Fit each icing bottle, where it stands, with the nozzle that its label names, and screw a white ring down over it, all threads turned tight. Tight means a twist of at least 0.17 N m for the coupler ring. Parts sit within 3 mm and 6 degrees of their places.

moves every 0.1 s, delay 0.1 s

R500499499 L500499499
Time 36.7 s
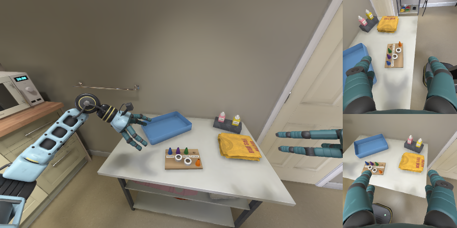C531 R591557305491565575600502510112t519434631i519566631m481566631r481434631e624552200 L471581342574566510502513401112t519566631i519434631m481434631r481566631e392583283 E512531

R500497499 L500497499
R500491499e500492501 L500491499e500492500
R499482499e500483501 L499482499e500483500
R499473498e501476502 L499473499e501475501
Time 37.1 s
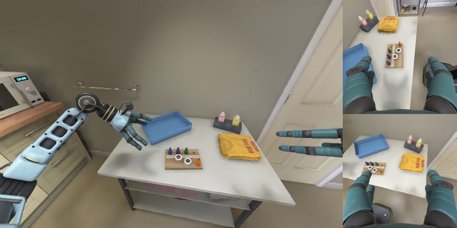C531 R591556305491565575600502510112t519434631i519566631m481566631r481434631e624552200 L471580342574566510502513401112t519566631i519434631m481434631r481566631e392583283 E512531

R499466498e501474505 L499466498e501471502
R500467498e501474504 L500468498e501471502
R500471499e501474502 L500471499e501473501
R500473499e500473501 L500473499e501473500
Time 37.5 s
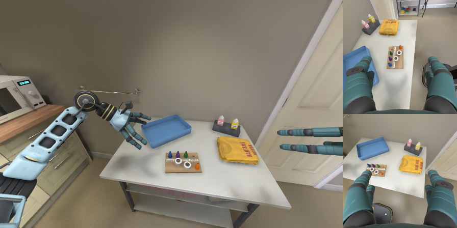C531 R591555305491565575600502510112t519434631i519566631m481566631r481434631e625552201 L471579342574566510502513401112t519566631i519434631m481434631r481566631e392583284 E512531

R499472499e500471500 L500471499e501472500
R499473499e499469498 L500473499e500471499
R500479499e499471496 L500478499e499475498
R500488499
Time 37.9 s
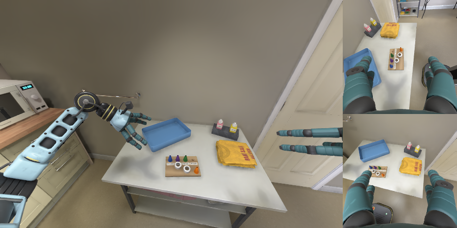C531 R591556305491565575600502510112t519434631i519566631m481566631r481434631e624552201 L471580342574566510502513401112t519566631i519434631m481434631r481566631e392583283 E512531

hold
L499499499
hold
hold
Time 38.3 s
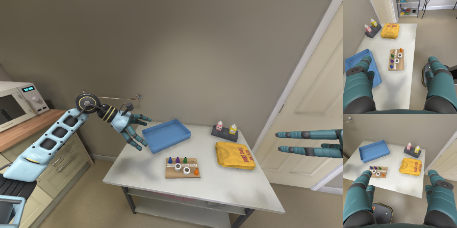C531 R591557305491565575600502510112t519434631i519566631m481566631r481434631e624552200 L471581342574566510502513401112t519566631i519434631m481434631r481566631e392583283 E512531

hold
hold
B500497505
B500491513
B501484523
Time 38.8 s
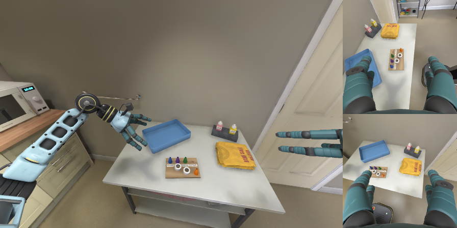C531 R591557305491565575600502510112t519434631i519566631m481566631r481434631e625552200 L471581342574566510502513401112t519566631i519434631m481434631r481566631e392583283 E512531

B501478532
B502473540
B502467548
B503462555
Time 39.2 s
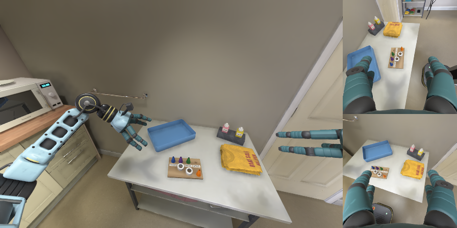C531 R591557305491565575600502510112t519434631i519566631m481566631r481434631e625552200 L471581342574566510502513401112t519566631i519434631m481434631r481566631e392583283 E512531

B503458562
B504454568
B505450573
B505447577
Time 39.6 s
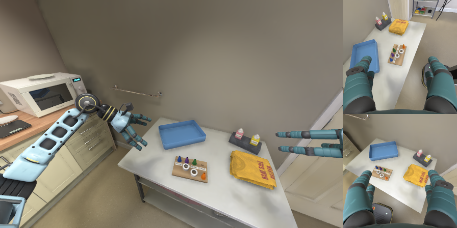C531 R591556305491565575600502510112t519434631i519566631m481566631r481434631e625552200 L471581342574566510502513401112t519566631i519434631m481434631r481566631e392583283 E512531

B505445581
B506444583
B506443584
B506443584
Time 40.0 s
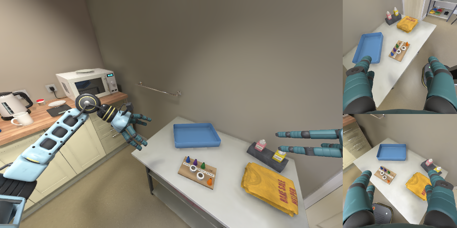C531 R591557305491565575600502510112t519434631i519566631m481566631r481434631e628552204 L471581342574566510502513401112t519566631i519434631m481434631r481566631e393584280 E512531

B506443584
B506445582
B505446580
B505449576
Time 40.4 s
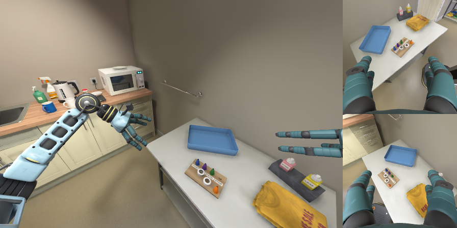C531 R591557305491565575600502510112t519434631i519566631m481566631r481434631e624552201 L471581342574566510502513401112t519566631i519434631m481434631r481566631e392584283 E512531

B504452571
B504456565
B503460559
B503464552
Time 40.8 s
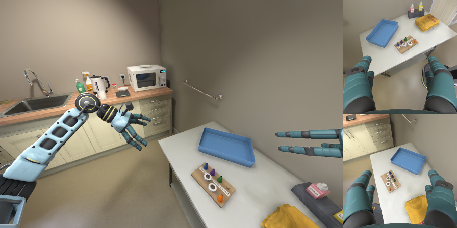C531 R591557305491565575600502510112t519434631i519566631m481566631r481434631e626552203 L471581342574566510502513401112t519566631i519434631m481434631r481566631e392583281 E512531

B502470545
B501475537
B501481528
B500487518
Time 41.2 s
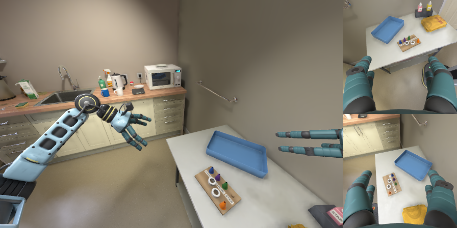C531 R591557305491565575600503510112t519434631i519566631m481566631r481434631e625552201 L471581342574567510502513401112t519566631i519434631m481434631r481566631e392583282 E512531

B500494509
hold
hold
R498499499
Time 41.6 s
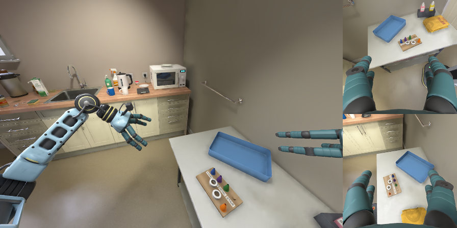C531 R591557305491565575600502510112t519434631i519566631m481566631r481434631e624552200 L471581342574566510502513401112t519566631i519434631m481434631r481566631e392583283 E512531

hold
hold
E497501
E481507
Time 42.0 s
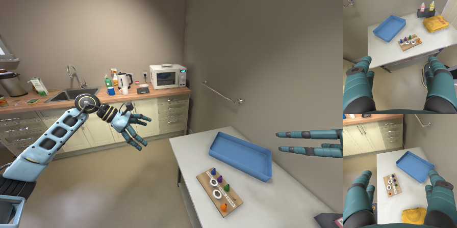C531 R591557305491565575600502510112t519434631i519566631m481566631r481434631e624552200 L471581342574566510502513401112t519566631i519434631m481434631r481566631e392583283 E512531

E453519
E418533
E387545
E365553
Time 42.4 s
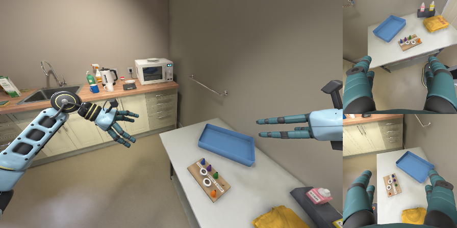C536 R572555323476565572595502530112t519434631i519566631m481566631r481434631e627550227 L448579334570566526523513404112t519566631i519434631m481434631r481566631e383581259 E500536

E357557
E363555
E382547
E413534
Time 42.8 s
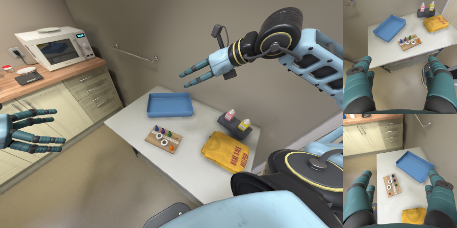C550 R507549349440565546562502578112t519434631i519566631m481566631r481434631e606545300 L397573289544566560573513432112t519566631i519434631m481434631r481566631e384576191 E467550

hold
hold
hold
hold
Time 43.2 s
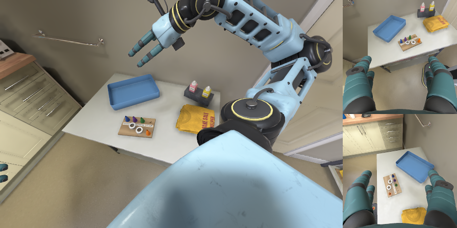C555 R479548349431565531543502590112t519434631i519566631m481566631r481434631e586543324 L386572265529566569586513451112t519566631i519434631m481434631r481566631e396575167 E453555

hold
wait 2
R496501496496500502500t500508500i500492500m500492500r500508500
R491502491491501505500t500512500i500488500m500488500r500512500
R482504484483501508500t500511500i500489500m500489500r500511500
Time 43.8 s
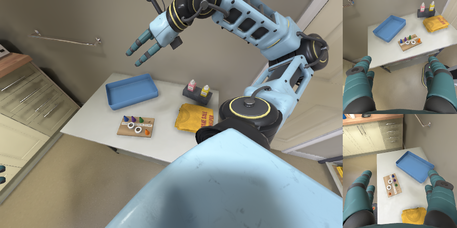C555 R478548348430565530542505590107t519439632i519562632m481562632r481438632e585544325 L386572265529566569586513451112t519566631i519434631m481434631r481566631e396574166 E453555

R475504476475502511500t500511499i500490499m500490499r500510499
R467505469465503513500t500511500i500489500m500489500r500511500
R463504463457505515500t500511500i500489500m500489500r500511500
R463502460451506515500t500512500i500488500m500488500r500512500
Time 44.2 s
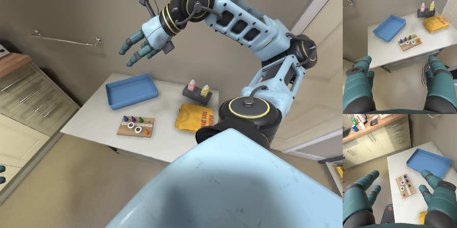C555 R469549340423562513543536583078t519454631i519548631m481548631r481452631e580546330 L386572265529566569586513451112t519566631i519434631m481434631r481566631e396574166 E453555

R465500460447507513500t500512500i500489500m500489500r500511500
R468497461445508511500t500512500i500489500m500489500r500511500
R471495464443508509500t500511500i500489500m500489500r500511500
R473493467442509507500t500505500i500489500m500489500r500511500
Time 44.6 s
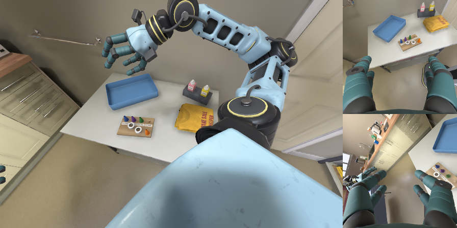C555 R457549327415550486540581544050t519469631i519535631m481535631r481465631e575550334 L386572265529566569586513451112t519566631i519434631m481434631r481566631e397574166 E453555

R475492471440509506500t500504500i500495500m500495500r500505500
R478491476439509504500
R480491480438509502500t500507499i500492498m500492498r500508498
R482491486438509500500t500501500i500498500m500498500r500502500
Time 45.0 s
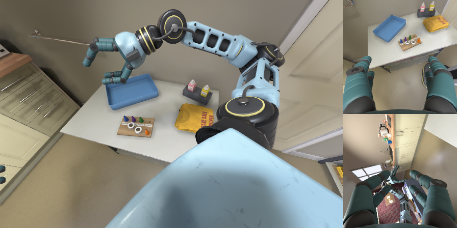C555 R450547318410531469536592488039t519474631i519528632m481528632r481472632e572553336 L386572265529566569586513451112t519566631i519434631m481434631r481566631e397574166 E453555

R483493490437509499500i500499500m500499500r500501500
R485496496437508498500
R486498501436508497500
R488502506436508496500
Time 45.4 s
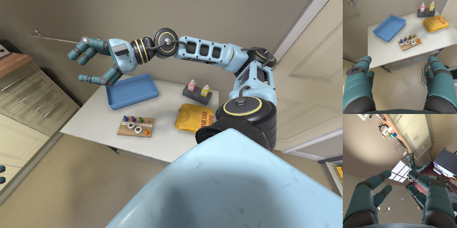C555 R443544314406505465532553422034t519475631i519526631m481526631r481474631e569558337 L386572265529566569586513451112t519566631i519434631m481434631r481566631e397574166 E453555

R489506510436508496500
R490512513435508496500
R492517516435509496500
R494523520435509496500
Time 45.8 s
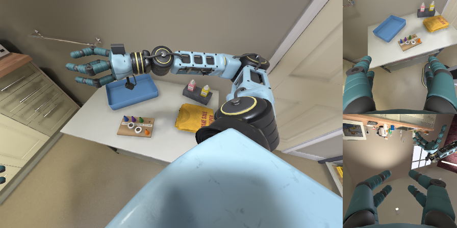C555 R439545318404487477525484404035t519475631i519526631m481526631r481474631e567565337 L386572265529566569586513451112t519566631i519434631m481434631r481566631e397574166 E453555

R496529522435509496500
R498536523435510497500
R500542523435511497500
R503549522435512498500
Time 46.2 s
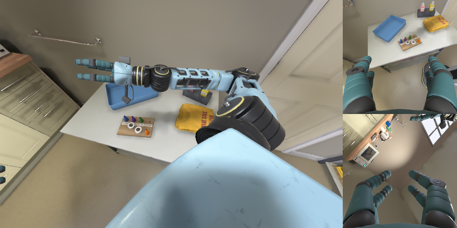C555 R437555326402482499514422439035t519475631i519526631m481526631r481474631e566578332 L386572265529566569586513451112t519566631i519434631m481434631r481566631e397574166 E453555

R506555521435513498500
R509562518436515499500
R512567516436517499500e501547456
R516572511437519499500e502545449
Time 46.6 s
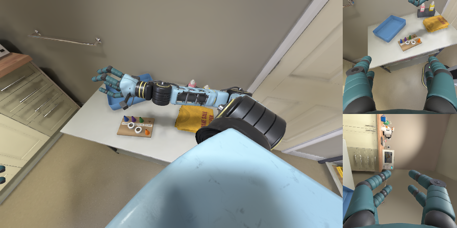C555 R438574334403493524508401506035t519475631i519526631m481526631r481474631e567595320 L386572265529566569586513451112t519566631i519434631m481434631r481566631e397574166 E453555

R519576507438521499500e502540445
R523580501439523499500e502537438
R527583496440525499500e501532434
R531585489441527499500e500526430
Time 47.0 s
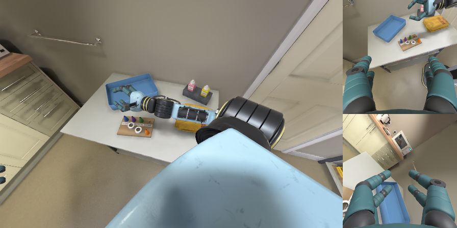C555 R445599337411518542517428567035t519475631i519526631m481526631r481474631e568607301 L386572265529566569586513451112t519566631i519434631m481434631r481566631e397574166 E453555

R535584484443528498500
R535576480450527497500
R532566479457525496500
R526550481468520496500
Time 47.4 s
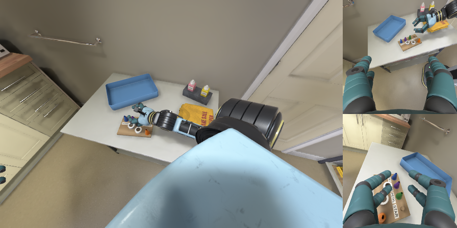C555 R455627332425548546541478589035t519475631i519526631m481526631r481474631e568612280 L386572265529566569586513451112t519566631i519434631m481434631r481566631e397575167 E453555

R519535485477515497500
R512520491487509498500
hold
hold
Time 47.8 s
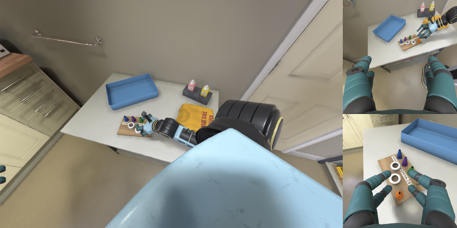C555 R461638328434561544554499584035t519475631i519526631m481526631r481474631e567613272 L386572265529566569586513451112t519566631i519434631m481434631r481566631e397575167 E453555

hold
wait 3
R502499500
hold
hold
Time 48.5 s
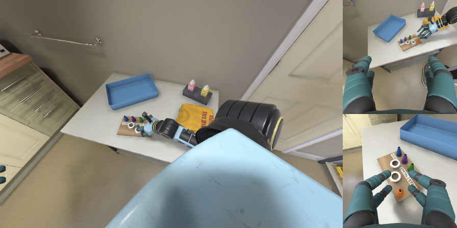C555 R462639327435562543555500583035t519475631i519526631m481526631r481474631e567613271 L386572265529566569586513451112t519566631i519434631m481434631r481566631e397575167 E453555

hold
hold
R501499499
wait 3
R501504500
R501510500
R501518500e501500501
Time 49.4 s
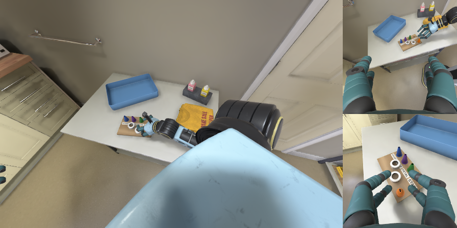C555 R462639327435562543555500583035t519475631i519526631m481526631r481474631e567612271 L386572265529566569586513451112t519566631i519434631m481434631r481566631e397575167 E453555

R501524500
R501528500
R501528500
R501523500
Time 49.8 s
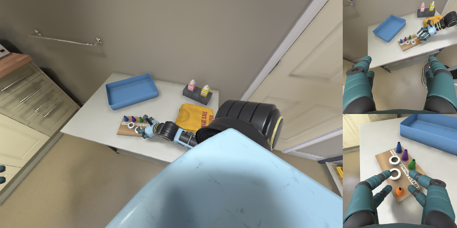C555 R462647327435562544555500583035t519475631i519526631m481526631r481474631e567612270 L386572265529566569586513451112t519566631i519434631m481434631r481566631e397575167 E453555

R501517500
R502510500
hold
hold
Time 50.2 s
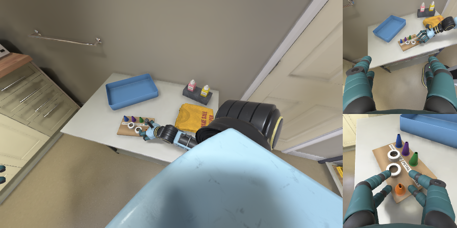C555 R462653327435562543555500583035t519475631i519526631m481526631r481474631e566613270 L386572265529566569586513451112t519566631i519434631m481434631r481566631e397575167 E453555

R501500500t500506500i500494500m500494500r500506500
Rt500502500i500498500m500498500r500502500
Rt500506498i500491498m500491498r500509498
Rt500506500i500495500m500495500r500505500
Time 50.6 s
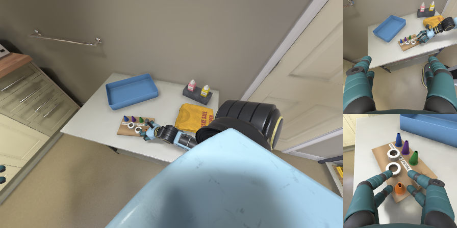C555 R462653327435562543555500583028t519478631i519523631m481523631r481477631e566613270 L386572265529566569586513451112t519566631i519434631m481434631r481566631e397575167 E453555

Rt500504500
Rt500503501i500497501m500497501r500503501
Rt500501500i500499500m500499500r500501500
Rt500505498i500493497m500492497r500508497
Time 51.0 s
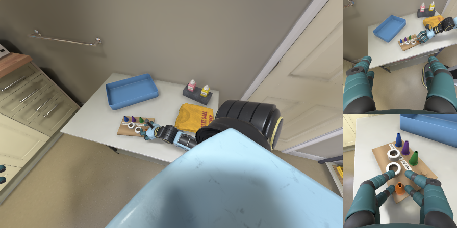C555 R462653327435562543555500583017t519484631i519517631m481518631r481482631e566613270 L386572265529566569586513451112t519566631i519434631m481434631r481566631e397575167 E453555

Rt500508496i500487494m500486494r500514494
Rt500510496i500485494m500483493r500517493
Rt500506498
Ri500495498
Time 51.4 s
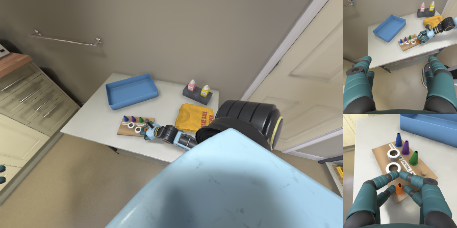C555 R462653327435562543555500583000t519492628i519505626m481516630r481484630e566613270 L386572265529566569586513451112t519566631i519434631m481434631r481566631e397575167 E453555

Rt500499501i500500501m500488496r500512496
Rt500493502i500509503m500498499r500502499
Rt500494502i500509503
Rt500499500i500502500m500492497r500508497
Rt500506497i500492496m500485494r500515494
Rt500507497i500489496m500484494r500516494
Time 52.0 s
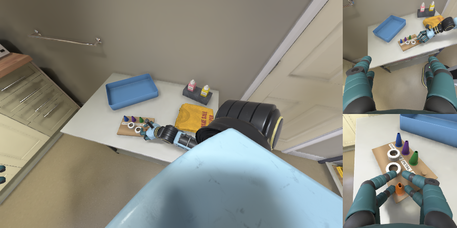C555 R462653327435562543555500583009t519487630i519512629m481517630r481483630e566613270 L386572265529566569586513451112t519566631i519434631m481434631r481566631e397575167 E453555

Ri500492497
R501497500i500496499
R501491500t500496502i500506502m500494498r500506498
R503480502500501500500t500494503i500510504m500498500r500502500
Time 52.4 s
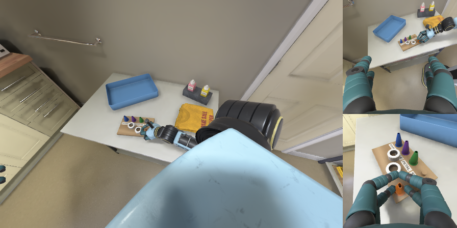C555 R462653327435562543555500583000t519492627i519505626m481516630r481484630e566613270 L386572265529566569586513451112t519566631i519434631m481434631r481566631e397575167 E453555

R506468506500503500500i500509503e504498504
R514460514500506500500t500501500i500499500m500491497r500509497e505498504
R524458524500510500500t500507497i500490496m500484494r500516494e506498502
R532460533500514501500i500489495m500484493r500516493e505498499
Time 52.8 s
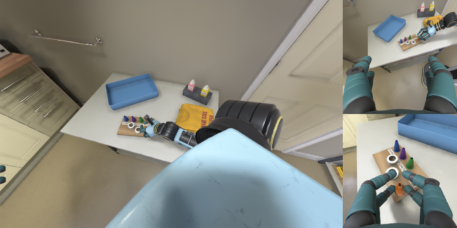C555 R464643330437563546559500581007t519488630i519511629m481516631r481484631e568612271 L386572265529566569586513451112t519566631i519434631m481434631r481566631e397575167 E453555

R538463538500517501500e504498499
R542465539500518500500i500497498m500485494e503498499
R545468539500519500500t500496502i500506503m500494498r500506498e502499499
R547471539500519500500t500493502i500510503m500498499r500502499e501499500
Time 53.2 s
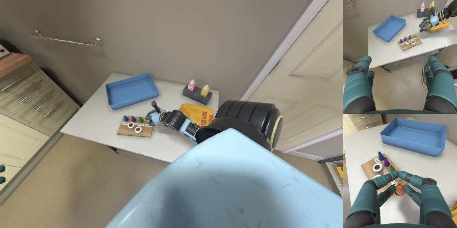C555 R476630342446563556572500569000t519492628i519505626m481516630r481484630e570611271 L386572265529566569586513451112t519566631i519434631m481434631r481566631e397575167 E453555

R549474539501519500500t500496501i500506502m500495498r500505498e501499500
R550476539501520500500t500503499i500496499m500488496r500512496e500500502
R552479539501520499500t500508497i500489496m500484494r500516494
R554482538500520500500t500506498
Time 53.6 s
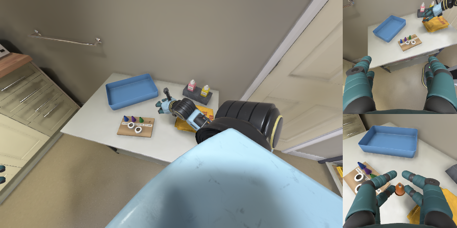C555 R492622355458562566585501553004t519489629i519509628m481516630r481484630e570611271 L386572265529566569586513451112t519566631i519434631m481434631r481566631e396575167 E453555

R555485538500520499500i500495498
R557488537500520500500t500499500i500501500m500489496r500511496e499501506
R558490536501520500500t500493502i500509503m500498499r500502499e500500507
R559492535501519500500i500509503e501500508
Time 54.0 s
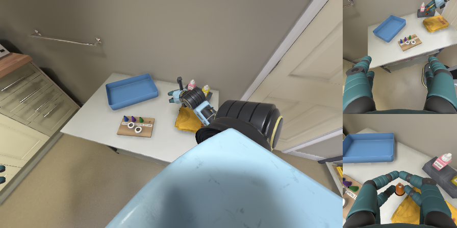C555 R510617367473563573594501534000t519491628i519506627m481516630r481484630e570611273 L386572265529566569586513451112t519566631i519434631m481434631r481566631e396575167 E453555

R559495534501519499500t500499500i500501500m500492497r500508497e499500509
R560497534500519499500t500507498i500491496m500485494r500515494e499501510
R560500533500519499500i500489496m500484494r500516494e498501512
R560501533500519500500t500505498i500493497e498501513
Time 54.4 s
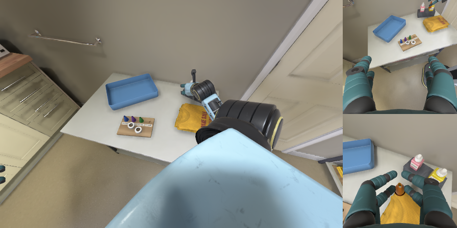C555 R529615379489563577599500514000t519491628i519506627m481516630r481484630e570611276 L386572265529566569586513451112t519566631i519434631m481434631r481566631e396575167 E453555

R561502532501519500500t500502499e499501515
R559502531501519500500t500496501i500506502m500494498r500506498e499500517
R556502529501517500500t500494503i500510504m500498500r500502500
R547501524500515499500
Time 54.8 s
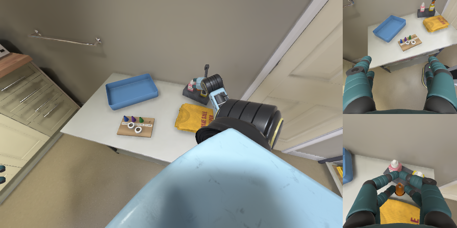C555 R548616389505563578600501493001t519490628i519507627m481516630r481484630e570611281 L386572265529566569586513451112t519566631i519434631m481434631r481566631e396574167 E453555

R535501518500511499500t500501500i500499500m500492497r500509497
R523501511500507499500t500507497i500490496m500485494r500516494
Ri500489494m500484493r500516493
Ri500492497
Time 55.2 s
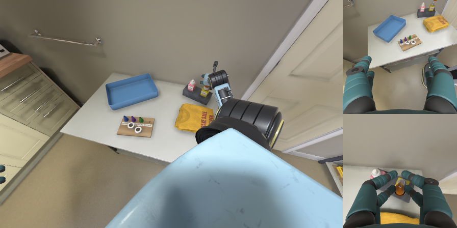C555 R559616395514563577598500482000t519491628i519507627m481516630r481484630e569611284 L386572265529566569586513451112t519566631i519434631m481434631r481566631e396574166 E453555

Ri500497498m500486494r500514494
Rt500496501i500506502m500495498r500505498
Rt500493502i500509503m500498499r500501499
Rt500496502i500506503m500495499r500504499
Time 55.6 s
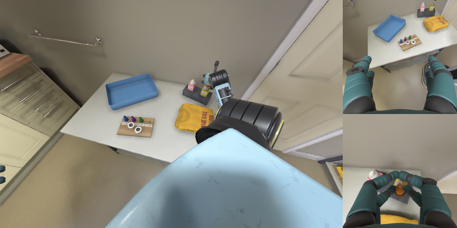C555 R560616395515562577598500481000t519491628i519506627m481516630r481484630e569611285 L386572265529566569586513451112t519566631i519434631m481434631r481566631e396575167 E453555

Rt500502499i500497499m500488496r500511496
Rt500507497i500490496m500484494r500516494
hold
R501500498
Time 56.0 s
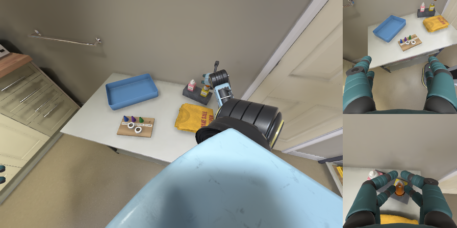C555 R560616395515562577598500481000t519491628i519506627m481515630r481484630e569611285 L386572265529566569586513451112t519566631i519434631m481434631r481566631e396574167 E453555

Rt500499501i500501500m500489496r500511496
Rt500494503i500509504m500499500r500502500
Rm500498499
Rt500499500i500501501m500492497r500508497
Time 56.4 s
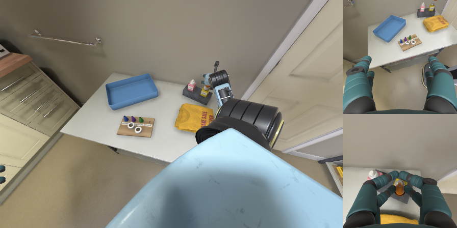C555 R560616395515562577598500481001t519490629i519507627m481516631r481484630e569611284 L386572265529566569586513451112t519566631i519434631m481434631r481566631e396574167 E453555

Rt500506497i500491496m500485494r500515494
Rt500507497i500489495m500484494r500516493
Ri500493496m500485494
hold
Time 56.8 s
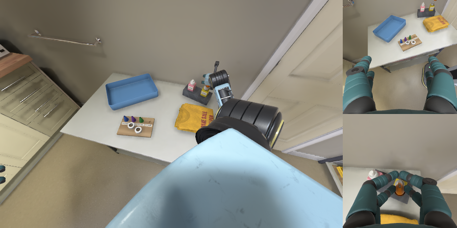C555 R560616395515562577598500481000t519492628i519505627m481515630r481484630e569611284 L386572265529566569586513451112t519566631i519434631m481434631r481566631e396574167 E453555

Rt500496502i500506502m500495498r500505498
Rt500493502i500510503m500499499r500501499
Rt500494502
Rt500501500i500499500m500491497r500509497
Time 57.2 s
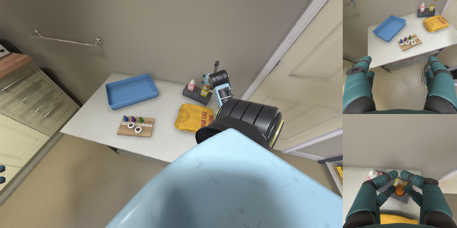C555 R560616395515562577598500481007t519487629i519511628m481516630r481483630e569611284 L386572265529566569586513451112t519566631i519434631m481434631r481566631e396574167 E453555

Rt500508497i500489496m500484494r500516494
hold
R500499500
R501499504t500499500i500501500m500489496r500511496
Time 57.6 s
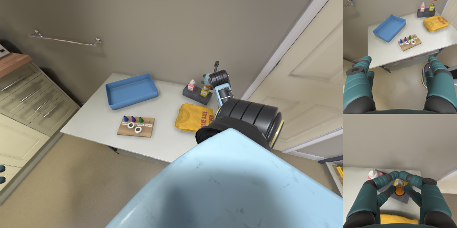C555 R560616395515562577598500481000t519492627i519505626m481515630r481484630e569611284 L386572265529566569586513451112t519566631i519434631m481434631r481566631e396574167 E453555

R502500508t500493503i500509504m500499500r500501500
R504506513
R505512516t500499500i500501500m500492497r500508497
R504517513t500507497i500491496m500485494r500515494e499499506
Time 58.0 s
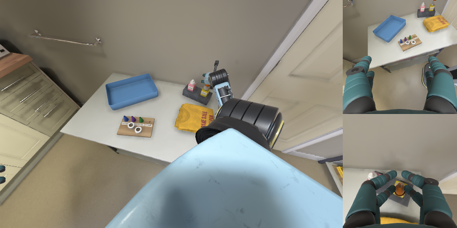C555 R561618399515563577598500481009t519487630i519512629m481516630r481484630e569611287 L386572265529566569586513451112t519566631i519434631m481434631r481566631e396574167 E453555

R503520507i500489495m500485494r500516494e499500500
R501518502i500493496r500515494e499501497
R501514499i500496498e498502496
Rt500496502i500505502m500494498r500506498e499501498
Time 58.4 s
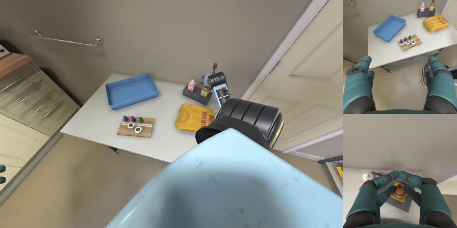C555 R561624401515562577598500481000t519492628i519505626m481515630r481485630e569611287 L386572265529566569586513451112t519566631i519434631m481434631r481566631e396574166 E453555

Rt500493503i500510504m500499500r500501500
Rt500494502i500509503
Rt500501499i500499500m500492497r500508497
R501502500t500507497i500490496m500485494r500515494
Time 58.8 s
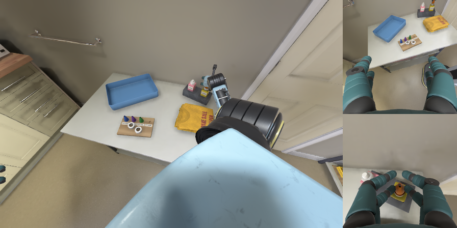C555 R561624401515562577598500481010t519486630i519512629m481516630r481484630e569611287 L386572265529566569586513451112t519566631i519434631m481434631r481566631e396575167 E453555

Rt500508497i500489495m500485494r500516494
Rt500503499i500494497m500487495r500513495
Rt500494502i500507502m500496498r500504498
Rt500485503i500517504m500506500r500493500
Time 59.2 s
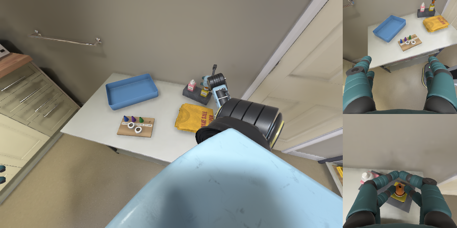C555 R561624401515562577598500481000t519490628i519506627m481516630r481484630e569611287 L386572265529566569586513451112t519566631i519434631m481434631r481566631e396575167 E453555

Rt500484503i500520505m500510501r500490501
Ri500515503m500510502r500489502
Rm500507501r500494501
Rm500503500
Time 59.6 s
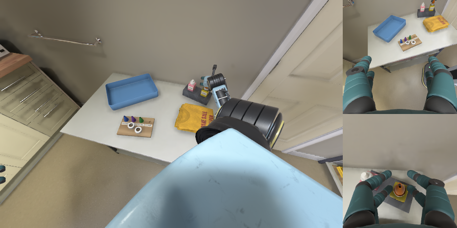C555 R561625401515563577598500481033t519475631i519525631m481525631r481474631e568611287 L386572265529566569586513451112t519566631i519434631m481434631r481566631e396574166 E453555

hold
hold
Rm500499500
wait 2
R501493499
R500485499t500494500i500506500m500506500r500494500
R495474496t500489500i500510500m500510500r500490500
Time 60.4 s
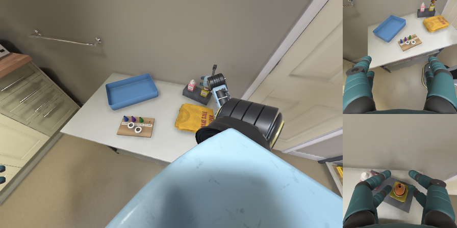C555 R561624401515562577598500481035t519474631i519526631m481526631r481474631e569611287 L386572265529566569586513451112t519566631i519434631m481434631r481566631e396575167 E453555

R487467493501498500500t500491500e503497507
R471472484501495500500i500506500m500506500e501500500
R455482476502492500500e498503491
R444492470502490500500e493506485
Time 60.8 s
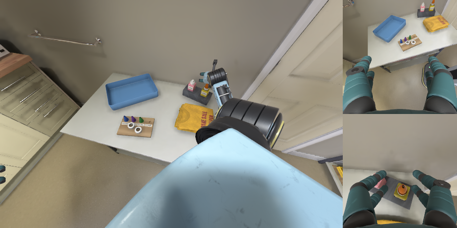C555 R556615398513562578599500484054t519465631i519535631m481535631r481465631e569611287 L386572265529566569586513451112t519566631i519434631m481434631r481566631e396575166 E453555

R439498468502489500500e491506483
R437500468502489500500e490506484
R437502468502489500500e490506486
R437503467502489500500e489506487
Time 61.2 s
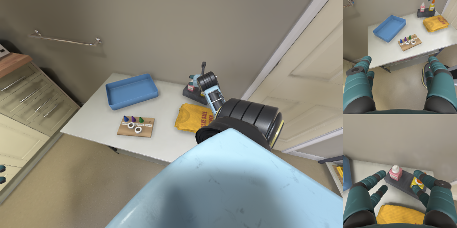C555 R536614388504560580600499496055t519464631i519536631m481535631r481464631e566613282 L386572265529566569586513451112t519566631i519434631m481434631r481566631e396575167 E453555

R438505467503488500500e489506488
R438506467503488501500e488506488
R438508468502488501500e487506490
R438509468502488501500e485505491
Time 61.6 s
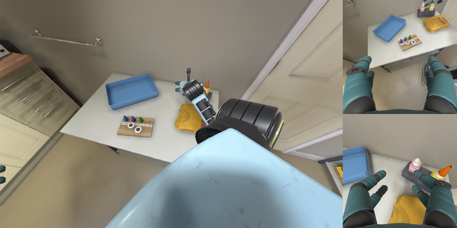C555 R515615378494557582600499508055t519464631i519536631m481535631r481464631e562615278 L386572265529566569586513451112t519566631i519434631m481434631r481566631e396574167 E453555

R438511468502488501500e484505492
R438513468502488501500e484505492
R438514468502488501500e483506493
R439516468502488501500e482505494
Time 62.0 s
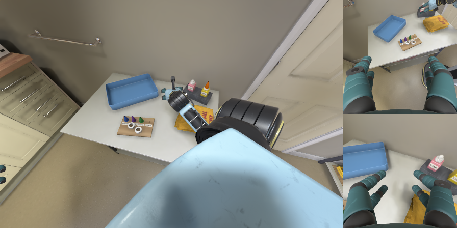C555 R495619368484555582598499520055t519464631i519536631m481535631r481464631e557617276 L386572265529566569586513451112t519566631i519434631m481434631r481566631e397574167 E453555

R439517468502488502500e481505494
R440519469502488502500e480505495
R440520469502488502500e479504496
R440521469502488502500e478504497
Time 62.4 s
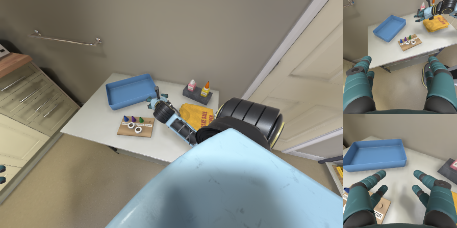C555 R475624358473553581595499532055t519464631i519536631m481535631r481464631e550618274 L386572265529566569586513451112t519566631i519434631m481434631r481566631e397575167 E453555

R441523469502488502500e477503497
R442525469502488502500e476503498
R443526470502488502500e476502499
R446526472501489502500e476501500
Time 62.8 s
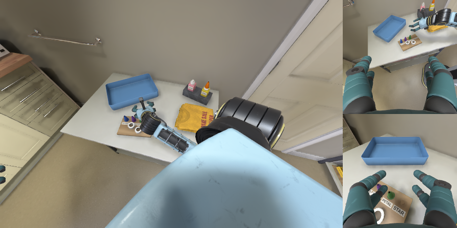C555 R455632348463550578590499544055t519464631i519536631m481535631r481464631e542619273 L386572265529566569586513451112t519566631i519434631m481434631r481566631e397574167 E453555

R451525474501489502500
R462520480501491501500
R473515485
R485508492
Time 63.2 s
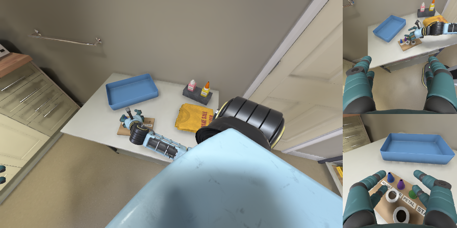C555 R439639340454548574585500553055t519464631i519536631m481535631r481464631e536619272 L386572265529566569586513451112t519566631i519434631m481434631r481566631e397574167 E453555

hold
hold
hold
hold
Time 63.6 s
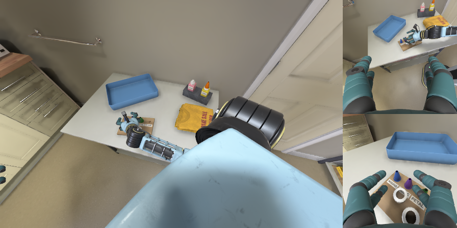C555 R436641339453548574584500554055t519464631i519536631m481535631r481464631e534619272 L386572265529566569586513451112t519566631i519434631m481434631r481566631e397574167 E453555

R502500500500499500500
hold
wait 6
R502499501
hold
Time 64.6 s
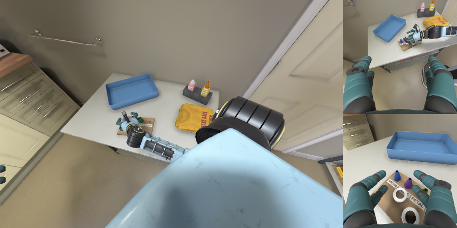C555 R436641339452548573584500555055t519464631i519536631m481535631r481464631e535619272 L386572265529566569586513451112t519566631i519434631m481434631r481566631e397575167 E453555

hold
hold
hold
R501504500
R501509500
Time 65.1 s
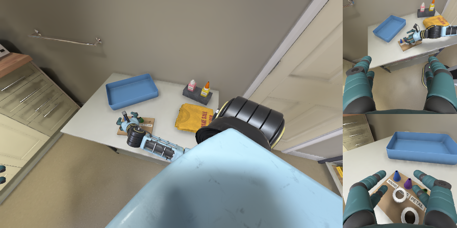C555 R437641339452548573584500555055t519464631i519536631m481535631r481464631e535619273 L386572265529566569586513451112t519566631i519434631m481434631r481566631e397575167 E453555

R501517500
R501523500
R501527500e500500502
R501527500e500500503
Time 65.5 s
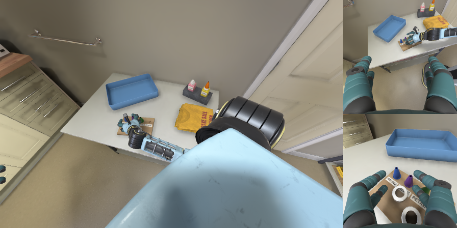C555 R436648339452548573584500555055t519464631i519536631m481535631r481464631e535619272 L386572265529566569586513451112t519566631i519434631m481434631r481566631e397575167 E453555

R502523500
R502517500
R502510500
hold
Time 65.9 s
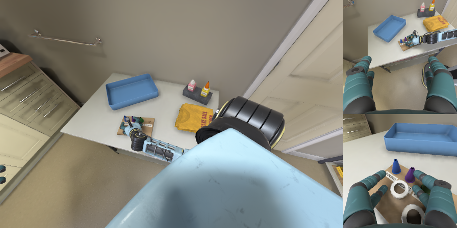C555 R437654339452548573584500555055t519464631i519536631m481535631r481464631e535619273 L386572265529566569586513451112t519566631i519434631m481434631r481566631e397575167 E453555

hold
R501500500t500506500i500494500m500494500r500506500
Rt500501500i500498500m500498500r500502500
Rt500505499i500491499m500491499r500509499
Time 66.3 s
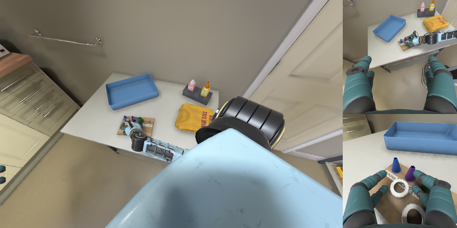C555 R437655339452548573584500555049t519467631i519533631m481533631r481467631e535619273 L386572265529566569586513451112t519566631i519434631m481434631r481566631e397575167 E453555

Rt500505500i500495500m500495500r500505500
Ri500495500m500495500r500505500
Rt500504500i500496500m500496500r500504500
Rt500501500i500498500m500498500r500502500
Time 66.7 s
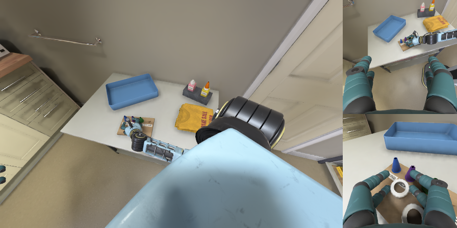C555 R437655339452548573584500555038t519473631i519527631m481528631r481472631e535619273 L386572265529566569586513451112t519566631i519434631m481434631r481566631e397575167 E453555

Rt500505499i500492498m500491498r500509498
Rt500509498i500485496m500484496r500516496
Rt500510497i500484495m500482495r500518495
Ri500489497
Rt500495502i500510503m500498500r500503500
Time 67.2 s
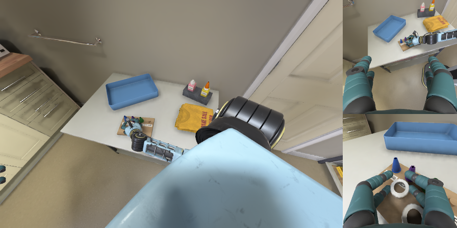C555 R437655339452548573584500555015t519482629i519513627m481526631r481473631e535619273 L386572265529566569586513451112t519566631i519434631m481434631r481566631e397575167 E453555

hold
hold
R501493500m500496500r500505500
R501485500
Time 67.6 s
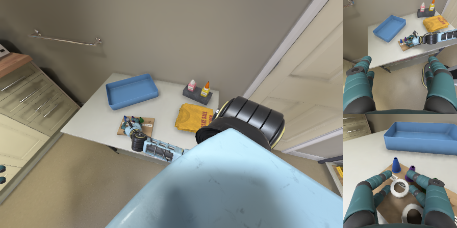C555 R437655339452548573584500555031t519476631i519523631m481527631r481472631e535619273 L386572265529566569586513451112t519566631i519434631m481434631r481566631e397575167 E453555

R503470501m500495500r500506499
R507459503500501501500m500494499r500506499
R520452509500504501500r500507499e510501501
R533451515500506500500m500493499e516500501
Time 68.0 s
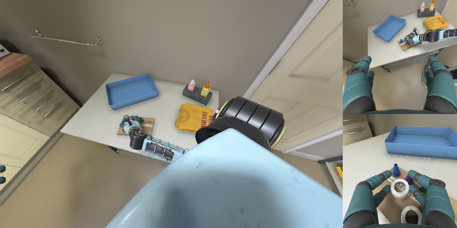C555 R438645339452548573584500554032t519476631i519524631m481527632r481473632e536619272 L386572265529566569586513451112t519566631i519434631m481434631r481566631e397575167 E453555

R545453520500509500500r500507499e520500501
R551456522500510500500m500492498r500508498e521499500
R555460524500511500500e521499500
R557463525501511500500m500491498r500509498e520498500
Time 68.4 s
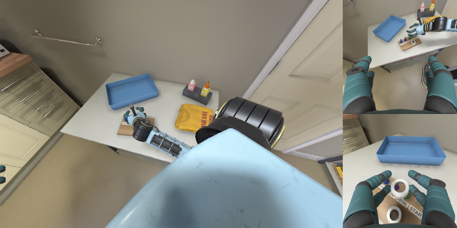C555 R451630345459549577588501547032t519476631i519524631m481527632r481473632e543619272 L386572265529566569586513451112t519566631i519434631m481434631r481566631e397575167 E453555

R558466526501512500500e520497501
R560470527501513500500m500491498e519497501
R562473528500513500500m500490498r500510497e519496501
R563477529500514500500e518496501
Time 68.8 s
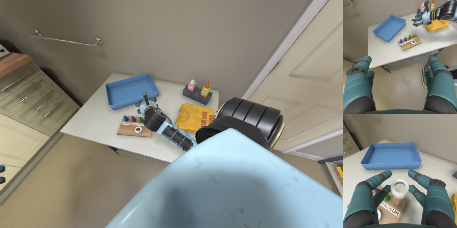C555 R468620353467549581593501537032t519476631i519524631m481527632r481473632e549618273 L386572265529566569586513451112t519566631i519434631m481434631r481566631e397575167 E453555

R564480529500514500500m500489497e518496501
R565483529501514499500r500511497e518496501
R566486529501514499500m500488497e518495500
R566489529501515499500e517495500
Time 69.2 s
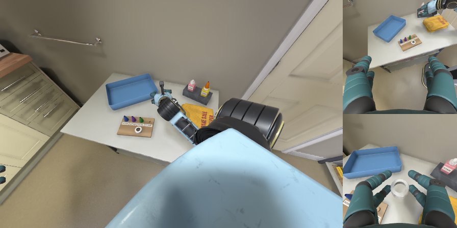C555 R490613363481549585598501522032t519476631i519524631m481526631r481473631e557616273 L386572265529566569586513451112t519566631i519434631m481434631r481566631e397575167 E453555

R566492530501515500500m500488497r500512497e515495500
R567495530500515500500e513495501
R567497530500515500500m500487497r500513497e512496502
R567499529500515500500e511496503
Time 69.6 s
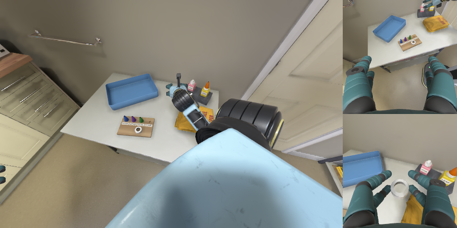C555 R511610373494549587600501507032t519476631i519524631m481526631r481474631e562615273 L386572265529566569586513451112t519566631i519434631m481434631r481566631e397575167 E453555

R567501529501516500500e510497505
R567501530501516499500m500486496r500514496e508497507
R568502530500516499500e507497510
R567502530500515500500m500485496e506497512
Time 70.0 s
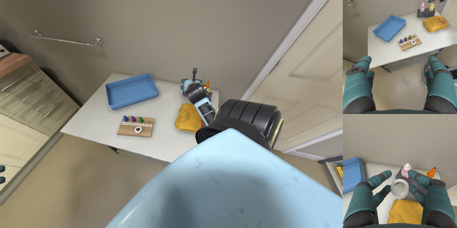C555 R533610383508549587600500490032t519476631i519524631m481526631r481474631e565613275 L386572265529566569586513451112t519566631i519434631m481434631r481566631e396574167 E453555

R564502528500514500500r500515496e506498514
R559502525501513500500e505498514
R547501520501511500500m500485496e503498513
R534500514500508500500m500484496r500516496
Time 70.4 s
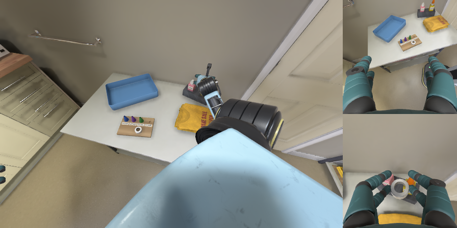C555 R551611391520549585597500477032t519476631i519524631m481526631r481474631e567613278 L386572265529566569586513451112t519566631i519434631m481434631r481566631e396575167 E453555

R520500508500505500500
Rr500517496
Rm500483496
R502500499
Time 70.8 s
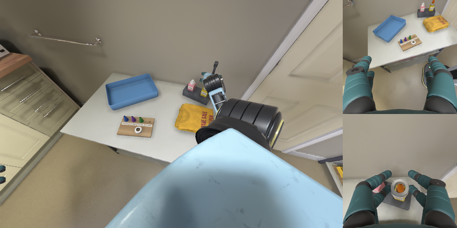C555 R559611394525549584596500471032t519476631i519524631m481526631r481474631e567612281 L386572265529566569586513451112t519566631i519434631m481434631r481566631e396575167 E453555

hold
Rr500518495
Rm500482495
hold
Rr500519494
R500500499
Rm500481494
Rr500520494
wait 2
Rm500480493
Rr500521493
hold
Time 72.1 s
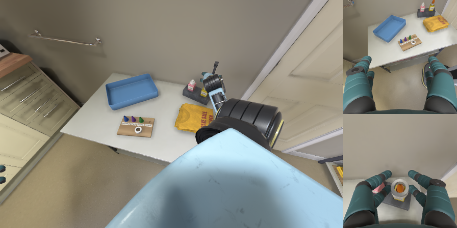C555 R559611394526549584596500470032t519476631i519524631m481526631r481474631e567612280 L386572265529566569586513451112t519566631i519434631m481434631r481566631e396575167 E453555

Rm500480493
Rm500479493r500522493
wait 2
R503500504
R505501509m500478493r500523492
R506508515
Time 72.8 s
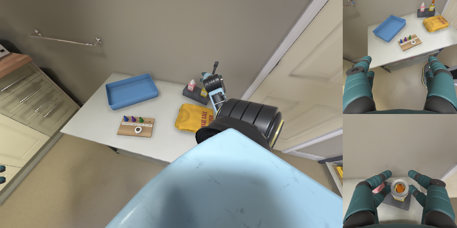C555 R559611395526549584596500470032t519476631i519524631m481526631r481474631e567612281 L386572265529566569586513451112t519566631i519434631m481434631r481566631e396575167 E453555

R506517516
R504525512r500524492e497501502
R503529506e497502497
R502530501m500477492e496503493
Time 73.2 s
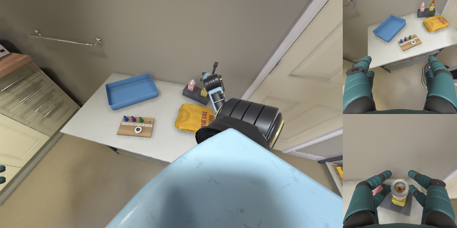C555 R561617400526549583596500470032t519476631i519524631m481526631r481474631e566613283 L386572265529566569586513451112t519566631i519434631m481434631r481566631e396575166 E453555

R501529499r500524491e495503492
R501524498r500525491e495503494
R500518499e496502496
R500510499m500476492e498501498
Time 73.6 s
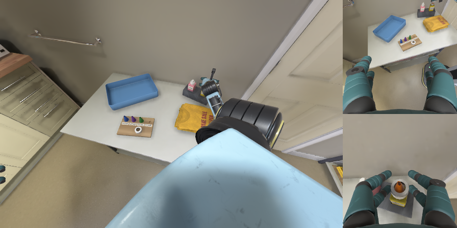C555 R561626400526549584596500470032t519476631i519524631m481526631r481474631e565614281 L386572265529566569586513451112t519566631i519434631m481434631r481566631e396575167 E453555

hold
R501502499
Rr500526490
hold
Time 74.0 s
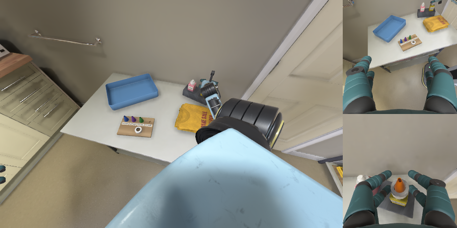C555 R561628400526548584596500471032t519476631i519524631m481526631r481474631e565614281 L386572265529566569586513451112t519566631i519434631m481434631r481566631e396575167 E453555

Rm500475492
Rt500490500i500510500m500485494r500517493
Rm500486495r500515494
Ri500508500m500488495r500514494
Rm500489496r500513495
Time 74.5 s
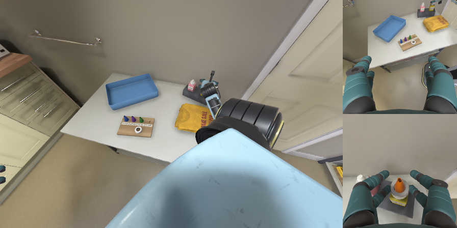C555 R561628400526548584596500471048t519468631i519532631m481526630r481474630e565614281 L386572265529566569586513451112t519566631i519434631m481434631r481566631e396575167 E453555

Rm500491497r500512496
Rm500492498r500510497
R501500499497499500500m500494498r500509497
R502501499491496500500m500495499r500508498
R502501499485493500500m500496499r500507498
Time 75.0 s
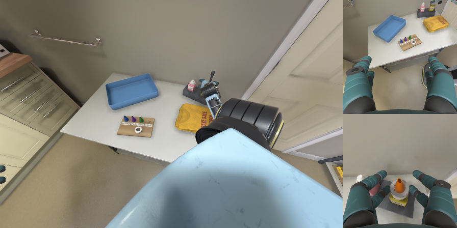C555 R561628400525550583596500471051t519466631i519534631m481526630r481473630e566613282 L386572265529566569586513451112t519566631i519434631m481434631r481566631e397575167 E453555

R502501499480490500500m500498500r500505499
R502501499478489500500m500499500r500504499
R502501499478488500500m500501501r500504500
R501501499478488500500m500502501r500503500e519480529
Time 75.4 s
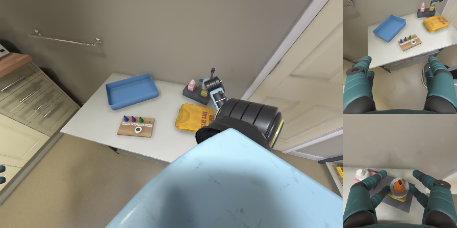C555 R561629400517566573598495481052t519466631i519534631m481527630r481472630e573608289 L386572265529566569586513451112t519566631i519434631m481434631r481566631e397574166 E453555

R501500499478488500500m500503501r500501501
R501499499478489500500m500504501r500500501
R501499500478489500500m500505500r500498501
R500500500478489500500m500504500r500498500
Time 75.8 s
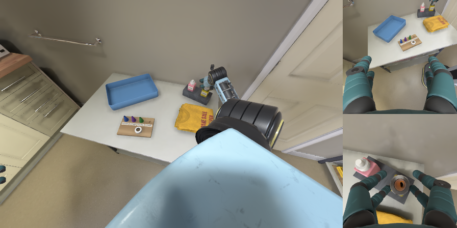C555 R561630400510580559600492494052t519466631i519534631m481530631r481472631e576604296 L386572265529566569586513451112t519566631i519434631m481434631r481566631e396575166 E453555

R500500500478489500500r500497500
R500500500478489500500r500496500
R500500500479489500500m500501500r500496500
R500500500479489500500t500505500i500495500m500495500r500504500
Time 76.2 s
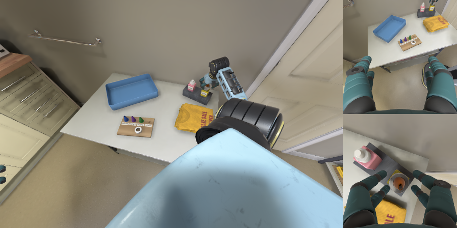C555 R561631399503593535599492510052t519466631i519534631m481533631r481468631e577596309 L386572265529566569586513451112t519566631i519434631m481434631r481566631e396575166 E453555

R500500500479489500500
R501500500479489500500t500505500i500495500m500495500
R501501500479490500500m500497500r500503500
R501500500483480499500t500509498i500486497m500486497r500514497
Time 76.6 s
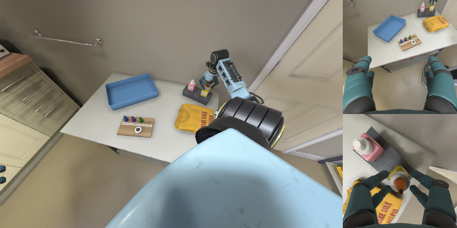C555 R560631399501599515597496523043t519471631i519530631m481529631r481472631e576590317 L386572265529566569586513451112t519566631i519434631m481434631r481566631e396575166 E453555

R501499499490462499500t500503499i500495499m500495499r500505499
R501498499496445499500t500499501i500501501m500502501r500498501
R501498498499435500500r500493501e509485503
R501498498500431500500t500498501i500504501m500504501r500495501
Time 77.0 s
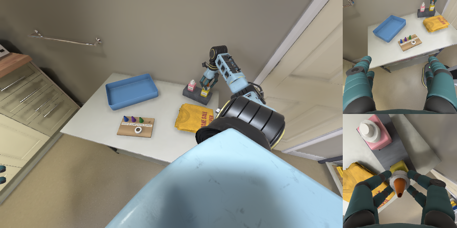C555 R561631399500600500583500556033t519475630i519524630m481523630r481477630e575583324 L386572265529566569586513451112t519566631i519434631m481434631r481566631e396574166 E453555

R501499499500430500500
R500499499500430500500i500501500
R500499499500430501500
R500499498500429500500
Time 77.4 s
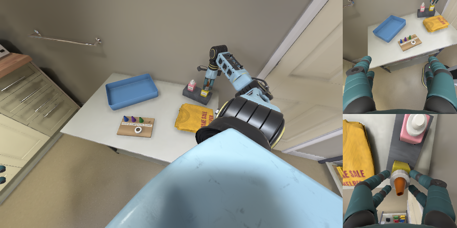C555 R561631399500600500510500599038t519473631i519527631m481527631r481473631e578578324 L386572265529566569586513451112t519566631i519434631m481434631r481566631e396574166 E453555

R500499499500429500500
R500499499500429500500
R500499499500430500500
R500500498500430500500
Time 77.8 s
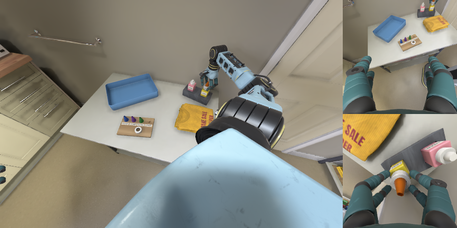C555 R561631399500600500435500576038t519473631i519527631m481527631r481473631e579575325 L386572265529566569586513451112t519566631i519434631m481434631r481566631e396575166 E453555

R501499498500430500500
R500499498500430500500
R501499499500430500500
R500499499500430500500e502489504
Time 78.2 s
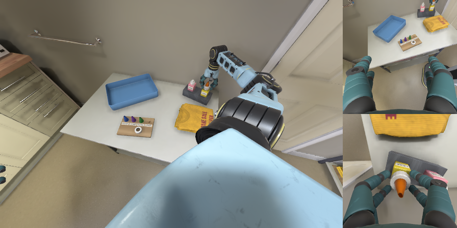C555 R561631399500600500402500517038t519473631i519527631m481527631r481473631e580573325 L386572265529566569586513451112t519566631i519434631m481434631r481566631e396574166 E453555

R500499499500429500500
R500499499500429500500
R500499498500429500500
R501498498500430500500
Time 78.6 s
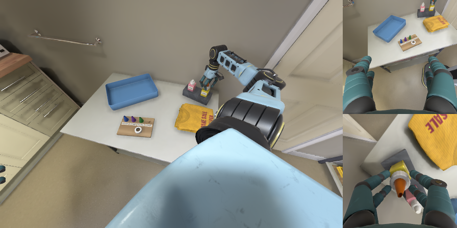C555 R561631399500600500425500434038t519473631i519527631m481527631r481473631e581569326 L386572265529566569586513451112t519566631i519434631m481434631r481566631e396574166 E453555

R500498498500430500500
R501499499500442500500
R500499499500463500500
hold
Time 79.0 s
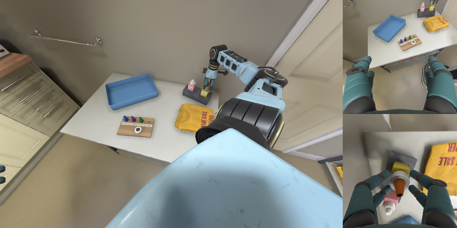C555 R561631399500600500489500401038t519473631i519527631m481527631r481473631e581568326 L386572265529566569586513451112t519566631i519434631m481434631r481566631e396574166 E453555

hold
Rt500506500i500495500m500495500r500505500
hold
Rt500506500i500495500m500495500r500505500
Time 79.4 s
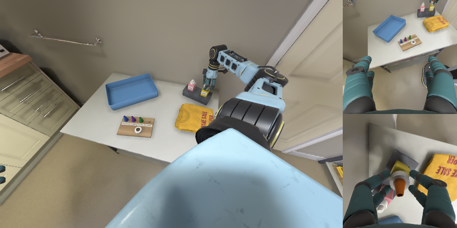C555 R561631399500600500497500400033t519476631i519525631m481525631r481475631e581568326 L386572265529566569586513451112t519566631i519434631m481434631r481566631e396574166 E453555

Rt500506500i500495500m500495500r500505500
Rt500506500i500495500m500495500r500505500
Rt500501500i500495500m500499500r500499500
Rt500505498i500494498m500493498r500507498
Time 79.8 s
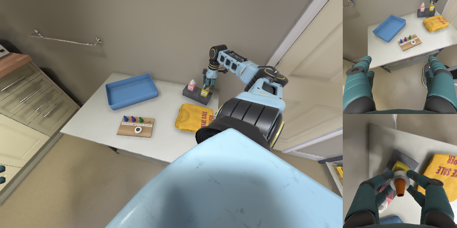C555 R561631399500600500497500400023t519481632i519521631m481521632r481478632e581568326 L386572265529566569586513451112t519566631i519434631m481434631r481566631e396574166 E453555

Rt500514494i500481492m500479492r500520492
Rt500519492i500475489m500473488r500527488
Rt500517493
R500500498i500476489m500474488
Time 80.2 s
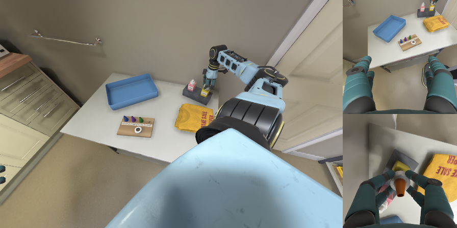C555 R561631399500600500497500400018t519484630i519518630m481519631r481481630e581568326 L386572265529567569586513451112t519566631i519434631m481434631r481566631e396574166 E453555

R500501498t499516493
R500502498t499517493i500475489m500473488r500525489
Ri500475488m500473487
Rt499519491i500472486m500470485r500529486
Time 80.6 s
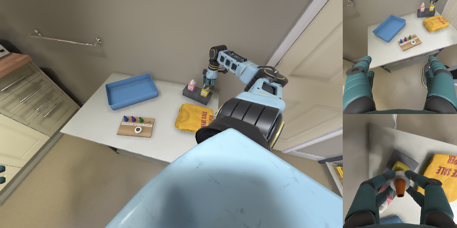C555 R561631399500600500497500400018t519484630i519518630m481519631r481481630e581568326 L386572265529566569586513451112t519566631i519434631m481434631r481566631e396574166 E453555

R501502498500499500500t499521490i500469484m500467483r500531484
Ri500469483m500467482r500532483
Rt499521490
hold
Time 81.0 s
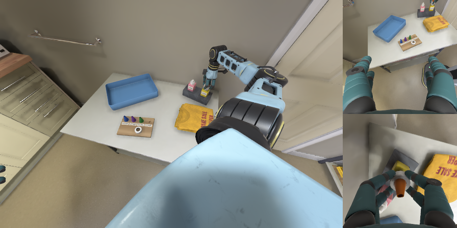C555 R561632399500600500498500400017t519484630i519517630m481518630r481482630e581568326 L386572265529566569586513451112t519566631i519434631m481434631r481566631e396575166 E453555

R501502498500504500500
R500502498500523500500e500499500
R500502498500546500500
R500502499500563500500
R500502499500571500500
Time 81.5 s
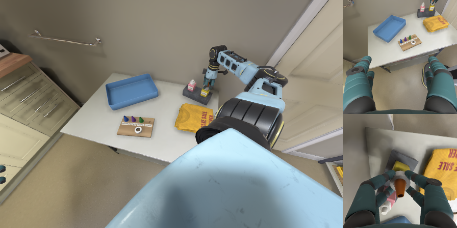C555 R561632399500600500478500402017t519484630i519517630m481518630r481482630e581568326 L386572265529566569586513451112t519566631i519434631m481434631r481566631e396575166 E453555

R501502499500573500500
R501502498500574500500
R501502498500574500500
R501502499500574500500e498507499
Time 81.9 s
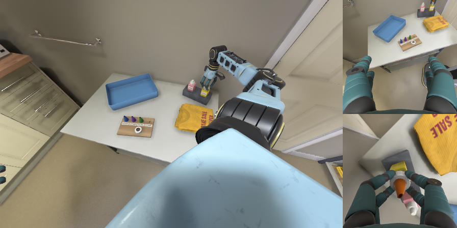C555 R561632399500600500410500457017t519484630i519517630m481518630r481482630e581571326 L386572265529566569586513451112t519566631i519434631m481434631r481566631e396575167 E453555

R501502499500575500500
R501502499500575500500
R501502499500575500500
R501502499500570500500
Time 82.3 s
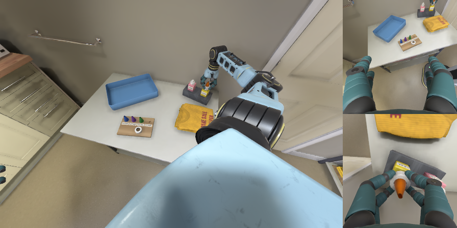C555 R561632399500600500408500538017t519484630i519517630m481518630r481482630e580574325 L386572265529566569586513451112t519566631i519434631m481434631r481566631e396575167 E453555

R501502498500551500500
hold
hold
R501502499499504500500
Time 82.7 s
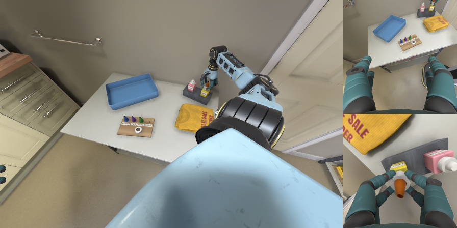C555 R561632399500600501440500580017t519484630i519517630m481518630r481482630e579576325 L386572265529566569586513451112t519566631i519434631m481434631r481566631e397575166 E453555

hold
hold
R501502498500500500500i501469483m501467482r501531483
hold
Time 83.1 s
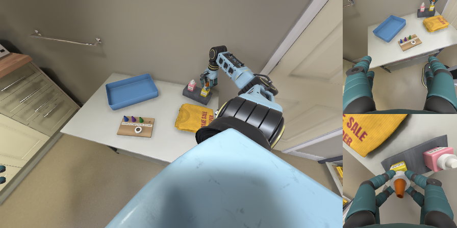C555 R561632400500600500442500581017t519484630i519517630m481518630r481482630e579576325 L386572265529566569586513451112t519566631i519434631m481434631r481566631e396575167 E453555

hold
Ri501469483m501467482r501531484
R501502498500512500500
R501502499500534500500
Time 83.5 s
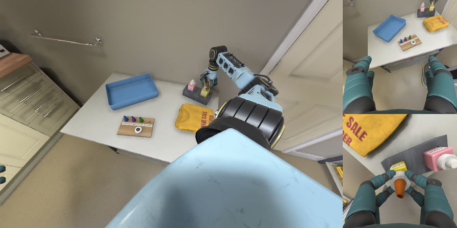C555 R561632399500600500442500581017t519484630i519517630m481518630r481482630e579576325 L386572265529566569586513451112t519566631i519434631m481434631r481566631e396575166 E453555

R501502499499554500500i501469483m501467482r501531484e496506499
R501502498499566500500i501469483m501467482r501531484
R501502498500570500500i501469483m501467482r501531484
R501502498500571500500i501469483m501467482r501531484
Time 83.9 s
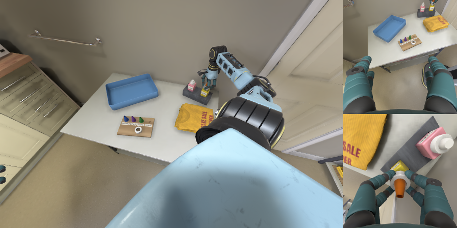C555 R561632399500600500495500600017t519484630i519517630m481518630r481482630e578578325 L386572265529566569586513451112t519566631i519434631m481434631r481566631e396575166 E453555

R501502498500572500500i501469483m501467482r501531484
R501502498500572500500i501469483m501467482r501531484
R501502498500572500500i502469483m501467482r502531484e492511499
R501502498500572500500i502469483m502467482r502531484
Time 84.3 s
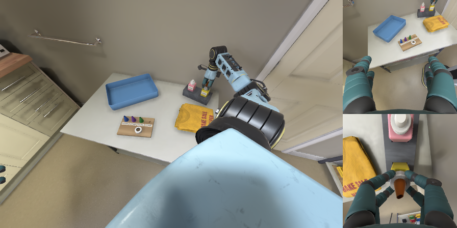C555 R561632399500600500560500580017t520484630i519517630m481518630r481482630e576581324 L386572265529566569586513451112t519566631i519434631m481434631r481566631e397574166 E453555

R501502498500572500500i502469483m502467482r502531484
R501502498500572500500t498520491i502469483m502467482r502531484
R501502498500572500500i502469483m502467482r502531484
R501502498500572500500i502469483m502467482r502531484
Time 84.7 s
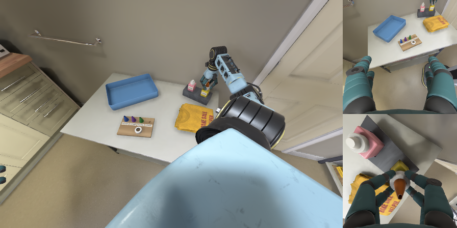C555 R561632399500600500600500502017t519484630i519517630m481518630r481482630e572586324 L386572265529566569586513451112t519566631i519434631m481434631r481566631e397575166 E453555

R501502498500572500500i502469483m502467482r502531484e488511502
R500502498500572500500i502469483m502467482r502531484
R500502498500570500500i502469483m502467482r502531484
R500501499500567500500i502469483m502467482r502531484
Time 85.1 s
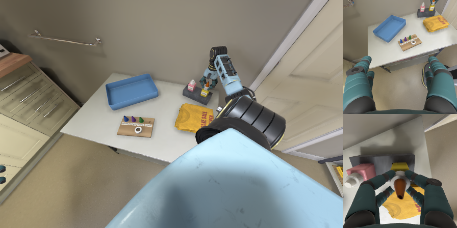C555 R561632399500600500570500429017t519484630i519517630m481518630r481482630e568590324 L386572265529566569586513451112t519566631i519434631m481434631r481566631e396574166 E453555

R501501499500559500500t499515494i501477490m501476489r501523490e468517503
R500501498499541500500t500504499i500493498m500492498r500507498e468515503
Rt500499500i500501500m500501500r500499500
Rt500497500i500503500m500503500r500497500
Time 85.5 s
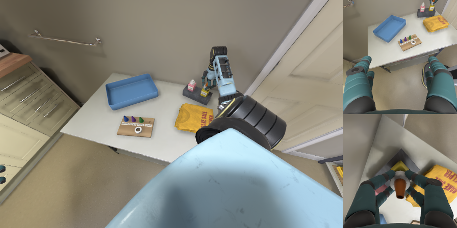C555 R561632399500600501521501402018t519483630i519518630m481519631r481481631e561594324 L386572265529566569586513451112t519566631i519434631m481434631r481566631e396574166 E453555

Rt500495500i500505500m500505500r500496500
Rt499493500i500508500m500507500r500494500
Rt499492500i500508500r500494500
Rt499496500i500504500m500503500r500495500
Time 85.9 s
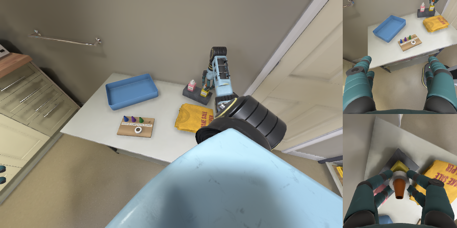C555 R561633399500600500514500401032t519476631i519524631m481525631r481475631e559595324 L386572265529566569586513451112t519566631i519434631m481434631r481566631e396574166 E453555

R500500499500495500500t500499500r500499500
R500499499500475500500r500501500
R501499499500454500500
R501499499501438500500
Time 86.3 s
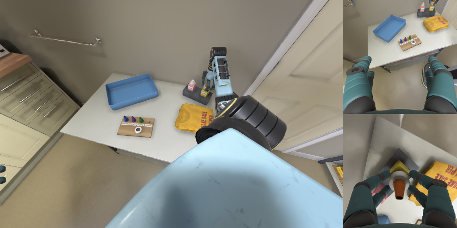C555 R561633399500600499527499404037t519473631i519527631m481527631r481473631e560594324 L386572265529566569586513451112t519566631i519434631m481434631r481566631e397574166 E453555

R501499499501431500500
R500499499500429500500
R500499499500428500500
R500499499500428501500e519487500
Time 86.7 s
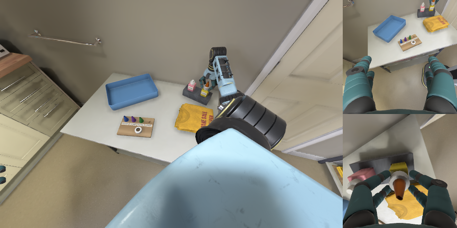C555 R561633399501600500586499450037t519473631i519527631m481527631r481473631e566591324 L386572265529566569586513451112t519566631i519434631m481434631r481566631e396575166 E453555

R501499499500428501500
R501498498500428501500
R501498498500428501500
R500498499500428500500
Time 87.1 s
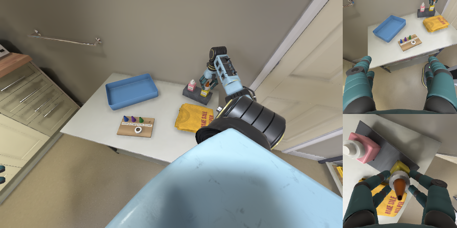C555 R561632399500600500596500529037t519473631i519527631m481527631r481473631e571587324 L386571265529566569586513451112t519566631i519434631m481434631r481566631e396574166 E453555

R500499499500428500500
R500499499500428500500
R500499499500428501500
R501499499500428501500
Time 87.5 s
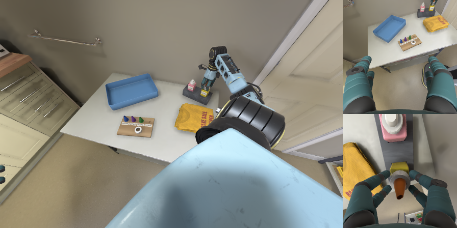C555 R561632399500600500554500584037t519473631i519527631m481527631r481473631e574584324 L386571265529566569586513451112t519566631i519434631m481434631r481566631e396574166 E453555

R501499498500428501500
R501499498500428500500
R500499498500428500500
R500498499500428500500
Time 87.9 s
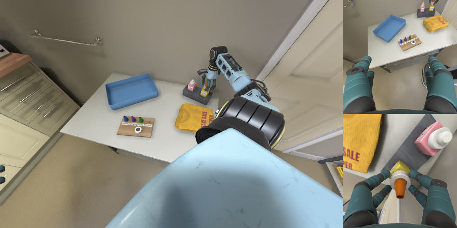C555 R561632399500600500465500594037t519473631i519527631m481527631r481473631e577579324 L386571265529566569586513451112t519566631i519434631m481434631r481566631e396574166 E453555

R500499499500428500500
R500498499500428500500
R501499498500428500500e505486503
R500499499500428500500
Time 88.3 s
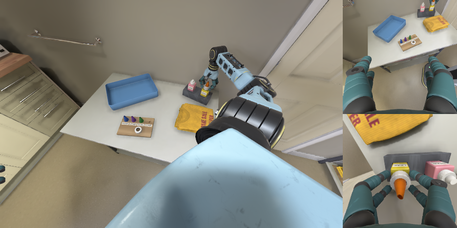C555 R561632399500600500408500539037t519473631i519527631m481527631r481473631e579576325 L386571265529566569586513451112t519566631i519434631m481434631r481566631e396574166 E453555

R500499499500428500500
R500499499500428500500
R501498498500428500500
R501498498500428500500
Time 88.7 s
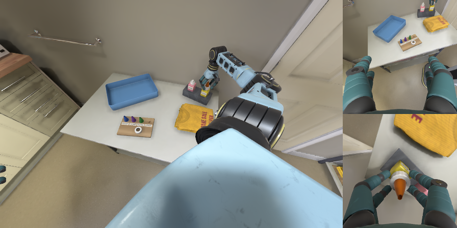C555 R561632399500600500408500460037t519473631i519527631m481527631r481473631e580572325 L386572265529566569586513451112t519566631i519434631m481434631r481566631e396575166 E453555

R500499498500428500500
R500499499500428500500
R500499499500433500500
R500499499500452500500
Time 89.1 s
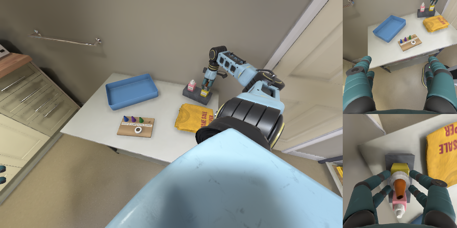C555 R561632399500600500457500410037t519473631i519527631m481527631r481473631e581571326 L386572265529566569586513451112t519566631i519434631m481434631r481566631e396575166 E453555

hold
hold
Rt500504500i500496500m500495500r500504500
hold
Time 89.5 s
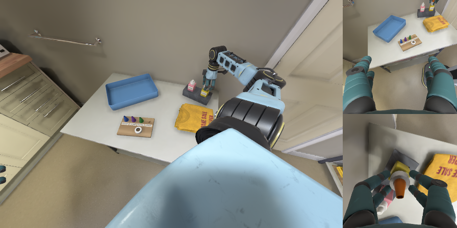C555 R561632399501600500497500400037t519473631i519527631m481527631r481473631e581569326 L386572265529566569586513451112t519566631i519434631m481434631r481566631e396575166 E453555

Rt500504500r500504500
Rt500504500i500496500m500496500r500504500
Rt500504500m500496500r500504500
Rt500504500i500496500m500495500r500501500
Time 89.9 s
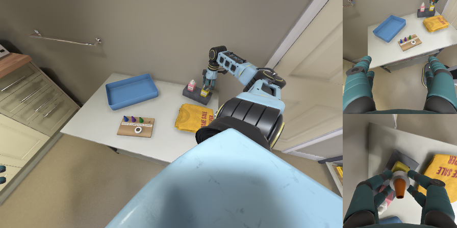C555 R561632399500600500498500400027t519479631i519522630m481522631r481478631e581569326 L386572265529566569586513451112t519566631i519434631m481434631r481566631e396575166 E453555

Rt500499500m500501500r500499500
Rt500504499i500494499m500492498r500508498
Rt500514495i500481493m500479492r500522492
Rt500521492i500472487m500470486r500531486
Rt500519492
Ri500473486m500470485
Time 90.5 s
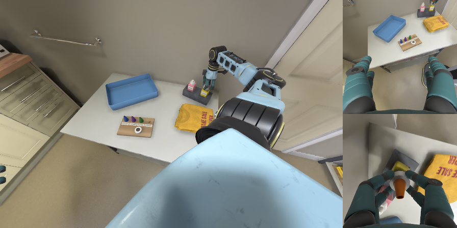C555 R561632399500600500498500400019t519482630i519518630m481519631r481480631e581569326 L386572265529566569586513451112t519566631i519434631m481434631r481566631e396575166 E453555

Rr500529486
hold
Ri500474487
hold
Rt499517492i500473486m500470484r500530485
Rt499518492i500472485m500469484r500531484
hold
R500497497i500471484m500468483r500532483
Rt499519491i500470484
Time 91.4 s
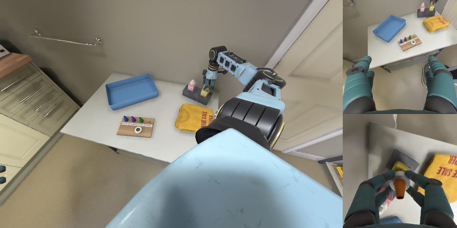C555 R561633399500600500498500400017t520484630i519517630m481519631r481481631e581570326 L386572265529566569586513451112t519566631i519434631m481434631r481566631e396575166 E453555

hold
hold
R500497498500503500500
R500497498500523500500
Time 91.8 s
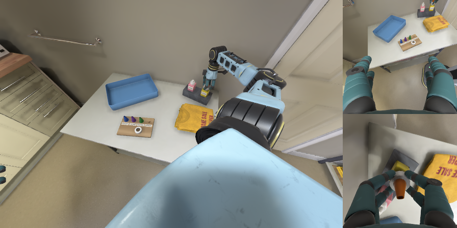C555 R561632399500600500498500400017t520484629i519517630m481519631r481481630e581570325 L386572265529567569586513451112t519566631i519434631m481434631r481566631e396574166 E453555

R500498498500545500500
R500498498500562500500e499504499
R500498498500569500500
R501499498500572500500
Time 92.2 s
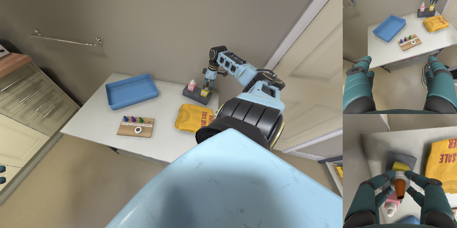C555 R561632399500600500451500413017t520484629i519517630m481519631r481481630e581571325 L386572265529567569586513451112t519566631i519434631m481434631r481566631e396575166 E453555

R500499498500573499500
R500499498500573499500
R500499498500573500500
R501499498500573500500
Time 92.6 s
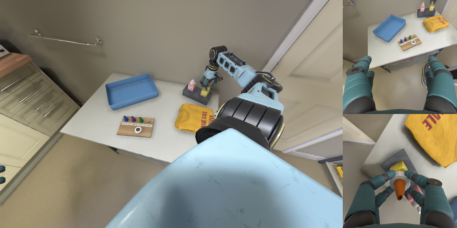C555 R561632399500600500403500476017t520484629i519517630m481519631r481481630e580574324 L386572265529567569586513451112t519566631i519434631m481434631r481566631e396574166 E453555

R501498498500573500500
R500499498500573500500e496507500
R500499498500573500500
R500499498500573500500
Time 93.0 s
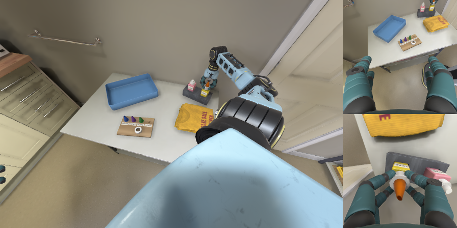C555 R561633399500600500417500555017t520484629i519517630m481519631r481481630e579577324 L386572265529567569586513451112t519566631i519434631m481434631r481566631e396574166 E453555

R500498498500573500500
R500498498500573500500
R500499498500572500500
R500499498500572500500
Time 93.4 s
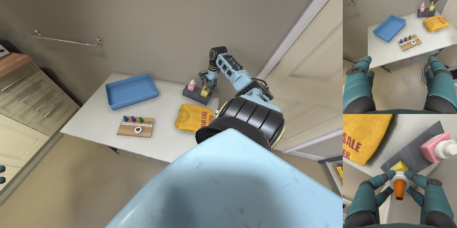C555 R561633399500600500484500599017t520484629i519517630m481519631r481481630e576581324 L386572265529567569586513451112t519566631i519434631m481434631r481566631e396574166 E453555

R500499498500573500500
R500499498500573500500
R500499498500573500500
R500499498500573500500e490511500
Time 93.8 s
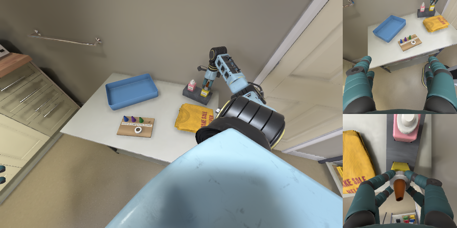C555 R561633399500600500561500579017t520484629i519517630m481519631r481481630e573585323 L386572265529567569586513451112t519566631i519434631m481434631r481566631e396574166 E453555

R500499498500573500500
R500499498500573500500
R500499498500572500500
R499500498500572500500
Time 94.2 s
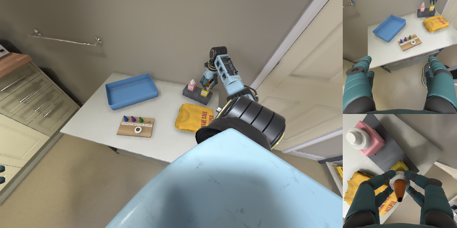C555 R561633399500600500600500509016t520484629i519517630m481519631r481481630e569589323 L386571265529567569586513451112t519566631i519434631m481434631r481566631e396574166 E453555

R499500498500572500500
R500500498500573500500
R500500498500573499500e482509502
R500500498500572499500
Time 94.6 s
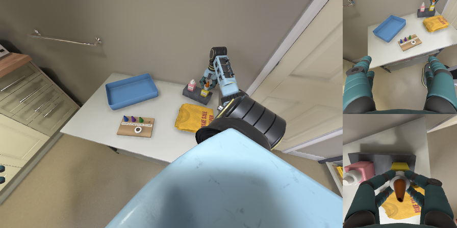C555 R561633399500600500581500441016t520484629i519517630m481519631r481481630e565592324 L386571265529566569586513451112t519566631i519434631m481434631r481566631e396574166 E453555

R500500499500568499500t499518492i500471485e475509503
R500500499500550500500t499512495i500478489m500475488r500525488e474509504
Rt499501500i500494498m500491497r500509497
R500499499500511500500t499491502i500507501m500505500r500495500
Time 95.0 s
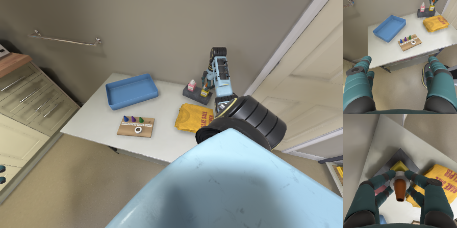C555 R561633399500600500514500401017t520484629i519517630m481519631r481480630e556596325 L386572265529566569586513451112t519566631i519434631m481434631r481566631e396574166 E453555

Rt499490501i500509501m500508500r500493500
Rt499491501i500510501m500508500
Ri500506501m500505501r500496501
Rt500499500i500502500m500501500r500499500
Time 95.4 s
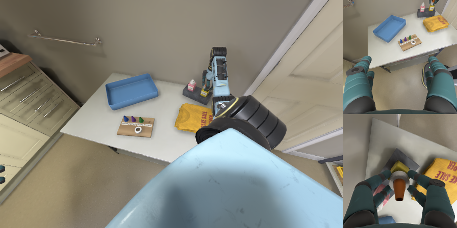C555 R561633399500600500508500400035t519474631i519525631m481525631r481475631e555596325 L386571265529566569586513451112t519566631i519434631m481434631r481566631e396574166 E453555

R500499498500497500500t500501500
R500499498500479500500i500499500
R500499499500457500500t500501500
R501499499500439500500
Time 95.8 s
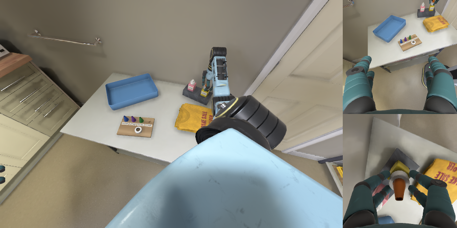C555 R561633399500600500514500401037t519473631i519527631m481526631r481474631e556596325 L386571265529566569586513451112t519566631i519434631m481434631r481566631e396574166 E453555

R501499499500431500500
R501499499500429500500
R500499499500428500500e521489498
R500499498500428501500
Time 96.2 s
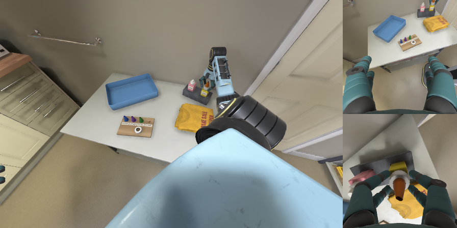C555 R561633399501600500582499443036t519473631i519526631m481526631r481474631e563593324 L386571265529566569586513451112t519566631i519434631m481434631r481566631e396574166 E453555

R501499499500427501500
R501499498500427501500
R501499499500427501500
R500499499500428501500
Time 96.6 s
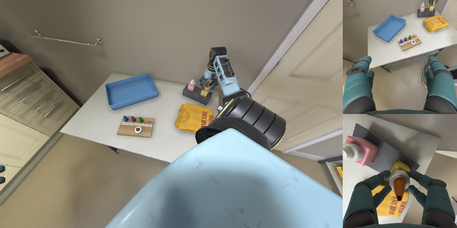C555 R561633399501600500598500521036t519474631i519526631m481526631r481474631e569589323 L386571265529566569586513451112t519566631i519434631m481434631r481566631e396574166 E453555

R500499499500428501500
R500498499500428501500
R501499498500427500500
R501498499500427500500
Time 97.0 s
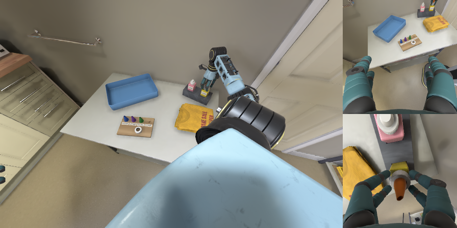C555 R561633399500600500551500586036t519474631i519526631m481526631r481474631e573585324 L386571265529566569586513451112t519566631i519434631m481434631r481566631e396574166 E453555

R501499499500427500500
R500499499500428501500e510484502
R500499499500428501500
R500498498500427501500
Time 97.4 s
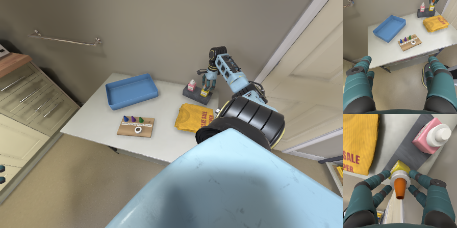C555 R561633399500600500472500596036t519474631i519526631m481526631r481474631e576581324 L386572265529566569586513451112t519566631i519434631m481434631r481566631e396574166 E453555

R501499498500427500500
R500499498500427500500
R500499499500427500500
R500499499500427500500
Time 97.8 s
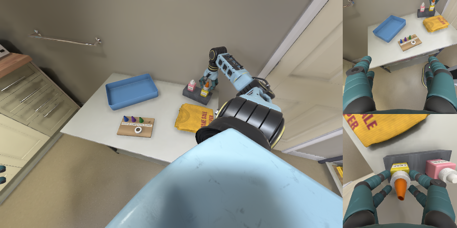C555 R561633399500600500410500544036t519474631i519526631m481526631r481474631e579577324 L386572265529566569586513451112t519566631i519434631m481434631r481566631e396575166 E453555

R500498499500428500500
R501498498500428500500
R501498498500427500500
R500499499500427500500
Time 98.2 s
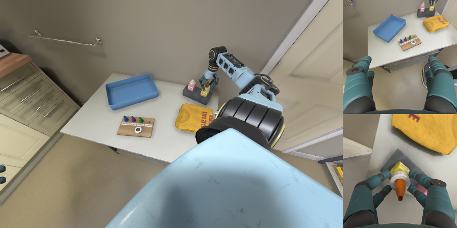C555 R561633399500600500407500465036t519474631i519526631m481526631r481474631e580574325 L386572265529566569586513451112t519566631i519434631m481434631r481566631e396575166 E453555

R500499499500427500500
R500499499500427500500
R500499498500430500500
R501499498500448500500
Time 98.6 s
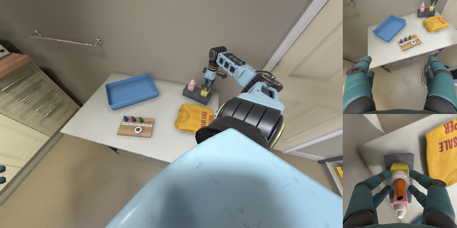C555 R561633399500600500463500407036t519474631i519526631m481526631r481474631e581571325 L386572265529566569586513451112t519566631i519434631m481434631r481566631e396575166 E453555

hold
R500499499500488500500
R500499499t500505500i500495500m500496500r500504500
hold
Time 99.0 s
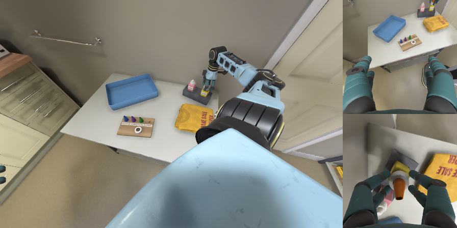C555 R561633399500600500498500400036t519474631i519526631m481526631r481474631e581570326 L386572265529566569586513451112t519566631i519434631m481434631r481566631e396575166 E453555

Rt500505500i500495500m500496500r500504500
Rt500505500i500495500m500496500r500504500
Rt499500500i500495500m500496500r500504500
Rt500499500i500495500m500496500r500501500
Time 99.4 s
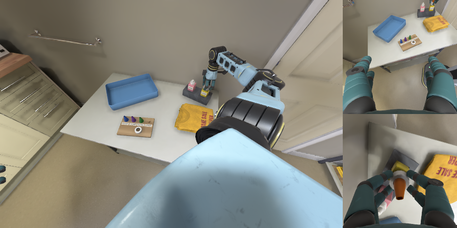C555 R561633399501600500498500400025t519479631i519520631m481522631r481478631e581570325 L386572265529566569586513451112t519566631i519434631m481434631r481566631e396575166 E453555

Rt500505498i500494498m500495498r500505498
Rt500515495i500483493m500483494r500518494
Rt500519493i500477489m500477490r500525490
hold
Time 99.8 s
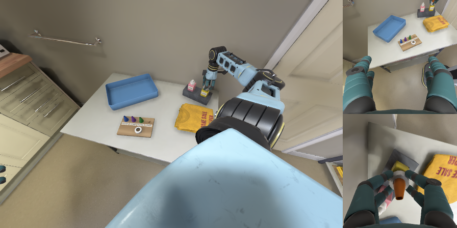C555 R561633399501600500498500400021t519480630i519518631m481520630r481479630e581570325 L386572265529566569586513451112t519566631i519434631m481434631r481566631e396574166 E453555

Rt500515494i500477489m500478490
hold
Rm500478491
Rt499514495
hold
R500498498500510500500
R500498498500530500500
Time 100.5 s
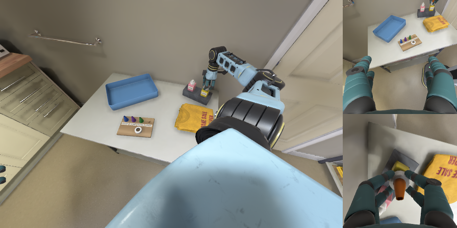C555 R561633399500600500498500400019t519482630i519517630m481519630r481481630e581570325 L386572265529566569586513451112t519566631i519434631m481434631r481566631e396574166 E453555

R500499498501549500500
R500499498501561500500t500515494i500476488m500477489r500524489e500504498
R500499498500565500500t500517493i500473486m500474487r500528487
R501500498500567500500t500519492i500470484m500471485r500531485
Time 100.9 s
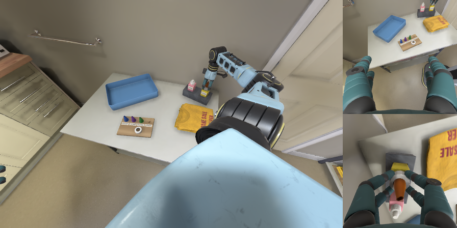C555 R561633399500600500440500420018t519482630i519517630m481518630r481481630e581572325 L386572265529566569586513451112t519566631i519434631m481434631r481566631e396574166 E453555

R501500498500567500500t499520491i500469482m500470484r500532483
R500500498500567500500
R500500498500567500500
R500500498500567500500
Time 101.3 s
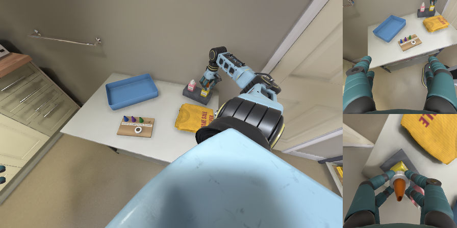C555 R561633399500600500401500483017t519483630i519517630m481518630r481481630e580575325 L386572265529566569586513451112t519566631i519434631m481434631r481566631e396574166 E453555

R501500498500567500500
R501501498500567500500
R501501498500568500500
R500501498500568500500
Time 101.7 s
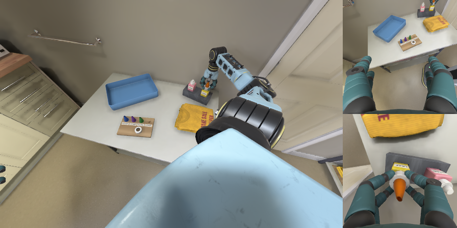C555 R561633399500600500417500556017t519483630i519517630m481518630r481481630e578578324 L386572265529566569586513451112t519566631i519434631m481434631r481566631e396574166 E453555

R500501498500567500500
R501502498500567500500
R501502498500567500500e494509500
R501502498500567500500
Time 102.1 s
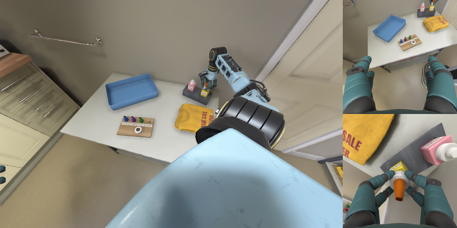C555 R561633399500600500478500598017t519483630i519517630m481518630r481481630e576582324 L386572265529566569586513451112t519566631i519434631m481434631r481566631e396574166 E453555

R500502498500567500500
R500502498500567500500
R500502498499558500500
R501502498500538500500
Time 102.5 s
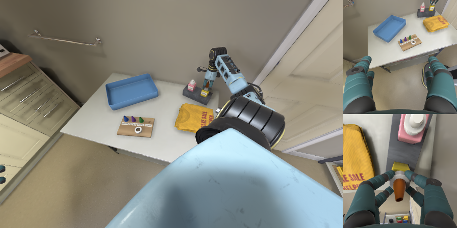C555 R561633399500600500550500587017t519483630i519517630m481518630r481481630e573585324 L386572265529566569586513451112t519566631i519434631m481434631r481566631e396574166 E453555

R501502498500519500500
hold
hold
hold
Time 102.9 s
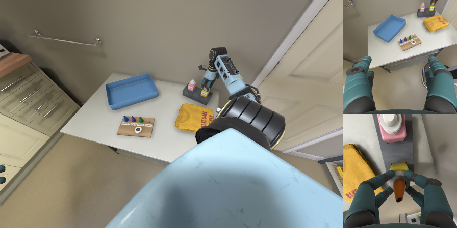C555 R561633399500600501564500577017t519483630i519517630m481518630r481481630e573586324 L386572265529566569586513451112t519566631i519434631m481434631r481566631e396574166 E453555

R500502498499522500500
R500502498499542500500
R500502498500541500500
R500502497500525500500
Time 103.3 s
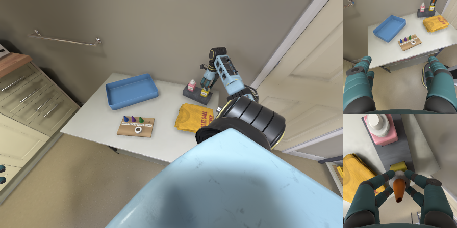C555 R561633399500600500582500558017t519483630i519517630m481518630r481481630e571587324 L386572265529566569586513451112t519566631i519434631m481434631r481566631e396574166 E453555

R500502497500510500500
hold
hold
hold
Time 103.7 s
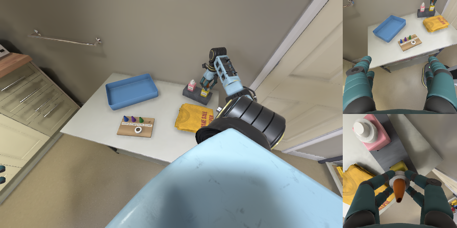C555 R561633399500600500589500545017t519483630i519517630m481518630r481482630e570588323 L386572265529566569586513451112t519566631i519434631m481434631r481566631e396574166 E453555

R500502498500522500500
R500502498500542500500
R500502498500541500500
R500502498500526500500
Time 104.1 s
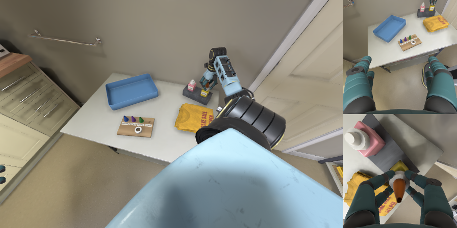C555 R561633399500600500599500515017t519483630i519517630m481518630r481482630e568590323 L386572265529566569586513451112t519566631i519434631m481434631r481566631e396574166 E453555

hold
hold
Rt499518492r501531483
hold
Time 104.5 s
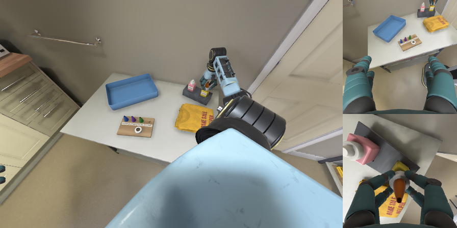C555 R561633399500600501600500505017t519483630i519517630m481518630r481482630e567591323 L386572265529566569586513451112t519566631i519434631m481434631r481566631e396574166 E453555

R501502498500504500500
R501502498500512500500
R501502498500514500500
R501502499500512500500
hold
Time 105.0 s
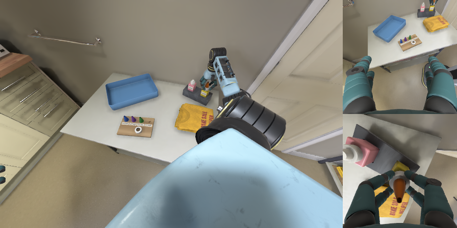C555 R561634399500600501600500495017t519483630i519516630m481518630r481482630e567591323 L386572265529566569586513451112t519566631i519434631m481434631r481566631e397574166 E453555

hold
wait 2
R501499500t500510497i500483493m500484494r500516494
R501498499t500499500i500499500m500499500r500499500
R501497500t500498500i500502500m500502500r500498500
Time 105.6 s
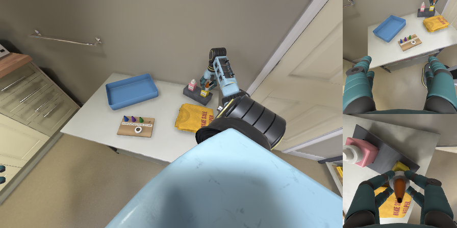C555 R561634399500600500600500492018t519482630i519516630m481518630r481482630e567591324 L386572265529566569586513451112t519566631i519434631m481434631r481566631e396574167 E453555

Rt500497500i500504500m500504500r500496500
Rt500494500i500509500m500506500r500494500
Rt500493500i500510500m500507500r500493500
R500499499t500495501r500492501
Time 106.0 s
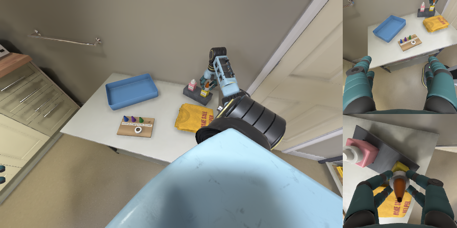C555 R561633399500600500600500491030t519476630i519523630m481524630r481476630e566591323 L386572265529566569586513451112t519566631i519434631m481434631r481566631e396574166 E453555

Ri500503501m500503501r500497501
R500496498
R500490498r500501500
R500479499
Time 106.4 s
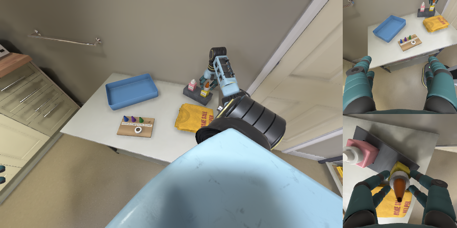C555 R561633399501600500600500491039t519473631i519528631m481528631r481471631e567591323 L386572265529566569586513451112t519566631i519434631m481434631r481566631e396574166 E453555

R501466499
R493460496501498501500t500502499i500496499m500496499r500503499e508488504
R480462490504494501500t500507498i500489497m500489497r500510498e514491498
R464471483508489501500t500502500i500496499m500496499r500503500e519496490
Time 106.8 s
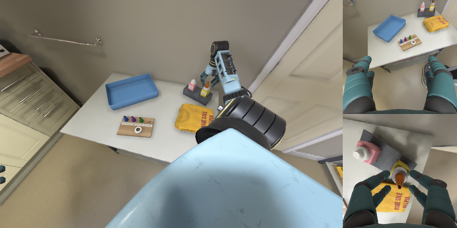C555 R560622399500600501600500492036t519474631i519526631m481526631r481473630e569588324 L386572265529566569586513451112t519566631i519434631m481434631r481566631e396574166 E453555

R449483477511485501500t500506499i500490498m500490498r500509498e522500484
R440492473513482502500t500497501i500505501m500504501r500497501e522500482
R435498471513481503500t500497501e515504483
R434501470513481504500e507509485
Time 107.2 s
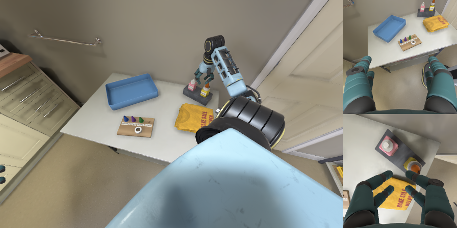C555 R544616393499599514600500508028t519477630i519521630m481521630r481478630e576588319 L386572265529566569586513451112t519566631i519434631m481434631r481566631e396574166 E453555

R434503470513481505500i500503501m500503501
R434504470513481506500
R434505471513481506500
R435506471513480507500
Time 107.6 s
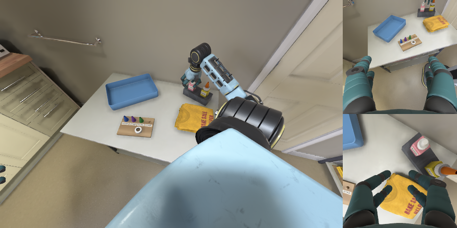C555 R522617384491596528596501529035t519474631i519526631m481526631r481475631e575593315 L386572265529566569586513451112t519566631i519434631m481434631r481566631e396574166 E453555

R435507471513480508500
R435509471512481508500
R435510472512481509500
R436511472512481509500
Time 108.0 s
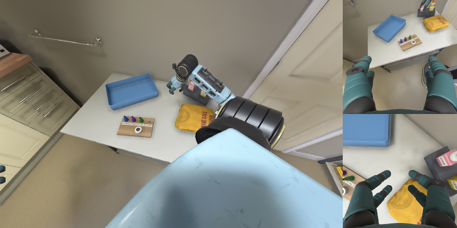C555 R501620375477590538587501549035t519474631i519526631m481526631r481475631e572597313 L386572265529566569586513451112t519566631i519434631m481434631r481566631e396574166 E453555

R436513472512481510500
R436514472511481510500
R436516473511481510500
R437517473510481511500
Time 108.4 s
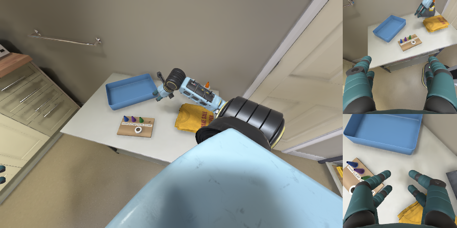C555 R480624367461582543575501566035t519474631i519526631m481526631r481475631e566602311 L386572265529566569586513451112t519566631i519434631m481434631r481566631e397574166 E453555

R437519473510481511500
R438520473510482512500
R438522473509482512500
R440522474508483512500e476513493
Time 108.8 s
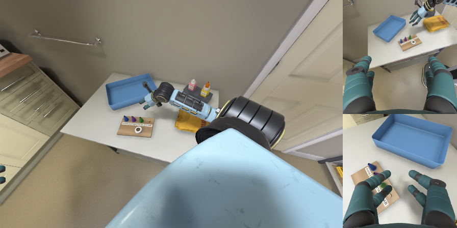C555 R459630359444571542560501580035t519474631i519526631m481526631r481475631e559608308 L386572265529566569586513451112t519566631i519434631m481434631r481566631e397574166 E453555

R444522476507483512500
R453519480506486510500
R465514485505489508500
R479509489503493505500
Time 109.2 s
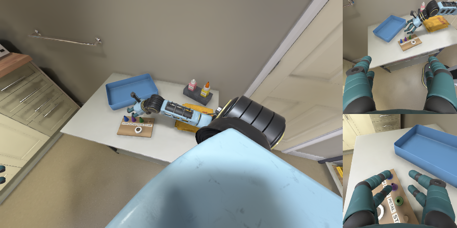C555 R441637352429561536545501589035t519474631i519526631m481526631r481475631e552611307 L386572265529566569586513451112t519566631i519434631m481434631r481566631e397574166 E453555

R490505494
hold
hold
hold
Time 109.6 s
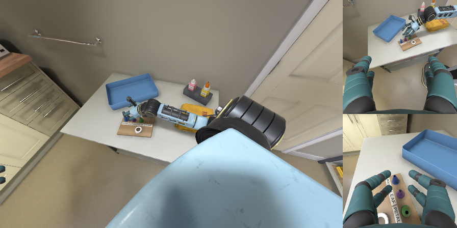C555 R437638350426558534541500591035t519474631i519526631m481526631r481475631e550611307 L386572265529566569586513451112t519566631i519434631m481434631r481566631e397574166 E453555

hold
hold
R501500500
R501500501
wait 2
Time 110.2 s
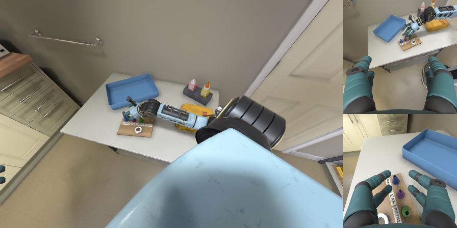C555 R437639350426558533541500591035t519474631i519526631m481526631r481475631e550611307 L386572265529566569586513451112t519566631i519434631m481434631r481566631e397574166 E453555

R501500500
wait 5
R501504499
R501509499
R501518499
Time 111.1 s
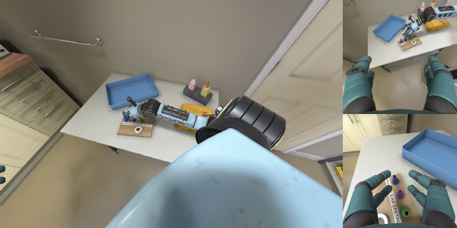C555 R437639350426558533541500591035t519474631i519526631m481526631r481475631e550611307 L386572265529566569586513451112t519566631i519434631m481434631r481566631e397574166 E453555

R501524500
R501528500
R501528500
R502524499
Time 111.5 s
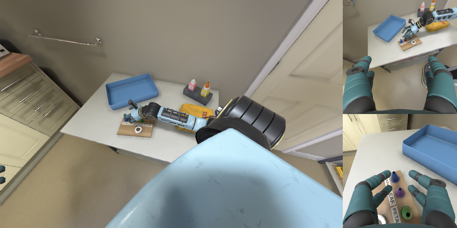C555 R437647350426558533541500591035t519474631i519526631m481526631r481475631e549612305 L386572265529566569586513451112t519566631i519434631m481434631r481566631e397574166 E453555

R502518499
R501511499
R501505500
hold
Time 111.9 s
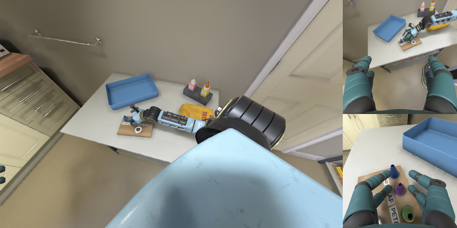C555 R437653350426558533541500591035t519474631i519526631m481526631r481475631e549613303 L386572265529566569586513451112t519566631i519434631m481434631r481566631e397574166 E453555

Rt500506500i500494500m500494500r500505500
Rt500502500i500498500m500498500r500501500
Rt500505498i500492498m500492498r500508498
Rt500505500i500495500m500495500r500504500
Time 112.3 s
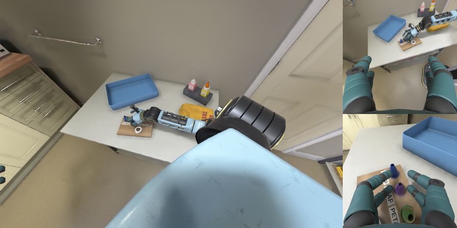C555 R437653350426558533541500591029t519478631i519523631m481523631r481477631e549613304 L386572265529566569586513451112t519566631i519434631m481434631r481566631e397574166 E453555

hold
Rt500503501i500497501m500497501r500503501
Rt500504500i500496500m500496500
Rm500499500r500501500
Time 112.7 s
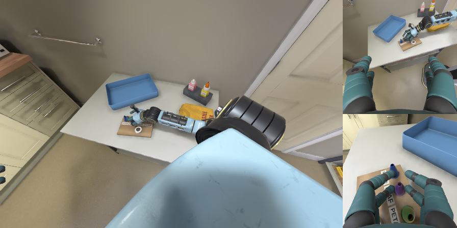C555 R437653350426558533541500591018t519483631i519517631m481518631r481481631e549613304 L386572265529566569586513451112t519566631i519434631m481434631r481566631e397574166 E453555

Rt500504499i500494498m500493498r500506498
Rt500507497i500489495m500487495r500513495
Rt500509496i500485493m500482492r500518493
Ri500489495m500484493r500516494
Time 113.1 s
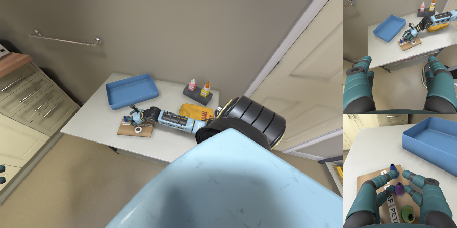C555 R437653350426558533541500591003t519490629i519509628m481516631r481482631e549613304 L386572265529566569586513451112t519566631i519434631m481434631r481566631e397574166 E453555

Rt500502499i500495498r500515494
Rt500496501i500505502m500494498r500506498
Rt500494502i500508503m500497499r500503499
hold
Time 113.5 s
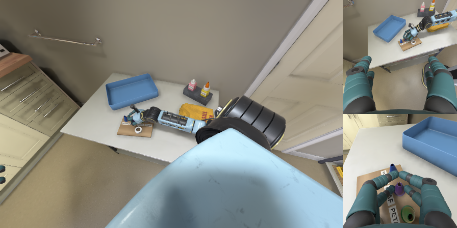C555 R437653350426558533541500591003t519489629i519508628m481516631r481482631e549613304 L386572265529566569586513451112t519566631i519434631m481434631r481566631e397574166 E453555

Rt500501500i500499500m500491497r500509497
Rt500507497i500491496m500484494r500516494
Rt500508497i500489495m500483493r500517493
Rt500505498
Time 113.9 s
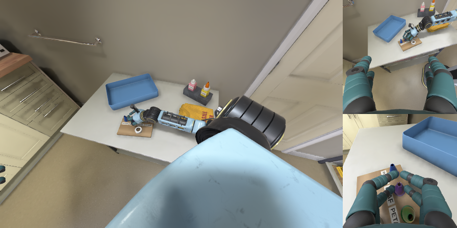C555 R437653350426558533541500591000t519492628i519505626m481515631r481483630e549613304 L386572265529566569586513451112t519566631i519434631m481434631r481566631e397574166 E453555

Rt500502499i500496498m500485493r500515494
Rt500495502i500506503m500495498r500505499
Rt500494502i500508503m500497499r500503499
R501498500t500495502
R501493500t500502499i500498499m500490496r500510496
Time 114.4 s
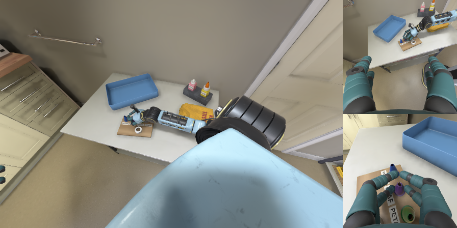C555 R437653350426558533541500591004t519488629i519508628m481516631r481482631e549613304 L386572265529566569586513451112t519566631i519434631m481434631r481566631e397574166 E453555

R501485500t500508497i500489495m500483493r500517493
R503472501500501501500e505496507
R508461503500502501500i500493497
R520456511500506501500t500499500i500500501m500489496r500511496
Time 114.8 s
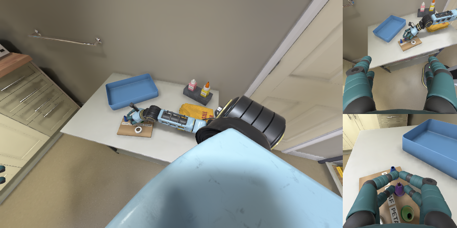C555 R437648350426558534542500591000t519492628i519505626m481515630r481483630e550612305 L386572265529566569586513451112t519566631i519434631m481434631r481566631e397574166 E453555

R533456518500510500500t500494502i500508503m500497499r500503499
R543459524500514500500i500508503
R549462527501516500500t500498501i500503501m500493498r500507498
R552466528501517500500t500505498i500493497m500486495r500514495e527492495
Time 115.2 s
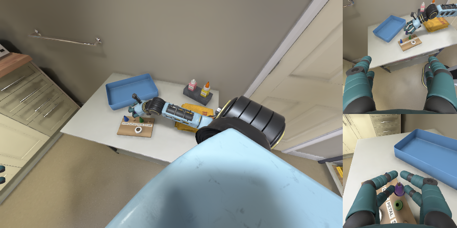C555 R447634356430558542551501586007t519487629i519511629m481516630r481482630e558610305 L386572265529566569586513451112t519566631i519434631m481434631r481566631e397574166 E453555

R554469530501518500500t500508497i500489495m500483493r500517494e526491495
R555473531500518500500t500506498e524491495
R555476531500519500500t500503499i500495498e522492493
R557479532500519500500t500496502i500505502m500494498r500506498
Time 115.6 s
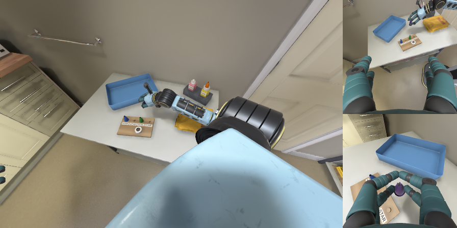C555 R465624366439558554567500574000t519492628i519505626m481515630r481483630e567607303 L386572265529566569586513451112t519566631i519434631m481434631r481566631e397574166 E453555

R557482532500520500500t500494502i500508503m500497499r500503499
R558485533500520499500m500497499
R559488533500520499500t500501500i500499500m500490497r500510497e512497490
R559491533501520499500t500507497i500490496m500484494r500517494e511497491
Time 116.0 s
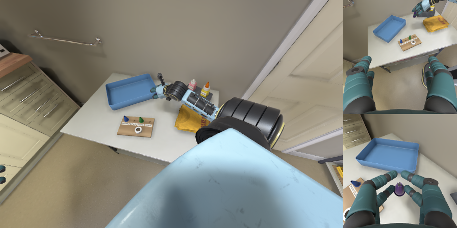C555 R483618377452558566581501559008t519487630i519511629m481516630r481482630e572605300 L386572265529566569586513451112t519566631i519434631m481434631r481566631e397575166 E453555

R560493533501520500500i500489495m500483493e509497491
R560496534501520500500m500484493e506499492
R560498534500520500500t500499500i500501500m500489496r500511496e504500494
R560500534500521499500t500494502i500508503m500497499r500503499e501500497
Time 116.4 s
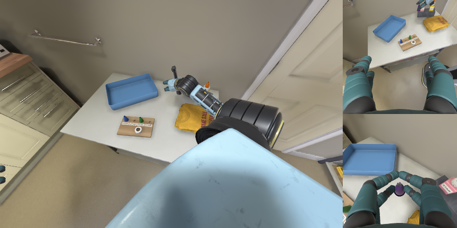C555 R502615388467557575592501540000t519492628i519505626m481515630r481483630e575604297 L386572265529566569586513451112t519566631i519434631m481434631r481566631e396575167 E453555

R560501533500521499500i500508503e500501499
R560502533500521499500t500498501i500503501m500493498r500507498e498501501
R560502533500520500500t500505498i500493497m500486494r500514495e497501503
R557502531500519500500t500508497i500489495m500483493r500517493e496500506
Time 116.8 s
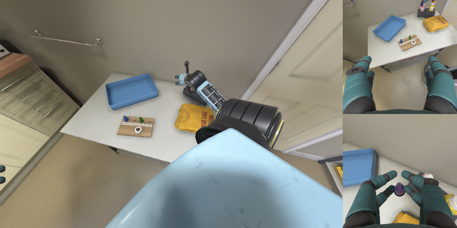C555 R519615398482558580598500521008t519487629i519511629m481516631r481482630e575604297 L386572265529566569586513451112t519566631i519434631m481434631r481566631e396574167 E453555

R551502528500517500500i500491496r500516494e496500507
R539502522500513500500t500503499i500495498e497500507
R528502515500510499500t500496502i500505502m500494498r500506498e497500506
R516501508t500494502i500508503m500498499r500503499
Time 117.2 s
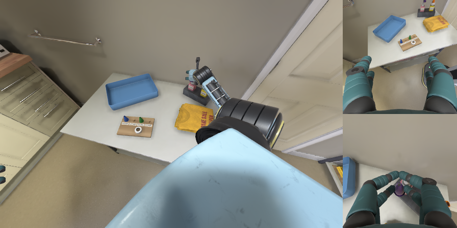C555 R537616408498558581600501502000t519492628i519505626m481515630r481483630e574604299 L386572265529566569586513451112t519566631i519434631m481434631r481566631e396574166 E453555

Rt500495502m500497499
Rt500501500i500498500m500490497r500510497
Rt500507497i500490496m500483493r500517494
Rt500507497i500489495
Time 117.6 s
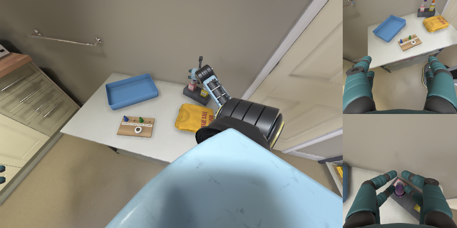C555 R540616410502558581600500498005t519488629i519509628m481516630r481483630e574604300 L386572265529566569586513451112t519566631i519434631m481434631r481566631e396574166 E453555

Ri500493497
Rt500500501i500501500m500489496r500511496
Rt500494502i500509503m500497499r500502499
Ri500508503
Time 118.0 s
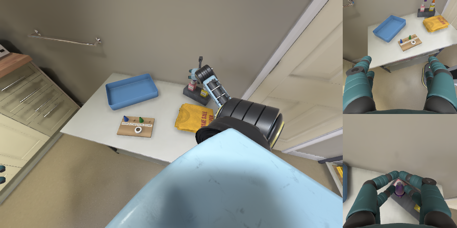C555 R540616410502558581600500498000t519490629i519507627m481516630r481483630e574604300 L386572265529566569586513451112t519566631i519434631m481434631r481566631e396574166 E453555

Rt500498501i500503502m500494498r500506498
Rt500505498i500493497m500487495r500513495
Rt500508497i500489495m500484493r500517493
hold
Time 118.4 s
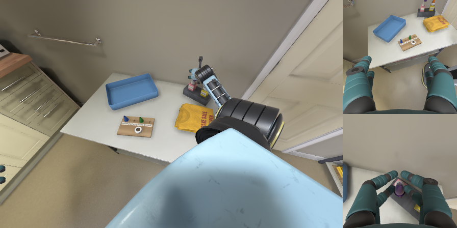C555 R540616410502558581600500498000t519491628i519506627m481515630r481483630e574604300 L386572265529566569586513451112t519566631i519434631m481434631r481566631e396574166 E453555

Rt500503499r500516494
R501499500t500496501i500505502m500494498r500506498
R501499504t500494502i500508503m500498499r500503499
R501501509
R501505514t500501500i500498500m500490497r500510497
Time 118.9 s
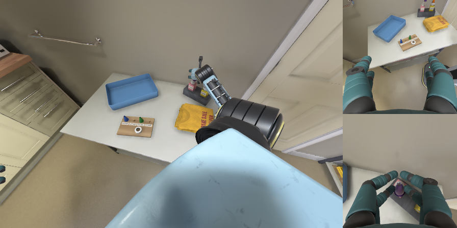C555 R540616411502558581600500498007t519487629i519511629m481516630r481482630e573604301 L386572265529566569586513451112t519566631i519434631m481434631r481566631e396574167 E453555

R501511517t500507497i500489495m500483493r500516494
R501517514r500516494
R500520508i500493497
R501518502t500500501i500501500m500489496r500511496
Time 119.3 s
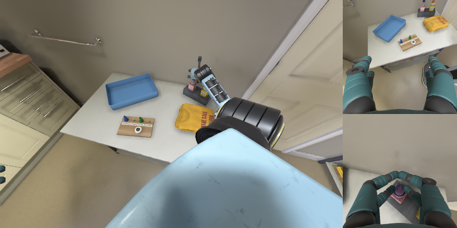C555 R540621416502558581600500498000t519492627i519504626m481515630r481483630e571604303 L386572265529566569586513451112t519566631i519434631m481434631r481566631e396574166 E453555

R500513499t500494503i500509504m500498500r500502500
hold
Rt500498500i500503501m500494498r500506498
R501501499t500505498i500493497m500487495r500513495
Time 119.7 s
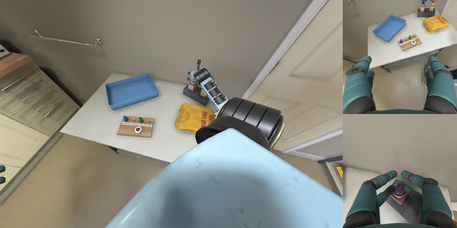C555 R540624416502558582600500498008t519487630i519511629m481516631r481482631e571605303 L386572265529566569586513451112t519566631i519434631m481434631r481566631e396574167 E453555

Rt500508497i500488495m500483493r500517494
Ri500491496r500516494
Rt500503499m500485494
Rt500502499i500497498r500515494
Rt500497501i500503501m500492497r500509497
Rt500488503i500514504m500503500r500498500
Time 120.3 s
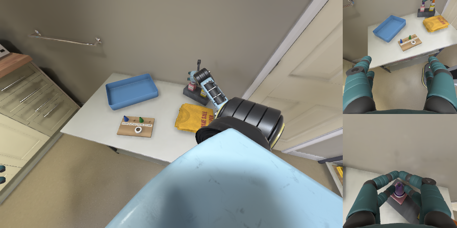C555 R540624416502558582600500498000t519492628i519504627m481515630r481483630e571605303 L386572265529566569586513451112t519566631i519434631m481434631r481566631e396575167 E453555

Rt500484503i500520505m500510501r500492501
Rt500487502m500511501r500491501
Ri500511501r500492500
Rt500497500i500505500m500504500r500496500
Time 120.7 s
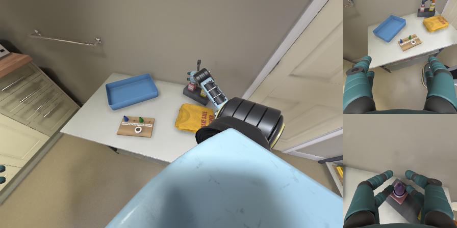C555 R540625416502558581600500498030t519476631i519522631m481524631r481476631e571605302 L386572265529566569586513451112t519566631i519434631m481434631r481566631e396574166 E453555

Rm500501500r500499500
R500499499
hold
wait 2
R501493499e504497502
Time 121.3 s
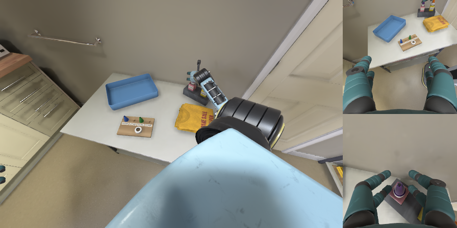C555 R540625416502558581600500498035t519474631i519526631m481526631r481474631e571605302 L386572265529566569586513451112t519566631i519434631m481434631r481566631e396574166 E453555

R500485498t500494500i500506500m500506500r500494500e505495503
R497474495501499500500t500490500i500510500m500510500r500490500e506493504
R491467490500497500500e506494503
R477472478500493500500e506498497
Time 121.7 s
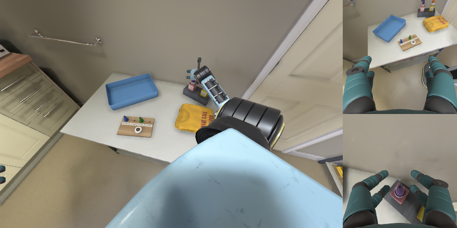C555 R539620415502558582600500498048t519467631i519532631m481532631r481468631e572604303 L386572265529566569586513451112t519566631i519434631m481434631r481566631e396575166 E453555

R464481466500489500500e506502490
R455491457500487500500e505504484
R451497452499485500500e504505482
R450500451499485501500e503505483
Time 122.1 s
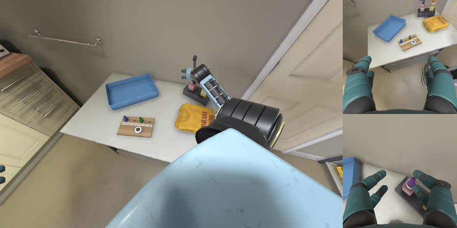C555 R528614405493558581600500509055t519464631i519535631m481536631r481465631e574603301 L386572265529566569586513451112t519566631i519434631m481434631r481566631e396574166 E453555

R450502451499484501500e502504485
R450505452499484500500e501504486
R449506452499484500500e500504488
R450508452499484500500e499504490
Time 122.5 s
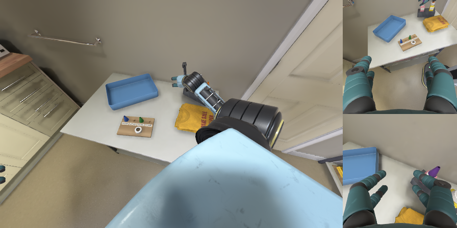C555 R509615388477558578596499528055t519464631i519535631m481536631r481464631e575605294 L386572265529566569586513451112t519566631i519434631m481434631r481566631e396575167 E453555

R450510452499483501500e498504491
R450512452499483500500e497504493
R450514452499483500500e496504494
R451516453499483500500e494505496
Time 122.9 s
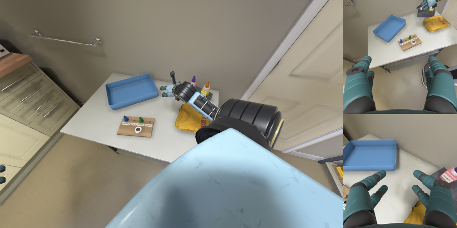C555 R495618374466559573590499543055t519464631i519535631m481536631r481464631e574607292 L386572265529566569586513451112t519566631i519434631m481434631r481566631e396575167 E453555

R451517453499482501500e493506497
R452519454499482500500e491507498
R452521454499482500500e489507499
R452523455499482500500e487507499
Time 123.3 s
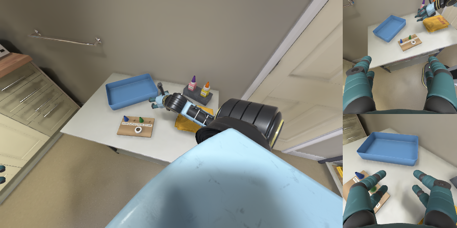C555 R476624357451560564579499561055t519464631i519535631m481536631r481464631e571609291 L386572265529566569586513451112t519566631i519434631m481434631r481566631e396574167 E453555

R452525455499482500500e486508499
R453526455499481501500e484508500
R454528456499481500500e483508501
R457528458499482500500e482508502
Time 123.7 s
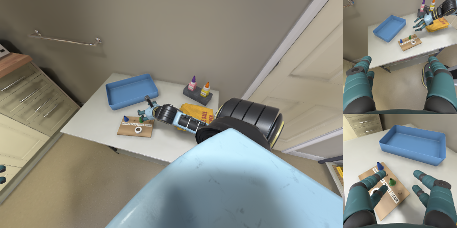C555 R461633343440560553566500575055t519464631i519535631m481536631r481464631e565612290 L386572265529566569586513451112t519566631i519434631m481434631r481566631e397575167 E453555

R461526462500484500500e482507502
R470521470500487501500e486505502
R479515479500491501500e489504502
R488509487
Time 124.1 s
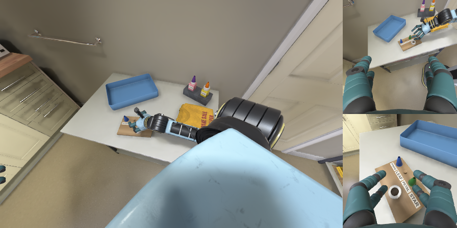C555 R449640332433560543554500584055t519464631i519535631m481536631r481464631e561614290 L386572265529566569586513451112t519566631i519434631m481434631r481566631e397574167 E453555

R495504494
hold
R501500500500499500500
R501500500
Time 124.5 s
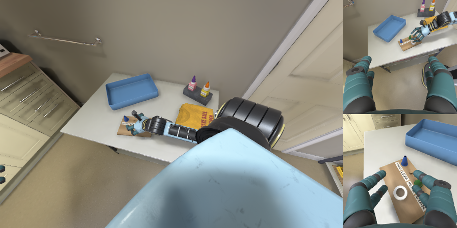C555 R448641331432560542552500585055t519464631i519535631m481536631r481464631e560614290 L386572265529566569586513451112t519566631i519434631m481434631r481566631e397574167 E453555

hold
hold
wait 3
R501504500
R502509500
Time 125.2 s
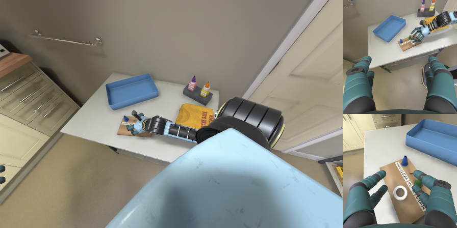C555 R448641331432560541552500586055t519464631i519535631m481536631r481464631e560614291 L386572265529566569586513451112t519566631i519434631m481434631r481566631e397574167 E453555

R502517500
R501523499
R501526499
R501526499
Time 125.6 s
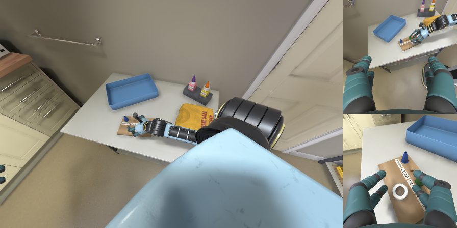C555 R448648331432560541552500586055t519464631i519535631m481536631r481464631e560615289 L386572265529566569586513451112t519566631i519434631m481434631r481566631e397574167 E453555

R501522500
R501517500
R501510500
hold
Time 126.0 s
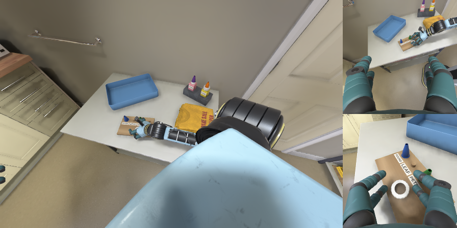C555 R448654331432560541552500586055t519464631i519535631m481536631r481464631e559615287 L386572265529566569586513451112t519566631i519434631m481434631r481566631e397574167 E453555

hold
Rt500506500i500494500m500494500r500506500
Rt500501500i500498500m500498500r500502500
Rt500505499i500491499m500491499r500509499
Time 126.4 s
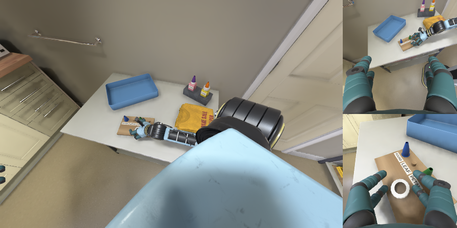C555 R448655331432560541552500586049t519467631i519533631m481533631r481467631e559615287 L386572265529566569586513451112t519566631i519434631m481434631r481566631e397574167 E453555

Rt500505500i500495500m500495500r500505500
Ri500495500m500495500r500505500
Rt500504500i500496500m500495500r500504500
Rt500501500i500498500m500497500r500502500
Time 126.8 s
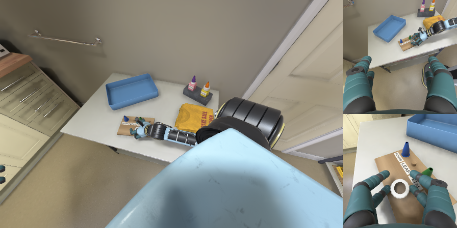C555 R448655331432560541552500586038t519472631i519527631m481528631r481472631e559615287 L386572265529566569586513451112t519566631i519434631m481434631r481566631e397574167 E453555

Rt500505499i500491498m500491498r500509498
Rt500509498i500485496m500484496r500516496
Rt500510497i500484495m500482494r500518495
Ri500490497m500483495
Rt500495502i500510503m500498500r500502500
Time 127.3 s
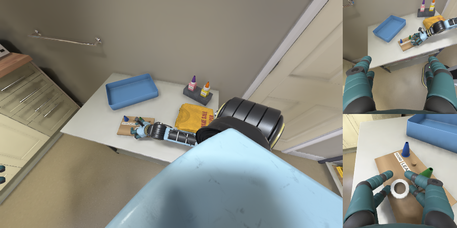C555 R448655331432560541552500586017t519481629i519514628m481526631r481474631e559615287 L386572265529566569586513451112t519566631i519434631m481434631r481566631e397574167 E453555

hold
Rm500497500r500503500
Rr500504500
Rm500495500r500505500
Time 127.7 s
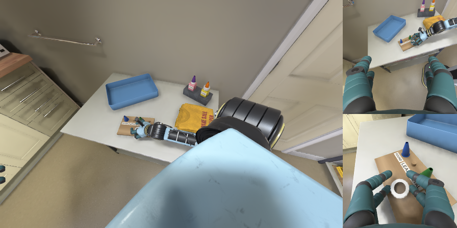C555 R448655331432560541552500586030t519476631i519523631m481527631r481473631e559615287 L386572265529566569586513451112t519566631i519434631m481434631r481566631e397574167 E453555

Rr500506500
R501497500m500494499
R501491500r500506499e502498506
R504479502500501500500m500493498r500507498
R508465505500502500500
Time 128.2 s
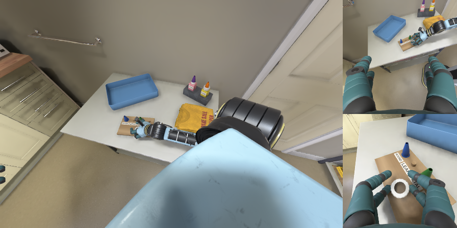C555 R448653331432560541552500586032t519476631i519524631m481527632r481473632e559615288 L386572265529566569586513451112t519566631i519434631m481434631r481566631e397574167 E453555

R516455513500505500500m500492498
R525451521500509500500r500508498
R533452529500512500500m500491498e515492507
R539454533500514500500r500509498e516491507
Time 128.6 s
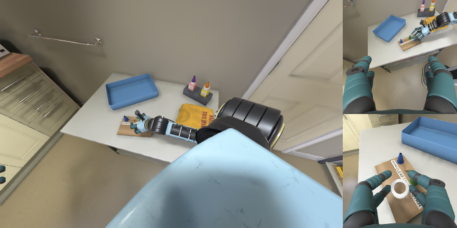C555 R453639335435561545557500582032t519476631i519524631m481527632r481473632e563613290 L386572265529566569586513451112t519566631i519434631m481434631r481566631e397575167 E453555

R542457537500516500500e516491507
R544460538500516500500m500490498e515491506
R546463540500517500500r500510498e514492505
R547467541501517500500m500489497e513492505
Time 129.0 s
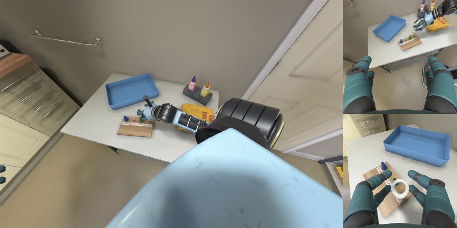C555 R466626347443561555570500572032t519476631i519524631m481527632r481473632e569610293 L386572265529566569586513451112t519566631i519434631m481434631r481566631e397575167 E453555

R549471543501517500500e512492504
R550475544501517500500m500489497r500511497e511493504
R551478545500518500500m500489497e509494503
R552481546500518500500m500488497r500512497e507494503
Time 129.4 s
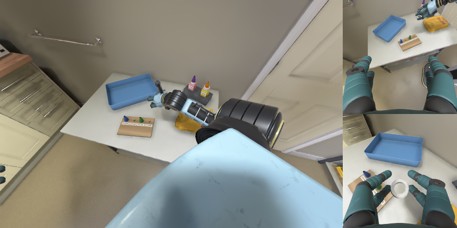C555 R482616362454560565582501558032t519476631i519524631m481526631r481473632e573607294 L386572265529566569586513451112t519566631i519434631m481434631r481566631e396575167 E453555

R553485546500518500500e505495503
R553488547501518500500r500512497e504496504
R553491547501518499500m500487497r500513497e502497505
R554494547501518499500e501497506
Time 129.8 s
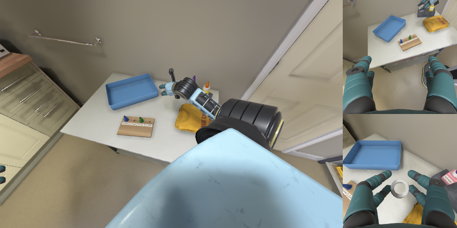C555 R499611377467560572591501541032t519476631i519524631m481526631r481474631e575605295 L386572265529566569586513451112t519566631i519434631m481434631r481566631e396574167 E453555

R554497547500517500500r500513496e500497508
R554499547500517500500m500486497r500514496e499498509
R554501547500517500500e497498512
R555502547501518499500m500485496r500514496e496497514
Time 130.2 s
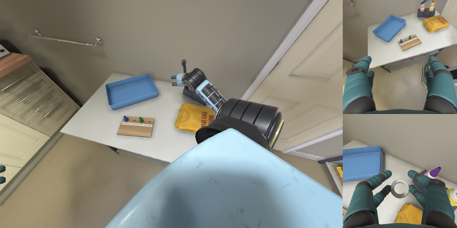C555 R516610392481561577597501524032t519476631i519524631m481527631r481474631e575604298 L386572265529566569586513451112t519566631i519434631m481434631r481566631e396575166 E453555

R553502546501517499500e496496516
R550502544501516500500r500515496e495495518
R543501537500514500500m500484496e495495517
R533501527500511500500e496496514
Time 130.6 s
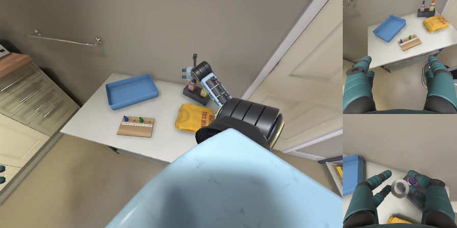C555 R533611407495560579600500506032t519476631i519524631m481527631r481474631e574603303 L386572265529566569586513451112t519566631i519434631m481434631r481566631e396574166 E453555

R521500517m500483496
R511500508m500483495r500516496
hold
Rm500482495
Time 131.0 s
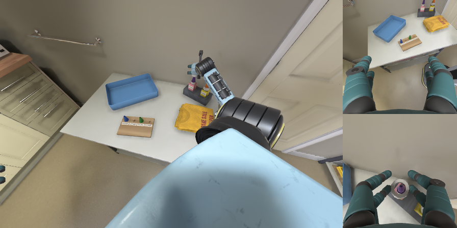C555 R539611413501561579600500499032t519476631i519524631m481526631r481474631e573602305 L386572265529566569586513451112t519566631i519434631m481434631r481566631e396574166 E453555

Rr500517495
R501500499
hold
Rm500482494r500518495
Rm500481494
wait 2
R501501503m500481494r500519494
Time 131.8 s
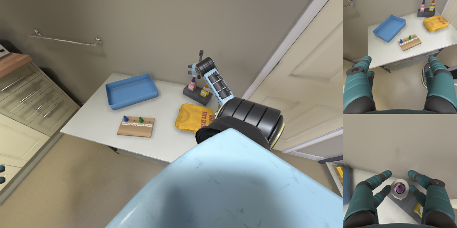C555 R540611413501561580600500498032t519476631i519524631m481526631r481474631e573602305 L386572265529566569586513451112t519566631i519434631m481434631r481566631e396574166 E453555

R501504507m500480494
R501512509
R501520508r500520494
R501526504
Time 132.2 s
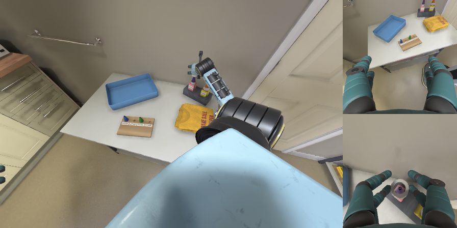C555 R540614416501561580600500498032t519476631i519524631m481526631r481474631e572602306 L386572265529566569586513451112t519566631i519434631m481434631r481566631e396574166 E453555

R500528501e496505495
R500528499m500479493e497505494
R501526499r500521493e497504495
R501522499e497504496
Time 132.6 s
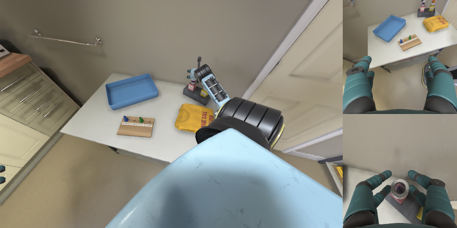C555 R540624416501561580600500498032t519476631i519524631m481526631r481474631e571604304 L386572265529566569586513451112t519566631i519434631m481434631r481566631e396574166 E453555

R501516499e497503497
Rm500478493r500522493e498502499
hold
hold
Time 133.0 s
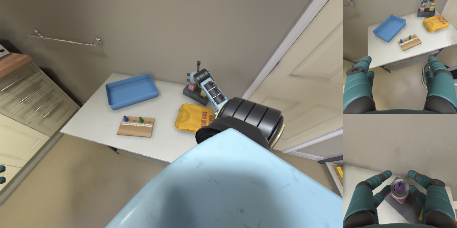C555 R540628416501560580600500498032t519476631i519524631m481526631r481474631e570605303 L386572265529566569586513451112t519566631i519434631m481434631r481566631e396574166 E453555

R500501499500501500500r500523493
hold
Rm500477492
R501501499500500500500
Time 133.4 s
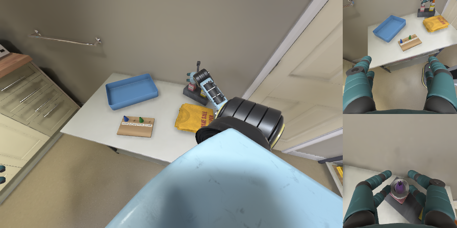C555 R540628417502560580600500498032t519476631i519524631m481526631r481474631e570605303 L386572265529566569586513451112t519566631i519434631m481434631r481566631e396575167 E453555

Rt500490500i500510500m500487495r500514495
Rm500488495r500512495
Rm500490496r500511496
Rm500491497r500509497
Rm500492497r500508497
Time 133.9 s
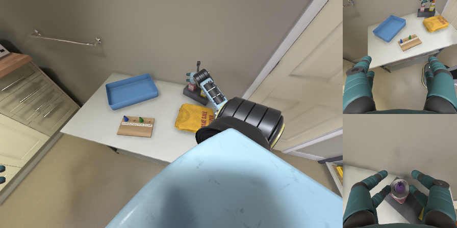C555 R540628416502560580600500498050t519466631i519533631m481526630r481474630e570605303 L386572265529566569586513451112t519566631i519434631m481434631r481566631e396574166 E453555

Rm500493498r500507498
Rm500495499r500506498
Rm500496499r500505499
R501500499497498499500m500498500r500503499
R501500499491494497500m500499500r500502500
R501501499486491496500m500500501r500501500
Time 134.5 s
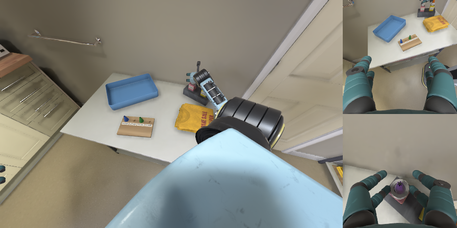C555 R540628416501561579600500499051t519466631i519533631m481527630r481472630e571604304 L386572265529566569586513451112t519566631i519434631m481434631r481566631e396574166 E453555

R501501499482489495500m500502500r500500501
R501501499480488495500m500503500r500499500
R501500499480487494500m500505500r500499500e506474529
R501500499480487494500m500505501r500499500
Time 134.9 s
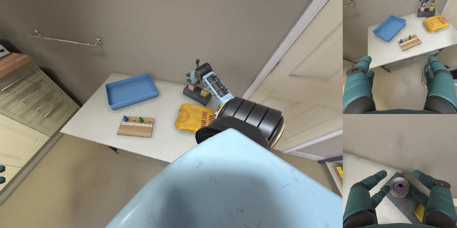C555 R540629416496576565599495511051t519466631i519533631m481529630r481470631e573597312 L386572265529566569586513451112t519566631i519434631m481434631r481566631e396574166 E453555

R501499499480487494500m500504501r500497500
R500500499479487495500r500496500
R500500499479487495500
R500500499480487494500
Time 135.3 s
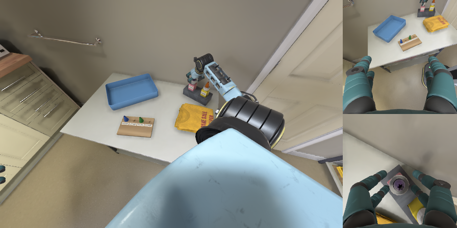C555 R540630416494589545596493527051t519466631i519533631m481533631r481468630e572589322 L386572265529566569586513451112t519566631i519434631m481434631r481566631e396574166 E453555

R501500499480488494500r500499501
R501500499480488494500t500505500i500495500m500495500r500504501
R501500499480488494500
R500500499481488495500t500505500i500495500m500495500r500505500
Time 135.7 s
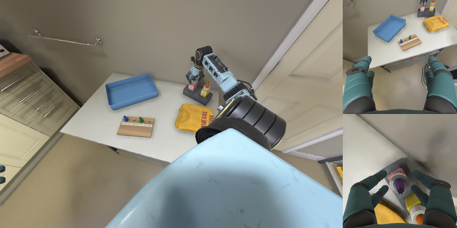C555 R540631415495597523590494542047t519468631i519532631m481532631r481468631e565582331 L386572265529566569586513451112t519566631i519434631m481434631r481566631e396574166 E453555

R500500500481488495500i500496499m500495499r500505499
R500499499485478495500t500510498i500485497m500485496r500516496
R499498499491461496500t500504499i500494499m500494499r500506499
R500497498497444497500t500499500i500502501m500503501r500498501
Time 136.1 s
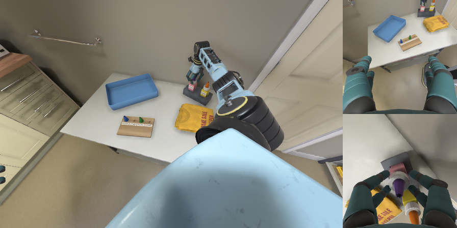C555 R540631415499600502581500559030t519476630i519522630m481522629r481478630e553576338 L386572265529566569586513451112t519566631i519434631m481434631r481566631e397574166 E453555

R500498498499435499500i500507502r500493502
R500499498500431500500t500497501i500505501r500495501
R500499499500430500500
R500499499500430500500
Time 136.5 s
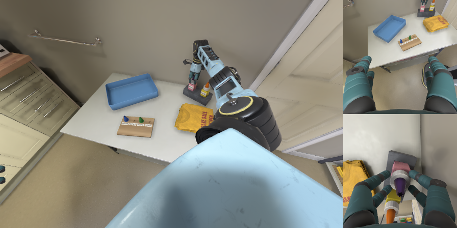C555 R540631415500600500522500598038t519473631i519527631m481527631r481473631e552574339 L386571264529566569586513451112t519566631i519434631m481434631r481566631e396574166 E453555

R500499499500430500500
R501499498500430500500
R501499498500430500500
R501499498500430500500
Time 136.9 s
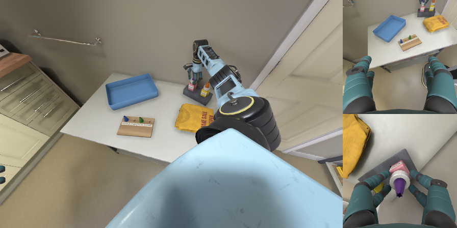C555 R540631415500600500446500584038t519473631i519527631m481527631r481473631e553573339 L386572264529566569586513451112t519566631i519434631m481434631r481566631e397574166 E453555

R500499498500431500500
R500499498500431500500
R500499499500430500500
R500499499500430500500
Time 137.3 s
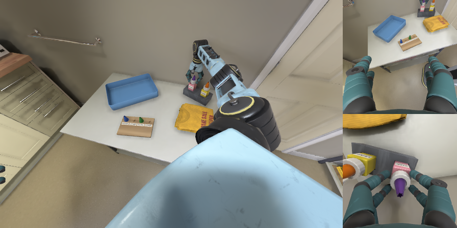C555 R540631415500600500402500521038t519473631i519527631m481527631r481473631e554573339 L386572264529566569586513451112t519566631i519434631m481434631r481566631e397574166 E453555

R500499499500430500500
R500499498500430500500
R500499498500430500500
R500499498500430500500
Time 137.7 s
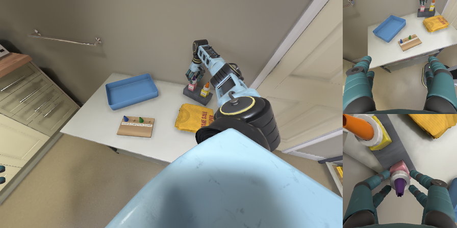C555 R540631415500600500417500445038t519473631i519527631m481527631r481473631e554572339 L386572264529566569586513451112t519566631i519434631m481434631r481566631e397574166 E453555

R501499498500430500500
R501499498500442500500
R501499499500463500500
hold
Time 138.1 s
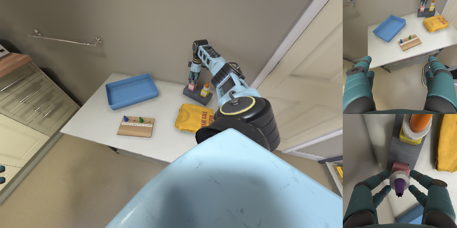C555 R540631415500600500469500405038t519473631i519527631m481527631r481473631e554571339 L386572264529566569586513451112t519566631i519434631m481434631r481566631e397574166 E453555

hold
Rt500505500i500495500m500495500r500505500
hold
Rt500505500m500495500r500505500
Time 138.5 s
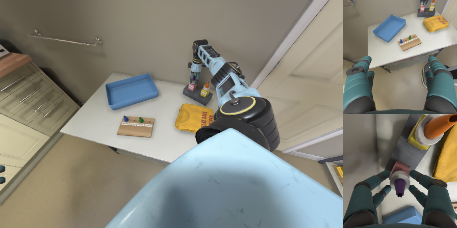C555 R540631415500600500483500401034t519475631i519525631m481525631r481475631e554571340 L386572264529566569586513451112t519566631i519434631m481434631r481566631e397574166 E453555

Rt500505500i500496500m500495500r500505500
Rt500505500i500496500m500495500r500505500
R500499498t500505500i500496500m500500499r500505500
Rt500499500i500496500r500500499
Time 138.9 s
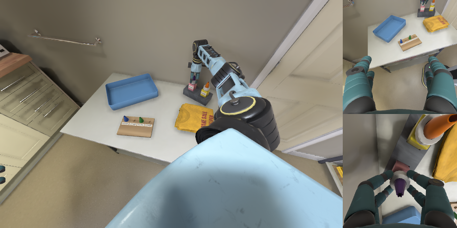C555 R540631415500600500483500401024t519481631i519521631m481522631r481479631e554571340 L386572264529566569586513451112t519566631i519434631m481434631r481566631e397574166 E453555

Rt500505498i500493498m500490497r500508497
Rt500514495i500480492m500476492r500521492
Rt500518493i500476489m500473489r500526489
hold
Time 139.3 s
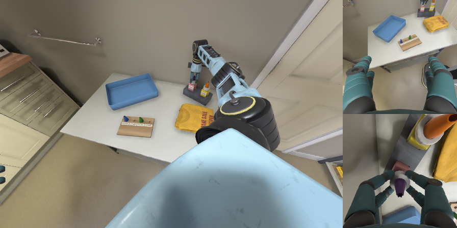C555 R540631415500600500483500401019t519483630i519518630m481519630r481482631e554571339 L386572264529566569586513451112t519566631i519434631m481434631r481566631e396574166 E453555

R500501498i500476489m500475489
R501502498m500474489r500525489
Ri500475488m500474488r500526488
Rt499518492i500472486m500471486r500529485
R500502499t499520491i500469484m500468484r500532483
Rt499520490i500469483m500468483r500533482
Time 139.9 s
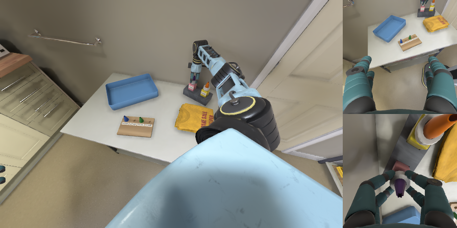C555 R540632415500600500483500401018t519484630i519518630m481518630r481482630e554571340 L386572265529566569586513451112t519566631i519434631m481434631r481566631e397574166 E453555

hold
R500502499500503500500
R500502499500522500500
R500502499500544500500
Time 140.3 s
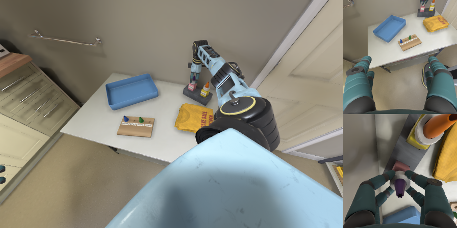C555 R540632415500600500481500402017t519484630i519518630m481518630r481482630e554571340 L386572265529566569586513451112t519566631i519434631m481434631r481566631e396574166 E453555

R500502499500562500500e500499499
R501502499500569500500
R501502499500572500500
R501502499500573500500
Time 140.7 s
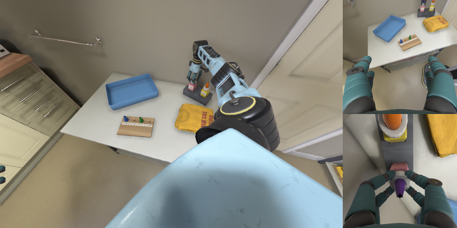C555 R540632415500600500419500441017t519484630i519518630m481518630r481482630e554571340 L386572265529566569586513451112t519566631i519434631m481434631r481566631e397574167 E453555

R501502499500573499500
R501502499500573500500
R501502499500573500500
R501502499500572500500
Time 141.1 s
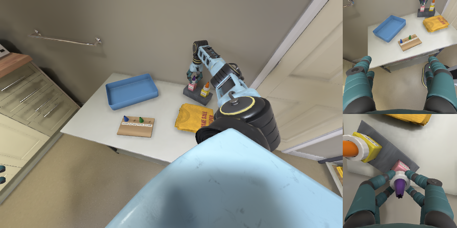C555 R540632415500600500402500519017t519484630i519518630m481518630r481482630e554572340 L386572265529566569586513451112t519566631i519434631m481434631r481566631e397574166 E453555

R501502499499572500500
R500502499499573500500
R501501499500573500500
R501501498500573500500
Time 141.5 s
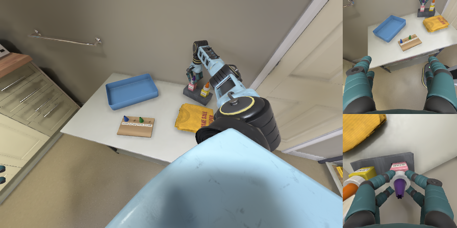C555 R540632415500600500446500584017t519484630i519518630m481518630r481482630e553573340 L386572265529566569586513451112t519566631i519434631m481434631r481566631e397574166 E453555

R501501498500573500500
R501502498500573500500
R501502498500572500500
R501501499500572500500
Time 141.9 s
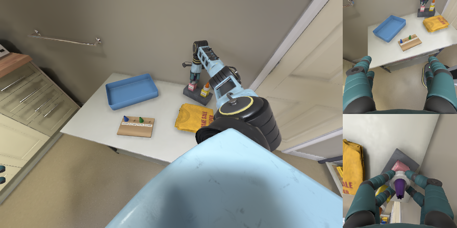C555 R540632415500600500515500599017t519484630i519518630m481518630r481482630e553574339 L386572265529566569586513451112t519566631i519434631m481434631r481566631e397574166 E453555

R501501499500572500500
R500501499500573500500
R500501499500573500500
R501501498500573500500e498502500
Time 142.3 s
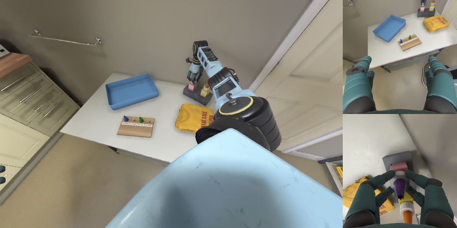C555 R540632415500600500587500549017t519484630i519518630m481518630r481482630e551576339 L386572265529566569586513451112t519566631i519434631m481434631r481566631e397574166 E453555

R501501498500572500500
R501501498500572500500
R500501499500573500500t499519492i501469483m501468483r501532482
R500501499500573500500
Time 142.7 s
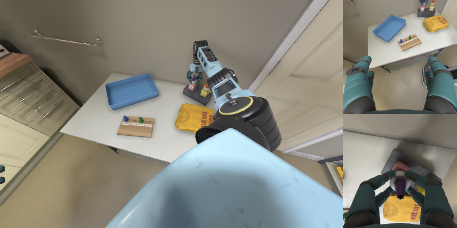C555 R540632415500600500595500470017t519484630i519518630m481518630r481482630e550576339 L386571265529566569586513451112t519566631i519434631m481434631r481566631e397574166 E453555

R500501499501573500500
R500501498501569500500t499515494i501475488m501475489r501525488
R500501498500550500500t500505498i500491497m500491497r500509497
Rt500499500i500501500m500501500r500499500
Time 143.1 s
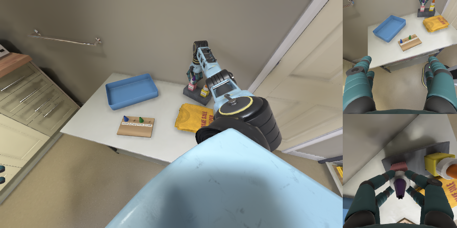C555 R540632415500600500549500413019t519483630i519518630m481519630r481482630e549578339 L386571265529566569586513451112t519566631i519434631m481434631r481566631e396574166 E453555

Rt500497500i500503500m500503500r500497500
R500501499500503499500t500496500i500505500m500504500r500496500
Rt499493500i500507500m500506500r500494500
Rt499492501i500507501m500507501r500494501
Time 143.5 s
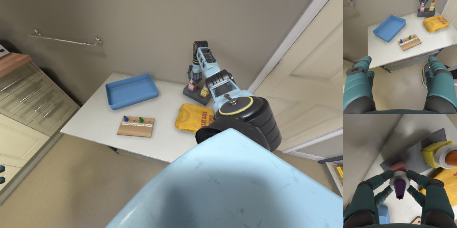C555 R540633415500600500540500408029t519478630i519523630m481523631r481477631e548578339 L386571265529566569586513451112t519566631i519434631m481434631r481566631e396574166 E453555

Rt499495501i500503501m500503501r500497501
R501499498500496500500t500499500m500501500r500499500
R501499498500477500500t500501500
R501499498500456500500
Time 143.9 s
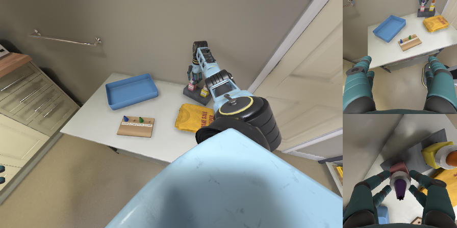C555 R540633415501600500546499411036t519474631i519526631m481527631r481474631e548578339 L386571264529566569586513451112t519566631i519434631m481434631r481566631e396574166 E453555

R500499498500439500500
R500499498500431501500
R501498499500429501500
R501499499500428501500
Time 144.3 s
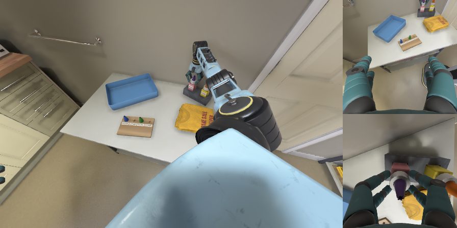C555 R540633415500600500593500464036t519474631i519526631m481526631r481474631e550577339 L386571264529566569586513451112t519566631i519434631m481434631r481566631e396574166 E453555

R500499499500428500500
R500499498501428500500
R500498498500428500500e506494501
R501498498500428500500
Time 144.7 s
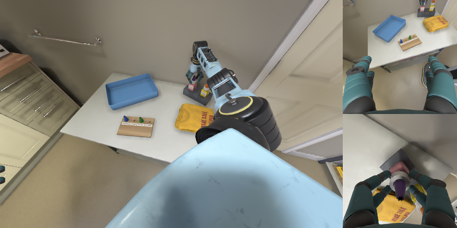C555 R540632415500600500594500533036t519474631i519526631m481526631r481474631e550576339 L386571264529566569586513451112t519566631i519434631m481434631r481566631e397574166 E453555

R501499498500428500500
R501499499500428501500
R500499499500428501500
R500498499500428500500
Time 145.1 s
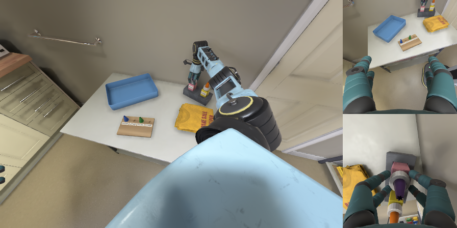C555 R540632415500600500531500595036t519474631i519526631m481526631r481474631e553574339 L386571264529566569586513451112t519566631i519434631m481434631r481566631e396574166 E453555

R501498498500428500500
R501499498500428500500
R501499498500428500500
R500499498500429500500
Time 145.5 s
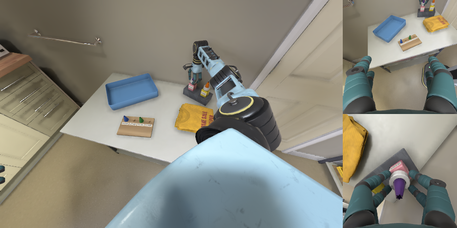C555 R540632415500600500452500588036t519474631i519526631m481526631r481474631e553574339 L386571265529566569586513451112t519566631i519434631m481434631r481566631e396574166 E453555

R500499498500429500500
R500499498500428500500
R500499498500428500500
R500499499500428500500
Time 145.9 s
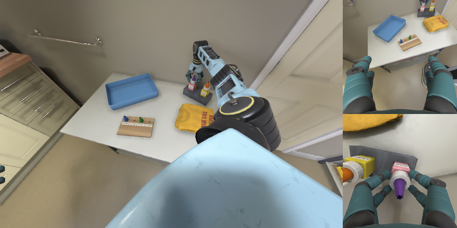C555 R540632415500600500403500525036t519474631i519526631m481526631r481474631e554573339 L386571264529566569586513451112t519566631i519434631m481434631r481566631e396574166 E453555

R500498499500428500500
R500498499500428500500
R501499498500428500500
R500499498500428500500
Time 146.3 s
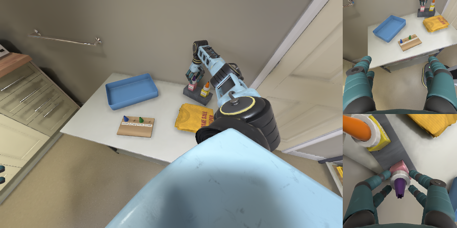C555 R540632415500600500415500447036t519474631i519526631m481526631r481474631e554572340 L386571264529566569586513451112t519566631i519434631m481434631r481566631e396574166 E453555

R500499498500428500500
R500498498501432500500
R501499498501451500500
R501499498500472500500
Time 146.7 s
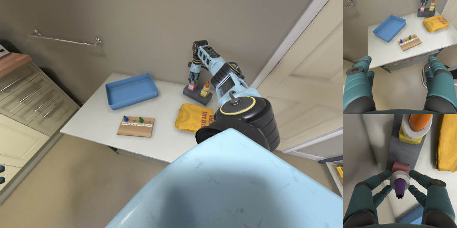C555 R540632415500600500474500403036t519474631i519526631m481526631r481474631e555571339 L386571264529566569586513451112t519566631i519434631m481434631r481566631e396574166 E453555

hold
R500499499500497500500t500505500i500495500m500496500r500505500
hold
Ri500495500m500496500
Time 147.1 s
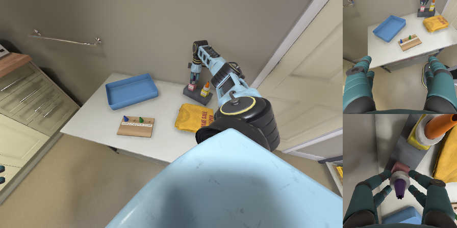C555 R540632415500600500484500401029t519478631i519523631m481524631r481477631e554571340 L386571264529566569586513451112t519566631i519434631m481434631r481566631e396574166 E453555

Rt500504500i500495500m500496500r500504500
Rt500504500i500495500m500496500r500504500
Rt500502500i500499500m500496500r500504500
Rt500504498i500492497m500493498r500507498
Rt500513495i500479491m500480492r500519492
Rt500516493i500474488m500475489r500524489
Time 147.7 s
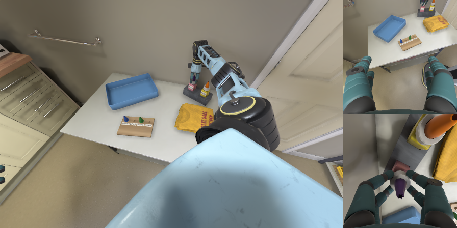C555 R540632415500600500483500401021t519482630i519519631m481520631r481481631e554571340 L386571264529566569586513451112t519566631i519434631m481434631r481566631e396574166 E453555

Rt500515494m500477490
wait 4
R500497497
hold
R500497497
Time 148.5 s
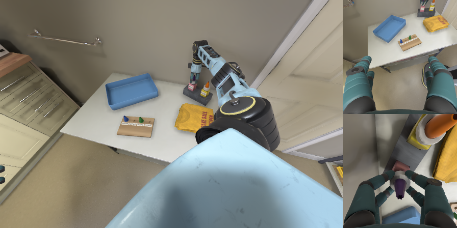C555 R540632414500600500483500401019t519483630i519518630m481519630r481482630e555571339 L386571264529566569586513451112t519566631i519434631m481434631r481566631e396574166 E453555

hold
hold
R500498498500523500500
R500498498500545500500
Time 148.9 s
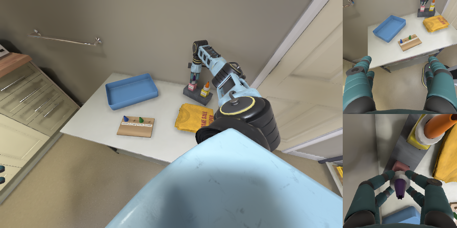C555 R540632414500600500479500402019t519483630i519518630m481519630r481482630e555571339 L386571264529567569586513451112t519566631i519434631m481434631r481566631e396574166 E453555

R500498498500563500500
R500499497500569500500t499515494i500473488m500475489r500526488e499499501
R500499497500572500500t499518492i500470485m500472486r500529485
R500498498500572500500t499520491i500468483m500470484r500532483
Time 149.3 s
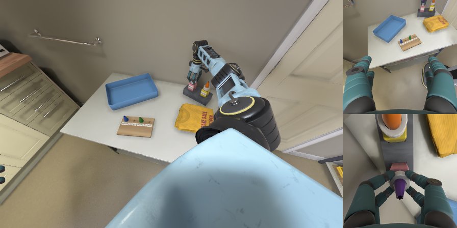C555 R540632414500600500419500442018t519483630i519518630m481518630r481482630e555572339 L386572264529566569586513451112t519566631i519434631m481434631r481566631e396574166 E453555

R500498498500572500500
R500498498500572500500
R500499498500572500500
R500499498500572500500
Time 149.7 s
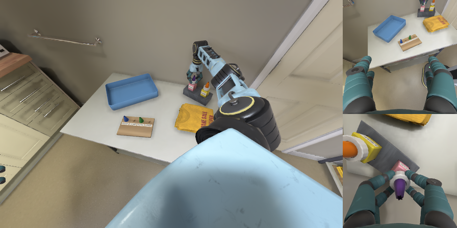C555 R540632414500600500402500519018t519483630i519517630m481518630r481483630e554573339 L386572264529567569586513451112t519566631i519434631m481434631r481566631e396574166 E453555

R500499498500572500500
R500499498500572500500
R501499498500572500500
R501498497500572500500
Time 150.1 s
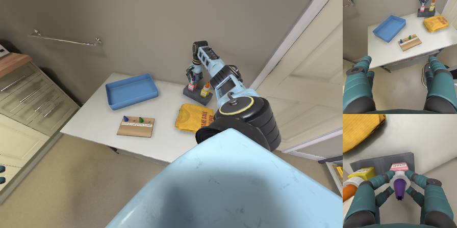C555 R540633414500600500447500585018t519483630i519517630m481518630r481483630e553574339 L386572264529567569586513451112t519566631i519434631m481434631r481566631e396574166 E453555

R500498497500572500500
R500498498500572500500
R500499498500572500500
R500499498500572500500
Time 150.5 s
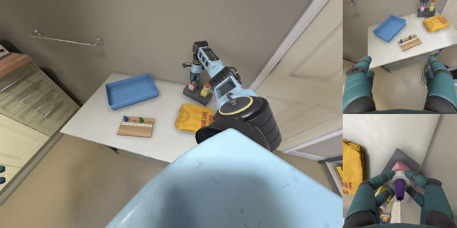C555 R540633414500600500525500597018t519483630i519517630m481518630r481483630e552575338 L386572264529567569586513451112t519566631i519434631m481434631r481566631e396574166 E453555

R500499498500572500500
R500499498500572500500
R500499498500572500500e497502499
R500499497500572500500
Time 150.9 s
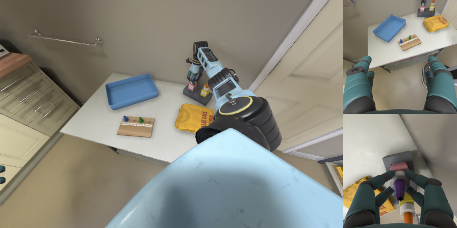C555 R540633414500600500588500548018t519483630i519517630m481518630r481483630e551576338 L386572264529566569586513451112t519566631i519434631m481434631r481566631e397574166 E453555

R500499497500572499500
R500499498500572500500
R500499498500572500500
R500499498500572500500
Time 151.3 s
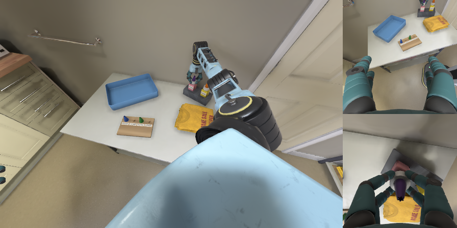C555 R540633414500600500595500470018t519483629i519517630m481518630r481483630e550577338 L386572264529566569586513451112t519566631i519434631m481434631r481566631e397574166 E453555

R500499498500572500500
R500499498500569500500t500514494i500475488m500476489r500525488
R500499498500550500500t500505498i500491497m500492497r500509497
Rt500499500i500501500m500501500r500499500
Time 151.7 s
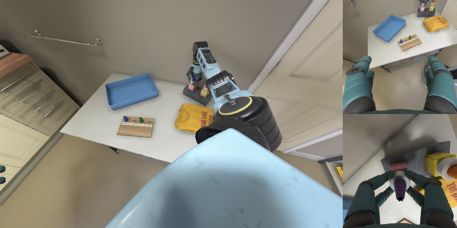C555 R540633414500600500548500412019t519483630i519518630m481518630r481482630e549579338 L386572264529566569586513451112t519566631i519434631m481434631r481566631e397574166 E453555

Rt500497500i500503500m500503500r500497500
Rt500496500i500505500m500505500r500496500
Rt499494500i500507500m500506500r500494500
Rt499493501i500507500m500506500r500494500
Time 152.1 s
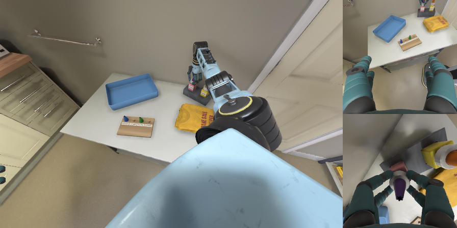C555 R540633414500600500540500409027t519479630i519522631m481522630r481478631e548579338 L386572264529566569586513451112t519566631i519434631m481434631r481566631e397574166 E453555

Rt499496501i500503500m500503500
R500499499500497500500m500501501r500499500
R500499499500478500500
R500499498500456500500e505496501
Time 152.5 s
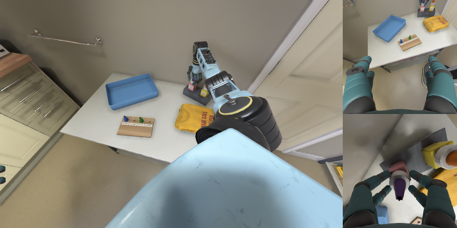C555 R540633414500600500546500411037t518473631i519526631m481526631r481474631e548578338 L386572264529566569586513451112t519566631i519434631m481434631r481566631e397574166 E453555

R501499498500438500500
R501499498500431500500
R501499498500429500500
R500499498501429500500
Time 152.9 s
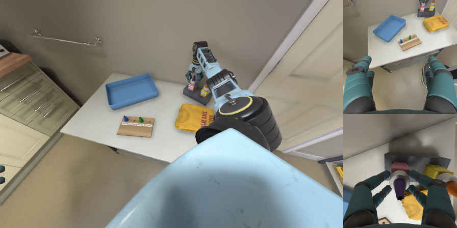C555 R540633414500600500593500464037t518473631i519526631m481526631r481474631e550577338 L386571264529566569586513451112t519566631i519434631m481434631r481566631e396574166 E453555

R501499499501428500500
R501498499500428501500
R501498499500428500500
R500498498500428500500
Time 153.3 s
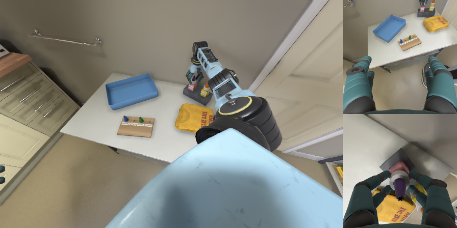C555 R540633414500600500590500543037t518473631i519526631m481526631r481474631e552576338 L386571264529566569586513451112t519566631i519434631m481434631r481566631e396574166 E453555

R500499498500428500500
R500499498500428500500
R500499499500428500500
R500498499500428500500
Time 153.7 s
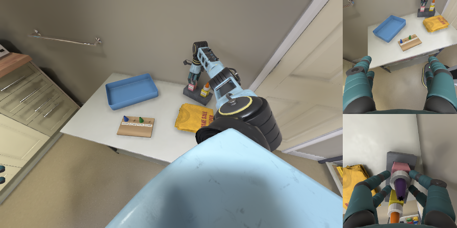C555 R540633414500600500531499595037t518473631i519526631m481526631r481474631e553575338 L386571264529566569586513451112t519566631i519434631m481434631r481566631e396574166 E453555

R501498499500428500500
R501499498499428500500
R501499498499428500500
R500499498500428500500
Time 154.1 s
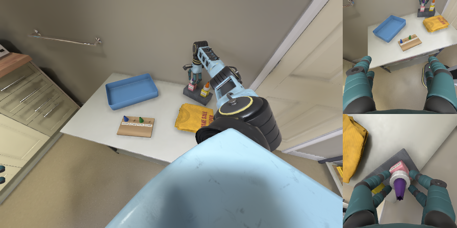C555 R540633414500600500452500588037t518473631i519526631m481526631r481474631e553574339 L386571264529566569586513451112t519566631i519434631m481434631r481566631e396574166 E453555

R500498498500428500500
R500499498500428500500
R500499499500428500500
R500499499500428500500
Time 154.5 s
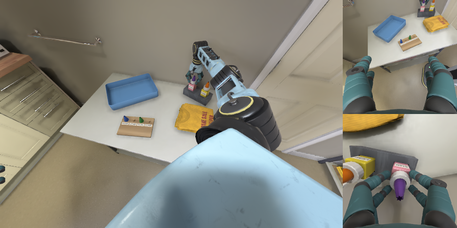C555 R540633414500600500403500525037t518473631i519526631m481526631r481474631e554573339 L386571264529566569586513451112t519566631i519434631m481434631r481566631e396574166 E453555

R500499499500428500500
R501499498500428500500
R501498498500428500500
R501498498500429500500
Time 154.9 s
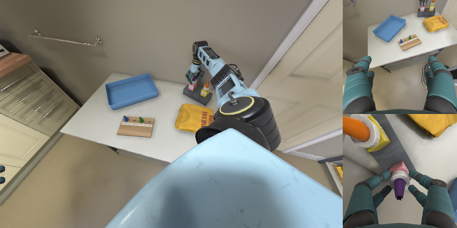C555 R540633414500600500415500447037t518473631i519526631m481526631r481474631e554572339 L386571264529566569586513451112t519566631i519434631m481434631r481566631e396574166 E453555

R500498498500429500500
R500499498500432500500e501494501
R500499499500450500500
hold
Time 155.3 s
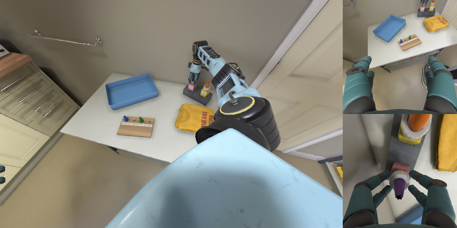C555 R540633414500600500474500403037t518473631i519526631m481526631r481474631e555571339 L386572265529566569586513451112t519566631i519434631m481434631r481566631e397574166 E453555

hold
R500499498t500504501i500496501m500495500r500504501
hold
Rt500505500i500495500m500495500r500504500
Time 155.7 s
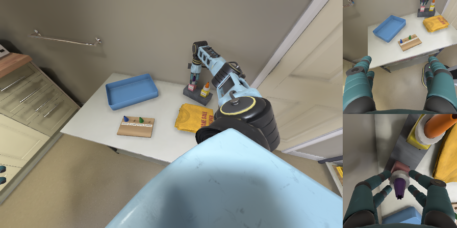C555 R540633414500600500483500401031t518476632i519524631m481523631r481476631e555571340 L386572264529566569586513451112t519566631i519434631m481434631r481566631e397574166 E453555

Rt500506500i500494500m500495500r500505500
Rt500506500i500494500m500495500r500506500
Rt501500500i500495500m500495500
Rt500506497i500492497m500492497r500508497
Rt500515494i500479491m500479491r500520491
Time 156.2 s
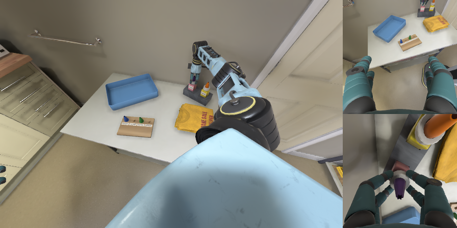C555 R540633414500600500483500401024t519479631i519519632m481519632r481480632e555571340 L386572264529566569586513451112t519566631i519434631m481434631r481566631e397574166 E453555

Rt500519492i500475488m500475488r500525488
Rt500517493r500524489
Rt500516494
hold
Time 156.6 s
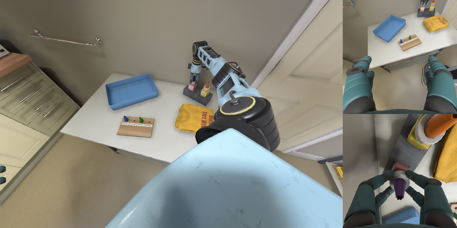C555 R540633414500600500483500401019t519482630i519518631m481517631r481482630e555571339 L386572264529566569586513451112t519566631i519434631m481434631r481566631e397574166 E453555

hold
R501498498500522500500
R501499498500545500500
R500499498500563500500
R500499498500570500500t499517493i500474487m500474487r500526488
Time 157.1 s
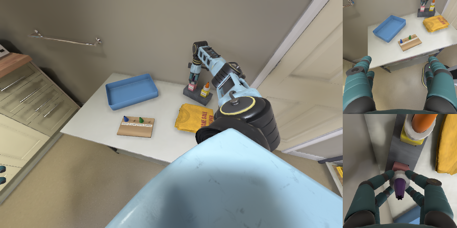C555 R540633414500600499448499415019t519482630i519518631m481517630r481482630e555572339 L386572264529566569586513451112t519566631i519434631m481434631r481566631e397574166 E453555

R500499498500572500500t499519492i500471484m500471485r500529485
R501499498500573499500t499521490i500468482m500468482r500532482
R500500498500572499500
R500500498500572500500t499521491r501532483
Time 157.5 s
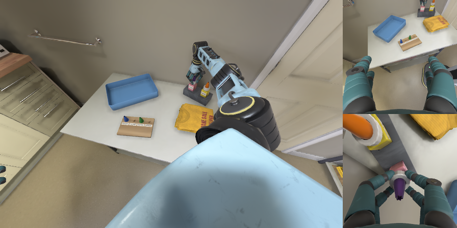C555 R540633414500600500402500480019t519483630i519517630m481517630r481482630e554573339 L386572264529566569586513451112t519566631i519434631m481434631r481566631e397574166 E453555

R500500498500572500500
R501500498500573500500
R501500498500573500500
R500500498500572500500
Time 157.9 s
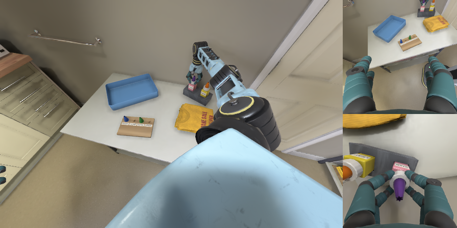C555 R540633415500600500418500558018t519483630i519517630m481517630r481482630e553574339 L386572264529566569586513451112t519566631i519434631m481434631r481566631e397574166 E453555

R500500498500572500500
R500500498500572500500
R500500498500572500500e499502500
R500501498500572500500
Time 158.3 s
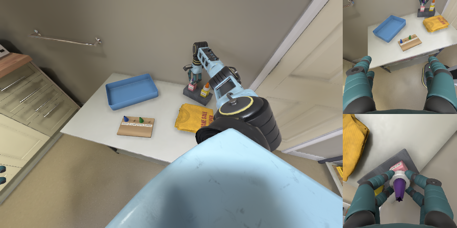C555 R540633415500600500486500599018t519483630i519517630m481517630r481482630e552575339 L386572264529566569586513451112t519566631i519434631m481434631r481566631e396574166 E453555

R500501498500573500500
R500501498500573500500
R500501498500573500500
R500501498500572500500
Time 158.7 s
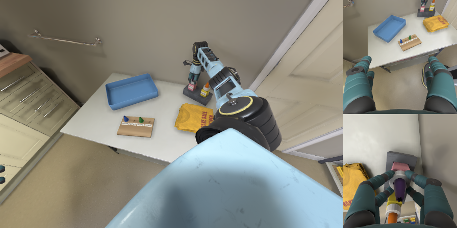C555 R540633415500600500563500578018t519483630i519517630m481517630r481482630e552575339 L386571265529566569586513451112t519566631i519434631m481434631r481566631e396574166 E453555

R500501498500572500500
R500502498500572500500
R500502498500572500500
R500502498500572500500i501468482m501468482r501531483
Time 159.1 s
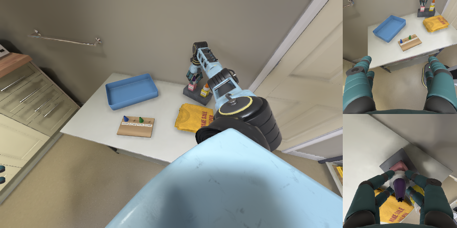C555 R540633415500600500600500508018t519483630i519517630m481517630r481482630e551577339 L386571265529566569586513451112t519566631i519434631m481434631r481566631e396574166 E453555

R500502498500572500500i501468482m501468482r501531483
R500502498500569500500i501468482m501468482r501531483
R500502498500550500500i501468482m501468482r501531483
R500502498500528500500i501468482m501468482r501531483
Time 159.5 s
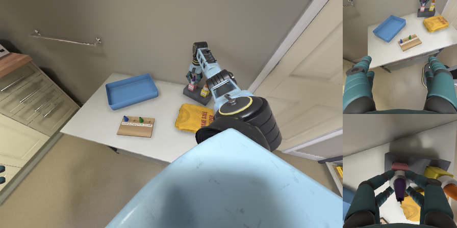C555 R540633415500600500578500437018t519482630i519517630m481517630r481482630e549578338 L386572265529566569586513451112t519566631i519434631m481434631r481566631e396574166 E453555

Ri501468482m501468482r501531483
Ri501468482m501468482r501531483
Ri502468482m502468482r502531483
Ri502468482m502468482r502531483
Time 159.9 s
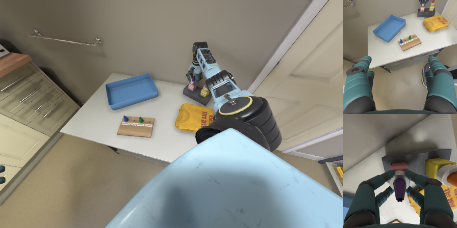C555 R540633415500600500572500430018t519482630i519517630m481517630r481482630e549578338 L386572265529566569586513451112t519566631i519434631m481434631r481566631e396574166 E453555

R500502498500504500500i502468482m502468482r502531483
R500502498500512500500i502468482m502468482r502531483e501498500
R500502498500514500500i502468482m502468482r502531483
R500502498500511500500i502468482m502468482r502531483
Ri502468482m502468482r502531483
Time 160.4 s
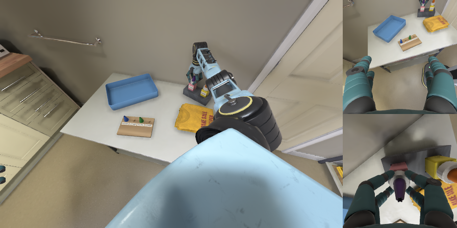C555 R540634415501600500564500423018t519482630i519517630m481517630r481482630e549578338 L386572265529566569586513451112t519566631i519434631m481434631r481566631e397574166 E453555

Ri502468482m502468482r502531483
Rt499520492i502468482m502468482r502531483
Ri502468482m502468482r502531483
R500502499500502500500i502468482m502469482r502531483
R500502499500508500500i502468482m502469482r502531483
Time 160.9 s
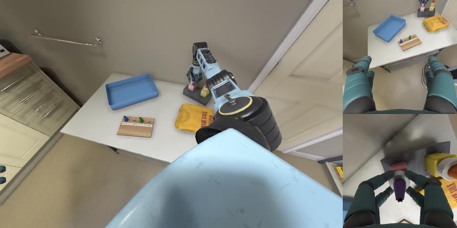C555 R540634415501600500561500421019t519482630i519517630m481517630r481482630e549578338 L386572265529566569586513451112t519566631i519434631m481434631r481566631e397575166 E453555

R500502498500514500500i502468482m502469482r502531482
R500502498500513501500i502469482m502469482r502531482
Rt499521491i502469482m502469482r502531483
Ri502469482m502468482r502531483
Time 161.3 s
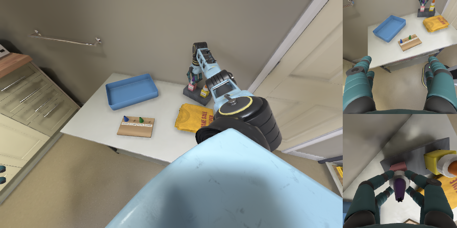C555 R540634415500600500552500414019t519482630i519517630m481517630r481483630e549578338 L386572265529566569586513451112t519566631i519434631m481434631r481566631e397575166 E453555

R500502499500502500500i502469482m502468482r502531483
Ri502469482m502468482r502531483
Ri502469482m502468482r502531483
R501501499t500511496i501483493m501483493r501517493
R501498499t500499500i500499500m500501500r500501500
R501497499t500498500i500502500m500502500r500498500
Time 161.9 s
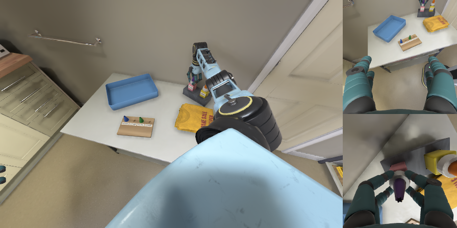C555 R540634415500600500550500414021t519481630i519518630m481518630r481481630e549578338 L386572265529566569586513451112t519566631i519434631m481434631r481566631e397575166 E453555

Rt500497500i500504500m500503500r500496500
Rt500493500i500508500m500507500r500493500
Rt500493500i500509500m500508500r500491500
Ri500508500m500507500r500492500
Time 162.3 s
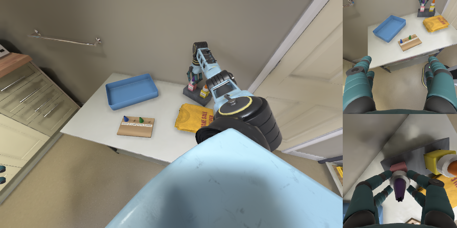C555 R540633414500600500550500413035t519474631i519525631m481525631r481475631e549578338 L386572264529566569586513451112t519566631i519434631m481434631r481566631e397574166 E453555

Ri500503500m500503500r500497500
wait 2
R500500498t500500501
hold
R500500499
hold
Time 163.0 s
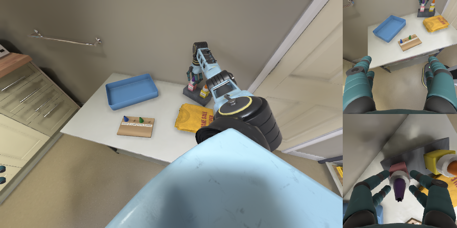C555 R540633414500600500550500413040t519472631i519528631m481528631r481472631e549578338 L386572264529566569586513451112t519566631i519434631m481434631r481566631e397574166 E453555

hold
hold
R500495498t500494500i500506501m500506501r500494501
R500488498t500485500i500515501m500515501r500485501
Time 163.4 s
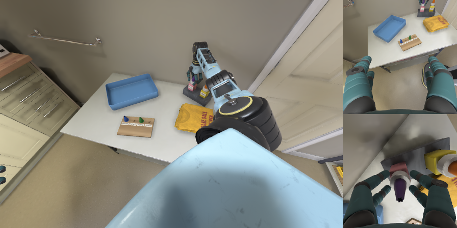C555 R540633414500600500550500413042t519471631i519529631m481529631r481471631e549578338 L386572264529566569586513451112t519566631i519434631m481434631r481566631e397574166 E453555

R500476498i500514500m500514500r500486500
R500465497
R500454494501499500500
R500449488503498500500
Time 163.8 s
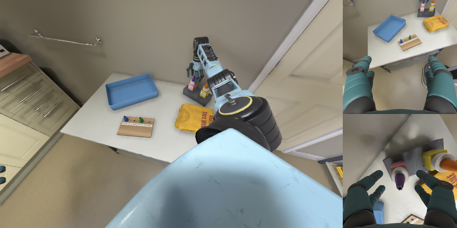C555 R539624414500600501550500413069t519457631i519542631m481542631r481458631e551577338 L386572264529566569586513451112t519566631i519434631m481434631r481566631e397574166 E453555

R500454474507494499500
R500463460511491499500
R500472452513489499500
R500478452512489499500
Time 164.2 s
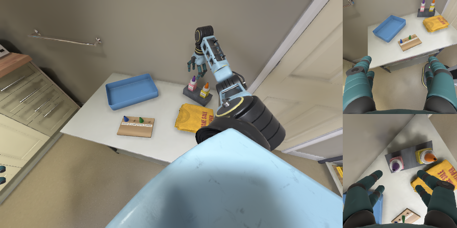C555 R539610405501599512557509418069t519457631i519543631m481543631r481457631e564583331 L386572264529566569586513451112t519566631i519434631m481434631r481566631e397574166 E453555

R501484461509491499500
R500490473506494499500
R501494485
hold
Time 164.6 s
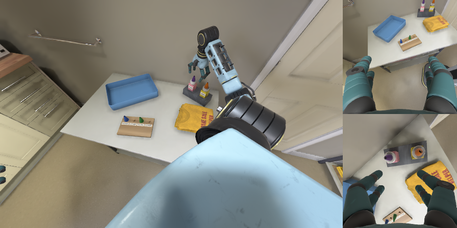C555 R539606395501598521563516424070t519457631i519543631m481543631r481457631e570589324 L386572265529566569586513451112t519566631i519434631m481434631r481566631e396575166 E453555

R501499497
hold
hold
hold
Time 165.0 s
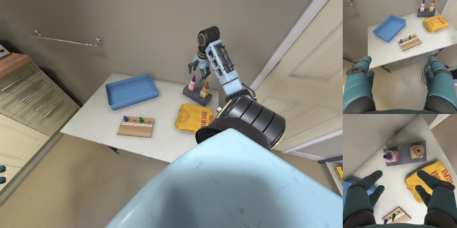C555 R539606394501598521563516424070t519457631i519543631m481543631r481457631e570589323 L386572265529566569586513451112t519566631i519434631m481434631r481566631e396575166 E453555

hold
hold
hold
hold
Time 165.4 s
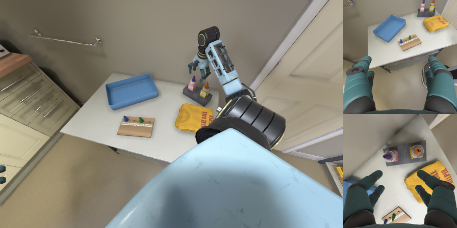C555 R539606394501598521564516424070t519457631i519543631m481543631r481457631e570589323 L386572265529566569586513451112t519566631i519434631m481434631r481566631e396575166 E453555

done
